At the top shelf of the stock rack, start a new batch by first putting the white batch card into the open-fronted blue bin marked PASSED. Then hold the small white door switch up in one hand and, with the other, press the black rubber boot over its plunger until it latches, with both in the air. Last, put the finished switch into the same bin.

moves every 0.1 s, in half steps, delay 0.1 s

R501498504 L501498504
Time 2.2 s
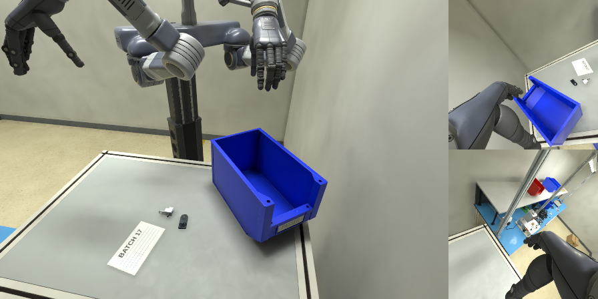C534 R410529379509599495403508477096t515488623i521606624m504606625r487607622l472604602e476532414 L526541397498600497492502600096t515512623i521394624m504394625r487393622l472396602e564542469

hold
R499496502498498501500
R499492498497496503500e497506495
R498488493495494503500e492508491 L499500504
R497486489494490505500e491510489
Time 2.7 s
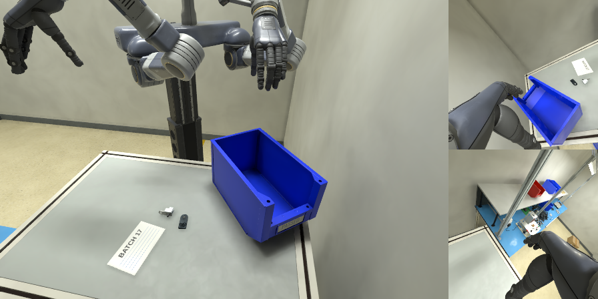C534 R410528377508599493403505474096t515488623i521606624m504606625r487607622l472604602e476533413 L526541397498600497492502600096t515512623i521394624m504394625r487393622l472396602e564542469

R498482485493486508500e491510489
R497476480490484512500e487514486
R498472477490482514500e482516482
R502468473489478516500e479518479
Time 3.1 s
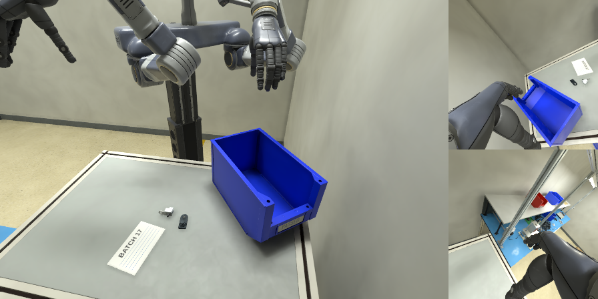C534 R409523372501599487407496463096t515488623i521606624m504606625r487607622l472604602e473535410 L526541397498600497492502600096t515512623i521394624m504394625r487393622l472396602e564542469

R502466471491474518500e475520478
R505464468489472522500e471520477
R508460465491470524500e471522479
R511460462493468529500e469522478
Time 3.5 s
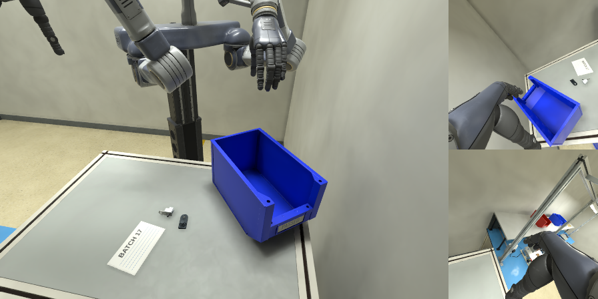C534 R410515364488597480419479445096t515488623i521606624m504606625r487607622l472604602e466539405 L526541397498600497492502600096t515512623i521394624m504394625r487393622l472396602e564542469

R518462461495464532500e465524477
R523466459498462535500e462526479
R527472456501460538500e458528479
R535478452505458541500e452528478
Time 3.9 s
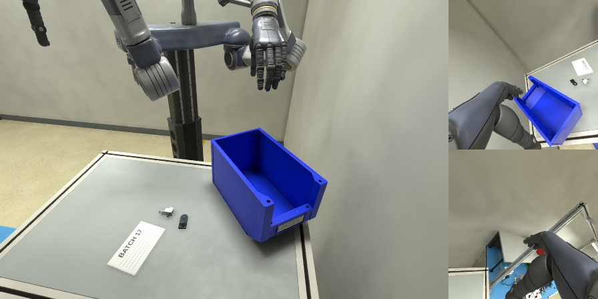C534 R413508353469591473446460426096t515488623i521606624m504606625r487607622l472604602e458544400 L526541397498600497492502600096t515512623i521394624m504394625r487393622l472396602e563542469

R540486449509458542500e452528480
R542498450510456543500e449530483
R544514448516454544500e444534486
R547528447521454544500e445528488
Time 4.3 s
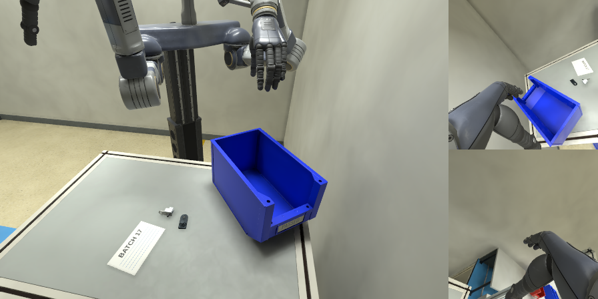C534 R422507341450580467488456411096t515488623i521606624m504606625r487607622l472604602e446550396 L526541397498600497492502600096t515512623i521394624m504394625r487393622l472396602e564542469

R547542447523452542500e446528491
R546558451527452541500e443528494
R542574456531452538500e438530497
R539588459534452535500e444530500
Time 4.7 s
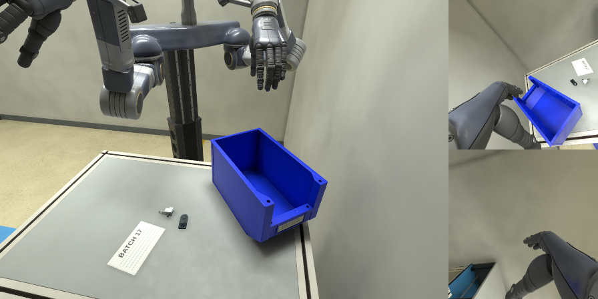C534 R431519329438569463532479408096t515488623i521606624m504606625r487607622l472604602e433557395 L526541397498600498492502600096t515512623i521394624m504394625r487393622l472396602e564542469

R535596465534452527500e447528503
R535604473533454516500e451526504
R537604480532456505500e454526507
R539602487529458494500e456522508
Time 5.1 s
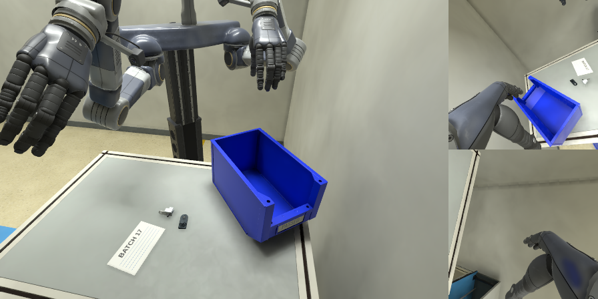C534 R439541322441570459563508423096t515488623i521606624m504606625r487607622l472604602e422563396 L526541397498600497492502600096t515512623i521394624m504394625r487393622l472396602e564542469

R539598495527462485500e460522509
R535594502528466481500e470526510
R529594508529470479500e469526512
R521594514529476479500e464524515
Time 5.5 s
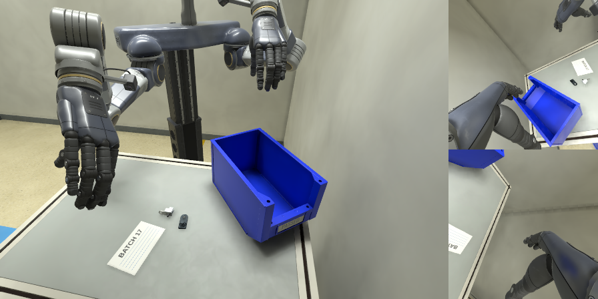C534 R447564321461584463582514444096t515488623i521606624m504606625r487607622l472604602e414568398 L526541397498600497492502600096t515512623i521394624m504394625r487393622l472396602e564542469

R511592520526480481500e462524516
R504588522526482481500e464522517
R501582525526486481500e470522516
R498572527525490480500e473518515
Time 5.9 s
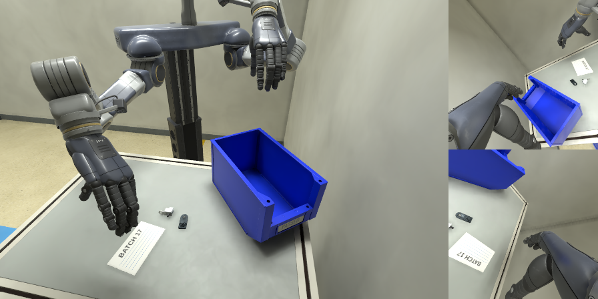C534 R449584325477595477590512459096t515488623i521606624m504606625r487607622l472604602e406573402 L526541397498600498492502600096t515512623i521394624m504394625r487393622l472396602e564542469

R498564527522492481500e475516515
R499554525518492482500e477514516
R499546525518494482500e482512513
R498538522515498484500e485510510
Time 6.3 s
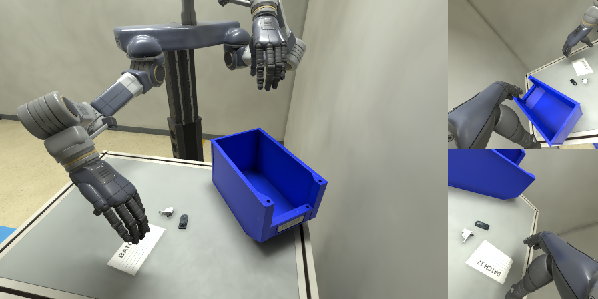C534 R449597331491599491594505465096t515488623i521606624m504606625r487607622l472604602e400576405 L526541397498600497492502600096t515512623i521394624m504394625r487393622l472396602e564542470

R499530518512498487500e489508509
R497524516509498490500e491506508
R500516515507500492500e494506505
R499510510504500493500e497504503
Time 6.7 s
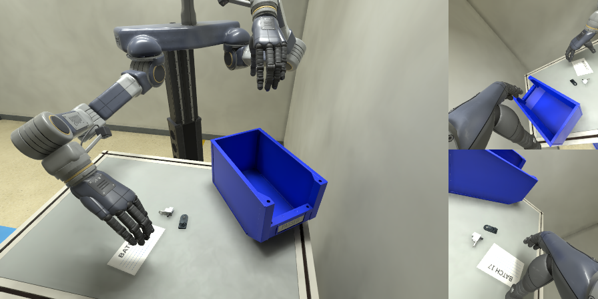C534 R449603334500600499594500466096t515488623i521606624m504606625r487607622l472604602e397578408 L526541397498600497492502600096t515512623i521394624m504394625r487393622l472396602e564542470

R500504506
hold
hold
R501498504
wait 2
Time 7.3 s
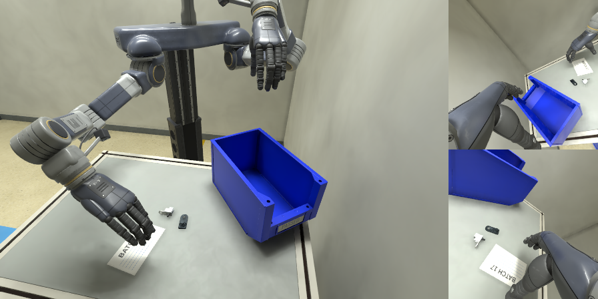C534 R449604334501600499594499466096t515488623i521606624m504606625r487607622l472604602e397579408 L526541397498600498492502600096t515512623i521394624m504394625r487393622l472396602e564542470

R502496509 L501498504
hold
hold
hold
R501518504t500506501i500494501m500493500r500493500l500495503
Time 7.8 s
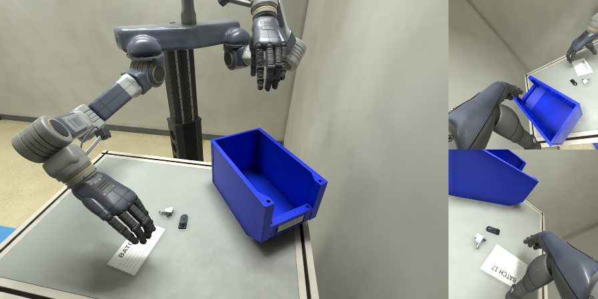C534 R449604335501600499594499466096t515488623i521606624m504606625r487607622l472604602e396579408 L526541397498600497492502600096t515512623i521394624m504394625r487393622l472396602e564542470

R501540504t500506502i500494502m500499500r500494500l500496502
R499550504t500525504i500486503m500491500r500493500l500495503
R499546504t500506500i500495500m500495500r500496500l500497502
R501528502t500501499i500498499r500496500
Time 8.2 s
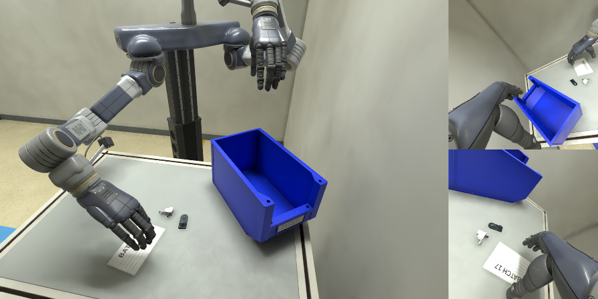C534 R449612335501600499594499466081t515502626i521595627m504600625r488600622l472598606e397584410 L526541397498600497492502600096t515512623i521394624m504394625r487393622l472396602e564542470

R501508504i500502498m500497500
Rt501515501i500493501m500493500
Rt500499500i500501500m500499500
R501500502i500502500
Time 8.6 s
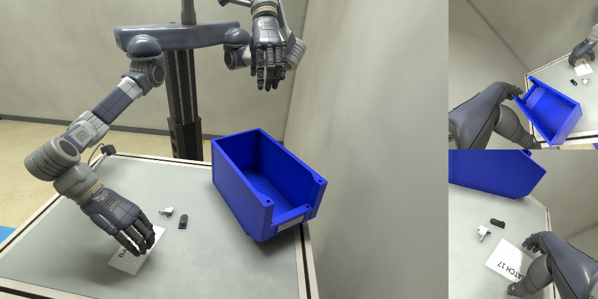C534 R449615335501600499594499466072t515506626i521592626m504594625r488597622l472596607e397585411 L526541397498600497492502600096t515512623i521394624m504394625r487393622l472396602e564542470

R507514498
R514530496m500501500
R511532497
R506522502
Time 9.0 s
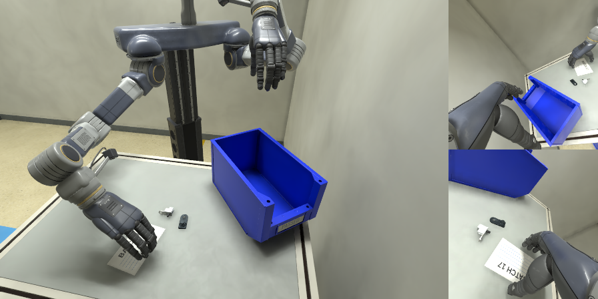C534 R451619334501600500594499466082t515498625i521596626m504596625r488597622l472596607e399587410 L526541397498600497492502600096t515512623i521394624m504394625r487393622l472396602e564542470

R501510504
R501502504500500500500
R499500504
hold
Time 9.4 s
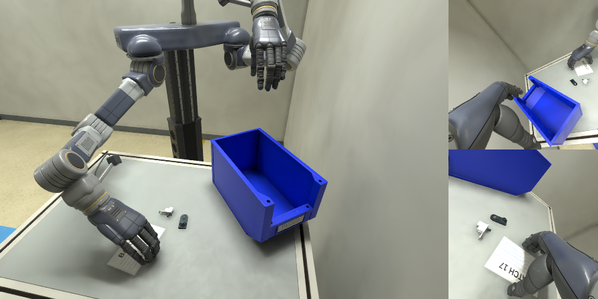C534 R451621334501600499594499466083t515498625i521596626m504596625r488597622l472596607e399588410 L526541397498600497492502600096t515512623i521394624m504394625r487393622l472396602e564542470

Rt500503500i500497500m500496500r500496500l500496502
Rt500511500i500489500m500488500r500488500l500488503
R501498504r500488500l500488502
Rt500511500i500490500m500488500r500488500l500488500
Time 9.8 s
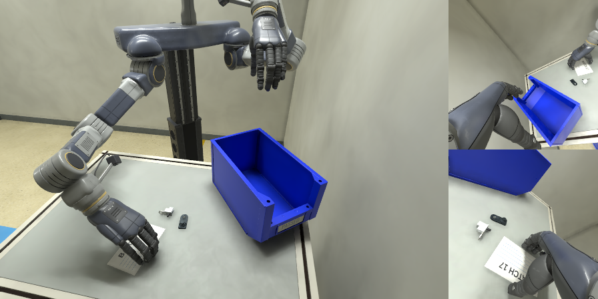C534 R451621334501600500594499466068t515504625i521587626m504587625r488587622l473585610e399588410 L526541397498600497492502600096t515512623i521394624m504394625r487393622l472396602e564542469

R501498504t500502500i500500499m500488500r500488500
Rt500503500i500499500m500499500r500497500l500501499
Rt501509500i500496500m500499500r500499500l500503500
Rt501515499i500492500m500499499r500501500l500501500
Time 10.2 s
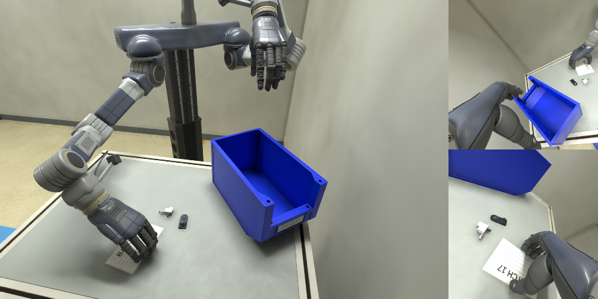C534 R451621334501600500594499466060t515508625i521584626m504582625r488579622l473581609e399588410 L526541397498600497492502600096t515512623i521394624m504394625r487393622l472396602e564542469

Rt501508500i500497500m500501500r500503500l500503500
Rt500495500i500508500m500507500r500511500l500508499
Rt500488500i500513500m500512500r500516500l500512498
Rt500486500i500514500m500512500r500514500l500512497
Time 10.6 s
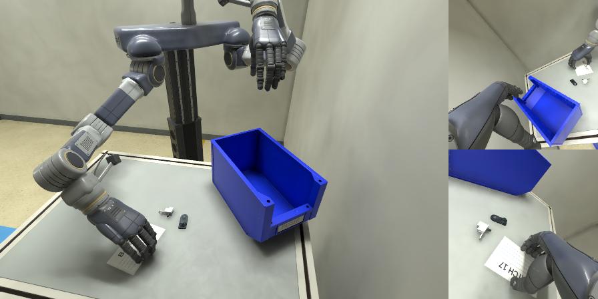C534 R451621334501600500594499466066t515508625i521588626m504589625r488589622l472589608e399588410 L526541397498600497492502600096t515512623i521394624m504394625r487393622l472396602e564542469

Rt500487499l500508498
Rt500494500i500503500
Rt500499500
Rt500502500i500499500
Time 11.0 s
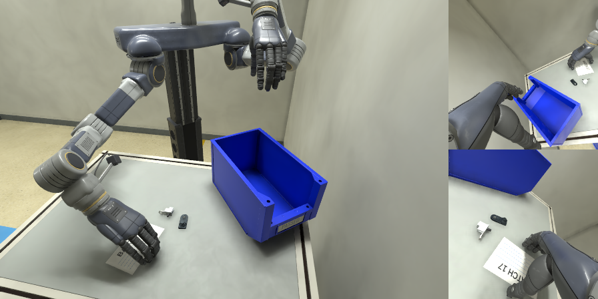C534 R451621334501600500594499466084t515497624i521596626m504596625r488597622l472597606e399588411 L526541397498600497492502600096t515512623i521394624m504394625r487393622l472396602e564542469

Rt500502500i499500500
Rt500508501i500496500m500497500
Rt500515501i500492501m500495500
Rt500513501i500493501m500496500
Rt500495499i500503499m500502500
R501496502t500489499i500506499
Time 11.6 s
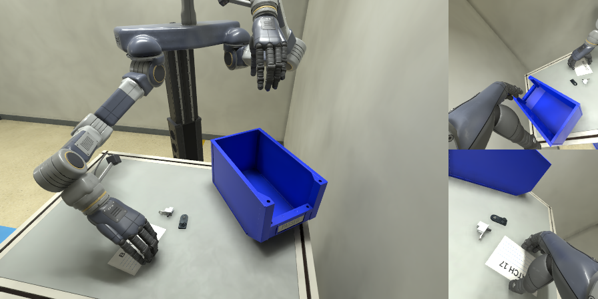C534 R451621334501600500594499466068t515508625i521590626m504592625r488597622l472597606e399588410 L526541397498600497492502600096t515512623i521394624m504394625r487393622l472396602e564542470

R501484502t500487498i500507499e497486495
R501470502t500495499i500502500
R499464504t499500500
R501466504t500502500
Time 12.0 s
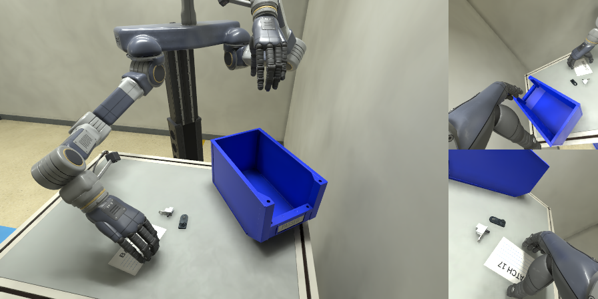C534 R451617334501600500594499466085t515496624i521597625m504596625r488597622l472597606e398585410 L526541397498600498492502600096t515512623i521394624m504394625r487393622l472396602e564542470

R501478504
Rt500501500
hold
hold
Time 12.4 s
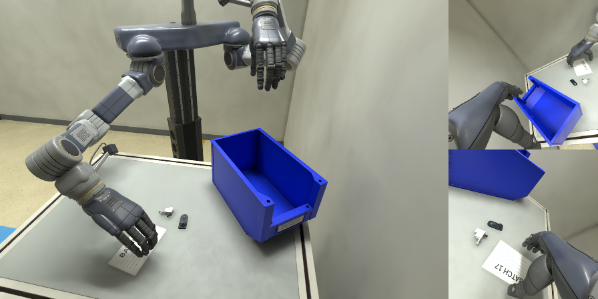C534 R451614334501600500594499466083t515498624i521596625m504596625r488597622l472597606e398584409 L526541397498600498492502600096t515512623i521394624m504394625r487393622l472396602e564542470

hold
R499498504
R496500507
R491502510500502500500
R493502508
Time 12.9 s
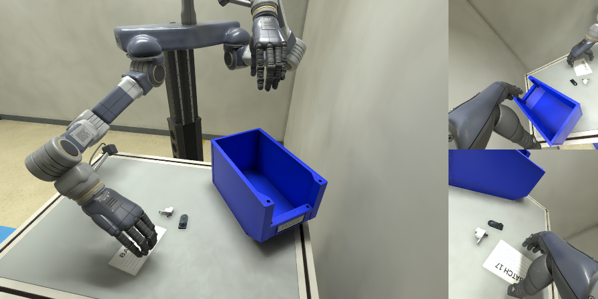C534 R450614334501600500594499466083t515498624i521596625m504596625r488597622l472597606e398584410 L526541397498600498492502600096t515512623i521394624m504394625r487393622l472396602e564542470

hold
hold
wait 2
R508514500
R513530498500502500500
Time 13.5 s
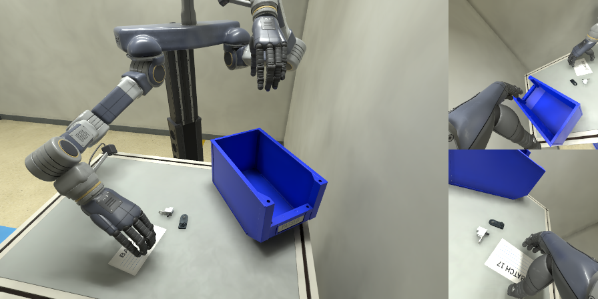C534 R450615334501600500594499466083t515498624i521596625m504596625r488597622l472597606e398585410 L526541397498600497492502600096t515512623i521394624m504394625r487393622l472396602e564542470

R513534500
R506524502
R501512504
hold
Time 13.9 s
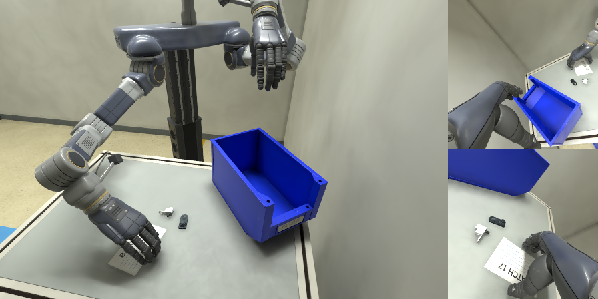C534 R452621334501600500594499465083t515498624i521596625m504596625r488597622l472597606e399588410 L526541397498600498492502600096t515512623i521394624m504394625r487393622l472396602e564542470

hold
R499502502
R501504502
hold
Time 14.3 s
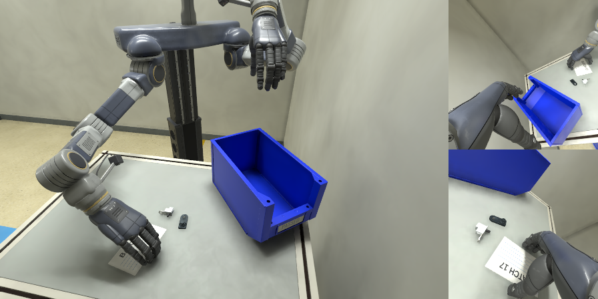C534 R452621334502600500594498465083t515498624i521596625m504596625r488597622l472597606e399588410 L526541397498600497492502600096t515512623i521394624m504394625r487393622l472396602e564542470

hold
R499500502t500506501i500496500m500495501r500496500l500497501
R499496502t500514500i500488500m500487500r500489500l500489503
Rt500513500r500489500l500491503
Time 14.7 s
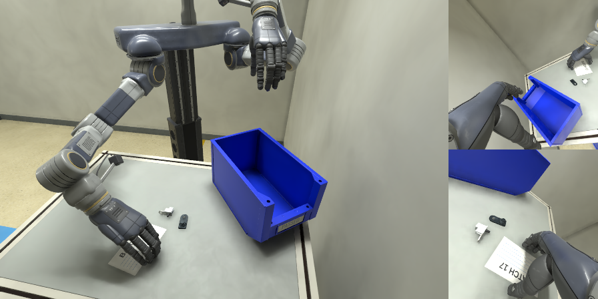C534 R452621334501600500594499465074t515502625i521591626m504592625r488592622l472593608e399588410 L526541397498600497492502600096t515512623i521394624m504394625r487393622l472396602e564542469

R501498504t500511500i500489500m500488500r500489500l500489501
Rt500497500i500489500m500488500r500488500l500489500
Rt500502500i500499500m500501500r500495500l500496500
R499498504t500509500i500499500m500500499 L505500506
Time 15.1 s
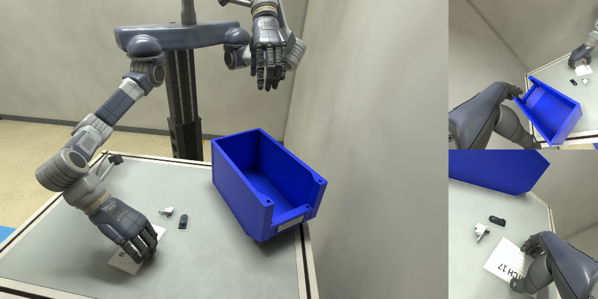C534 R452621334501600500594499465058t515507624i521579626m504580625r488578622l472579609e399588410 L526541397498600497492502600096t515512623i521394624m504394625r487393622l472396602e564542469

R499484504t501518499i500498500m500501500 L521508514
R503466503t501517498m500497499 L542518527
R521442508500504500500i500494499e497472489 L563528539
R538426513499508502500 L578534548
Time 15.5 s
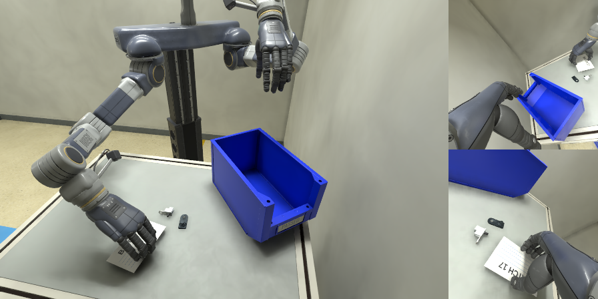C534 R453615334501600500593499464057t515512624i521583626m504586625r488580622l472582609e399584409 L534545401498600497492502600096t515512623i521394624m504394625r487393622l472396602e571547474

R551420517501514502500 L582536549
R563420520503516503500 L578534548e549540552
R565422519501516502500 L565530540
R565424519501518502500 L549522531
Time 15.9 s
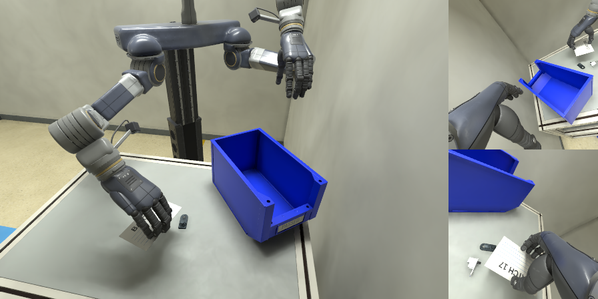C534 R466597337499600501589501454057t515512624i521583625m504585625r488580622l472582609e401576405 L550552411498600497492503600096t515512623i521394624m504394625r487393622l472396602e581556485

R565424521504518501500 L526512518
R567424520504518501500
R571430521501518502500e543448473
R575436522501520502500e549446475
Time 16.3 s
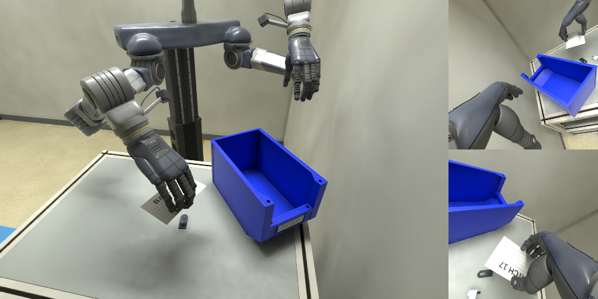C534 R481582341498600504581504442057t515512624i521583625m504585625r488580622l472582609e409566399 L554554413498600497492502600096t515512623i521394624m504394625r487393622l472396602e583558487

R582442526503522503500e559444478
R588450526503524503500
R592464527503524503500
R594476528503524503500 L501500504
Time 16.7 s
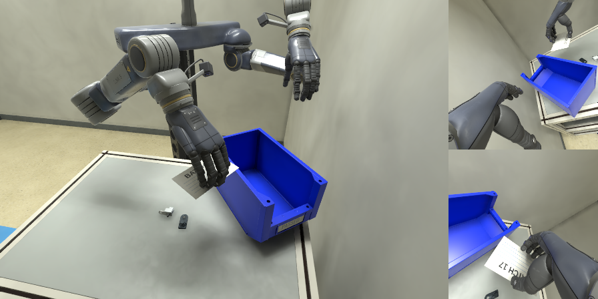C534 R500571346496600507570508429057t515512624i521583625m504585625r488580622l472582609e423555396 L554554413498600497492502600096t515512623i521394624m504394625r487393622l472396602e583558487

R598486529503526503500
R598494529503526505500e593466502
R596504528503526505500
R593510529501526502500
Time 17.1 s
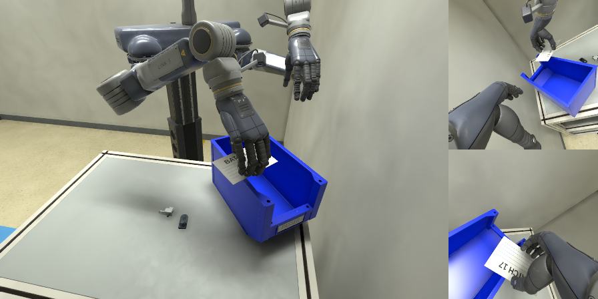C534 R521570352495599511554512417057t515512624i521583625m504585625r488580622l472582609e443548396 L554554413498600497492502600096t515512623i521394624m504394625r487393622l472396602e583558487

R580512526501522502500
R561508520501516502500
R532504511500510500500
hold
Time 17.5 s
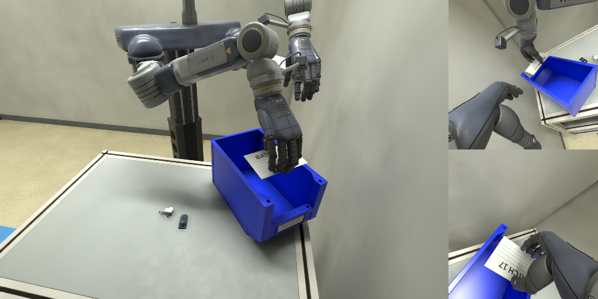C534 R535572356495599513543514411057t515512624i521583625m504585625r488580622l472582609e457547399 L554554413498600497492502600096t515512623i521394624m504394625r487393622l472396602e583558487

hold
hold
hold
hold
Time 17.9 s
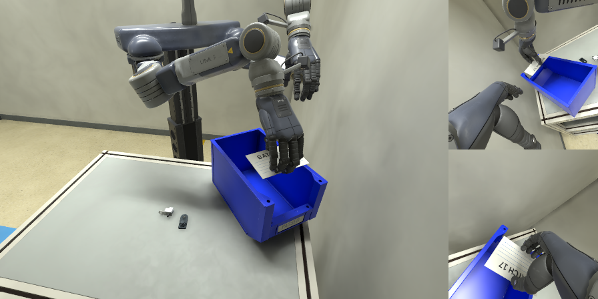C534 R535572356495599512542513410057t515512624i521583625m504585625r488580622l472582609e457547399 L554554413498600497492502600096t515512623i521394624m504394625r487393622l472396602e583558487

hold
R499500502 L498498506
R498500501 L498498506
hold
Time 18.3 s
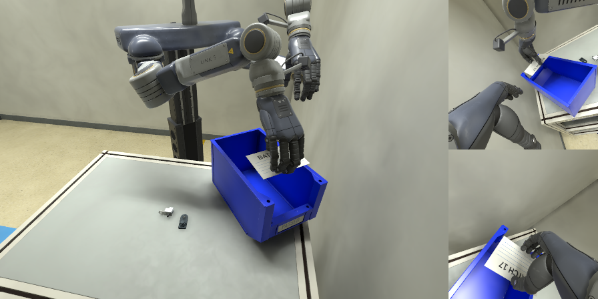C534 R535572356495599512543513411057t515512624i521583625m504585625r488580622l472582609e457547399 L554554413498600497492502600096t515512623i521394624m504394625r487393622l472396602e583558487

hold
hold
R496524507
R495550511e486526492
R492570514
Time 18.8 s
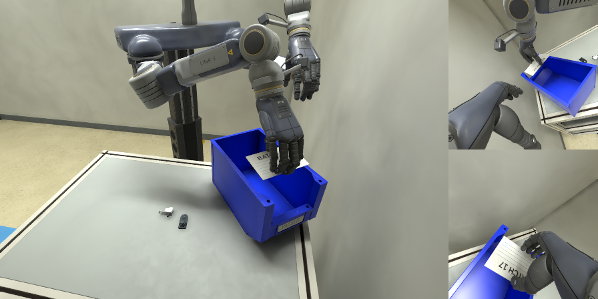C534 R535576357495599512543513411057t515512624i521583625m504585625r488580622l472582609e455550398 L554554413498600497492502600096t515512623i521394624m504394625r487393622l472396602e583558487

R491580516
R491586516
R491586516
R491584516e482546499
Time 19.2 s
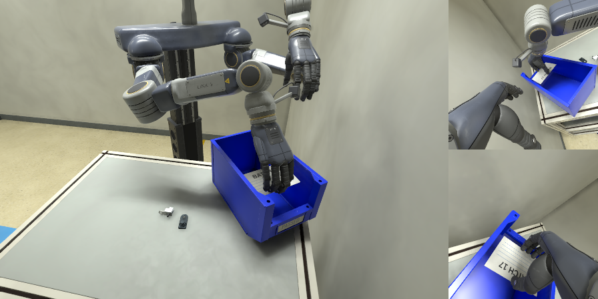C534 R533594359495599512543513410057t515512624i521583625m504585625r488580622l472582609e449561397 L554554413498600497492502600096t515512623i521394624m504394625r487393622l472396602e583558487

R493584517e485538500
R493578517
R494568515
R495550511
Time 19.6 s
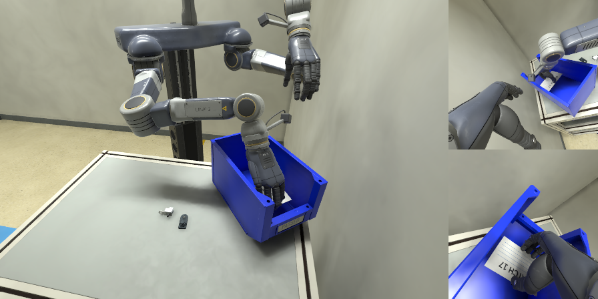C534 R532612362495599512543513410057t515512624i521583625m504585625r488580622l472582609e446570397 L554554413498600497492502600096t515512623i521394624m504394625r487393622l472396602e583558487

R493532508
R496514505
hold
hold
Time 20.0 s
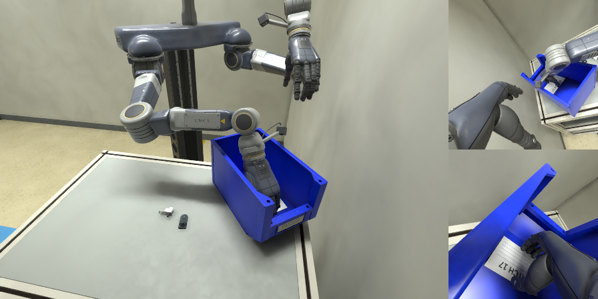C534 R531618363495599512542513410057t515512624i521583625m504585625r488580622l472582609e445573397 L554554413498600497492502600096t515512623i521394624m504394625r487393622l472396602e583558487

hold
hold
hold
R498498501
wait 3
Rt501512499i500495500m500496500r500502500l500501500
Rt500501500i500502500m500502500r500508500l500505500
Rt500490500i500510500m500508500r500514500l500513498
Rt500485500i500512500m500510500r500514500l501510498
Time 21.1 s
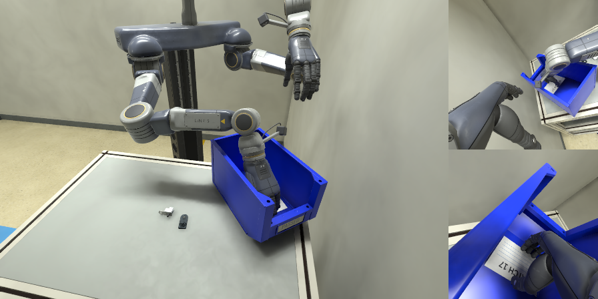C534 R531618363495599512542513410057t515513624i521584625m504587625r487585622l472586609e445573397 L554554413498600497492502600096t515512623i521394624m504394625r487393622l472396602e583558487

Rt500485500i500510500m500509500l500509497
Rt500492500m500504500
hold
hold
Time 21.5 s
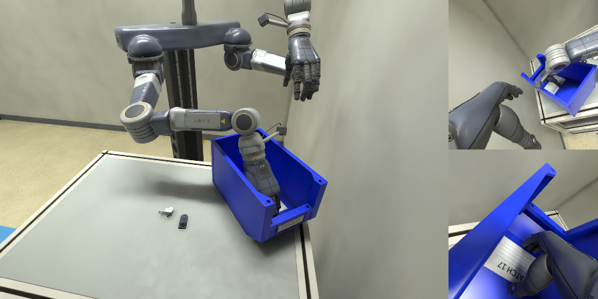C534 R531618363495599512543513410084t515497624i521596626m504596625r487596622l472597606e445573397 L554554413498600497492502600096t515512623i521394624m504394625r487393622l472396602e583558487

hold
Rt500501500
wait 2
R501472498
R502442494
R505420491e520454495
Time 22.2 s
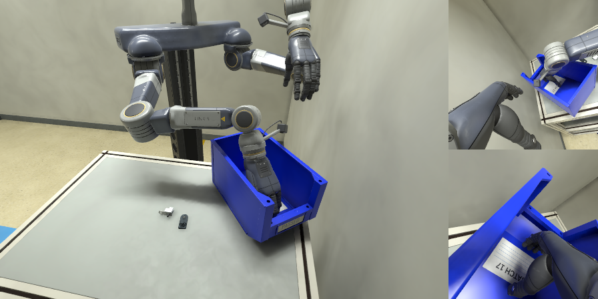C534 R532612362495599512543513410083t515498625i521596626m504596625r487596622l472597606e446570397 L554554413498600497492502600096t515512623i521394624m504394625r487393622l472396602e583558487

R506408487e524444497
R506400485e527442500
R506400487e530446503
R506400487e531442507
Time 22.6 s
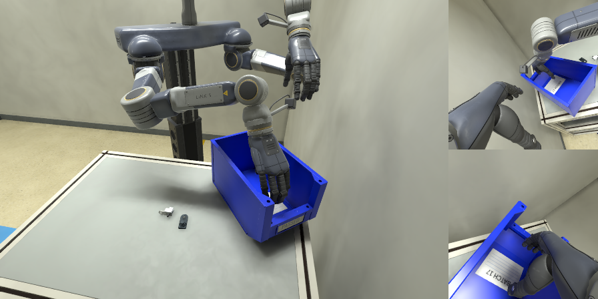C534 R533591359495599512542513410083t515498625i521596626m504596625r487596622l472597606e450558397 L554554413498600497492502600096t515512623i521394624m504394625r487393622l472396602e583558487

R506404487
R505416489
R504434493
R501464498
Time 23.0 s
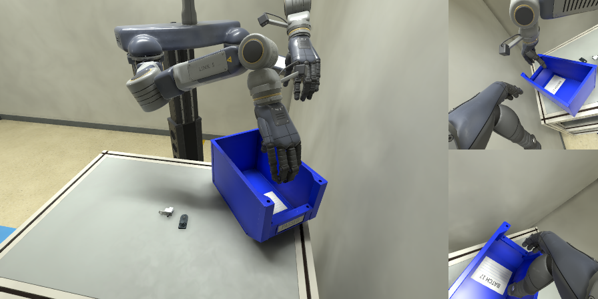C534 R535573356495599513543514411083t515498625i521596626m504596625r487596622l472597606e456547399 L554554413498600497492502600096t515512623i521394624m504394625r487393622l472396602e583558487

R498488501500500500500
hold
hold
hold
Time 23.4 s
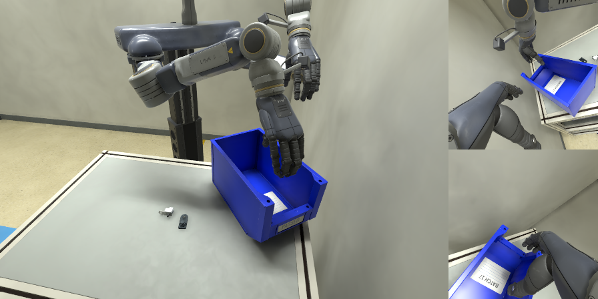C534 R535572356495599513543514411083t515498625i521596626m504596625r487596622l472597606e457546399 L554554413498600497492502600096t515512623i521394624m504394625r487393622l472396602e583558487

hold
hold
R498500501
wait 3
Rt500499500m500499500
Rt500497500i498503500m500486498r500493500l500498501
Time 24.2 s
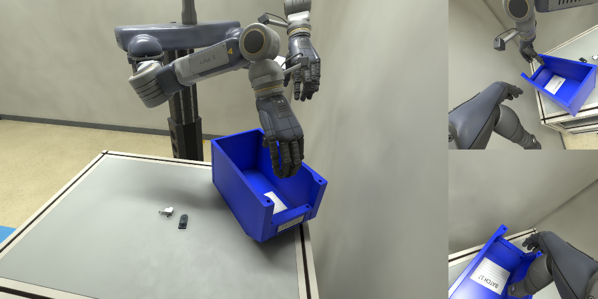C534 R535572356495599513543514411083t515498625i521596626m504596625r487596622l472597606e457546399 L554554413498600497492502600096t515512623i521394624m504394625r487393622l472396602e583558487

Rt500494499i496507499m501460482r500469492l502482504
Rt500492499i495508499m502454463r502449470l506453494
Rt500493498i496506498m502464458r502455452l507444468
Rt500495499i498503499m502485470r503475454l504462452
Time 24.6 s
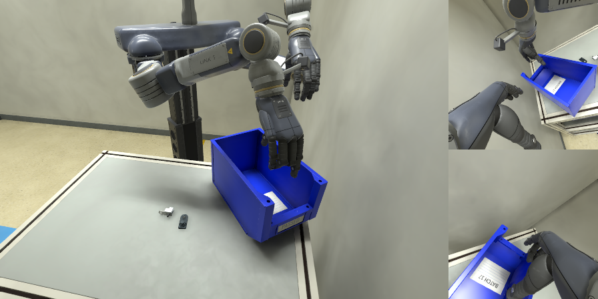C534 R535572356495599513543514411071t515490624i516604624m505548592r489546594l477551600e457546399 L554554413498600497492502600096t515512623i521394624m504394625r487393622l472396602e583558487

Rr501494473l502488464
Rm500498493l500501483
Rm500500495r500500497l500502495
Rl501501496
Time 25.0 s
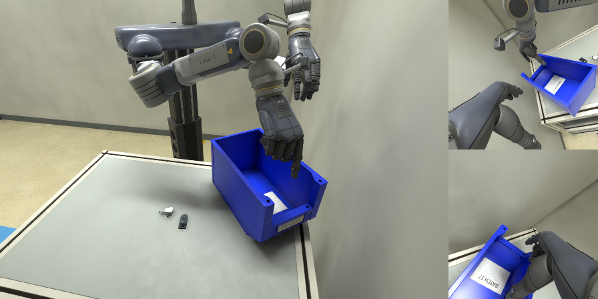C534 R535572356495599513543514411072t515487623i515606624m506543576r490540567l478539563e457546399 L554554413498600497492502600096t515512623i521394624m504394625r487393622l472396602e583558487

Rr500500499l501500498
Rl501500498
Rl500500499
R486496506498494501500t500508502i499486502
R464488508493486502500t500512502i499482502
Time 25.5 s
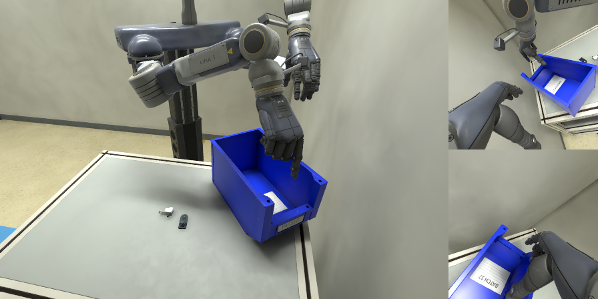C534 R534572356494599512544513411069t515489623i515603624m506544574r490540566l479539560e455547399 L554554413498600497492502600096t515512623i521394624m504394625r487393622l472396602e583558487

R443482510488480505500t500511501i500484501
R425478514486474506500t500511500i500489500e423500486
R416478515486470506500t500509500i500489500
R414482515485468508500t500510500i500489500
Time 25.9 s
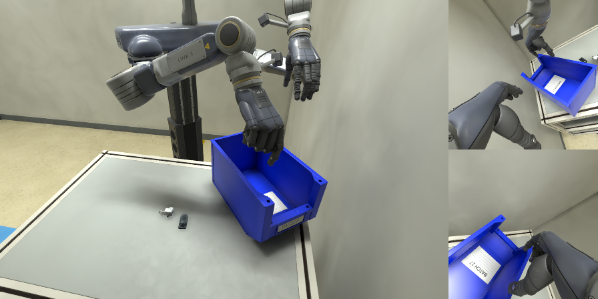C534 R519568358489599500559506420045t515504625i515583626m506544574r490540566l479539560e438547396 L554554413498600497492502600096t515512623i521394624m504394625r487393622l472396602e583558487

R416492515485468508500t500511500i500488500
R416504515485468508500t500510500i500495500
R417516513483468508500t500509500i500494500
R417526513484468506500t500509500e410538517 L499500502
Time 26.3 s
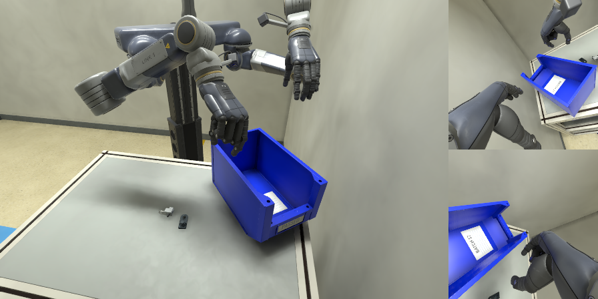C534 R500569359485598484577501436028t515516625i515573626m506544574r490540566l479539560e418553396 L554554413498600497492502600096t515512623i521394624m504394625r487393622l472396602e583558487

R418540516486468506500t500499500e407544527 Le498500499
R418554516485468508500t501505499i501491498m500500499r500500499l500500499
R423566515485470508500t500502500i500498500m499500500r501500500l501500500
R427574514486474506500t501509499i501494499m500500499r500500499l500500499
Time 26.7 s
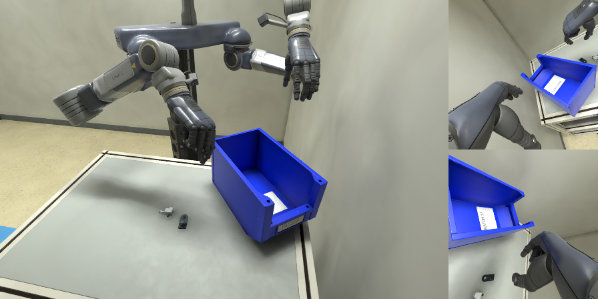C534 R483580361486594469590499456019t515521624i516566625m506544574r490540566l479539559e398565404 L554554413498600497492502600096t515512623i521394624m504394625r487393622l472396602e583558487

R432578513488474505500t500502500i500504501m500500501r500500501l501500500
R432580511488474505500t500502500e436570569
R436580513488476507500i499504500e445564574
R444580513488478505500e457564575
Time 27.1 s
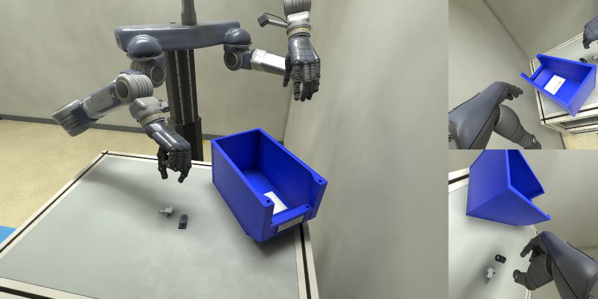C534 R468598363489590457597499474018t515524624i516569626m506544574r490540566l479539559e383581420 L554554413498600498492502600096t515512623i521394624m504394625r487393622l472396602e583558487

R460576509493484504500
R480568505495492503500
R495548503
R501522504
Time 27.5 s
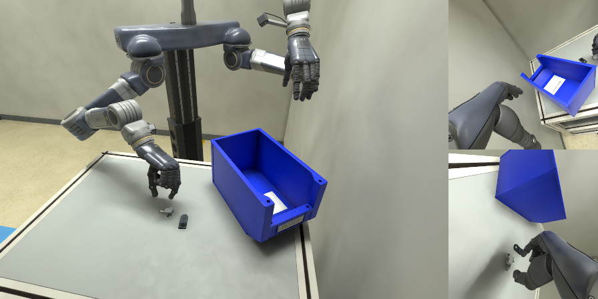C534 R462612363491588453598500482018t515524624i515570625m506544575r490540566l479539559e380592430 L554554413498600497492502600096t515512623i521394624m504394625r487393622l472396602e583558487

hold
hold
hold
hold
hold
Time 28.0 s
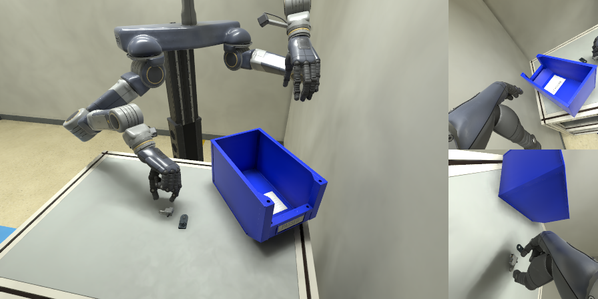C534 R462613364491588453598500481018t515524624i515570625m506544575r490540566l479539559e380592431 L554554413498600497492502600096t515512623i521394624m504394625r487393622l472396602e583558487

R501496502
hold
R501498502
hold
hold
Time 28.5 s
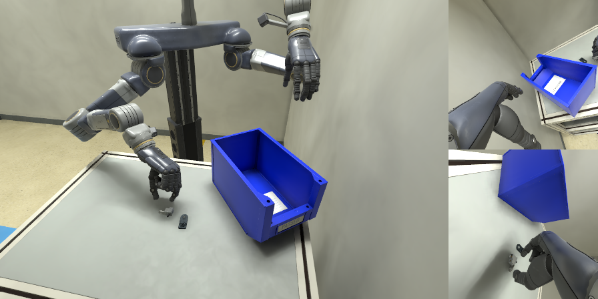C534 R462613364491588453598500481018t515524624i515570625m506544575r490540566l479539559e380592430 L554554413498600497492502600096t515512623i521394624m504394625r487393622l472396602e583558487

R508510494
R517522486
R516528488
R510528493
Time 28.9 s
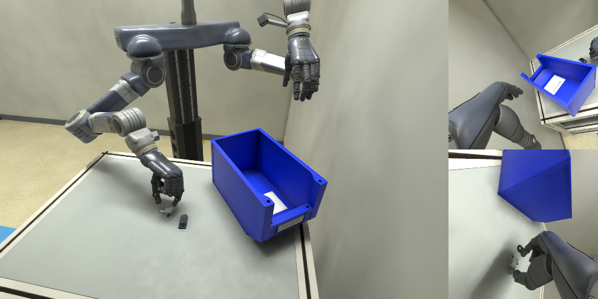C534 R465617361491588453598500481018t515524624i515570625m506544575r490540566l479539559e382594429 L554554413498600497492502600096t515512623i521394624m504394625r487393622l472396602e583558487

R505526497
R501520502
R499512504
hold
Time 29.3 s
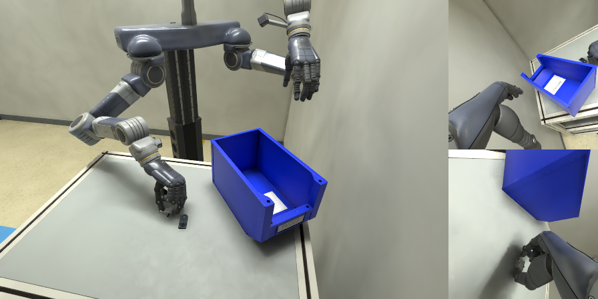C534 R466621360491588453598500481018t515524624i515570625m506544575r490540566l479539559e383596430 L554554413498600497492502600096t515512623i521394624m504394625r487393622l472396602e583558487

hold
hold
Rt500505500i500497500
hold
Rt501506500i500496500
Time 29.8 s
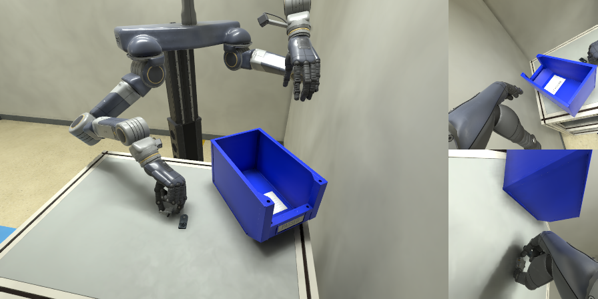C534 R466621360491588453598500481014t514527624i515568625m506544574r490540566l479539559e383596430 L554554413498600497492502600096t515512623i521394624m504394625r487393622l472396602e583558487

Rt501505500i500496500
Rt501505500i500496500
Ri500496500
Rt500505500i500496500
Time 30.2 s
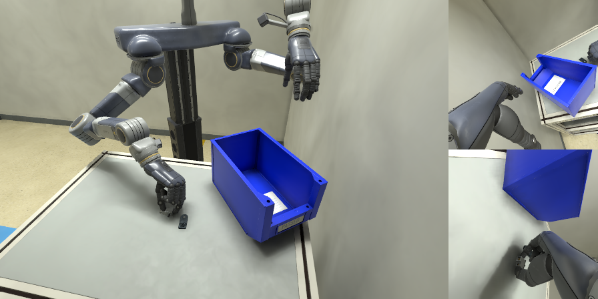C534 R465621360491588453598500481008t514531625i515565625m506544574r490540566l479539559e383596430 L554554413498600497492502600096t515512623i521394624m504394625r487393622l472396602e583558487

Rt501501500i500499500
Rt501508498i501494498m500500499r500500499l500500499
Rt502514495i502487496m500500497r500500497l500500497
Rt503518494i503483495
Ri503484495m500500497r500500497
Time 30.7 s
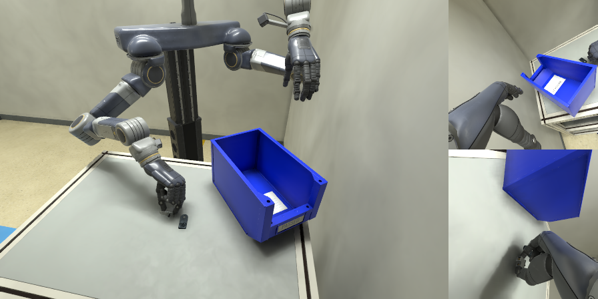C534 R466621360491588453598500481005t514533624i515564625m506544573r490540565l479539558e383596430 L554554413498600497492502600096t515512623i521394624m504394625r487393622l472396602e583558487

Ri503483495m500500497r500500497l500500498
Rm500500497r500500497l501500498
Rm500500497r500500497l501501498
R499498504t502516494m500500497r500500497l500501498
R499484504e497484489
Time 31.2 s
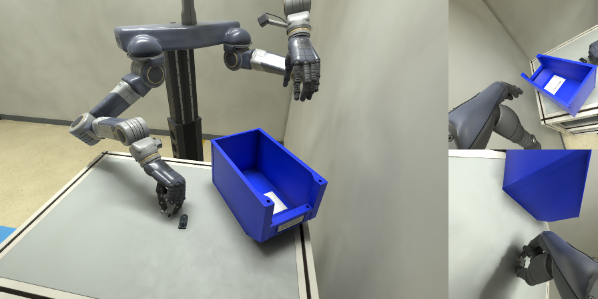C534 R466621360491588453598500481005t515533624i516563625m506544568r490540560l479540554e383596430 L554554413498600497492502600096t515512623i521394624m504394625r487393622l472396602e583558487

R501468504m500500497r500501497l500500498
R505454512500510500500t501511497i501488496m500500497l500501498
R510450524500520500500t500507499i500493498
R513464533499528502500m500501498r499501499
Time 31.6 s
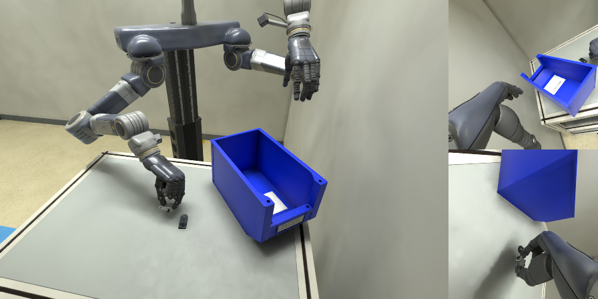C534 R466614362489588454597500476006t515533624i516563625m507544565r491541557l479541552e383592426 L554554413498600498492502600096t515512623i521394624m504394625r487393622l472396602e583558487

R516486538499534502500t501508498r499502499
R518494539500536500500t501509497i501492498
R518496539500536500500t502511496i502490497
R515496540500536500500t502512496i502488496
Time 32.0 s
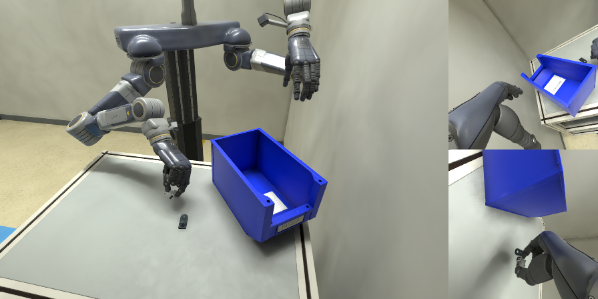C534 R469611369477588458588500453007t515533624i515564625m507545563r490542556l478541552e389594422 L554554413498600497492502600096t515512623i521394624m504394625r487393622l472396602e583558487

R515496540500536500500t502514496i502487496l500500499e542498462
R516496538500538500500t502515495i502485495m500500499r500501499e549496460
R517496536500538500500t502517495i503484495e557498461
R516500538499536502500e561500462
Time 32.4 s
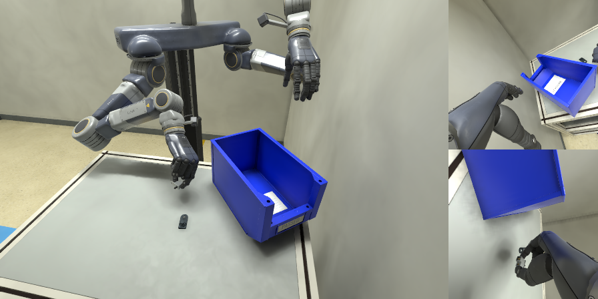C534 R472610378467588465572500430006t515533624i515563625m507545563r490543556l478542551e399594414 L554554413498600497492502600096t515512623i521394624m504394625r487393622l472396602e583558487

R515506536499532502500t501514496i502486496
R509526526500522500500t501516495i501484495
R504548516500512500500i502483494
R500548506t502511496i502488496
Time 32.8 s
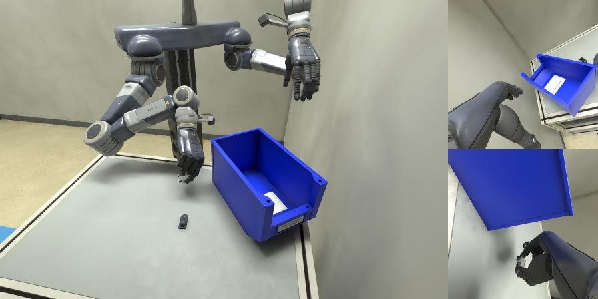C534 R475614384460588473556500417006t515533624i515563625m507545562r490543556l478541551e407597412 L554554413498600497492502600096t515512623i521394624m504394625r487393622l472396602e583558487

R499536504500502500500t501507498i501493498
R499520502m500500501
R499506502r500500501l500500501
hold
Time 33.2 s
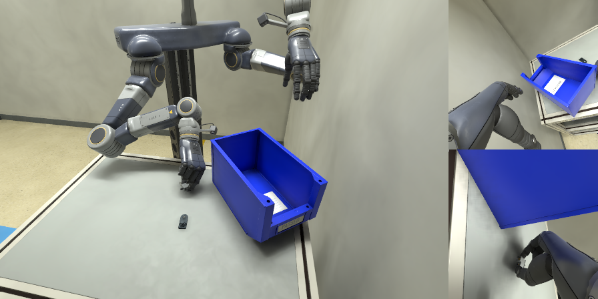C534 R474621384460588473555500416007t515533624i515564625m507545563r490543556l478541551e406599414 L554554413498600497492502600096t515512623i521394624m504394625r487393622l472396602e583558487

hold
Rt501506499i501494499
Rt500502500i500498500
Rt500499500i500501500
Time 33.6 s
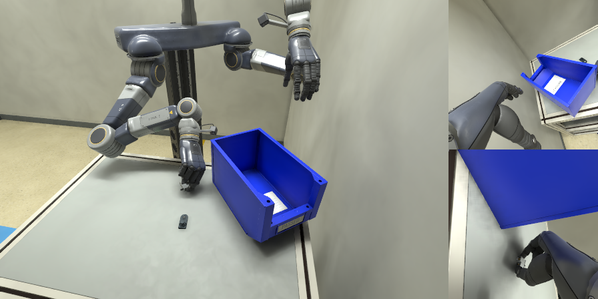C534 R474621384460588473555500417007t515532625i515564626m507545563r490543557l478542552e406599414 L554554413498600497492502600096t515512623i521394624m504394625r487393622l472396602e583558487

Rt500498500i500502500
Rt500497500i500503500
Rt500496500i500504500
Rt500493500i500504500m500501503r500499502l500500501
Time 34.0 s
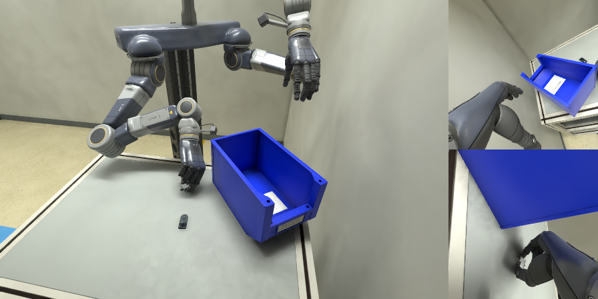C534 R474621384460588473555500417012t514529625i515567626m507545563r490543557l478542552e406599414 L554554413498600497492502600096t515512623i521394624m504394625r487393622l472396602e583558487

Ri500502500m500498507r500497504l501497503
Rm500498508r500499504l501499503
Rm500499507r500497504l501498505
Rr500498503l501500504
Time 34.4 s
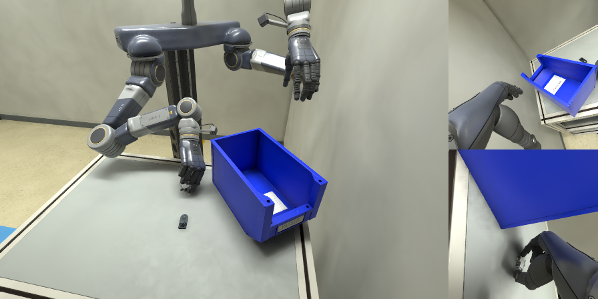C534 R474621384460588473555500417018t514524625i515570626m507543571r490541561l478540555e406599414 L554554413498600497492502600096t515512623i521394624m504394625r487393622l472396602e583558487

Rr500498503l500499504
Rm499500502r500500502l500500502
Rl500500502
Rr500501501
R499494502r500501501 L495498503t500496501i500504501m500504500r500504500l500503502
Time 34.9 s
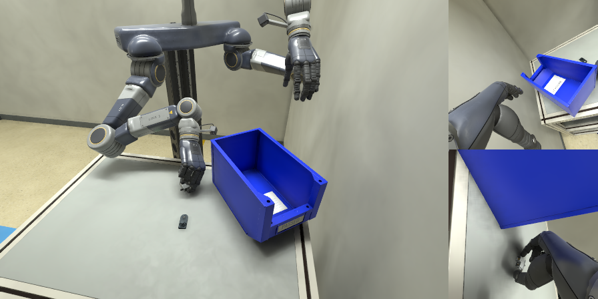C534 R474621384460588473555500417018t514524625i515570626m506543574r490539564l478539559e406599414 L554554413498600497492502600096t515512623i521394624m504394625r487393622l472396602e583558487

R499476502r500501501 L471498493500496500500t500489501i500512501m500512500r500512500l500509505
R498456501500498500500r500501501e508478479 L440496483500492500500i500512501m500512500r500512500
R494440492505492497500e497470480 L414496475500488500500t500487500i500512500m500512500r500512500l501509504e465474454
R489434480510484495500e485470487 L399494468500486500500t500488500i500511500m500512500r500512500l501510503e453468447
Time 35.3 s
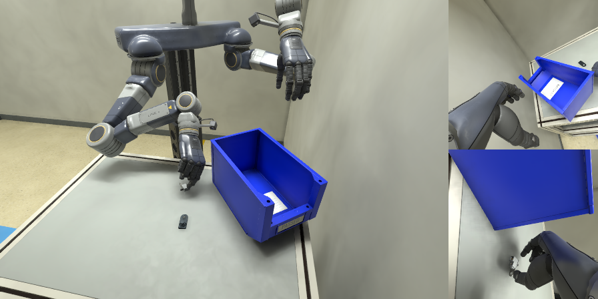C534 R474613383461588474557501418018t514524625i515570626m506543574r490540566l478539560e406595411 L543554409498600498486502599078t515500624i521408626m504406625r488406622l472405607e578555481

R483448472515478492500 L391494466500486500500t500487500i500511500m500512500r500512500l501509502e440468441
R482468468517474490500 L391494468500486500500t500486500i500511500m500512500r500512500l500513501e435470444
R483478464518470489500 L394494469500486500500t500488500i500511500m500512500r500512500l500513500
R485480464518470489500 L396496470499486502500t500490500i500512500m500512500r500512500l500512500
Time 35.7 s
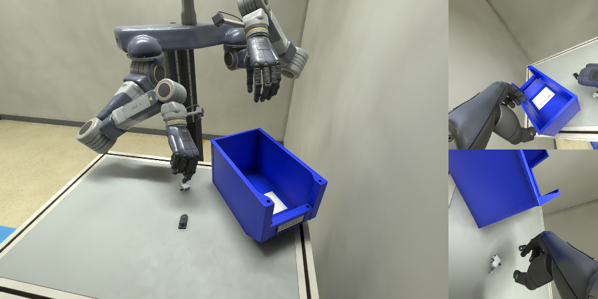C534 R471605376472594479572506431018t514524625i515570626m506543574r490540566l478539560e399592413 L519553401498600498476502597047t515484624i521422626m504421625r488421622l473420609e564548468

R485480466518472489500 L396496470499486502500t500491500i500506500m500505500r500505500l500505500
R485478466518472489500 L396496470498486499500t500498500i500506500m500505500r500505500l500504500
R485478464518470489500 L399500468498484499500t500497500m500503500r500503500l500503500e405472468
R485480464518470489500 L398508470499484502500t500498499i500503499m500502499
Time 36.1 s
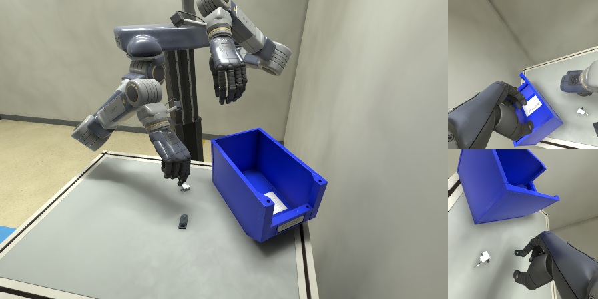C534 R469600368484598487586508450018t514524625i515570626m506543574r490540566l478539560e396591414 L496553393498600498465502594033t515478624i521430626m504429625r488429622l473428609e543542459

R485480464518470489500 L404526472499482502500t501486497i500508498m500504499
R487480465518470489500 L412548474500478500500t500497500i500502500m500501500
R487480465518472489500 L429570479500474500500t501491498i500505499m500503499
R487480465518472489500 L448588487498474501500t499506502i500496501m500499501
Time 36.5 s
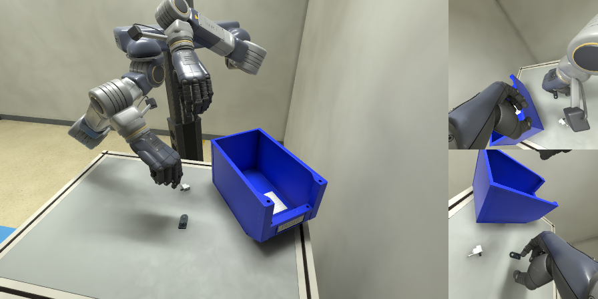C534 R466596360494600499596505471018t514524625i515570626m506543574r490540566l478539560e398586410 L477563387498600498450501586021t516470623i521435625m504432625r488430622l473429609e522543455

R487480465517470490500 L469600493498476501500e464546494
R489480466517470490500 L484606497499476502500e474546495
R489482472515476492500 L491608502499478502500t500503500
R490486478512482493500 L491608502499478502500
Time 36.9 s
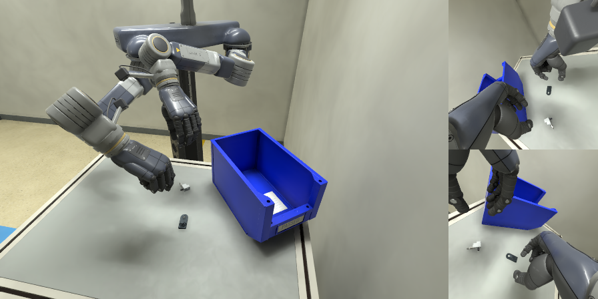C534 R463592352501599512600500492018t514524625i515570626m506543574r490540566l478539560e404578404 L472586385497600497435501576028t515475625i521432625m504431626r488430622l473429609e517554454

R495492490507490496500 L491604502500480500500
L493600502500484500500
L496586505500490500500
L500566506e491526502
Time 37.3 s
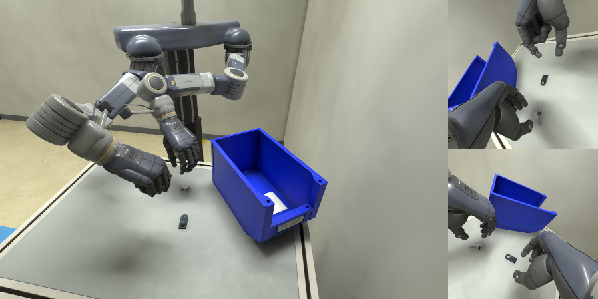C534 R462592351502599515600498497018t514524625i515570626m506543574r490540566l478539560e406576402 L470608385498600497426500567029t515475624i521432625m504431626r488430622l473429609e512566455

L503536503
L503510503
hold
hold
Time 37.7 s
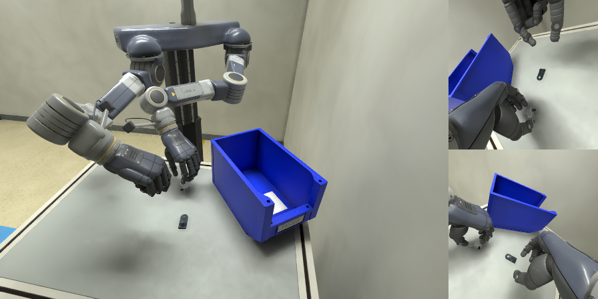C534 R463592351502599515600499497018t514524625i515570626m506543574r490540566l478539560e406576402 L470613385498600497426500567029t515475624i521432625m504431626r488430622l473429609e512567455

hold
hold
L501496504
hold
hold
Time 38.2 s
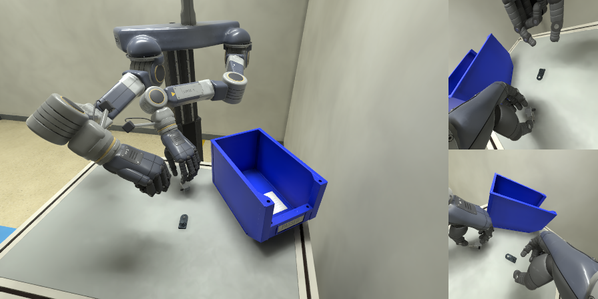C534 R462592351502599515600499497018t514524625i515570626m506543574r490540566l478539560e406576403 L470612385498600497426500567029t515475624i521432625m504431626r488430622l473429609e512567455

hold
L513508504
L526520503
L527528502
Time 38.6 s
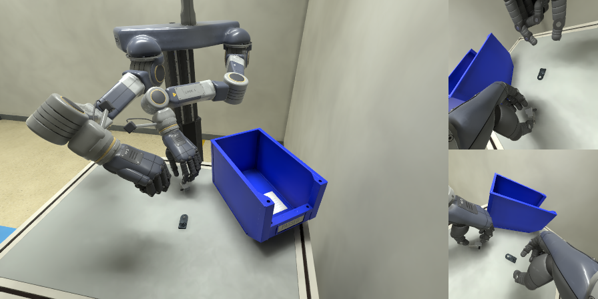C534 R462592351502599515600499497018t514524625i515570626m506543574r490540566l478539560e406576402 L473614385498600497426500567029t515475624i521432625m504431626r488430622l473429609e515569455

L518528501
L507528504
L501524504
L499512504
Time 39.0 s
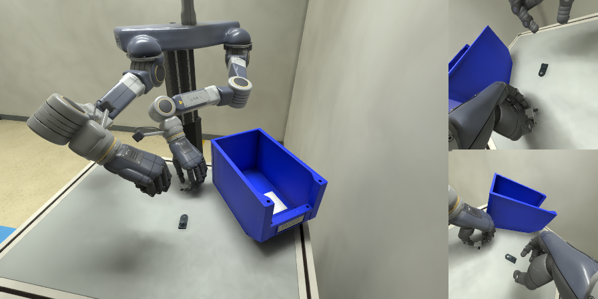C534 R463592351502599515600499497018t514524625i515570626m506543574r490540566l478539560e406576403 L475621384498600497426500567029t515475624i521432625m504431626r488430622l473429609e517572455

L501504504
hold
hold
hold
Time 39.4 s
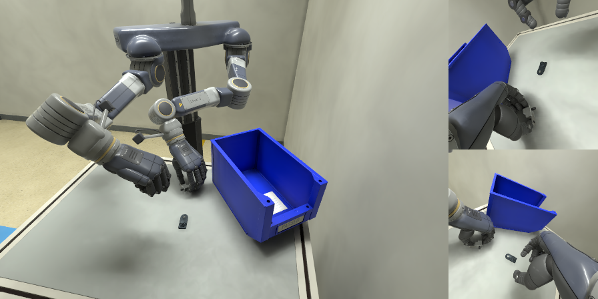C534 R462592351502599515600499497018t514524625i515570626m506543574r490540566l478539560e406576403 L475621384498600497426500567029t515475624i521432625m504431626r488430622l473429609e517573455

hold
Lt500495500i500505500m500506500r500505500l500505500
hold
Li500505500m500506500r500505500l500505500
Lt500496500i500505500m500505500r500505500l500505500
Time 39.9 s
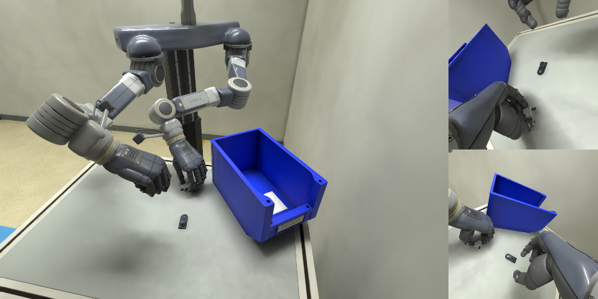C534 R462592351502599515600499497018t514524625i515570626m506543574r490540566l478539560e406576403 L475621384498600497426500567020t515471624i521436625m504436626r488435622l473433609e517573455

Lt500496500r500504500
Lt500499500i500501500
Lt501493498i500505498m500502499r500506500l500505500
Lt502485495i500509497m500503498
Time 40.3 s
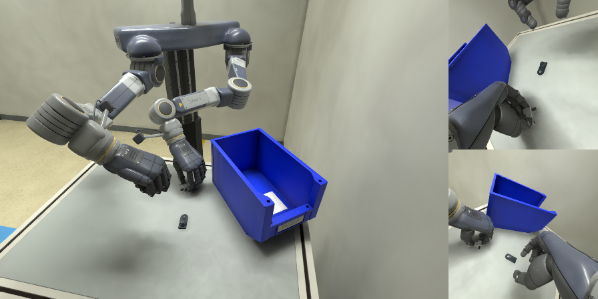C534 R462592351502599515600499497018t514524625i515570626m506543574r490540566l478539560e406576403 L475621384498600497426500567016t515470625i521437626m504440626r488439622l472437609e517573455

Lt502480493i499512496m500504498
Lt502481493i499513496m500504498
Lt503481494i499515495m500504499r500502500l500502500
L501498504i499516494
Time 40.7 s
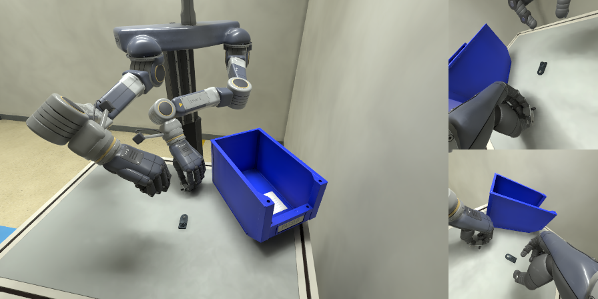C534 R462592351502599515600499497018t514524625i515570626m506543574r490540566l478539560e406576403 L475621384498600497426500567010t514466623i521437626m504444623r488444622l472441609e517573455

Lt504483494i499517494r500502500l500502500
Rt501499500i500502500 Lt504484495i499515495
Rt500492501i499511501
Rt500479501i499523501
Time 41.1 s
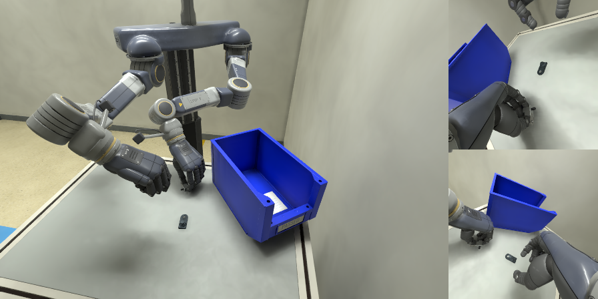C534 R463592351502599515600499497019t515523625i515571626m506543574r490540566l478539560e406576403 L475621385498600497426500567009t514465623i522437626m504446623r488446622l472444609e517573455

Rt500470499i500530498
Rt501472498i501525497
Ri501514497
Rt500492498 Lt505485495i498516495
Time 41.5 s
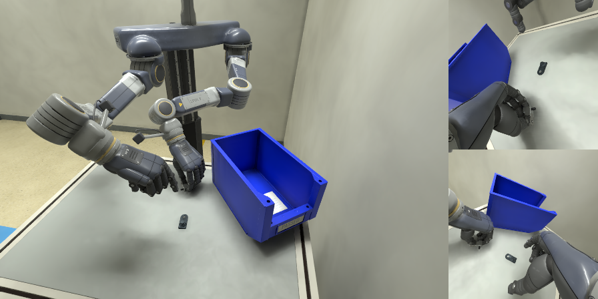C534 R462592351502599515600499497066t515492624i515603624m506543574r490540566l478539560e406576403 L475621385498600497426500567008t514465623i522436626m504446623r488446622l472444609e517573455

hold
hold
Lt505487496i498515495m500499500
Lt505492498i499512496m500498501
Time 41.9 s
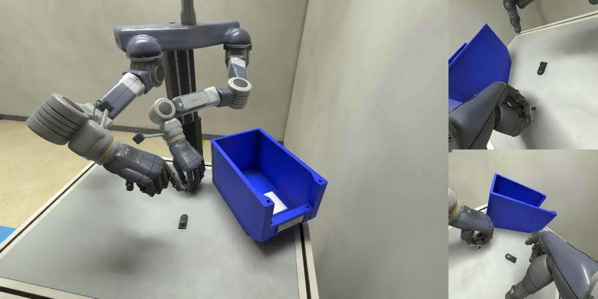C534 R462592351502599515600499497072t515488623i515606624m506543574r490540566l478539560e406576403 L475621385498600497426500567009t514465623i522436626m504446623r488446622l472444609e517573455

Lt504496499i499510497m500497501
Lt503497499i499509497
Lt501498499i499507498m500498501
Lt500497500
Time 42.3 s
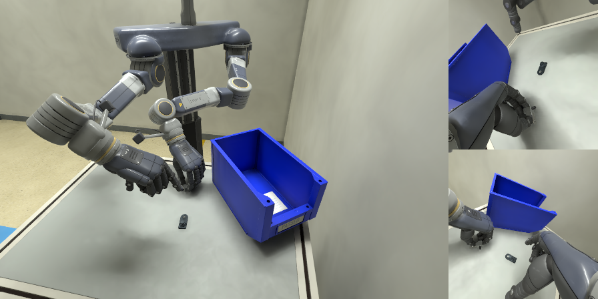C534 R462592351502599515600499497072t515488623i515606624m506543574r490540566l478539560e406576403 L475621385498600497426500567013t517469624i521437626m504444624r488446622l472444609e517573455

Lt499493498i500508498
Lt500488497i500509498m500501500
R501500504t500505501i500495501 Lt500489497i500507498
R513516506t500515502i500485502 L501486502t501491498i500508498r500501500l500501500
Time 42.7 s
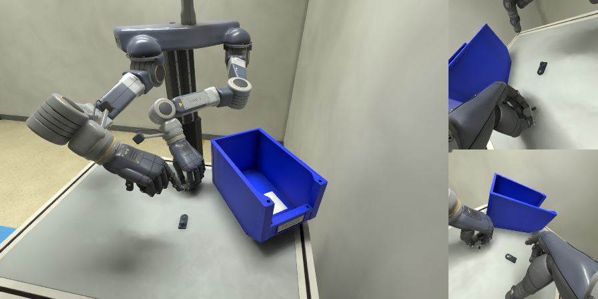C534 R462592351502599515600499497072t515488623i515605624m506543574r490540566l478539560e406576403 L475621385498600497426500567013t515468624i521438626m504443625r488446622l472444609e517573455

R529538507t500516499i500484498 L501472504t501494499i500507498
R542562506t500514496i500487494e515530504 L499450512499502504500t502496499
R548578506t500510489i500488484e517536507 L496432522498504508500t502497499i499506498m500499500
R538578507t501511484i501489485 L491430545496508513500t501497499
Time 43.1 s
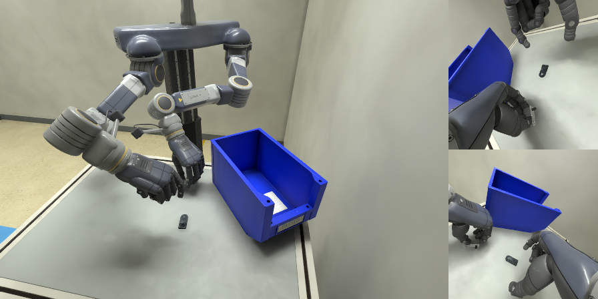C534 R469602351502599516600499497044t515506622i515586621m506543574r490540566l478539560e409582404 L474613386496600496427499568013t515469625i522438626m504444625r488447622l472445609e520569455

R517568507t501510486i501490489 L483440572494514519500i499505499e560500503
R505542506498500499500t501513492i501490496 L477450587491518524500t500495499e565508506
R501514504t501511497i501493499 L474456595492518527500t501492498i500506499m500501500
R499500504t501505499i501495500 L478460589492518529500
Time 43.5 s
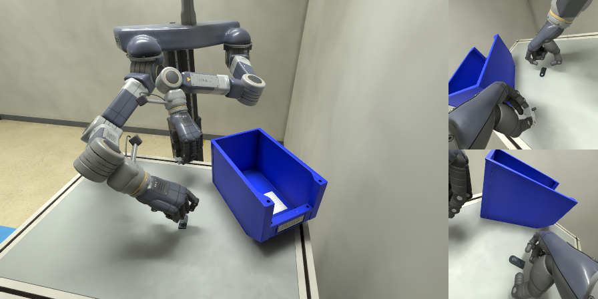C534 R473615351502599515600499497023t516520607i517572608m506543574r490540566l478539560e410587405 L470601400480598492435493576014t515470625i521438626m504443625r488447622l472445609e533571456

Rt500501500i500497500 L483464580492520529500t501494499i500505498
L494472565492520529500t501496499m500499500
Ri500498500 L505478547492520529500
Ri500499500 L516484530492520529500t500497499e565538536
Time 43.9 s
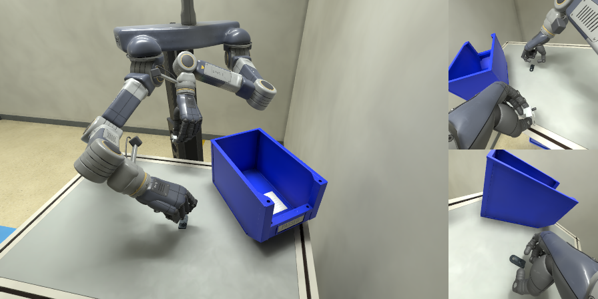C534 R472615351502599515600498497018t517523607i517569608m506543574r490540566l478539560e410587405 L466594416458590490449486585013t515470625i521438626m504443625r488447622l472445609e544579461

Rt500503499i500496499m500500499r500500499l501500499 L527490516492520529500t501495499
Rt501503500i500499500m501500500r500500501l501500500 L534494506492520529500t501491498i500506499m500501500
R501498504t501503499i501497499m500500499r500500499l500500499 L538498497492520529500t502488497i500507498m500502500
Rt501501500i500501500m500500501r500500501 L543502488492518529500
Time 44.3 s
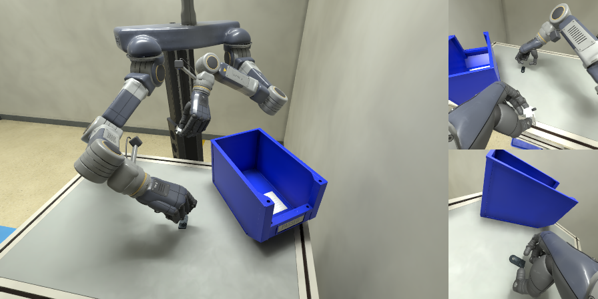C534 R473615351502599515600498497015t517525606i517566607m506543574r490540566l479539559e410587405 L471591418439579492466483592013t515469624i521438626m504443625r488447622l472445609e558590472

Rt500501500l500500501 L547504482492518529500t501493498
Rl500500501 L543504481491518524500t501495499i499507498m500499500
L538502484492514521500t501497499i499506498
L524502490496508513500t501497500
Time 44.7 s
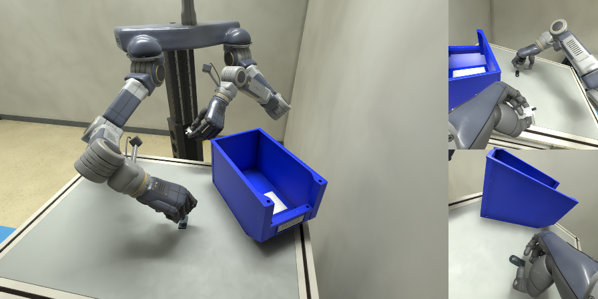C534 R473615351502599515600498497014t517527606i517567607m506543575r490540566l479539560e410587405 L480592414424565497482484597012t515469624i522438626m504444625r488447622l472445609e563601486

L509500496498502506500i499505499
Lt502495499
Lt502495499
Lt501496499
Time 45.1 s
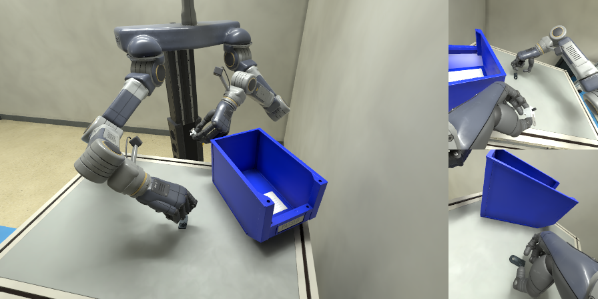C534 R473615351502599515600498497014t517527606i517567607m506543575r490540566l478539560e410587405 L482592412421561497485484598014t515470625i521438626m504443625r488447622l472445609e564602487

Lm500499500
Lt500497499
R503498505 L501500504i500504499
hold
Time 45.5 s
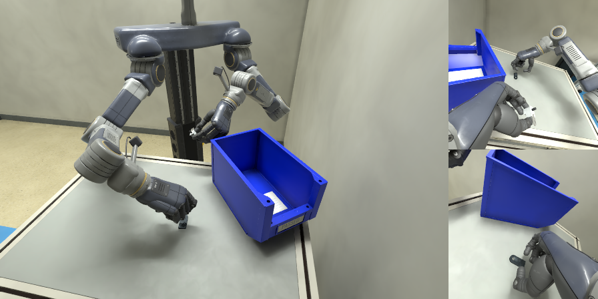C534 R473615351502599515600498497014t517527606i517567607m506543575r490540566l478539560e410587405 L482592413421561497485484598014t515470625i521439626m504443625r488447622l472445609e564602487

L501500504
hold
Lt501495499
R504502501 Li500504499
R512512493
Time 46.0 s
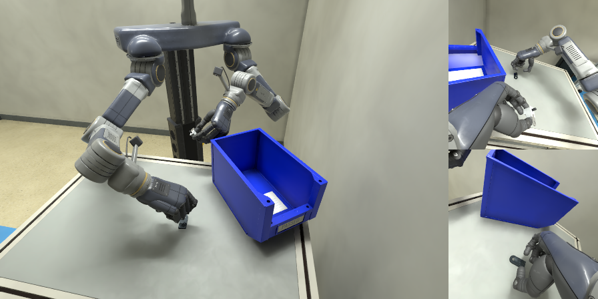C534 R473615352502599515600498497014t517527606i517567607m506543575r490540566l478539560e410587405 L482592413421561497485484598014t515470625i521439626m504442625r488447622l472445609e564602487

R518520489
R517526490
R510528495 Lt501496499
R504526499
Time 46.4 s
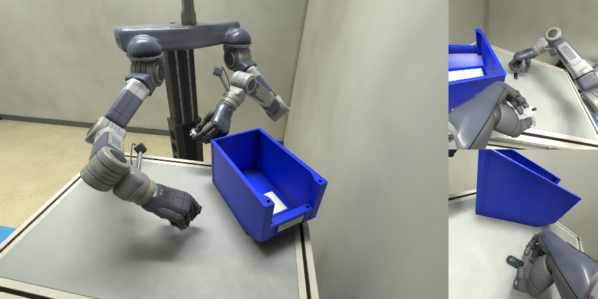C534 R476620349502599515600498497014t517527606i517567607m506543575r490540566l478539560e414588404 L482592413421561497485484598014t515470625i521438626m504442625r488447622l472445609e564602487

R501520502
R501510504
hold
Lt501495499
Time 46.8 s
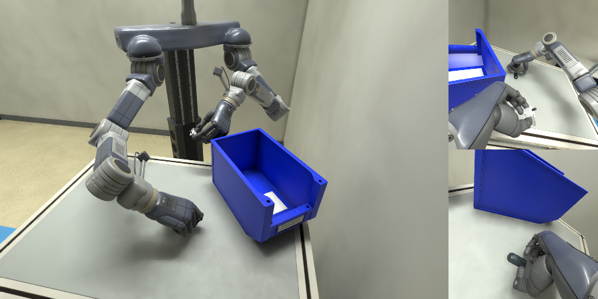C534 R476624349502599515600498497014t517527606i517567607m506543575r490540566l478539560e414589405 L482592413421561497485484598014t515470625i521438626m504442625r488447622l472445609e564602487

Li500505498
Rt500505500i500496500
hold
Ri500496500 Lt501493499m500501500
Ri500495500 Lt501491498i499506498
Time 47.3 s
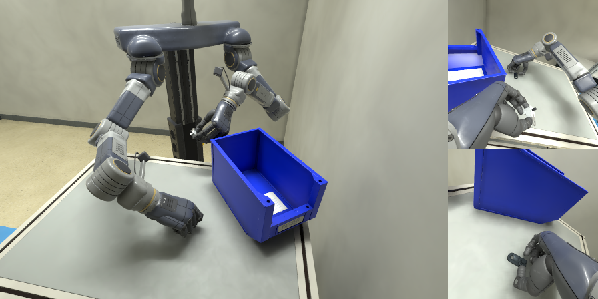C534 R476624349502599515600498497008t517531606i518564607m506543574r490540566l478539560e414589405 L482592413421561497485484598014t515470625i521439626m504442625r488447622l472445609e564602487

Rt500501500 Li499507498
Rt500501500i500495500 Lt501494498i499506498
Rt500502500i500495500 Lt502495499i500506499
Rt500503500i500495500 Lt502496499i500505499
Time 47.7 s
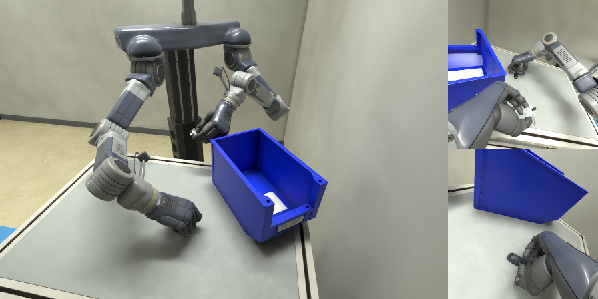C534 R476624349502599515600498497004t517532606i518560608m506543574r490540566l478539560e414589405 L482592413421561497485484598013t515469624i521438626m504443625r488447622l472445609e564602487

Rt500503500i500495500
Rt500500499i500499499 Lt501496499m500499500
Rt501502498i501497498m500500498r500500498l501500498 Lt500497499
Rt501503498i501497497m500500497r500500497l501500497
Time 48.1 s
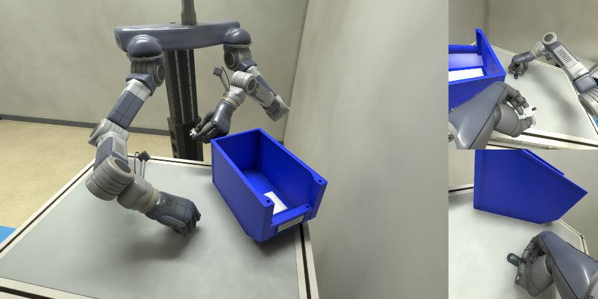C534 R476624349502599515600498497002t517533606i518557608m506543574r490540566l478539560e414589405 L482592413421561497485484598014t515469625i521438626m504443625r488447622l472445609e564602487

Ri501496498m500500497
Rt500503499i500497499m500500497r500500497l500500497 Lt501494499
Rm500500497r500500497 Lt502492498i499506498m500501500
Rt500503499m500500497 Lt502491498
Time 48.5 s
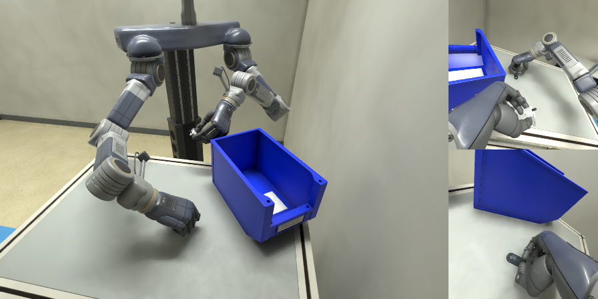C534 R476624349502599515600498497000t518535606i519555607m506543571r490540563l479539556e414589405 L482592413421561497485484598014t515470624i521439626m504442625r488447622l472445609e564602487

Ri500497499r500501498l500501498 Lt501492498
R501494502t500503499m500501498 L499490502t501493499
R501478502 L499462498498500499500t501494499e508472479
R499458504t500503499 L496434491498500501500t501495499e508452465
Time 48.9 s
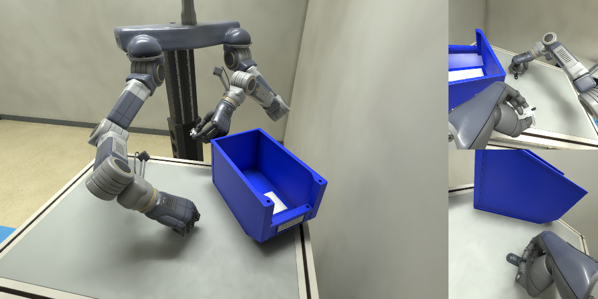C534 R476623348502599515600499497000t518536606i519554607m506544568r490541560l479540554e414589405 L482590412421561497485485598013t515469624i521438626m504443625r488447622l472445609e564600485

R495432509499500498500 L494414479496502501500t501496499i500505499e500438450
R492414514498500493500 L488408463496502501500m500499500e490434443
R485404523498500487500 L480422440495500503500t501497499e477440443
R478400531497498480500t500503499 L476446420493500502500e465450448
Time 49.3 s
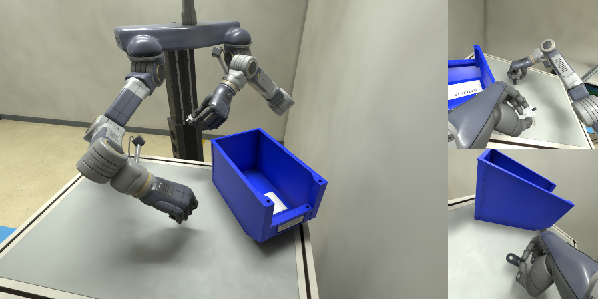C534 R475607350506599514600495497000t518536606i519554607m506544567r490541560l479540554e410584404 L480572405421561496486487598014t515470625i521438626m504443625r488447622l472445609e562586473

R473400534496498478500i500497500 L473472407493500502500i500504499e456458452
R473402536496500478500 L470492402493500502500
R474404540497500476500e468492511 L474514405493498502500t501494499i500504499
R471408543495498474500t501504498i501496498 L478532419493498502500i500505498m500501500
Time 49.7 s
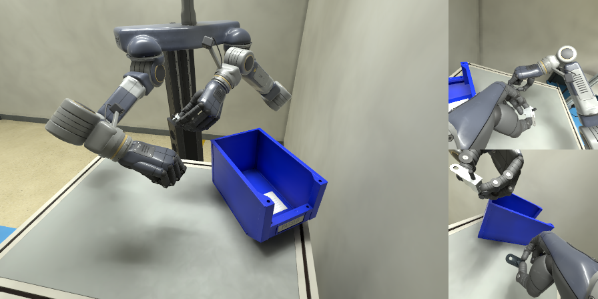C534 R470586357522597510598478498000t517536606i519554608m506544567r490541560l479540554e403583407 L473567384420559495487491599014t515470624i521439626m504442625r488447622l472445609e552579464

R465418548494498469500 L485550444491498502500
R461432553494498465500 L493552469493498502500
R463448554494498465500 L499534489t501495499
R475470549494498469500 Lt503494499i499503500
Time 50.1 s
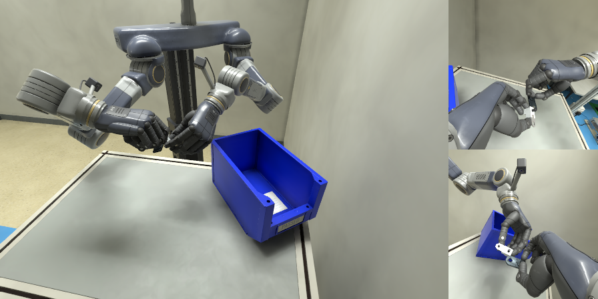C534 R463569366544589506590455501000t517536606i519554608m506544567r490541560l479540554e397589413 L470577373419558492486495599012t514469625i521441625m504443625r488447622l472445609e547582463

R500504529497500480500 Lt500499500i500498501m500497501r500493500l500494500
R517524513498500491500
R515518504 Ll500494500
hold
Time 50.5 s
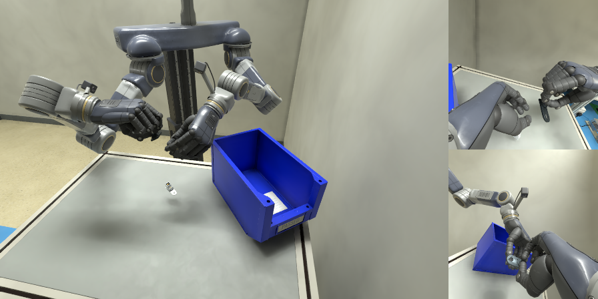C534 R463570372555583504583445502000t517536606i519554608m506544567r490541560l479540554e398597417 L470577372419558491486495599010t515466624i521441625m504441625r488441622l472440609e547582463

Lr500499500
hold
hold
hold
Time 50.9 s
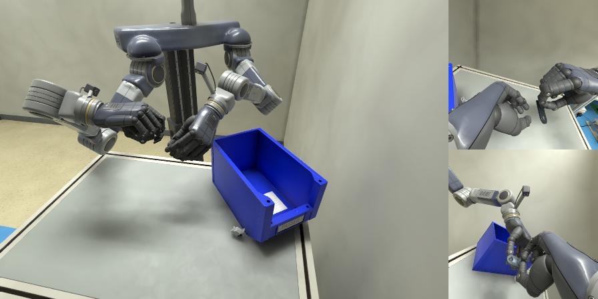C534 R463570371555583504583445502000t517536606i519554608m506544567r490541560l479540554e398597417 L470577372419558491486495599010t515466624i521441626m504441626r488440622l472438609e547582463

hold
hold
R498496479501500502500 L520480518501498496500
R496498457504500509500e500458473 L540458535502494492500
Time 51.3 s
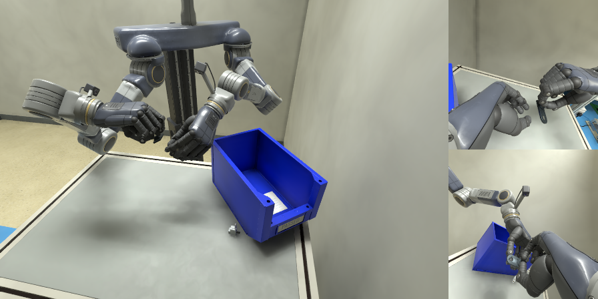C534 R463570371555583504583445502000t517536606i519554608m506544567r490541560l479540554e398595416 L471577373419558491486495599010t515466624i521441626m504441626r488440622l472438609e548582464

R511532455504500522500e503462474 L559440547505490489500e547464510
R530572463506500531500e514480479 L569438556508490488500e550456513
R539592466506502535500e523488480 L578446562508488486500e553462518
R537594465506502535500e527486479 L581460565509488484500e553470524
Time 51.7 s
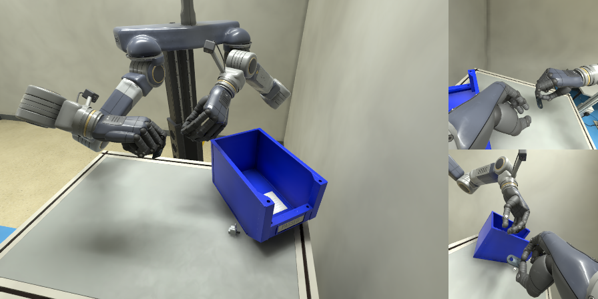C534 R466581361540591508592460500000t517536606i519554608m506544567r490541560l479540554e401590410 L484565383425565488478492597010t515466624i521441626m504441626r488440622l472438609e559574467

R535594465504502535500e532484476 L584480568509488484500e553480532
R535594466504502535500 L582496568509488484500e553490539
R535594466505502533500 L572508559508488486500
R532590470506502531500 L557514548506492487500
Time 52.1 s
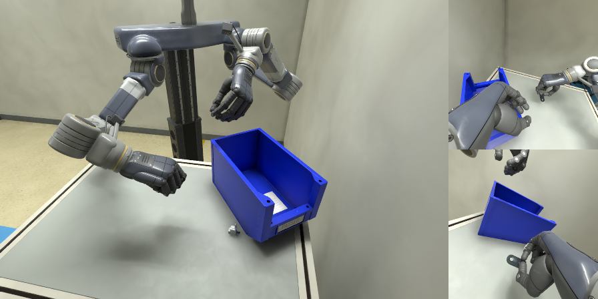C534 R473602353515598513599485497000t517536606i519554608m506544567r490541560l479540554e409586405 L503562396435574485467490594010t515466624i521441626m504441626r488440622l472438609e570572475

R522580481502500521500 L533510529504496493500
R510568495500500508500
R499554502499502502500
R497538503
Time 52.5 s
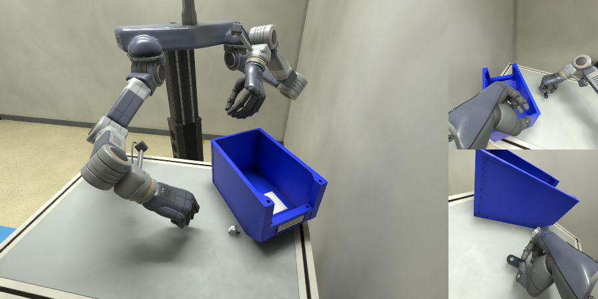C534 R477620349502599515600498497000t517536606i519554608m506544567r490541560l479540554e414589405 L509564401438577485463489592010t515466624i521441626m504441626r488440622l472438609e573573477

R499518504
hold
hold
hold
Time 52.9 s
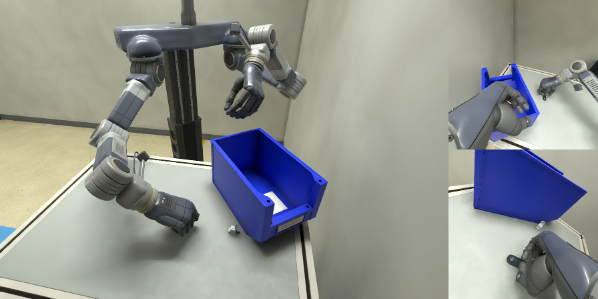C534 R476623349502599515600498496000t517536606i519554608m506544567r490541560l479540554e414590405 L508564401438577485463489592010t515466624i521441626m504441626r488440622l472438609e572572477

Rt501503499
Rt500501500i500499499
Rt500499500i500501500
R501498504t500498500i500502500
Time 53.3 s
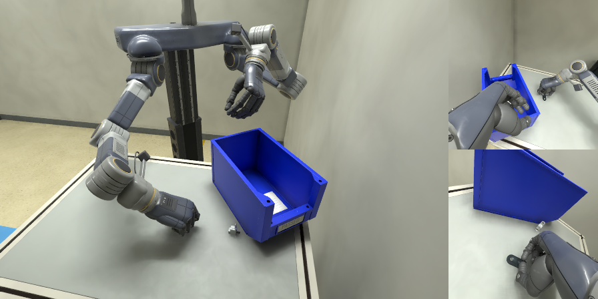C534 R476623349502599515600498496000t517536606i519554608m506544567r490541560l479540554e414590405 L508564400438577485463489592010t515466624i521441626m504441626r488440622l472438609e572572477

Rt500496501i500504500
Rt500495500i499505500
Rt500490501i499512500m500500503r500500502l500500502
Rt500494501i499510500m500499505r500500503l500499504
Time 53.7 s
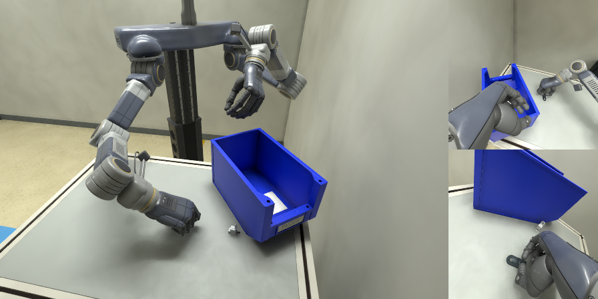C534 R476623349502599515600498496005t517532606i519559608m506544567r490541560l479540554e414590405 L508564400438577485463489592010t515466624i521441626m504441626r488440622l472438609e572572477

Rt500496500i499507500m500500505
Rm500500504r500500502
Rr500500502l500500502
hold
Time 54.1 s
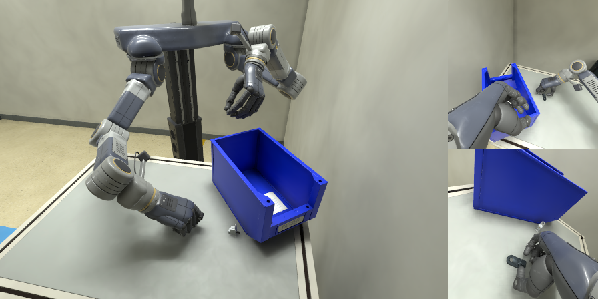C534 R476623349502599515600498496014t517526606i517568608m506544573r490541564l478539559e414590405 L508564400438577485463489592010t515466624i521441626m504441626r488440622l472438609e572572477

Rm500500501r500500502
Rr500499501l501500501
hold
R501494502r500499501
R501476502e498482491
R501456504
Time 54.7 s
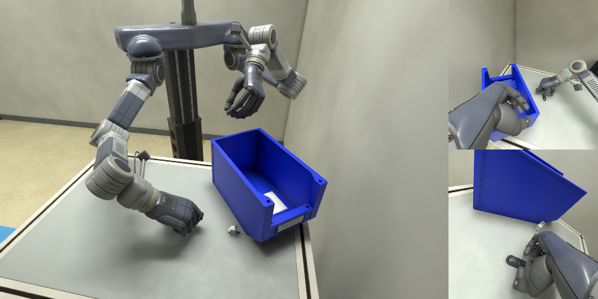C534 R477621348502599515600498496014t517526606i517568608m506544574r490540566l479539560e414589405 L508564400438577485463489592010t515466624i521441626m504441626r488440622l472438609e572573477

R499442504
R499442504
R501462504
hold
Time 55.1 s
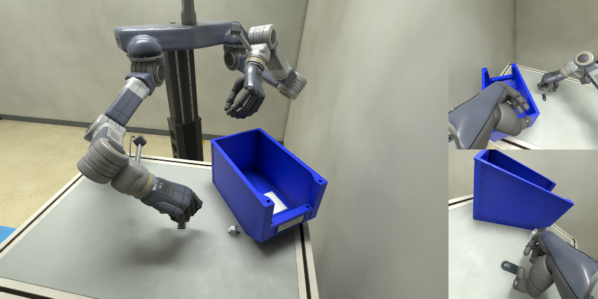C534 R476611349502599515600498496014t517526606i517568608m506544574r490540566l479539560e413584403 L508564401438577485463489592010t515466624i521441626m504441626r488440622l472438609e572572477

hold
hold
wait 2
Rt500498504i499504505
Rt500488514i497515515
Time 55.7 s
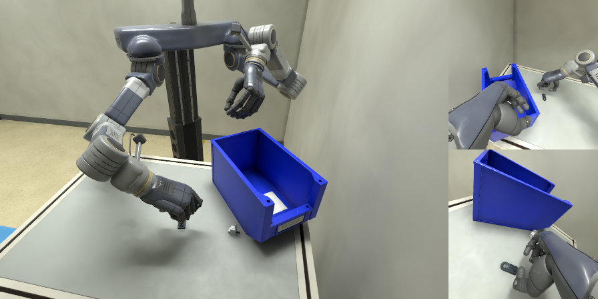C534 R476611349502599515600498496015t517526607i517568609m506544574r490540566l479539560e414584403 L508564400438577485463489592010t515466624i521441626m504441626r488440622l472438609e572572477

Rt499474517i497529516
Rt500468512i499532509
Rt499473504
Rt498485499
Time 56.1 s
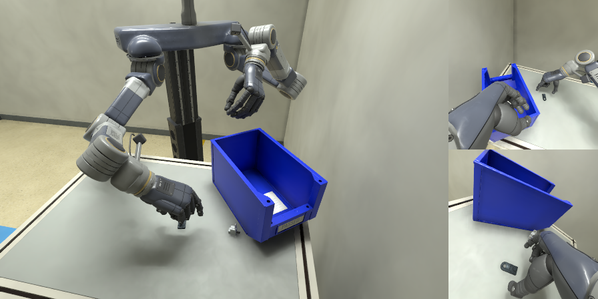C534 R477611349502599515600498496065t517494624i515604624m506544574r490540566l479539560e414584403 L508564400438577485463489592010t515466624i521441626m504441626r488440622l472438609e572572477

Rt498494499i501502499
hold
R501494502t500508501i500497501
R513482500501508498500t500516502i500488502
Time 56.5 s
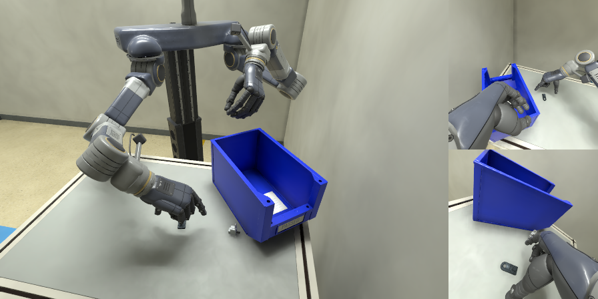C534 R477611348502599515600498496070t515489623i515605624m506544574r490540566l479539560e414584403 L508564400438577485463489592010t515466624i521441626m504441626r488440622l472438609e572572477

R528470496503518497500t500513501i500482502
R542460493504526495500t500511500
R546458491504532493500t500510500i500490500
R546466491502532492500t500512500i500490500
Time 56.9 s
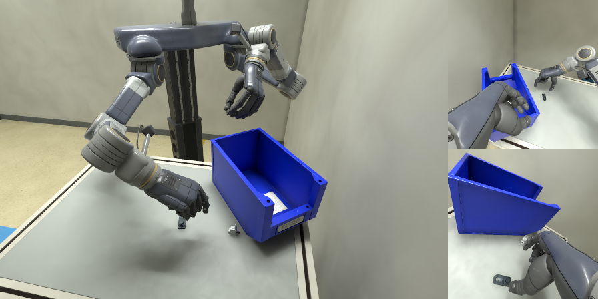C534 R485603346509598517597495478044t515506625i515587626m506544574r490540566l479539560e416583401 L508564400438577485463489592010t515466624i521441626m504441626r488440622l472438609e572572477

R544478492502530492500t500513500i500489500
R540492493504526493500t500510500i500489500e508502500
R538500492504524495500t500509500i500488500
R533506493502524494500t500509500i500487500
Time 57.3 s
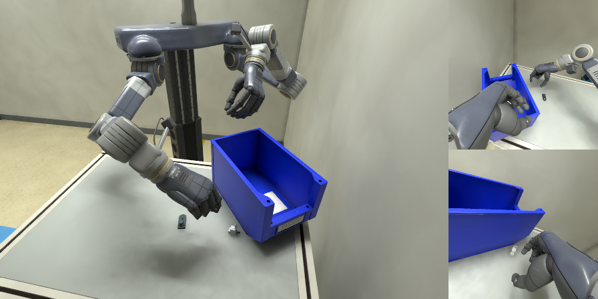C534 R494601344517597517591491458024t515519625i516573626m506544574r490540566l479539560e418583401 L508564400438577485463489592010t515466624i521441626m504441626r488440622l472438609e572572477

R533512495502522494500t500509500i500493500
R530518496502520494500t500509500i500493500
R530518498501520496500t500504499i500493499r500500499l500500499
R526520497501518496500t500503499i500497499r499500500
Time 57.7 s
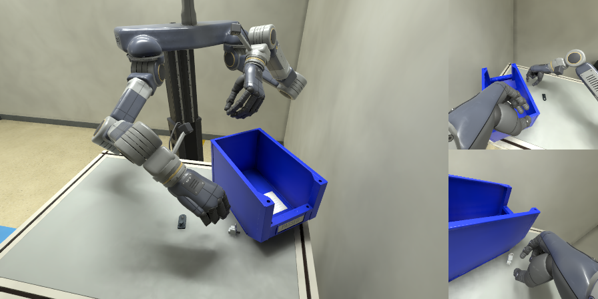C534 R501605342523596515582489444009t515529625i516563626m506544574r490540566l479539560e420587402 L508564400438577485463489592010t515466624i521441626m504441626r488440622l472438609e572572477

R524516497501516496500t500503499i500496499
R515510500t500502500i500502500
hold
Rl500500501
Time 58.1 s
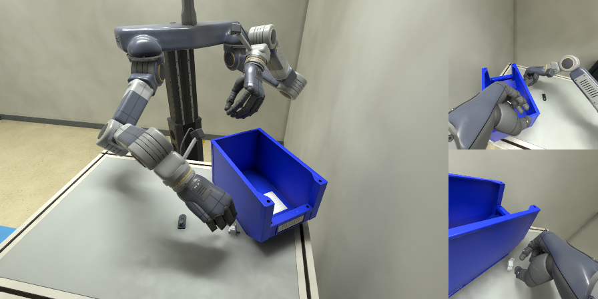C534 R504607341526595515578488438006t515531624i516562625m506544574r490540566l479539559e421589403 L508564400438577485463489592010t515466624i521441626m504441626r488440622l472438609e572572477

hold
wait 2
R513508504500502500500
R526518505
R527524508
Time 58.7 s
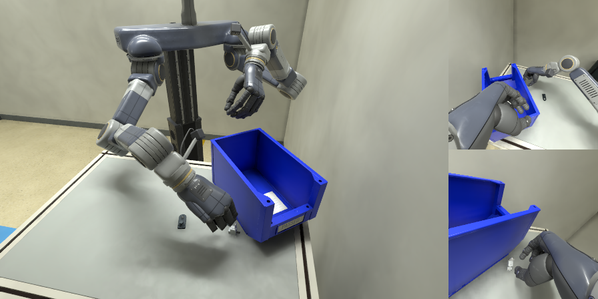C534 R506609341526595514577488438007t515531624i516562625m506544574r490540566l478539560e422590403 L508564401438577485463489592010t515466624i521441626m504441626r488440622l472438609e572572477

R523524507
R517524507
R508520507
R503510505
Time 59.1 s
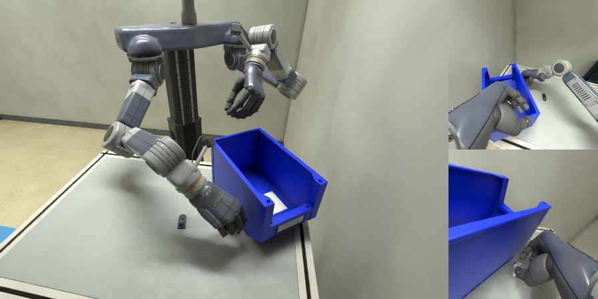C534 R510614342526595514577488438007t515531624i516562625m506544574r490540566l478539560e425592404 L509564400438577485463489592010t515466624i521441626m504441626r488440622l472438609e572572477

hold
hold
R501498504
Rt500504500i500497500
Ri500496500
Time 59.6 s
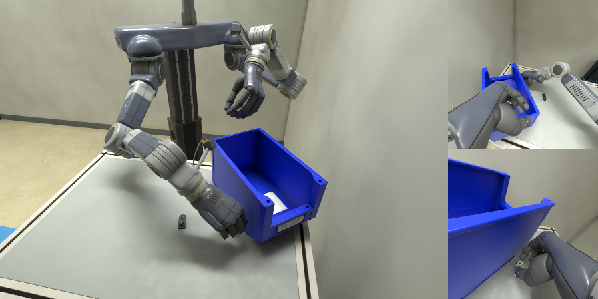C534 R511615342526595514577488438006t515532624i516562625m506544574r490540566l478539560e425592404 L508564401438577485463489592010t515466624i521441626m504441626r488440622l472438609e572572477

Rt500504500i500496500
Rt499504500i500496500
Rt499504500i500496500
Rt500504500i501495500
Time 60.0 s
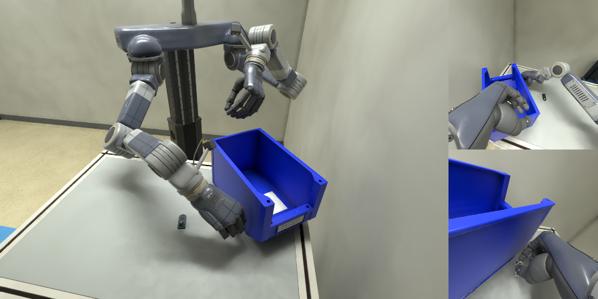C534 R511615342526595514577488438000t515537624i516557625m506544574r490540566l478539560e425592404 L508564401438577485463489592010t515466624i521441626m504441626r488440622l472438609e572572477

Rt500504500i500495500
Rt500504500i500495500
Rt500500499i500498500
Rt501504498i501495498m500500499r500501499l501500499
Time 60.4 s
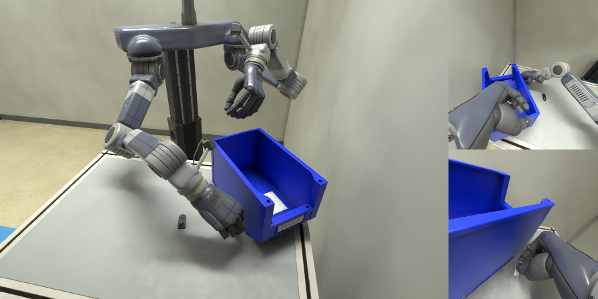C534 R511615342526595514577488438000t515539625i516554626m506544574r490540566l478539560e425592404 L508564401438577485463489592010t515466624i521441626m504441626r488440622l472438609e572572477

Rt501509497i502491496m500500497r501500497l501500497
Rt501512496i502489495
Ri502490496m500500497r500500497
Rm500500497r500500497l501500497
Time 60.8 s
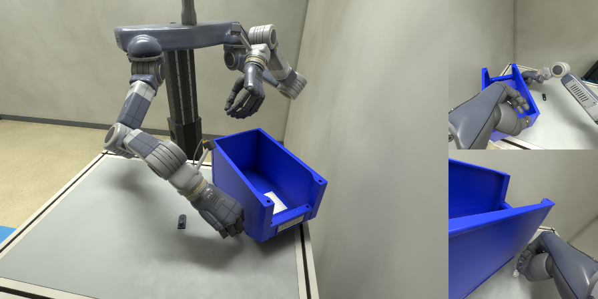C534 R511615342526595514577488438000t515540624i517552625m506544571r490540563l479539557e425592404 L508564400438577485463489592010t515466624i521441626m504441626r488440622l472438609e572572477

Rm500500497r500500497
Rm500500497r500500497
Rt501509497m500500497r500500497l500500498
R499496504
R493484502m500500497r500501497l500500498
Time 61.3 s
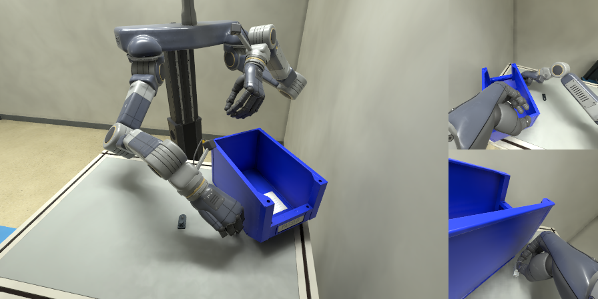C534 R511615342526595514577488438000t515541624i517553625m506544567r491540560l479539554e425592404 L508564401438577485463489592010t515466624i521441626m504441626r488440622l472438609e572572477

R481468501e488482492
R457456504500504500500m500500497l500501498
R439452509501510498500
R446456520503520497500m500501498r499501499
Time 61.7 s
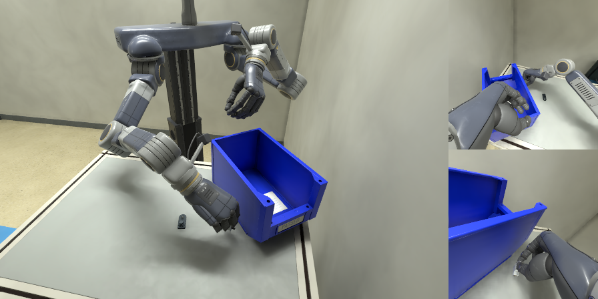C534 R504608342527595514576488436000t515541624i517553625m506544564r491540557l479540552e418590404 L509564400438577485464489592010t515466624i521441626m504441626r488440622l472438609e572572477

R463466527506530495500
R481476530506534495500t502510497r499501499l500501499
R491480531505536497500
R493480531507538498500
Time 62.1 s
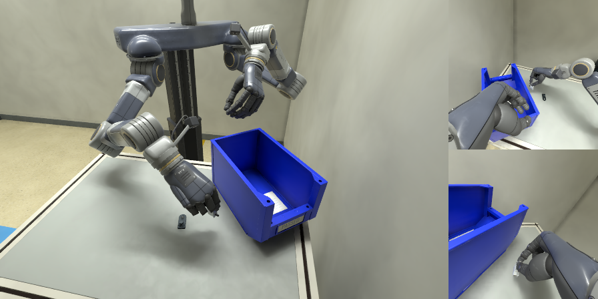C534 R497602347533594510559488420000t515541624i517553625m506545563r490541556l478541551e411594408 L508564401438577485464489592010t515466624i521441626m504441626r488440622l472438609e572572477

R491482531507538496500r500502500e487506509
R491482531506536495500e492504506
R491480531506536495500e497504503
R491480531506538495500
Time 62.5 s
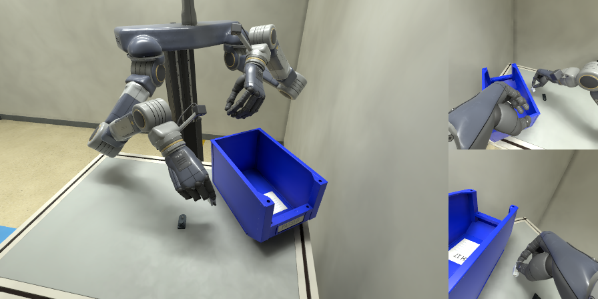C534 R495598353538593504534490407000t516541624i517553625m506545563r490543556l478541551e409595410 L508564400438577485463489592010t515466624i521441626m504441626r488440622l472438609e572572477

R492480529506538495500
R493480529506536495500
R493480531506536495500
R493480531506538495500
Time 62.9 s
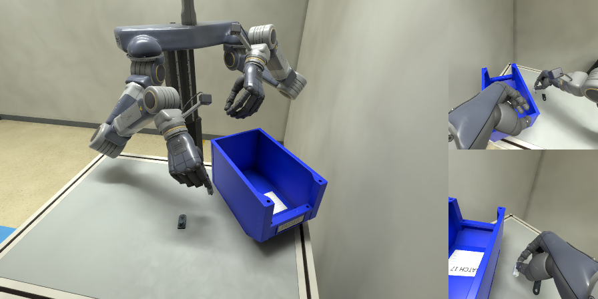C534 R493594358541591496506493400000t516541624i517553625m506545563r490543556l478541551e411596410 L508564401438577485464489592010t515466624i521441626m504441626r488440622l472438609e572572477

R493480531506538495500e521486485
R493482531507538496500e522482483
R493482531507536496500
R493480531506536495500
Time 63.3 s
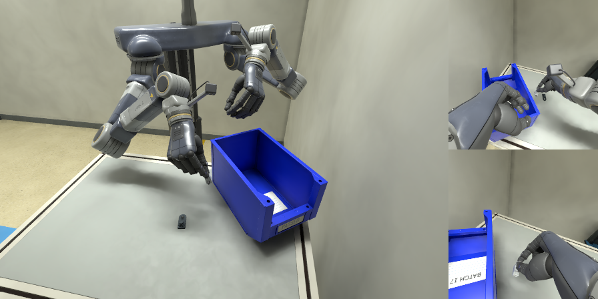C534 R491590364543590488477498403000t516541624i517553625m506545563r490543556l478541551e416593407 L508564401438577485464489592010t515466624i521441626m504441626r488440622l472438609e572572477

R493480531505538497500
R493480531505538497500e526464474
R491482531504536495500e487414465
R479494538500534492500e452392471
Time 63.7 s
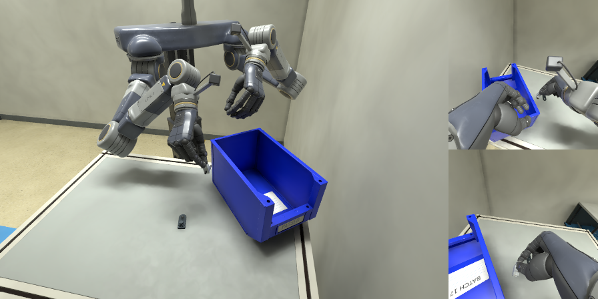C534 R490586370541589480451503413000t516541624i517553625m506545563r490543556l478541551e419584401 L509564401438577485463489592010t515466624i521441626m504441626r488440622l472438609e572573477

R462510543495534490500e439402486
R447536547485526487500e424442509
R441560545477518485500e419486526
R449568537476514483500e436526533
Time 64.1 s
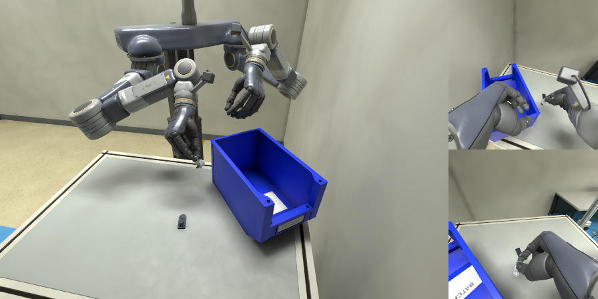C534 R481590378542583463433501425000t516541624i517553625m506545563r490543556l478541551e403571403 L508564401438577485464489592010t515466624i521441626m504441626r488440622l472438609e572572477

R465564525478514483500e461542528
R478558517482514484500
R486554513484514485500e490554526
R490550512485514487500e496564528
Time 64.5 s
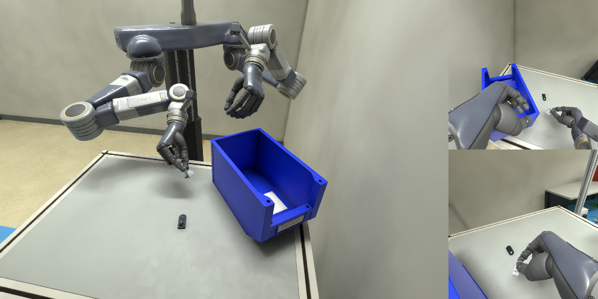C534 R473604382548569446426499433000t516541624i517553625m506545563r490543556l478541551e397581409 L508564400438577485463489592010t515466624i521441626m504441626r488440622l472438609e572572477

R491542510489512488500e497560530
R494524507493508494500e499536518
Re500514506
hold
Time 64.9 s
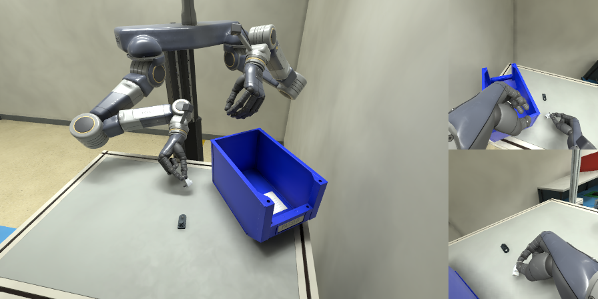C534 R472611383548562438421499439000t516541624i517553625m506545563r490543556l478541551e396589413 L508564401438577485464489592010t515466624i521441626m504441626r488440622l472438609e572572477

R501498502500500500500
R501500504
R501510504e497516510
R499520504e495532524
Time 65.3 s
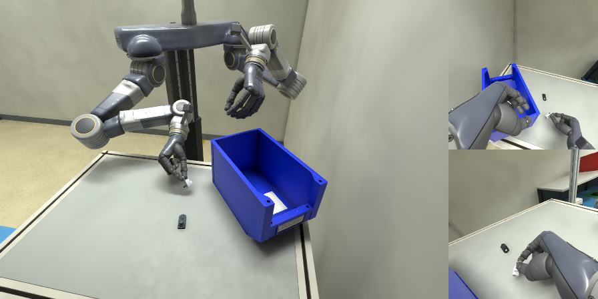C534 R472612383548562438421499439000t516541624i517553625m506545563r490543556l478541551e396591414 L509564400438577485463489592010t515466624i521441626m504441626r488440622l472438609e572572477

R499524504e495532526
R499522504e494524521
R498516508e493520517
R493512510e492516519
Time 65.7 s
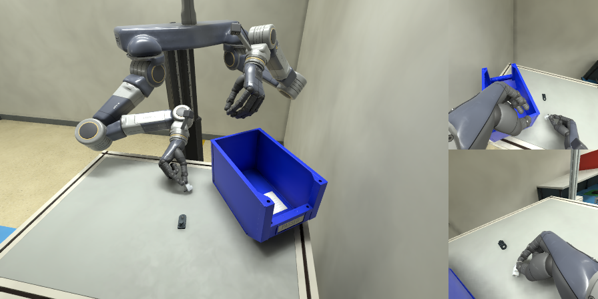C534 R471617383548562438421499439000t516541624i517553625m506545563r490543556l478541551e395596419 L508564401438577485463489592010t515466624i521441626m504441626r488440622l472438609e572572477

R493510510e490516520
R493510508e492514519
R498508508e495510511
R499502504e499504504
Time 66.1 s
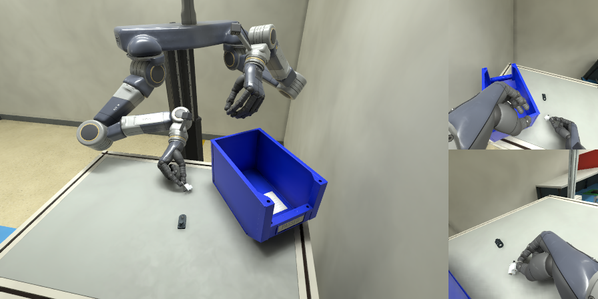C534 R470619385548562438421499439000t516541624i517553625m506545563r490543556l478541551e393599423 L508564401438577485463489592010t515466624i521441626m504441626r488440622l472438609e572572477

hold
hold
Rt502507497i501492497 L501498504
Rt501502499i500497499
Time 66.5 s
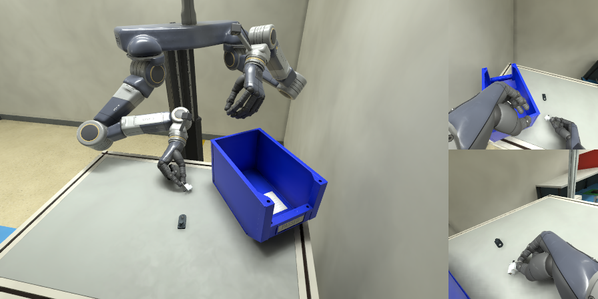C534 R470619385548562438421499439000t516541624i517553625m506545563r490543556l478541551e393599423 L508564401438577485463489592010t515466624i521441626m504441626r488440622l472438609e572572477

R501500502t500499500i500501500
Rt500498500i500502500
Rt500497500i500504500
Rt500496500i500504500
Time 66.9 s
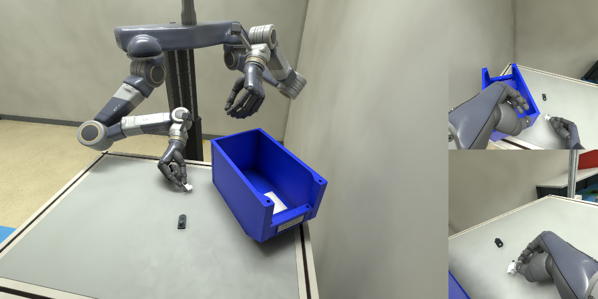C534 R470619384548562438421499439000t516538624i517555625m506545563r490543556l478541551e393599423 L509564401438577485463489592010t515466624i521441626m504441626r488440622l472438609e573572477

Rt500493500i499507500m500499505r500498503l500499501
Rt499495500i498506500m500499504r500499503l500498505
Rt499496500m500499508r500498506l500499504
Rm500500504r500499503l501499506
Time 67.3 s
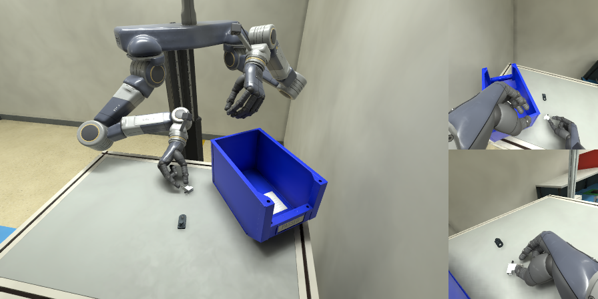C534 R470619384548562438421499439006t515532624i516562625m506544567r490542560l478540554e393599423 L509564401438577485463489592010t515466624i521441626m504441626r488440622l472438609e573572477

Rm500501504r500500502
Rm500500502r500500502l501499504
Rm500500502l500500502
Rm500500502r500500502l500500502
Rm500500502r500500502
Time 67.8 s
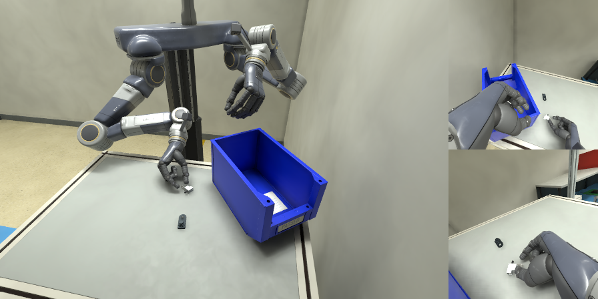C534 R470619384548562438421499439007t515531624i516563625m506544573r490541564l478539560e393599423 L509564401438577485463489592010t515466624i521441626m504441626r488440622l472438609e573572477

hold
Rm500500502
Rm500500501r500499501
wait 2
R499476504e502510507 Lt500508500i500491500m500491500r500492500l500492500
R499450502500498500500e508522515 Lt500509500r500491500l500491500
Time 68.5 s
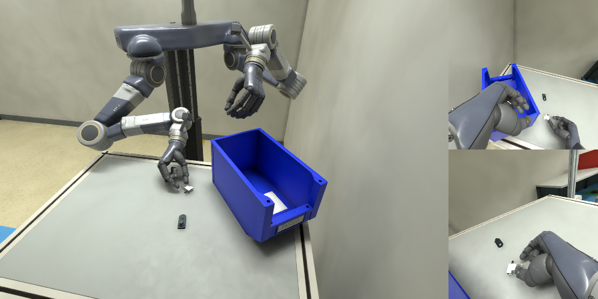C534 R470617384548562438421499439007t515531624i515563625m506544574r490540566l479539560e393600424 L509564401438577485463489592013t515467624i521439626m504439626r488438622l472436609e573572477

R498426499497492503500e510526515
R497412497496486507500 Lm500497500
R495410494495478511500
R494414492494470513500
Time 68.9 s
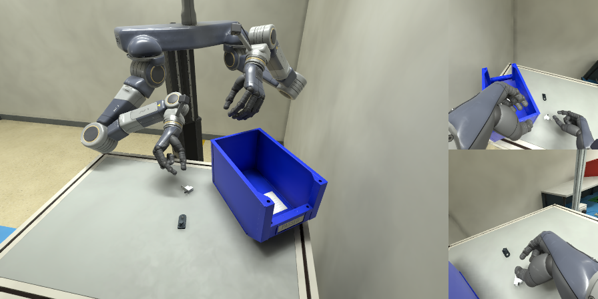C534 R470600383551564442428494431007t515531624i515563625m506544574r490540566l479539560e393601424 L509564401438577485463489592028t515475624i521432626m504431626r488431622l472429609e572573477

R493422490494466515500e456448495
R491428489493466517500e451444504
R489436486493468517500e448450514
R490442485494466515500e451456525
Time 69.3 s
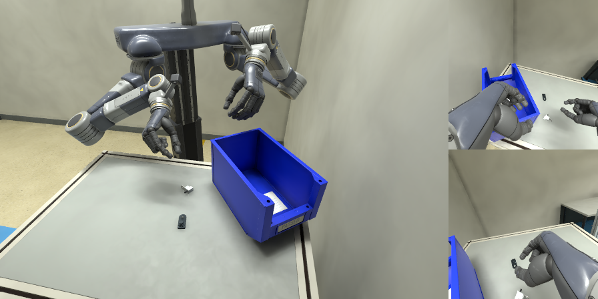C534 R468584381556568453449483416007t515531624i515563625m506544574r490540566l479539560e383589424 L508564401438577485464489592028t515475624i521432626m504431626r488431622l472429609e573572477

R490448483494466515500e453464532
R490452483494466515500e459466534
R487460480494466515500e465470535
R486464477494466515500e468474532 L496500505
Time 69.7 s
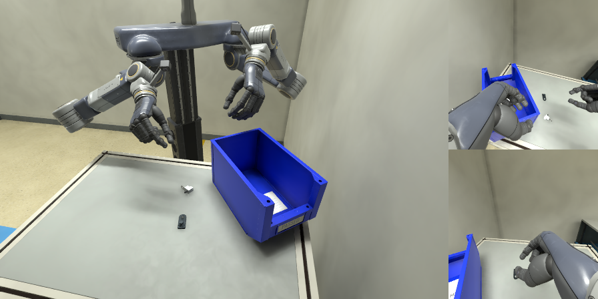C534 R465574376558573464475475407007t515531624i515563625m506544574r490540566l479539560e374581431 L508564401438577485463489592028t515475624i521432626m504431626r488431622l472429609e573573477

R486468475494466515500e476476524 L477504514502494494500
R486474475494468515500e482478520 L453510526506488487500
R485478473494468515500 L429516536511482484500
R482482470494466515500 L415520540512478481500
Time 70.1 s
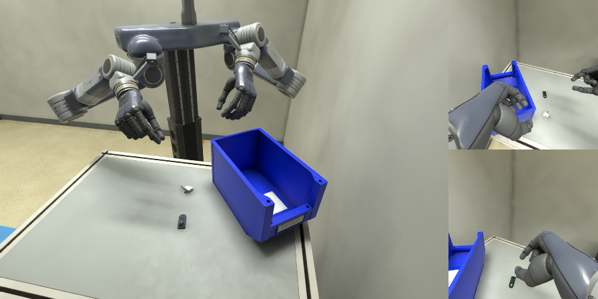C534 R462569370557578476501469405007t515531624i515563625m506544574r490540566l479539560e369576436 L499567405445582484455488589028t515475624i521432626m504431626r488431622l472429609e568568472

R482486470494466515500 L413526535512476479500e435448445
R482490470491466516500 L417528528512476479500e422450446
R484496468491466516500e501498490 L427534514514478479500e421444456
R485496466493466517500e514496475 L440542499514478479500e422436467
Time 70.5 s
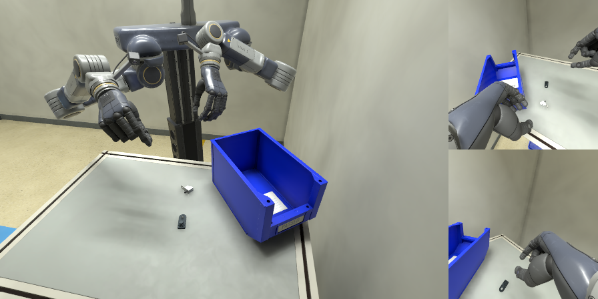C534 R458567363553584486529466411007t515531624i515563625m506544574r490540566l479539560e369574435 L482574410463591484438488578028t515475624i521432626m504431626r488431622l472429609e552556461

R485496466493466517500e518494468 L454548480512476479500e421444473
R486500469493466517500 L465554465512476479500e412478474
R484500468493468517500 L473558448512478481500e411500478
R484502468493468517500 L483564437511478482500e413508485
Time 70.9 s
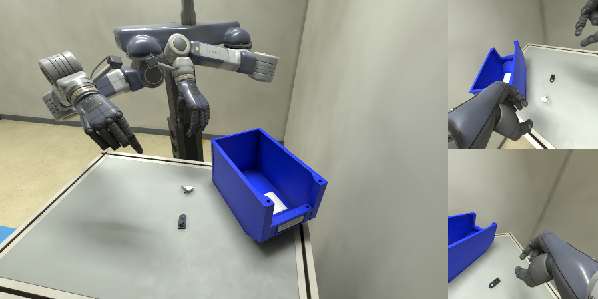C534 R454567355545589494555468423007t515531624i515563625m506544574r490540566l479539560e373572428 L474586402480597489424492565028t515475624i521432626m504431626r488431622l472429609e534550455

R486506471493466517500 L492564429509480482500
R487508473493466517500 L495562430509480482500
R490510478494468515500 L497564439508484486500
R491514481494470515500 L498564451506488487500
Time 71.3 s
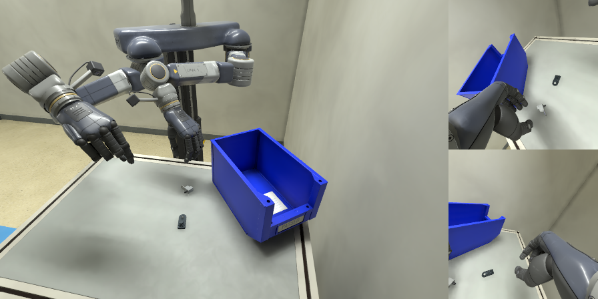C534 R451570348535594500575472441007t515531624i515563625m506544574r490540566l479539560e379569419 L473600387494600495415497552028t515475624i521432626m504431626r488431622l472429609e513554454

R490518483494468515500e527480471 L500562471502492492500
R492522483493468517500 L501558490501496496500
R494528486493468517500 L504540499
R496534486493466517500
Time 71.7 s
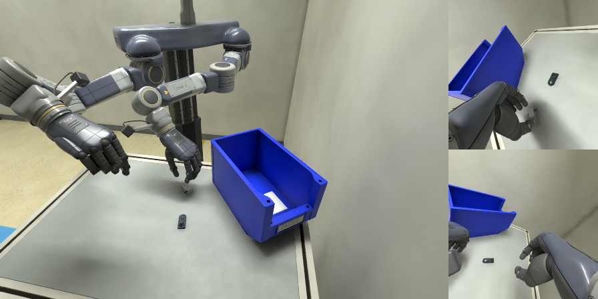C534 R448575344523597503590480462007t515531624i515563625m506544574r490540566l479539560e385566413 L472612382498600497413500549028t515475624i521432626m504431626r488431622l472429609e503559456

R495536488493466517500
R496540491493468517500
R495544494493468517500e527482479
R497546497493466517500e529484479
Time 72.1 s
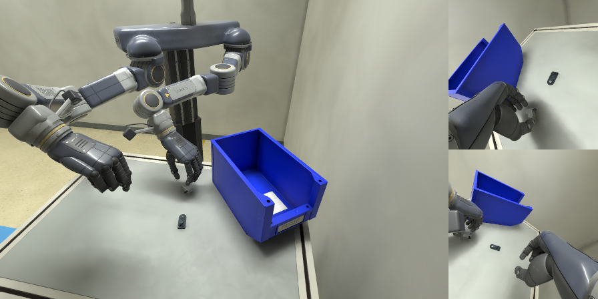C534 R447584341510599502599490487007t515531624i515563625m506544574r490540566l479539560e392563408 L473612382498600497413500549028t515475624i521432626m504431626r488431622l472429609e503559456

R497538497494470515500e531490480 L500498506
R501532498497476512500e530496484
R500520500498486508500
hold
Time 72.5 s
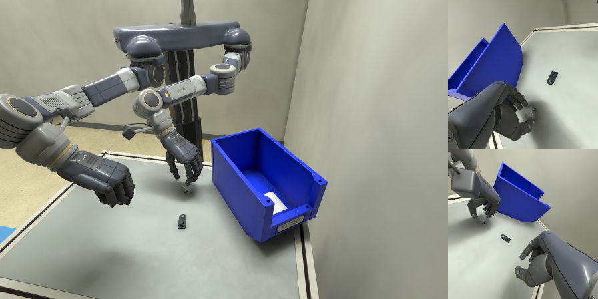C534 R446592339501600500600499505007t515531624i515563625m506544574r490540566l479539560e397562405 L473612382498600497413500549028t515475624i521432626m504431626r488431622l472429609e503560456

hold
hold
hold
hold
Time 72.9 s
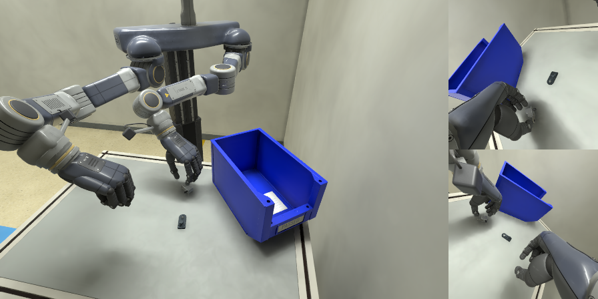C534 R446592340501600500600499505007t515531624i515563625m506544574r490540566l479539560e397562405 L472612382498600497413500549028t515475624i521432626m504431626r488431622l472429609e503559456

R503498505
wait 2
R501498504
hold
L503500505
L511508505
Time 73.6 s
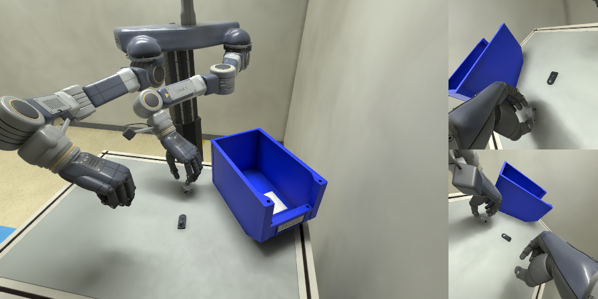C534 R446592340501600500600499505007t515531624i515563625m506544574r490540566l479539560e397562405 L473612382498600497413500549028t515475624i521432626m504431626r488431622l472429609e504560456

L523518507
L525526507
L519528508
L508528507
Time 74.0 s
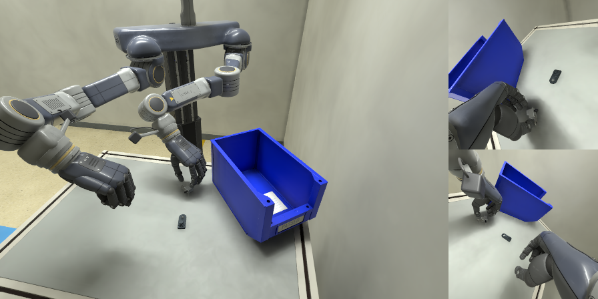C534 R446592340501600500600499505007t515531624i515563625m506544574r490540566l479539560e397562405 L477617383498600497413500549028t515475624i521432626m504431626r488431622l472429609e509563455

L501524504
L499514504
hold
hold
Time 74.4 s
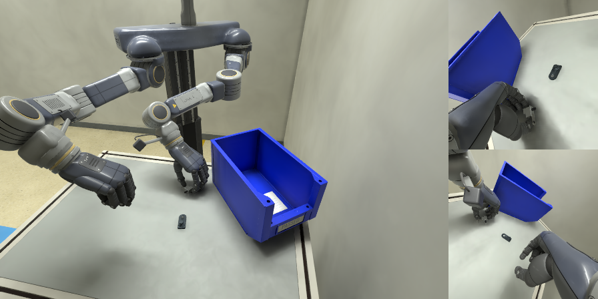C534 R446592340501600500600499505007t515531624i515563625m506544574r490540566l479539560e397562405 L477621383498600497413500549028t515475624i521432626m504431625r488431622l472429609e509565455

hold
Lt500495500i500506500m500505500r500505500l500505500
hold
Li500506500m500505500r500505500l500505500
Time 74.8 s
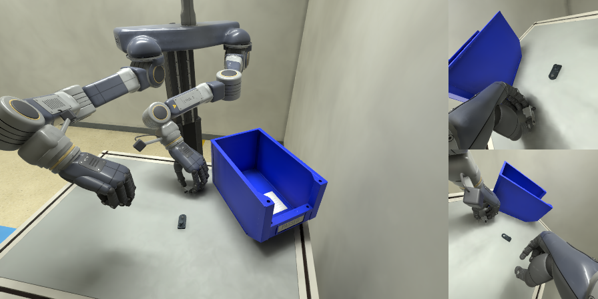C534 R446592340501600500600499505007t515531624i515563625m506544574r490540566l479539560e397562405 L477621383498600497413500549024t515473624i521434626m504433626r488433622l472431609e509565455

Lt500496500i500505500m500505500r500505500l501505500
Li500501500
Lt501495498i500504498m500501499r500506500l500506500
Lt502487496i499508497m500502498
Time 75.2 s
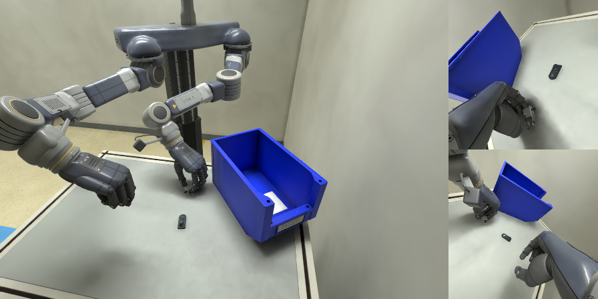C534 R446592340501600500600499505007t515531624i515563625m506544574r490540566l479539560e397562405 L477621383498600497413500549016t515470624i521437626m504439626r488439622l473437609e509565455

Lt502480493i499513496m500504498
Li499513496
Li499515495m500503499r500502500l500501500
Li499518494m500502499r500502500l500502500
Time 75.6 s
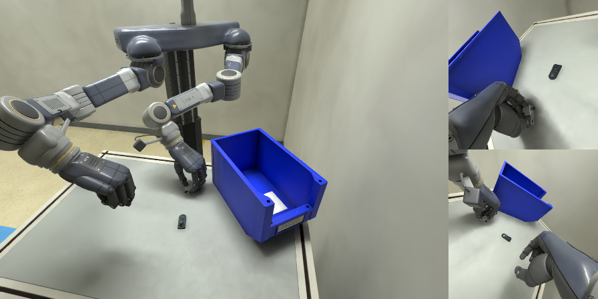C534 R446592340501600500600499505007t515531624i515563625m506544574r490540566l479539560e397562405 L477621383498600497413500549010t514465623i521436626m504443623r488443622l472441609e509565455

Lt504484495r500502500
Lm500502500
Ri500501500
Rt500492502i499510502
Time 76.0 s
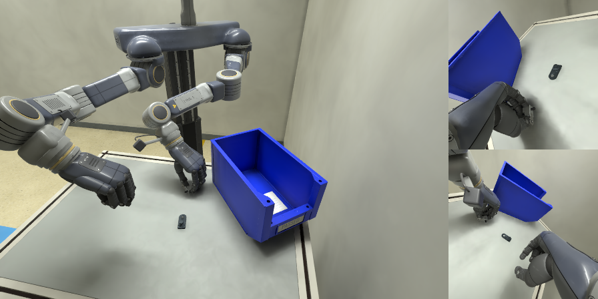C534 R446592340501600500600499505007t515531624i515563625m506544574r490540566l479539560e397562405 L477621383498600497413500549010t513465623i521437626m504444623r488445622l472443609e509565455

Rt500477503i499525502
Rt500464500i499536499
Rt500465497i500533496 Lt505483494
Rt500476496i501520496
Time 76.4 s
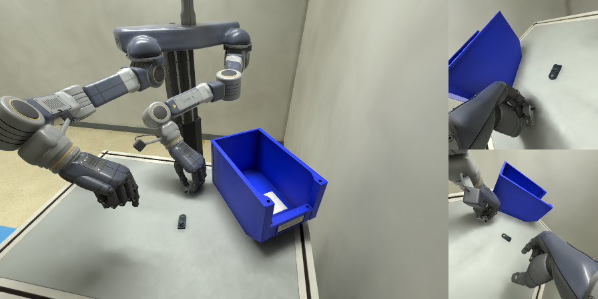C534 R446592340501600500600499505048t515505626i514592627m506544574r490540566l479539560e397562405 L477621383498600497413500549009t513465623i521437626m504445623r488445622l472443609e509565455

hold
hold
hold
hold
Lt505487496i499515495m500499500
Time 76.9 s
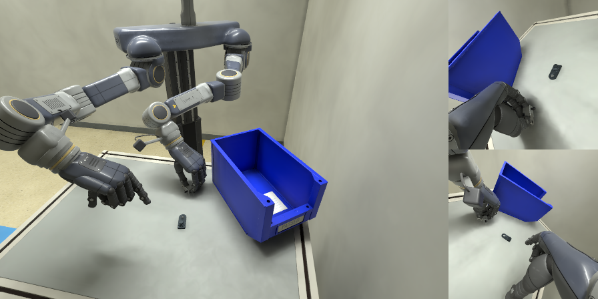C534 R446592340501600500600499505072t515487623i515606624m506544574r490540566l479539560e397562405 L477621383498600497413500549009t514465623i521437626m504445623r488445622l472443609e509565455

Lt505491497i499513496m500498500
Lt504493498i499512497m500497501
Lt503494499i499511497
Lt502492498i499512496
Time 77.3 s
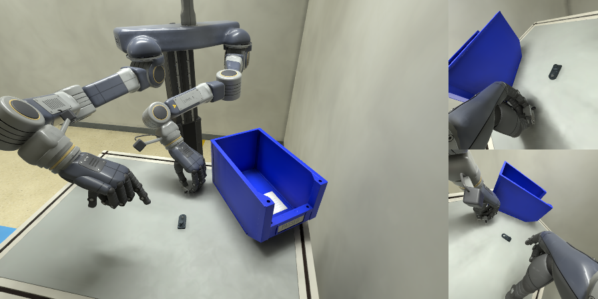C534 R446592340501600500600499505072t515487623i515606624m506544574r490540566l479539560e397562405 L477621383498600497413500549012t516468624i521437626m504442624r488445622l472443609e509565455

hold
Li499510497
hold
hold
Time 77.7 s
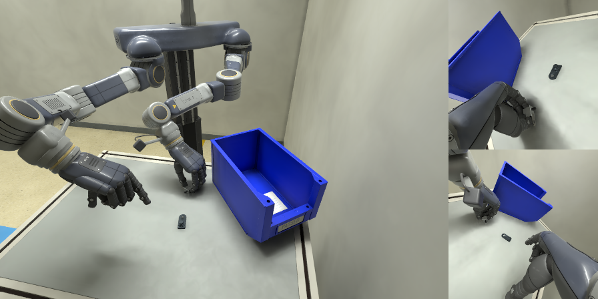C534 R446592340501600500600499505072t515487623i515606624m506544574r490540566l479539560e397562405 L477621383498600497413500549013t516468624i521438626m504442624r488445622l472443609e509565455

hold
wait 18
Lt501490497
hold
hold
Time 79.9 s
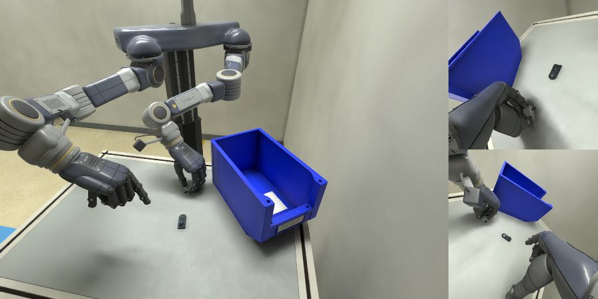C534 R446592340501600500600499505072t515487623i515606624m506544574r490540566l479539560e397562405 L477621383498600497413500549013t515468624i521438626m504442624r488445622l472443609e509565455

hold
hold
hold
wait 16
R519508512502500501500t501503501i500492502 L501482504
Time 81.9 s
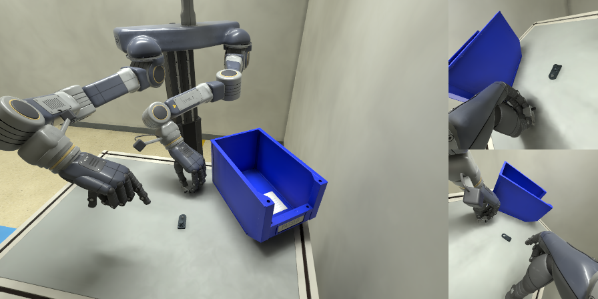C534 R446592340501600500600499505072t515487623i515606624m506544574r490540566l479539560e397562405 L477621383498600497413500549013t515468624i521438626m504442624r488445622l472443609e509565455

R540518520506500500500t500512502i499484500 L501462504498500501500
R557528527508500500500i500484498 L496442507496506507500i499511496
R568534532510500501500t500513500i500488493 L489432509494512513500
R573538536512500501500t500509495i501487483e526522489 L482446513490518520500
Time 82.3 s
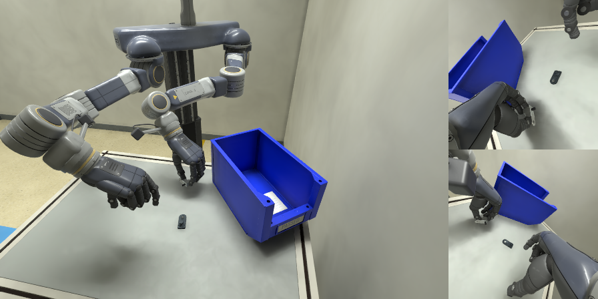C534 R457598345501600506600499505051t515500625i515587622m506544574r490540566l479539560e399567404 L475610383493600494415497552013t515468624i521438626m504442624r488445622l472443609e514560454

R573538534511500499500t500509491i501489486e526520491 L477466516486522525500t501488497i500511497m500501500
R562544531509500498500t501512483i501490490e526526491 L474480517486522525500t502487496i500512496
R549552525508500500500t501510486i501491498e524530495 L472484517486522525500t502486496
R527552514t501512490i501494499e517528499 L472486517486524527500t503487497m500501500r500502500l500502500
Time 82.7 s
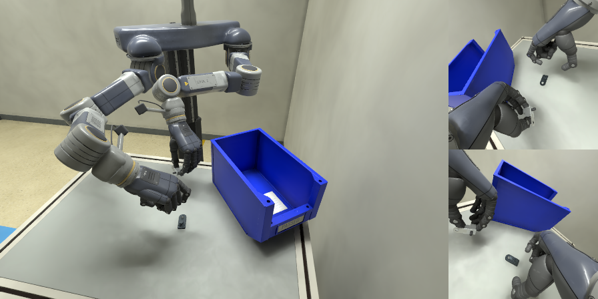C534 R471608351500599514600499505029t516514610i516573608m506544574r490540566l479539560e404572402 L469605386473596487426489567012t514468624i521438626m504443624r488445622l472443609e528561454

R510546507t501511497i501495500e510522501 L475484515486524527500t503489497i499512496
R501526504t500504500 L478486512488520521500t503490498r500501500
Rt500500499i501496499m500500499r500500499l500500499 L482490511491516518500t503492498i499510497m500499500
R499498504500500500500t500500499i500499500m500499500r500500501l501500500 L490492507t502494498i499509497
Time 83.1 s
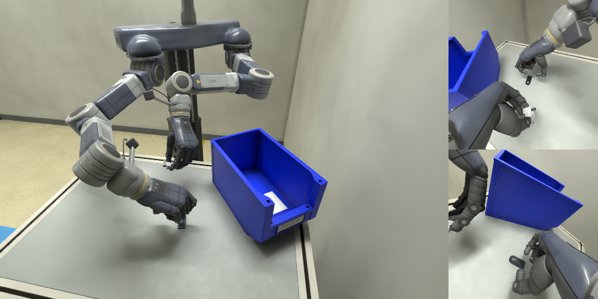C534 R472615351500599515600499505019t517522607i517568608m506544574r490540566l479539560e405575403 L463602388456588484440484578012t514468624i521438626m504443624r488446622l472445609e537565456

Rt500502499 L498496506499502504500t502495499i499508498m500498501
Rt500504500m500500501r500500501 Lt502496499i500507498
Rt500501500i500499500 L501500502t502493498i500508498
R501498502t501502500i499500500 Li500507498
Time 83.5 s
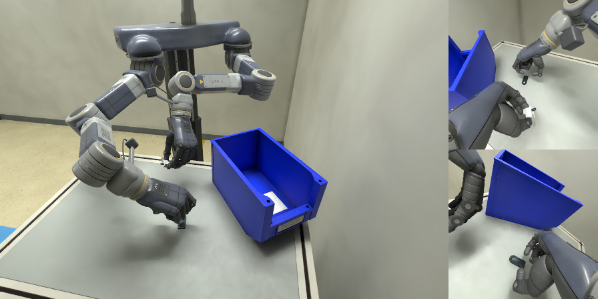C534 R472615351500599515600499505016t517525606i517567608m506543575r490540566l479539560e405575403 L463602388454587484441483579014t515470625i521439626m504442625r488446622l472445609e538565456

R511508497i500498499m500500499r500500499 Lt501494499
R519520491t500502500i500501500m499500500
R517526490 Lt501493499
R512528495
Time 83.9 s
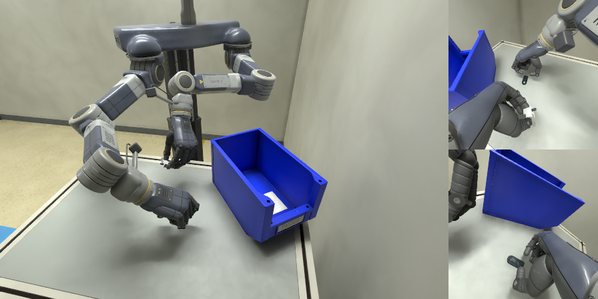C534 R475619349500599515600499505014t517526606i517567607m506544574r490540566l479539560e409576402 L463602388454587484441483579014t515470625i522439626m504442625r488446622l472445609e538565456

R506526500 Lt502494499i499506499
R501522502m501500500 Lt502496499i499505499
R501512504 Lm500499500
Lt501497499
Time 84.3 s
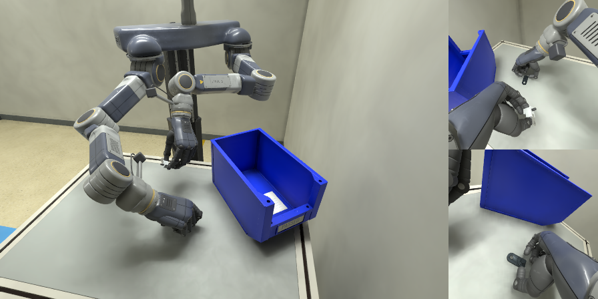C534 R476624348500599515600499505014t517527606i517568608m506544574r490540566l479539560e410579402 L463602388454587484441483579015t515470625i521439626m504441625r488446622l472445609e538565456

Li500504498
Lt500497499
Rt500504500i500496500
Ri500495500 Lt501493498i500505499
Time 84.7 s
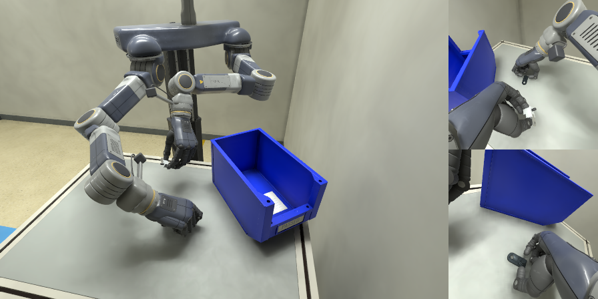C534 R476624348500599515600499505013t517527606i517567608m507544574r490540566l479539560e410579402 L463602388454587484441483579015t515471625i521439626m504441625r488446622l472445609e538565456

Rt501504500 Lt501488497i499507498m500502499
Ri501495500 Lt502485496i499509498m500503499
Ri501495500 Li499510497
Rt500502500i501495500 Lt502488497
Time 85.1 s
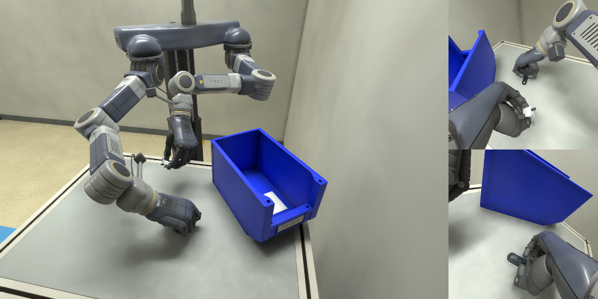C534 R476624348500599515600499505006t518531606i518561608m507544574r490540566l479539560e410579402 L463602388454587484441483579012t514467624i521437626m504443624r488446622l472445609e538565456

Rt499503500i500495500 Lt502492498i500510497
Ri500495500 Lt502494499m500499501
Rt500503500i500495500 Lt502496499i499508498m500498501
Rt500500499i500499499 Lt502497499i499507498
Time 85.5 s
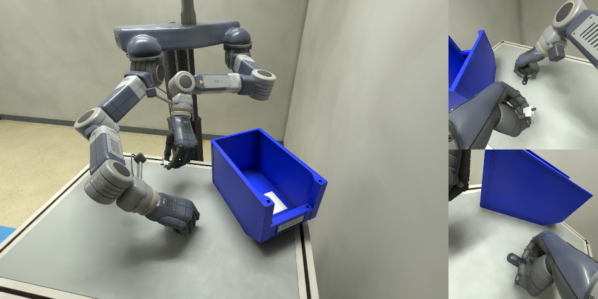C534 R476623348500599515600499505001t517533607i519556608m507543574r490540566l479539560e410579402 L463602388454587484441483579013t514468624i522438626m504443625r488446622l472445609e538565456

Rt501503498i501497498m500500498r500500499l500500498 Lt502497499
Rt501503498i501497498m500500497r500500497 Li500506498m500499500
Rm500500497l500500497 Lt501497499
Rt500503499i500497499m500500497r500500497 Lt501495499
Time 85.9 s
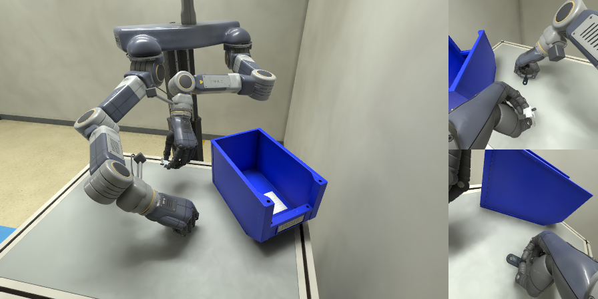C534 R476624348500599515600499505000t518535605i519554607m507544572r490540563l479539558e410579402 L463602388454587484441483579015t515470624i521439626m504441625r488446622l472445609e538565456

Rm500500497r500500497l500500498 Lt502492499
Ri500497499m500500497r500501498l500501498 Lt502488497i499507498m500501499
Rt500503499m500500497r500501498 Lt502488497i499508498m500502499
R499496504 Lt502491498i499508498m500501500
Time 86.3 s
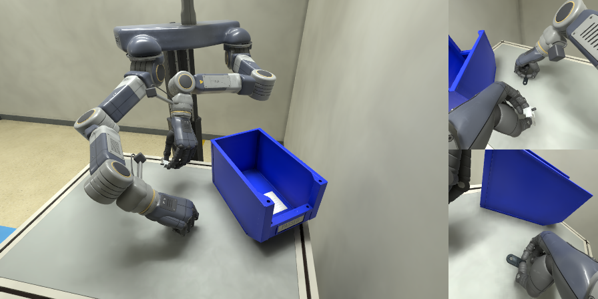C534 R476623348500599515600499505000t518536605i519554607m507544568r490541561l479540555e410579402 L463602388454587484441483579013t515468624i521438626m504442624r488446622l472445609e538565456

R499482504r500501499l500500499 Lt502494499i499508498
R501462504 Lt501495499i500508498m500499501
R500436506499500498500e493472494 Lt501496499i500507498
R495414511499500496500e487462494 Lt501496499i500506498m500499500
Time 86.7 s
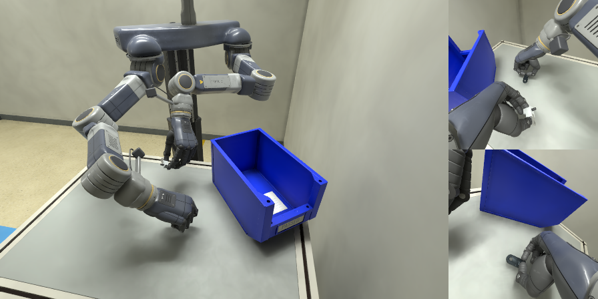C534 R476616349501599515600498505000t517536606i519554607m507544567r490541560l479540554e409575401 L463602388454587484441483579014t515469625i522439626m504442625r488446622l472445609e538565456

R489400518498500491500e477464500 Lt501497499i499505498
R485396523498500487500e471472506 L501496502m500499500
R482396526496500484500e471478508 L506486495494506505500
R481396528496500484500e472476509 L510474488488512511500t501493499
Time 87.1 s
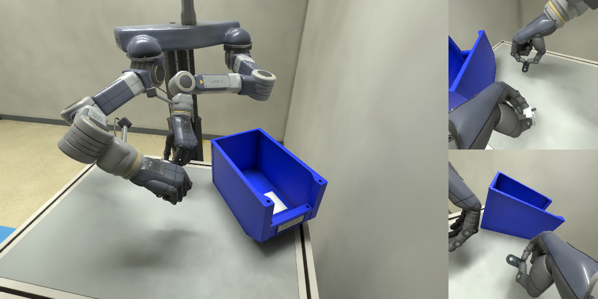C534 R473594352510599512599489505000t517536606i519554607m507544567r490541560l479540554e402569403 L463600387453586483442484580015t515471625i521439626m504441625r488446622l472445609e539565457

R483396528496500484500e475472507 L514468481487516515500t502490498i500506499m500501500
R483396528497498482500e477470508 L516462480487520517500t502489497i500507498
R481396530497498480500 L517460478484520518500t502491498
R477404535497500480500 L515460477484520518500t501494499i499507498
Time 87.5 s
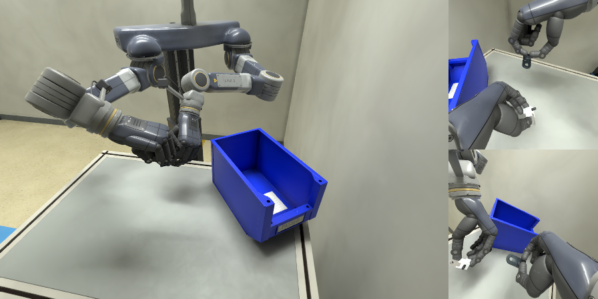C534 R469571358523597510597477506000t517536606i519554607m507544567r490541560l479540554e396563405 L466593382440578482456486589013t515468624i521438626m504442625r488446622l472445609e547567460

R468434545495500474500 L512460479485520516500t501496499e526508512
R460470553493500467500 L512460479485518516500t501496499i499506498m500499500
R461504553494500465500 L513458477484518518500t501497499
R471524550493498467500e468586553 L515462477484520518500i500505499
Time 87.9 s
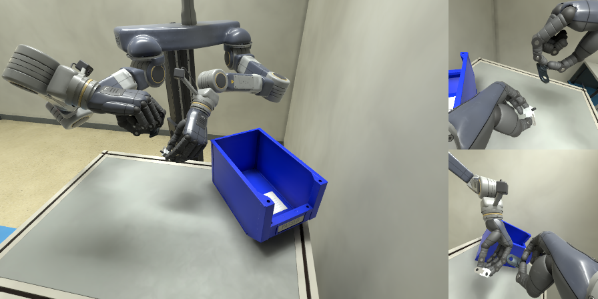C534 R462563368544590505589456508000t517536606i519554607m507544567r490541560l479540554e386574414 L468584376428568484471492595015t515470625i521439626m504441625r488446622l472445609e552570462

R495536532496498478500 L514466479485518516500i500504499
R516538515499500489500 L513470483488514513500t501494499i500505499
R519526506 L511482491493508508500
L504494499
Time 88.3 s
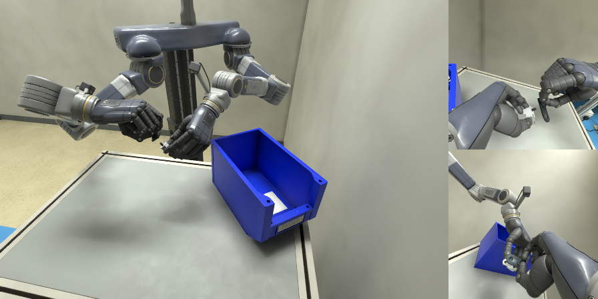C534 R463570371554584503584446509000t517536606i519554607m507544567r490541560l479540554e385585420 L470577372421559486482498598015t515470625i521439626m504441625r488446622l472445609e553573463

Lt501495499
Lt501496499
L498498506
Lt501497499i500505498
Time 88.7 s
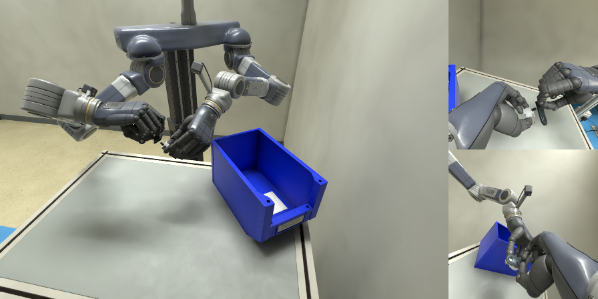C534 R463570371554584504584446509000t517536606i519554607m507544567r490541560l479540554e385585420 L470577372420559486482498598015t515470625i521439626m504441625r488446622l472445609e553573463

Lm500503500
Lt501496499i500504499
Li500503499
hold
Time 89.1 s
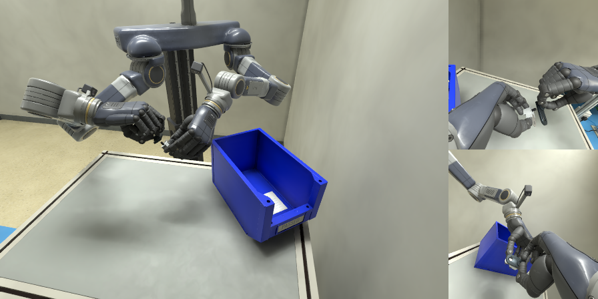C534 R463570371553584504584447509000t517536606i519554607m507544567r490541560l479540554e385585419 L470577372420559486482498598014t515470625i521439626m504444625r488446622l472445609e553573463

hold
hold
hold
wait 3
R501500504499500496500
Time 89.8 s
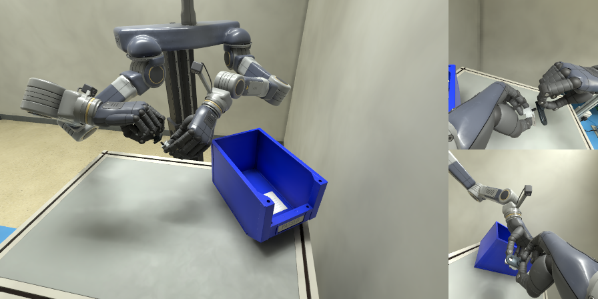C534 R463570371553584504584447509000t517536606i519554607m507544567r490541560l479540554e385585419 L470577372420559486482498598014t515470625i522439626m504444625r488446622l472445609e553573463

R501500504500502492500
R501500504503502490500
R501500504503502490500
R501502504501504488500
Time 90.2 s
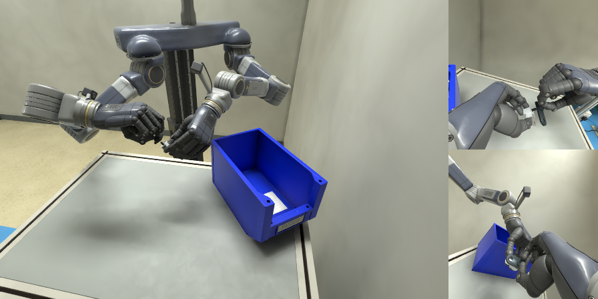C534 R463570371559581504580441507000t517536606i519554607m507544567r490541560l479540554e386589421 L470577372420559486482498598014t515470625i522439626m504444625r488446622l472445609e553573463

R501502504501504488500
R503504505502502492500
R505506504502500494500
R505504504
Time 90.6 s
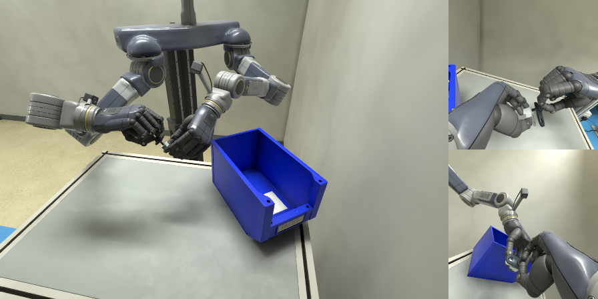C534 R464572372564576504576435505000t517536606i519554607m507544567r490541560l479540554e387593423 L470577372420559486482498598014t515470625i522439626m504444625r488446622l472445609e553573463

hold
hold
hold
R503502503498502499500
R505506504
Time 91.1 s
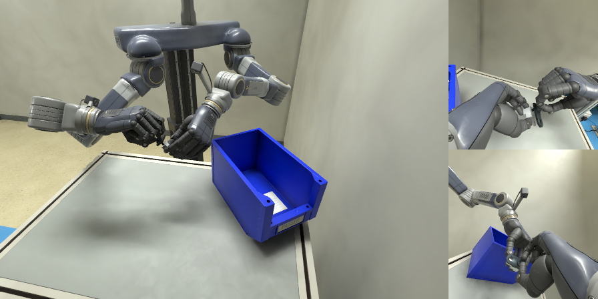C534 R464572371565576504576435504000t517536606i519554607m507544567r490541560l479540554e387594423 L470577372420559486482498598014t515470625i522439626m504444625r488446622l472445609e553573463

R507510504
R510510503498500499500
R508506502
hold
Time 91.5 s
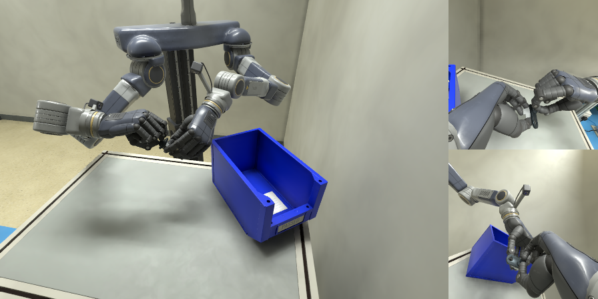C534 R466574371565576503576435505000t517536605i519554607m507544567r490541560l479540554e388595424 L470577372421559486482498598014t514470625i522439626m504444625r488446622l472445609e553573463

hold
hold
R507508504e500500500
R516516503e504504501
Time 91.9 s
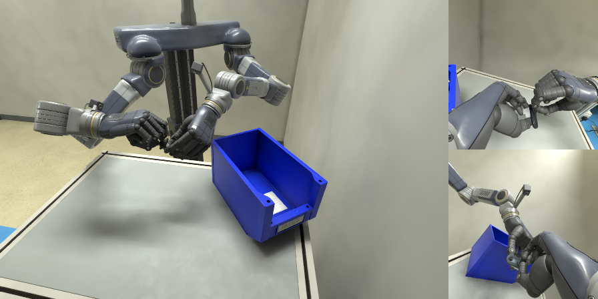C534 R466575371565576503576435505000t517536605i519554607m507544567r490541560l479540554e388595424 L470578372421559486481498598014t514470625i522439626m504444625r488446622l472445609e553573463

R520520502e508510500
R520522504500500500500e511512499 L496494505m500502501
R515518504e508510500 Lt503497500m501504501
Lt504498500m501504500
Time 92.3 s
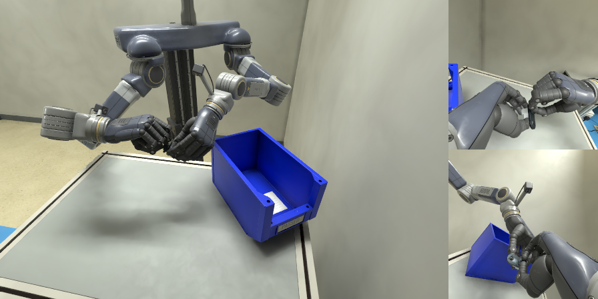C534 R468577371566575502575434504000t517536604i519554606m507544567r490541560l479540554e388597425 L472579372421560486481497598014t512469624i522438626m503443627r488446622l472445609e554573464

Li500503499
R509510505 Lt505498500
R512512503
R518518503
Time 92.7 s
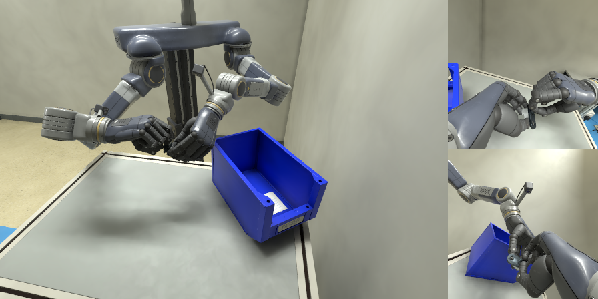C534 R468577371566575502575434504000t517537603i519554606m507544567r490541560l479540554e389597425 L472579372421560486481497598014t512470625i522438626m503443627r488446622l472445609e554573464

R524526503
R528532504
R530534505
R526530505
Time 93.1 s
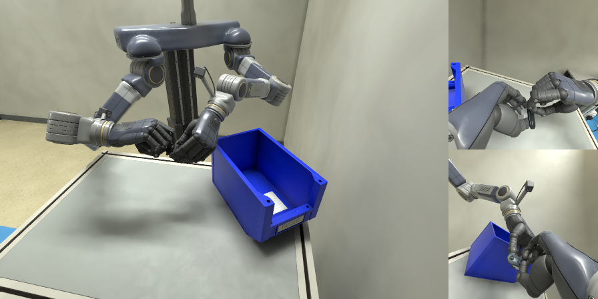C534 R471580370566575502575434504000t517537602i519555605m507544567r490541560l479540554e390598425 L473581371422561486480496598014t511469624i522438626m503441628r488446622l472445609e554574464

hold
hold
Lm501503499
hold
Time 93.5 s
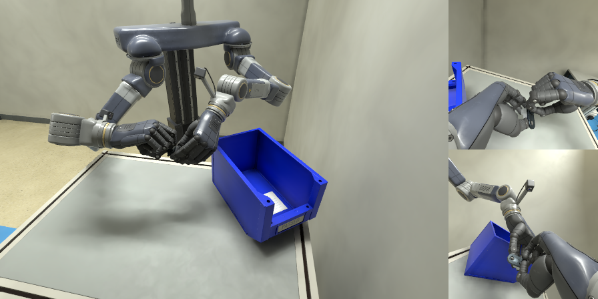C534 R471580370566575502575434504000t517537602i519555605m507544567r490541560l479540554e390599425 L473581371422561486480496598014t510468624i522437626m503441628r488446622l472445609e554574464

hold
hold
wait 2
R517520507
R508508509
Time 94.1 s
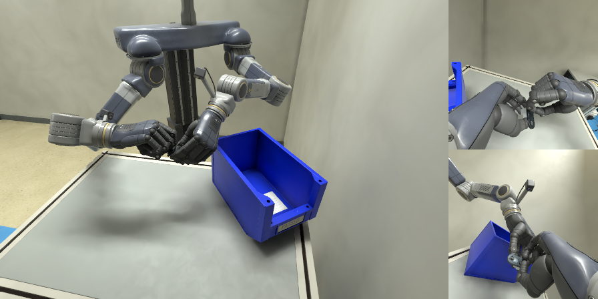C534 R471580370566575502575434504000t517537602i519555605m507544567r490541560l479540554e390599425 L473581371422561486480496598014t510468624i522437626m502440628r488446622l472445609e554574464

R497494510
R489484509
R483478508e489482495 Lm501502499
R486480506
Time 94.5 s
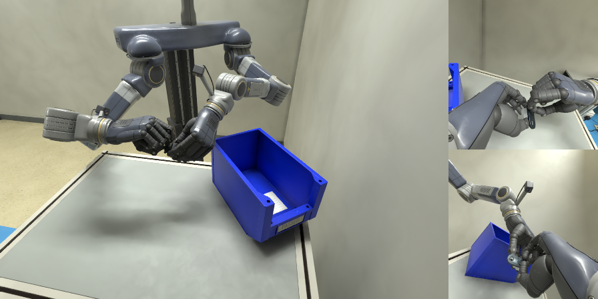C534 R468576371566575502575434505000t517537604i519555607m507544567r490541560l479540554e388596424 L471578372421560486481497598014t512469625i522438626m503442627r488446622l472445609e554573464

R490486505 Lt503497499
R496490505t501504499i501496499 Lm500499501
Lt500495499m500498501
hold
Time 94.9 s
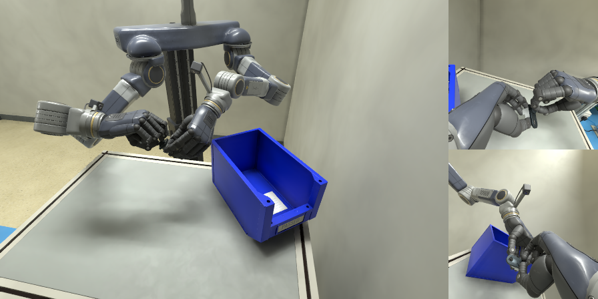C534 R466574371565576503575435505000t517536605i519554608m507544567r490541560l479540554e387595424 L470577372420559486482498598014t515470625i522438626m503442627r488446622l472445609e553573463

Lm501502499
R499498504
R497496503
R497494503
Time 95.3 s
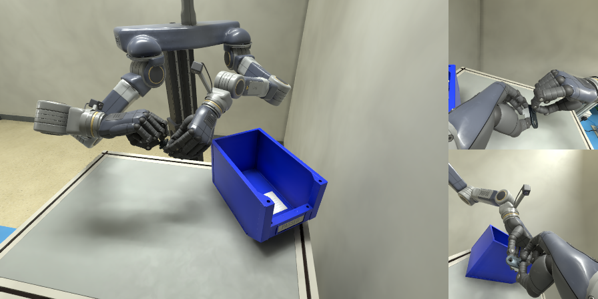C534 R466574371565576503575435505000t517536606i519554608m507544567r490541560l479540554e387595424 L470577372420559486482498598014t514469625i522438626m504442627r488446622l472445609e553573463

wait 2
R501498504
hold
R499496504
R494490505
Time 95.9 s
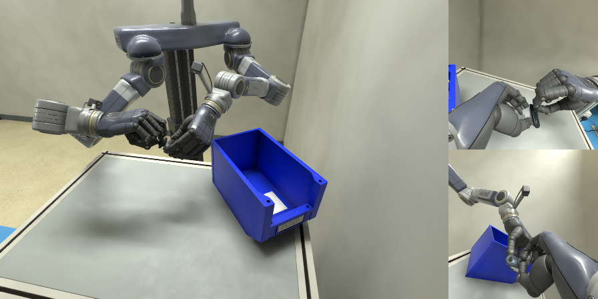C534 R465573371565576503575435505000t517536606i519554608m507544567r490541560l479540554e387594424 L470577372420559486482498598014t514469625i522438626m504442627r488446622l472445609e553573463

R490484507
R488480507
R488482507
R493488504
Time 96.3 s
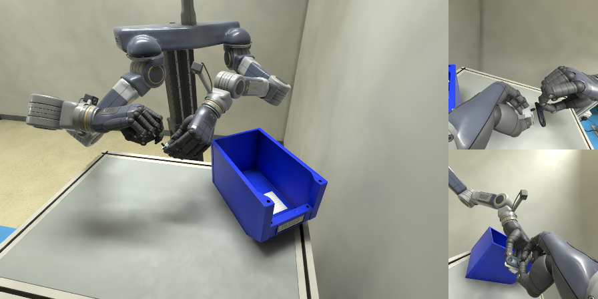C534 R462570372565576503575435505000t517536606i519554608m507544567r490541560l479540554e386593424 L470577372420559486482498598014t514469625i522438626m504442627r488446622l472445609e553573463

hold
hold
hold
Lm500505497
hold
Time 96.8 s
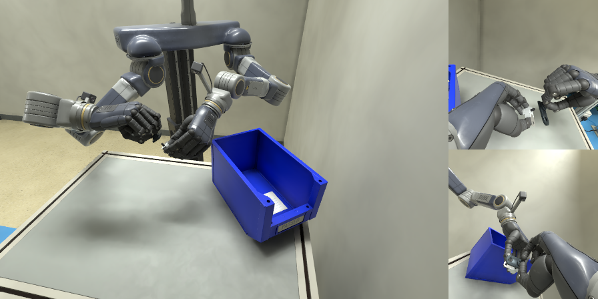C534 R462569372565576503575435505000t517536606i519554608m507544567r490541560l479540554e386592424 L470577372420559486482498598014t514469625i522438626m504443627r488446622l472445609e553573463

hold
Lm500502499
R501498504
Rt501505498i500497499 Lm500501500
hold
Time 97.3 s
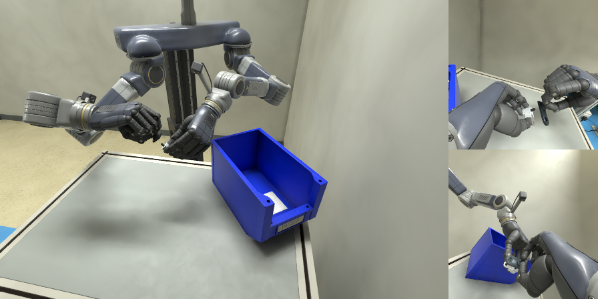C534 R462569372565576503575434505000t517536606i519554608m507544567r490541560l479540554e386592424 L470577372420559486482498598013t514470625i522438626m504444626r488446622l472445609e553573463

hold
hold
R503502503501498496500
R503504503500496492500
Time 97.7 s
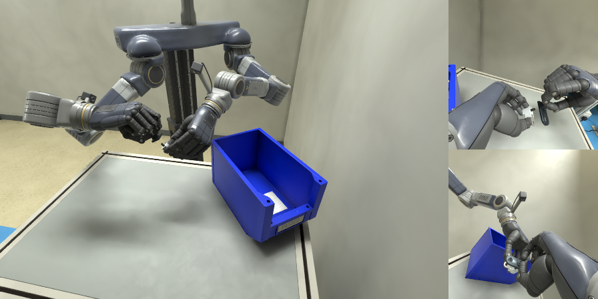C534 R462569372566575503575434505000t517537606i519554609m507544567r490541560l479540554e386593424 L470577372420559486482498598013t514469625i522438626m503444626r488446622l472445609e553573463

R506506502499494489500
R506506502501494490500
R508510502500494492500
R508510502500496494500
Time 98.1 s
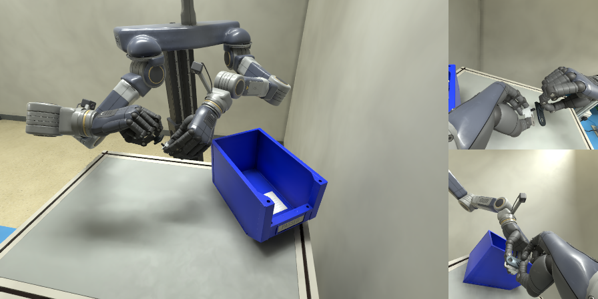C534 R463571371571570506570429507000t517537606i519554609m507544567r490541560l479540554e389596424 L470577372420559486482498598013t514469625i522438626m503444626r488446622l472445609e553573463

R506506502
hold
hold
hold
R503496505498496499500
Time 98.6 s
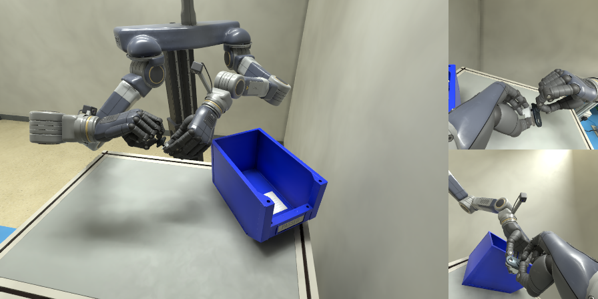C534 R464572371572569507568427508000t517537606i519554609m507544567r490541560l479540554e390597424 L470577372420559486482498598013t514469625i522438626m503444626r488446622l472445609e553573463

R505496506496494501500
R505500504
R505504504
R505508504500498500500e500498500
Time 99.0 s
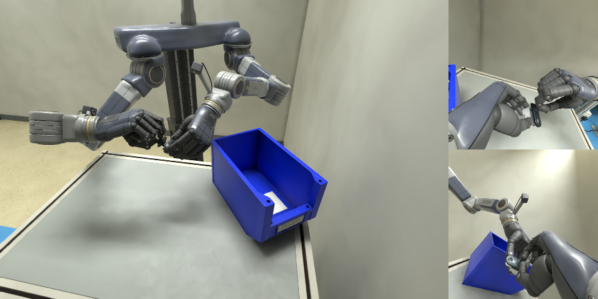C534 R465572371572569508568428511000t517537606i519554609m507544567r490541560l479540554e390597423 L470577372421559486482498598013t514469625i522438626m503444626r488446622l472445609e553573463

R505508504
R503506503
R503506503
hold
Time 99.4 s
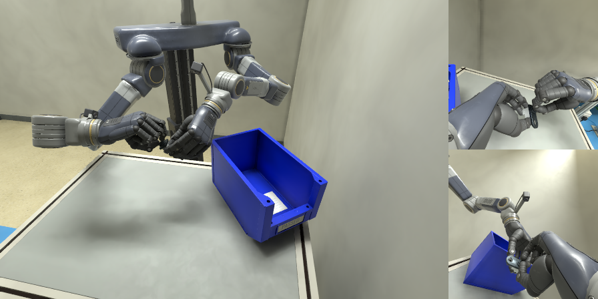C534 R466574371572569508568428512000t517536606i519554609m507544567r490541560l479540554e391597423 L470578372421559486482498598013t514469625i522438626m503444626r488446622l472445609e553573463

hold
hold
R503502505499502502500
R505504504500502506500
R505504504500502508500
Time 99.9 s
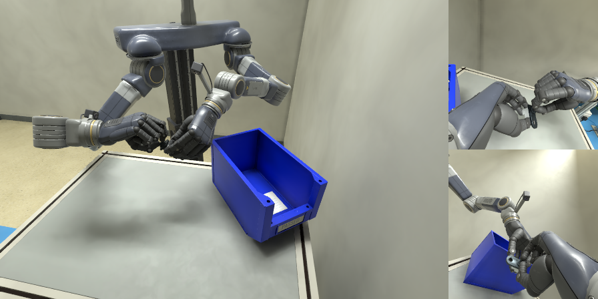C534 R466575371571570508569428511000t517536606i519554609m507544567r490541560l479540554e390597423 L470578372421559486482498598013t513469625i522438626m503443626r488446622l472445609e553573463

R507506504500502506500
R512510503500502506500
R516516503
R520522504
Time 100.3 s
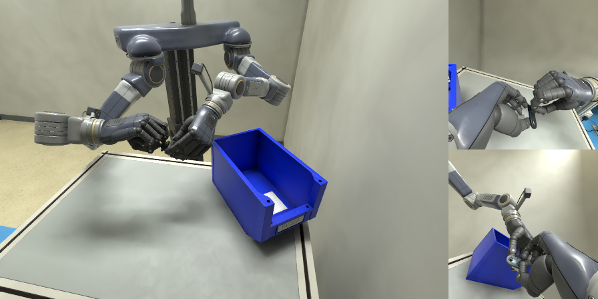C534 R467576371568573507572432510000t517536605i519554608m507544567r490541560l479540554e390596423 L471578372421560486481497598013t512469625i522438626m503443627r488446622l472445609e554573464

R522526502499500502500 Lt503497500m501503499
R520522504 Lt504498500i500503499m501504498
Rt500502501i500496499
hold
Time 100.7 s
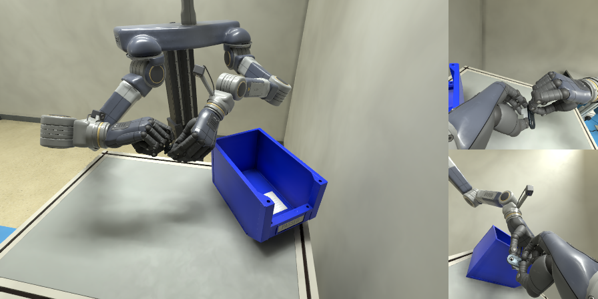C534 R469578371568573506573432510000t518537604i519554607m507544567r490541560l479540554e391597423 L472580371422560486480497598013t511468624i522438626m503441627r488446622l472445609e554573464

hold
R520524504
R529534502
R535542502
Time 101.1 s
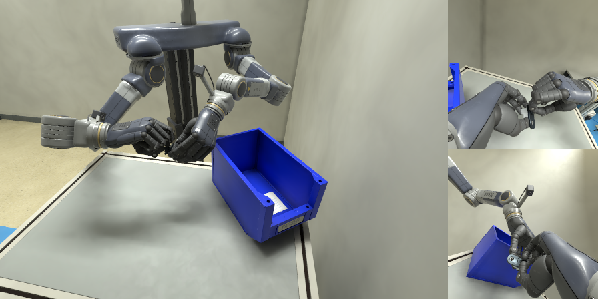C534 R469579371568573506572432510000t517537603i519554606m507544567r490541560l479540554e392598423 L473580371422561486480497598014t510468624i522437626m502441627r488446622l472445609e554574464

R539544503e513514500
R534538506
hold
hold
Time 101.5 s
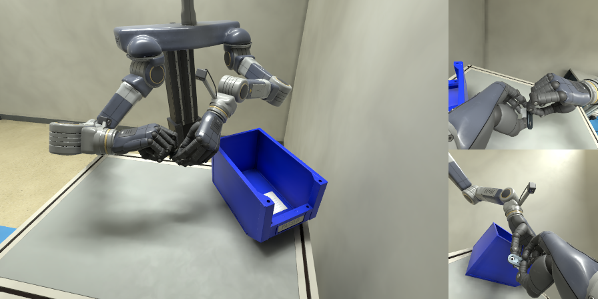C534 R472582370568573505572432510000t518537602i519555605m507544567r490541560l479540554e392599423 L475582371423562486479496598014t507466623i522436626m501438628r488446622l472445609e555574464

Lm502505499
hold
hold
hold
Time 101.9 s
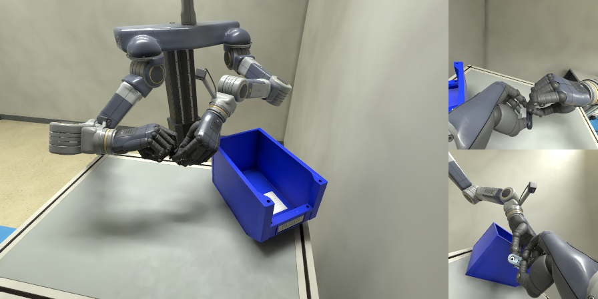C534 R472582370568573505572432510000t518537603i519555604m507544567r490541560l479540554e392599423 L474582371423562486479496598014t506465623i522435626m500437628r488446622l472445609e555574464

hold
R524526503
R525526501
R527526500
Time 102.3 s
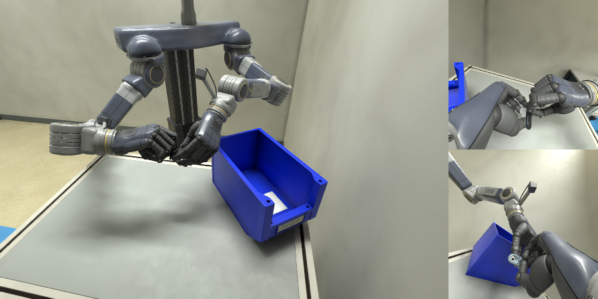C534 R472582370568573506572432510000t518537603i519555604m507544567r490541560l479540554e392599423 L475582371423562486479496598014t505464623i522434626m500436628r488446622l472445609e555574464

R530528498
R532530499
R531532501
R530532503
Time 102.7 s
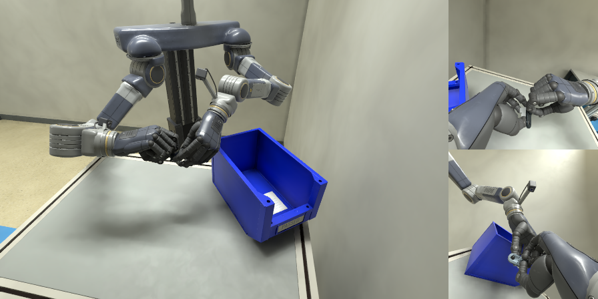C534 R473583369568573506572431510000t518537602i519555604m507544567r490541560l479540554e393599422 L475582370423562485478496597014t506463622i522432627m499435629r488446622l472445609e555574464

hold
hold
hold
R516514509502500507500
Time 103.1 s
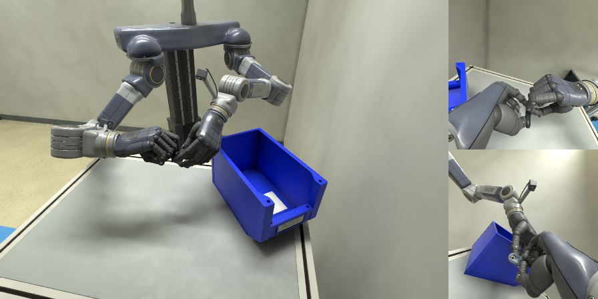C534 R473583369568573506572431510000t518536603i519555604m507544567r490541560l479540554e393599422 L475582370423563485478496597014t505462622i522431627m499434629r488446622l472445609e555574464

R507500512501500511500
R498492514
R494486513500498506500
R491480510
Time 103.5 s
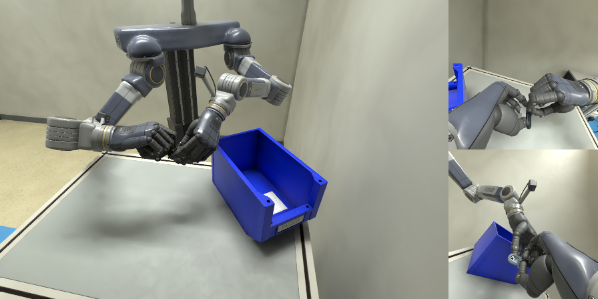C534 R470580370565576505575435510000t518536604i519554605m507544567r490541560l479540554e390596422 L473579371422561486480497598014t507465623i522434626m501437628r488446622l472445609e554573464

R491480510 Lm501504499
R496488507 Lt506499500m501502500
Lt504497500m501500500
Lt503496499i500503499m500499500
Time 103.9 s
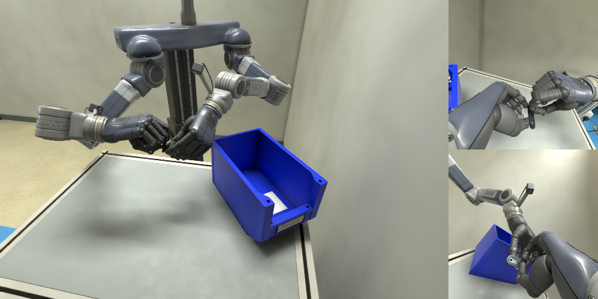C534 R467576371564577506576436510000t517535605i519553607m507544567r490541560l479540554e389594422 L471578372421560486481498598014t512468624i522437626m502441628r488446622l472445609e554573464

Lt503495499
R505500506
R503496505
R498494506e496494501
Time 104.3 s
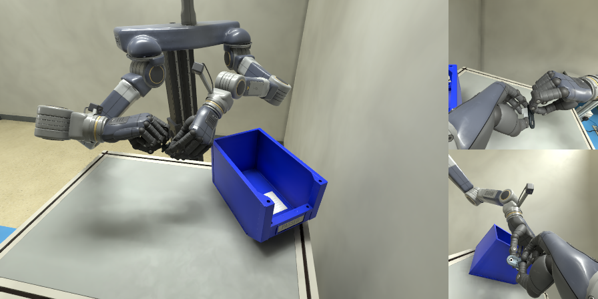C534 R467576371564577506576436510000t517535606i519553607m507544567r490541560l479540554e389594422 L471578372421559486481498598014t511467624i522437626m502440628r488446622l472445609e554573464

R496492505
R496492505 Lm501501499
R499494504i501496498 Lm501502499
hold
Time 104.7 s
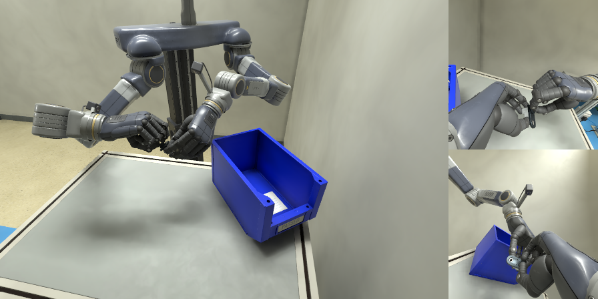C534 R466575371564577506576436510000t517536606i519553608m507544567r490541560l479540554e388593422 L470577372420559486482498598014t513467624i522437626m503440627r488446622l472445609e553573463

R501496504 Lt501495499
Lm500502500
hold
hold
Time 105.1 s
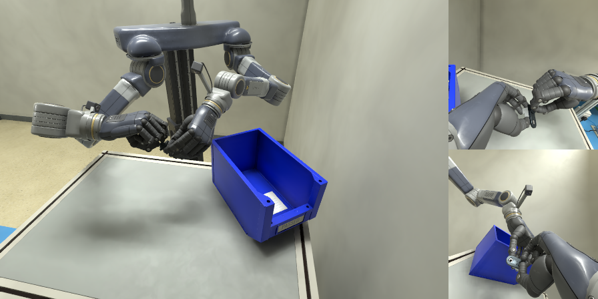C534 R466575371564577506576436510000t517536606i519553608m507544567r490541560l479540554e388593422 L470577372420559486482498598013t513467624i522437626m503441627r488446622l472445609e553573463

Rt501502499i500498498
Rt499500500i500500499
Rt500498500i500502500
Rt500497500i500503500
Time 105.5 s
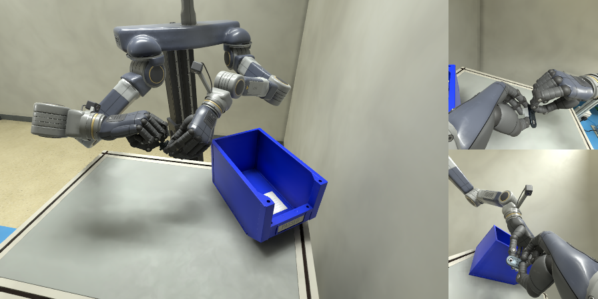C534 R466575371564577506576436510000t517535606i519554608m507544567r490541560l479540554e388593422 L470577372420559486482498598013t513467624i522437626m503442627r488446622l472445609e553573463

Rt501495501i500504500
Rt500493500i499510499m500500502r500500502l500500501
Ri499508500m500500504r500499503l500500502
Rt500499500m500500505r500498503
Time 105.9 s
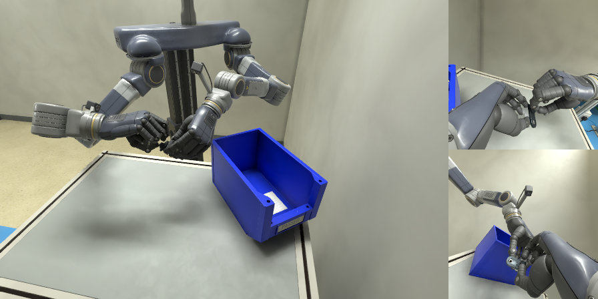C534 R466574371564577506576436510008t517529606i519561608m507544568r490541561l478540555e388593422 L470577372420559486482498598013t513467624i522436626m503442627r488446622l472445609e553573463

Rm499500505r500499503l500500502
Rl500500502
Rr500500502
Rm500500501r500500502l500500502
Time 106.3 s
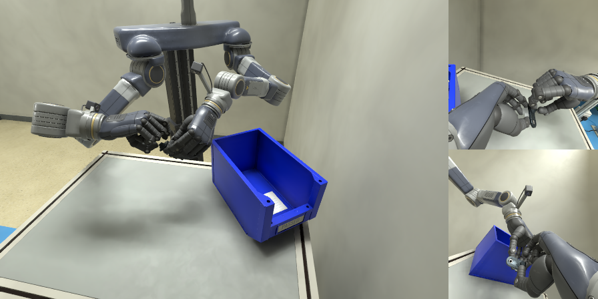C534 R466574371564577506576436510009t517529606i518564608m506543574r490540565l478540558e388593422 L470577372420559486482498598013t513467624i522436626m503442627r488446622l472445609e553573463

hold
Rl501499502
hold
R494490505 L508504502
R483472510 L518514501501500498500
R467462507 L537506501503498490500
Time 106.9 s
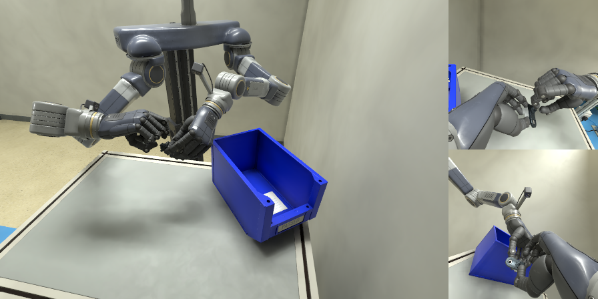C534 R464572371564577506576436510009t517530606i518564608m506543574r490540566l479539560e388592422 L472579372421560487482498598013t513467624i522436626m503442627r488446622l472445609e554574464

R450466500 L556476502506496479500e515456498
R445482490 L570452502509496469500e516428496
R449502483 L577448502510496465500e508420494
R465512484 L579456502511498464500
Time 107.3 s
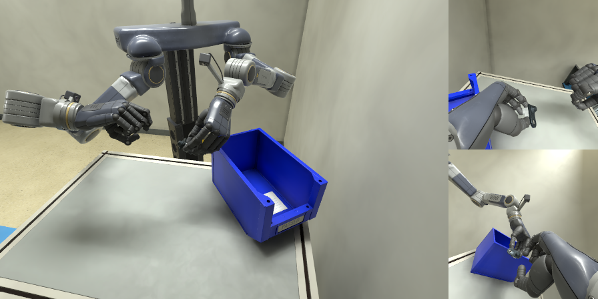C534 R453568369564577506576436510009t517530606i518564608m506543574r490540566l479539560e385588422 L486572371435575488478496597013t513467624i522436626m503442627r488446622l472445609e557561464

R486508492 L579466502511498464500
R499500502500500500500 L579478502513496464500
R503498505 L580488503513494464500
L579500502511496464500
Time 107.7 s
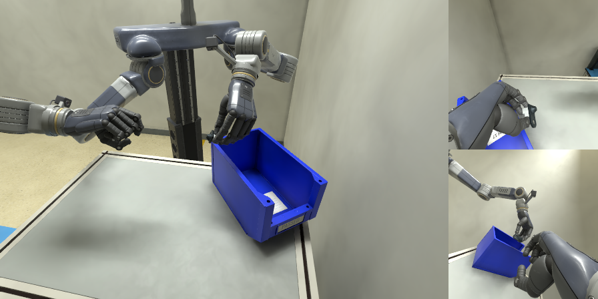C534 R451569368564576506576435510009t517530606i518564608m506543574r490540566l479539560e385588422 L505568371458591495474493596013t513467624i522436626m503442627r488446622l472445609e557549464

L577510502511496464500
L570516502510496465500e490474499
L560516503508498471500e490480497
L541512504506498481500e492490498
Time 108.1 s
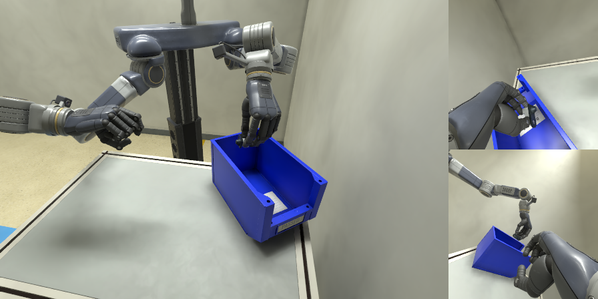C534 R451570368564576506576435510009t517530606i518564608m506543574r490540566l479539560e385588422 L521571371482598502470493595013t513467624i522436626m503442627r488446622l472445609e555544464

L518506503
L505500504
L501498504499500498500
hold
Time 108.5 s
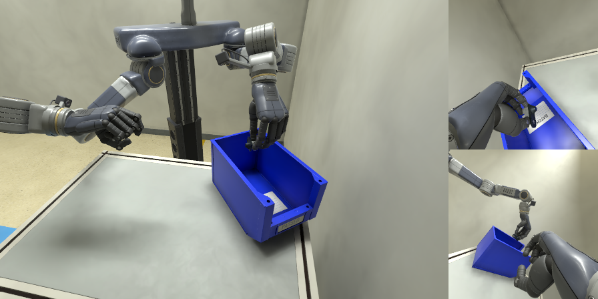C534 R451569368564576506576436510009t517530606i518564608m506543574r490540566l479539560e385588422 L524572371486599502469493595013t513467624i522436626m503442627r488446622l472445609e555543464

L499498504500500500500
hold
L501498504
L501512504
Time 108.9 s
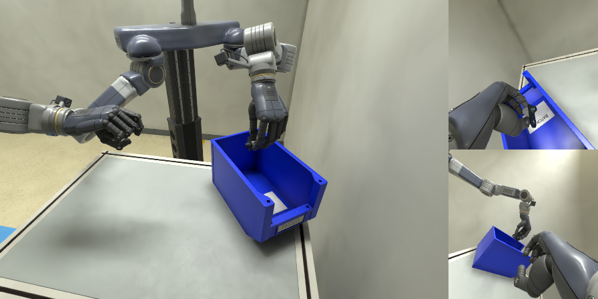C534 R451570368564576506576436510009t517530606i518564608m506543574r490540566l479539560e385588422 L523572371486599503469493595013t513467624i522436626m503442627r488446622l472445609e555543464

L499536504
L499560502
L499574502
L499584502e512540503
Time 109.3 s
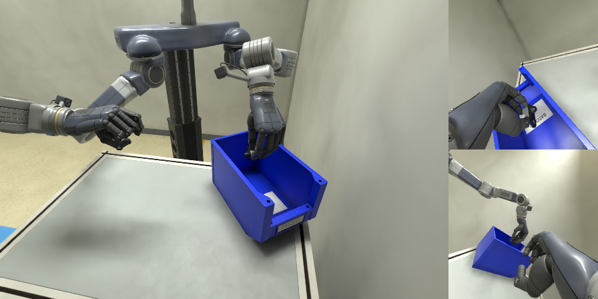C534 R451569368564576506576436510009t517530606i518564608m506543574r490540566l479539560e385588422 L523584371486599503469493595013t513467624i522436626m503442627r488446622l472445609e557550464

L498586501
L498584501
L497584503
L499580502
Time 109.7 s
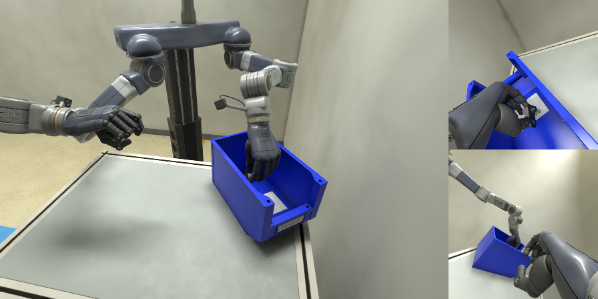C534 R451570368564576506576436510009t517530606i518564608m506543574r490540566l479539560e385588422 L522603370486599503469493595013t513467624i522436626m503442627r488446622l472445609e558560464

L499574502e498532501
L499560502
L499540502
L499524504
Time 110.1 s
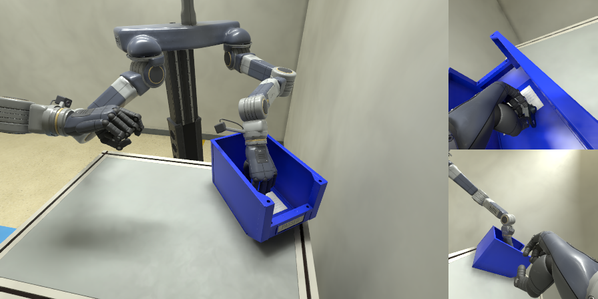C534 R451569368564576506576436510009t517530606i518564608m506543574r490540566l479539560e385588422 L522617370486599503469493595013t513467624i522436626m503442627r488446622l472445609e558566465

hold
L501500504
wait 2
Lt500498500i500502500
Lt500501500i500501500
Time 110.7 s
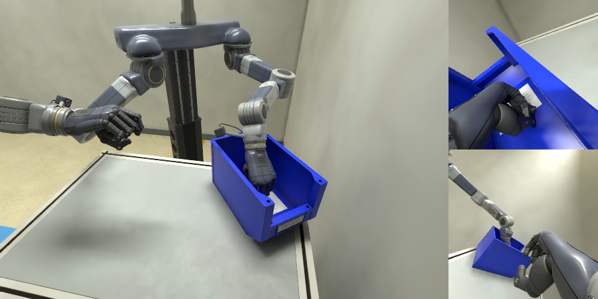C534 R451569368564576506576436510009t517530606i518564608m506543574r490540566l479539560e385588422 L522618370486599503469493595013t513467624i522436626m503442627r488446622l472445609e558567465

Lt500502500i500499500m500498500r500498500l500498500
Lt500503500i500497500m500497500r500497500l500497500
Lt500504500i500495500m500495500r500495500l500495500
Lt501507500i500492500m500489499r500490500l500488500
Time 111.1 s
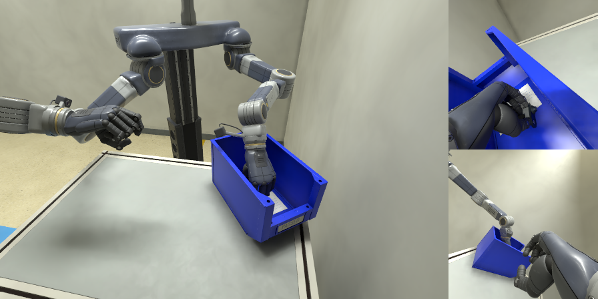C534 R451570368564576506576436510009t517530606i518564608m506543574r490540566l479539560e385588422 L522618370486599503469493595017t513470625i523434626m503440627r488444622l472442609e558567465

Lt502507500i499494500m501489499r500486500l500489500
Li499498500m501492499r500489500l500490500
Lt501502500i499501499m501497499r500493500l501493500
hold
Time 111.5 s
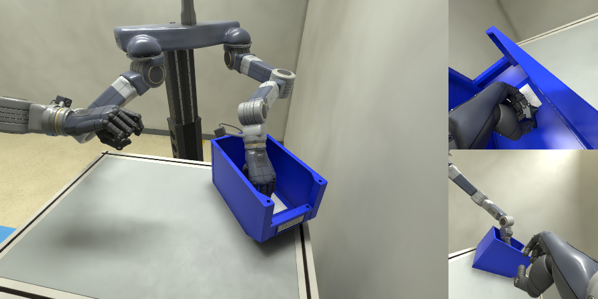C534 R451570368564576506576436510009t517530606i518564608m506543574r490540566l479539560e385588422 L522618370486599503469493595033t514477625i522428626m504429626r488430622l472430609e558567465

Lm500501500
hold
hold
hold
Rt500492501i499508500 L501470504t501508500i500492501m500492500r500492500l500492500
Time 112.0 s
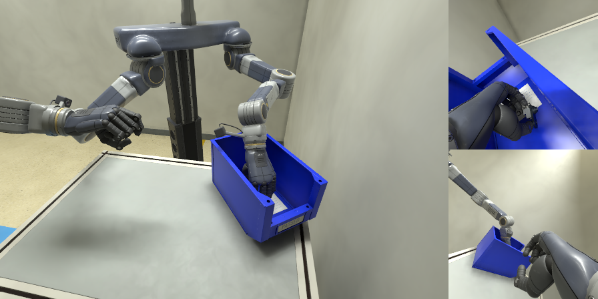C534 R451570368564576506576436510009t517530606i518564608m506543574r490540566l479539560e385588422 L522618370486599503469493595032t514477625i521430625m504430626r487429622l473427609e558567465

Rt498486502i497515501 L503440505t501516500i500484501m500483500r500485500l500484500
Rt499486503i498514501 L503416505r500485500
Rt499492501 L502402507e497450495
L502394509i499497499e493444494
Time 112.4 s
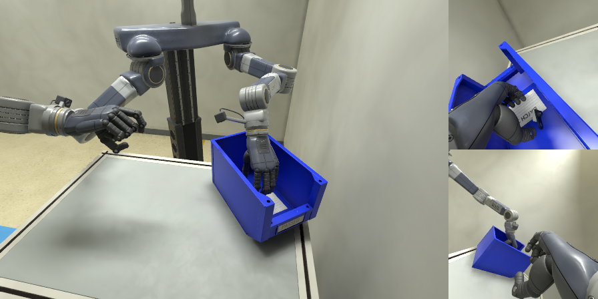C534 R451570368564576506576436510031t516515609i516579609m506543574r490540566l479539560e385588422 L523602370486599502469493595062t515492625i522414626m504414626r487413622l473411609e559559464

L504394507e489448495
L504396507e487448496
L503400511e486448498
L500406527e496452505
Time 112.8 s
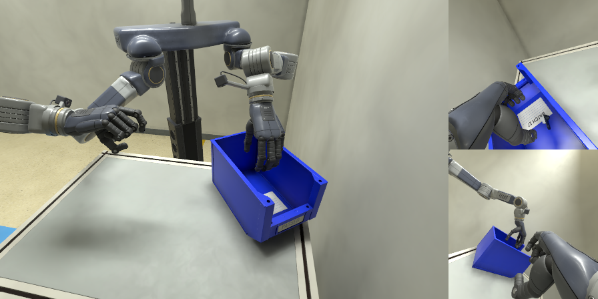C534 R451569368564576506576435510031t516515608i516579609m506543574r490540566l479539560e385588422 L523579371486599502469493595065t515493625i521413625m504413626r487413622l473411609e557547464

L498416541e507460512
L499432548
L499452548
L501476532
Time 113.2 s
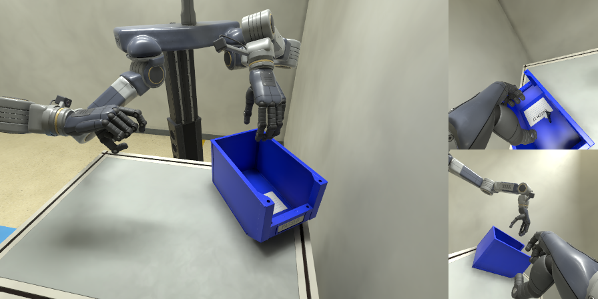C534 R451569368564576506576435510031t516515608i516579609m506543574r490540566l479539560e385588422 L523564380486599502469493595065t515493625i521413625m504413626r487413622l473411609e560540468

hold
hold
hold
hold
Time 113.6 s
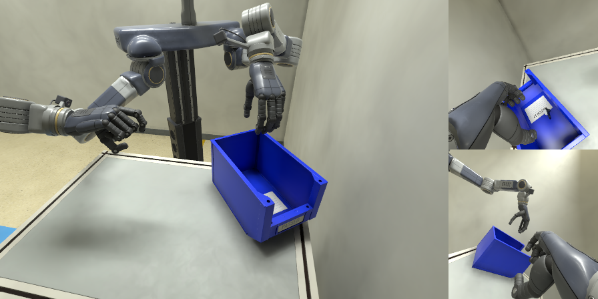C534 R451570367564576506576436510031t516515608i516579609m506543574r490540566l479539560e385588422 L523564381486599503469493595065t515493625i521413625m504413626r487413622l473411609e561540468

hold
hold
L501498504
hold
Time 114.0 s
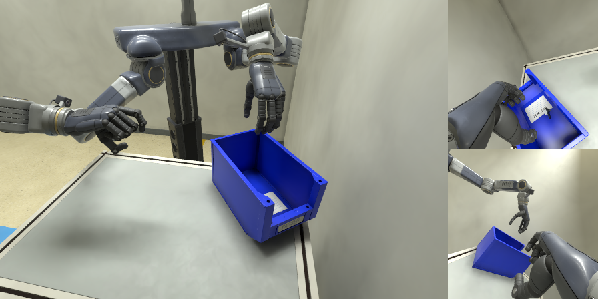C534 R451569368564576506576436510031t516515608i516579609m506543574r490540566l479539560e385588422 L523564381486599503469493595065t515493625i521413625m504413626r487413622l473411609e561540468

hold
hold
hold
hold
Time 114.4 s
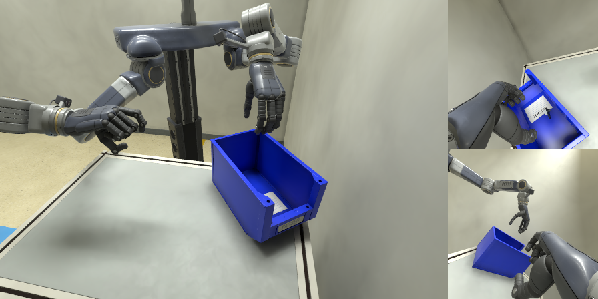C534 R451570368564576506576435510031t516515608i516579609m506543574r490540566l479539560e385588422 L523564381486599503469493595065t515493625i521413625m504413626r487413622l473411609e561540468

hold
hold
hold
hold
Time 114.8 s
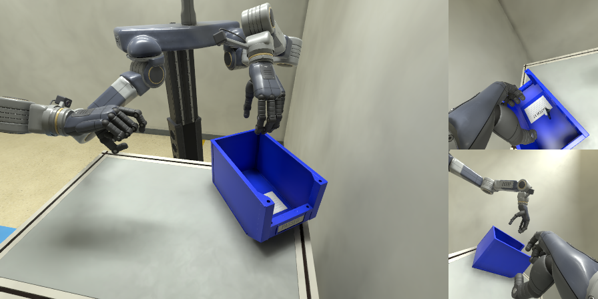C534 R451569368564576506576436510031t516515608i516579609m506543574r490540566l479539560e385588422 L523564381486599503469493595065t515493625i521413625m504413626r487413622l473411609e561540468

done
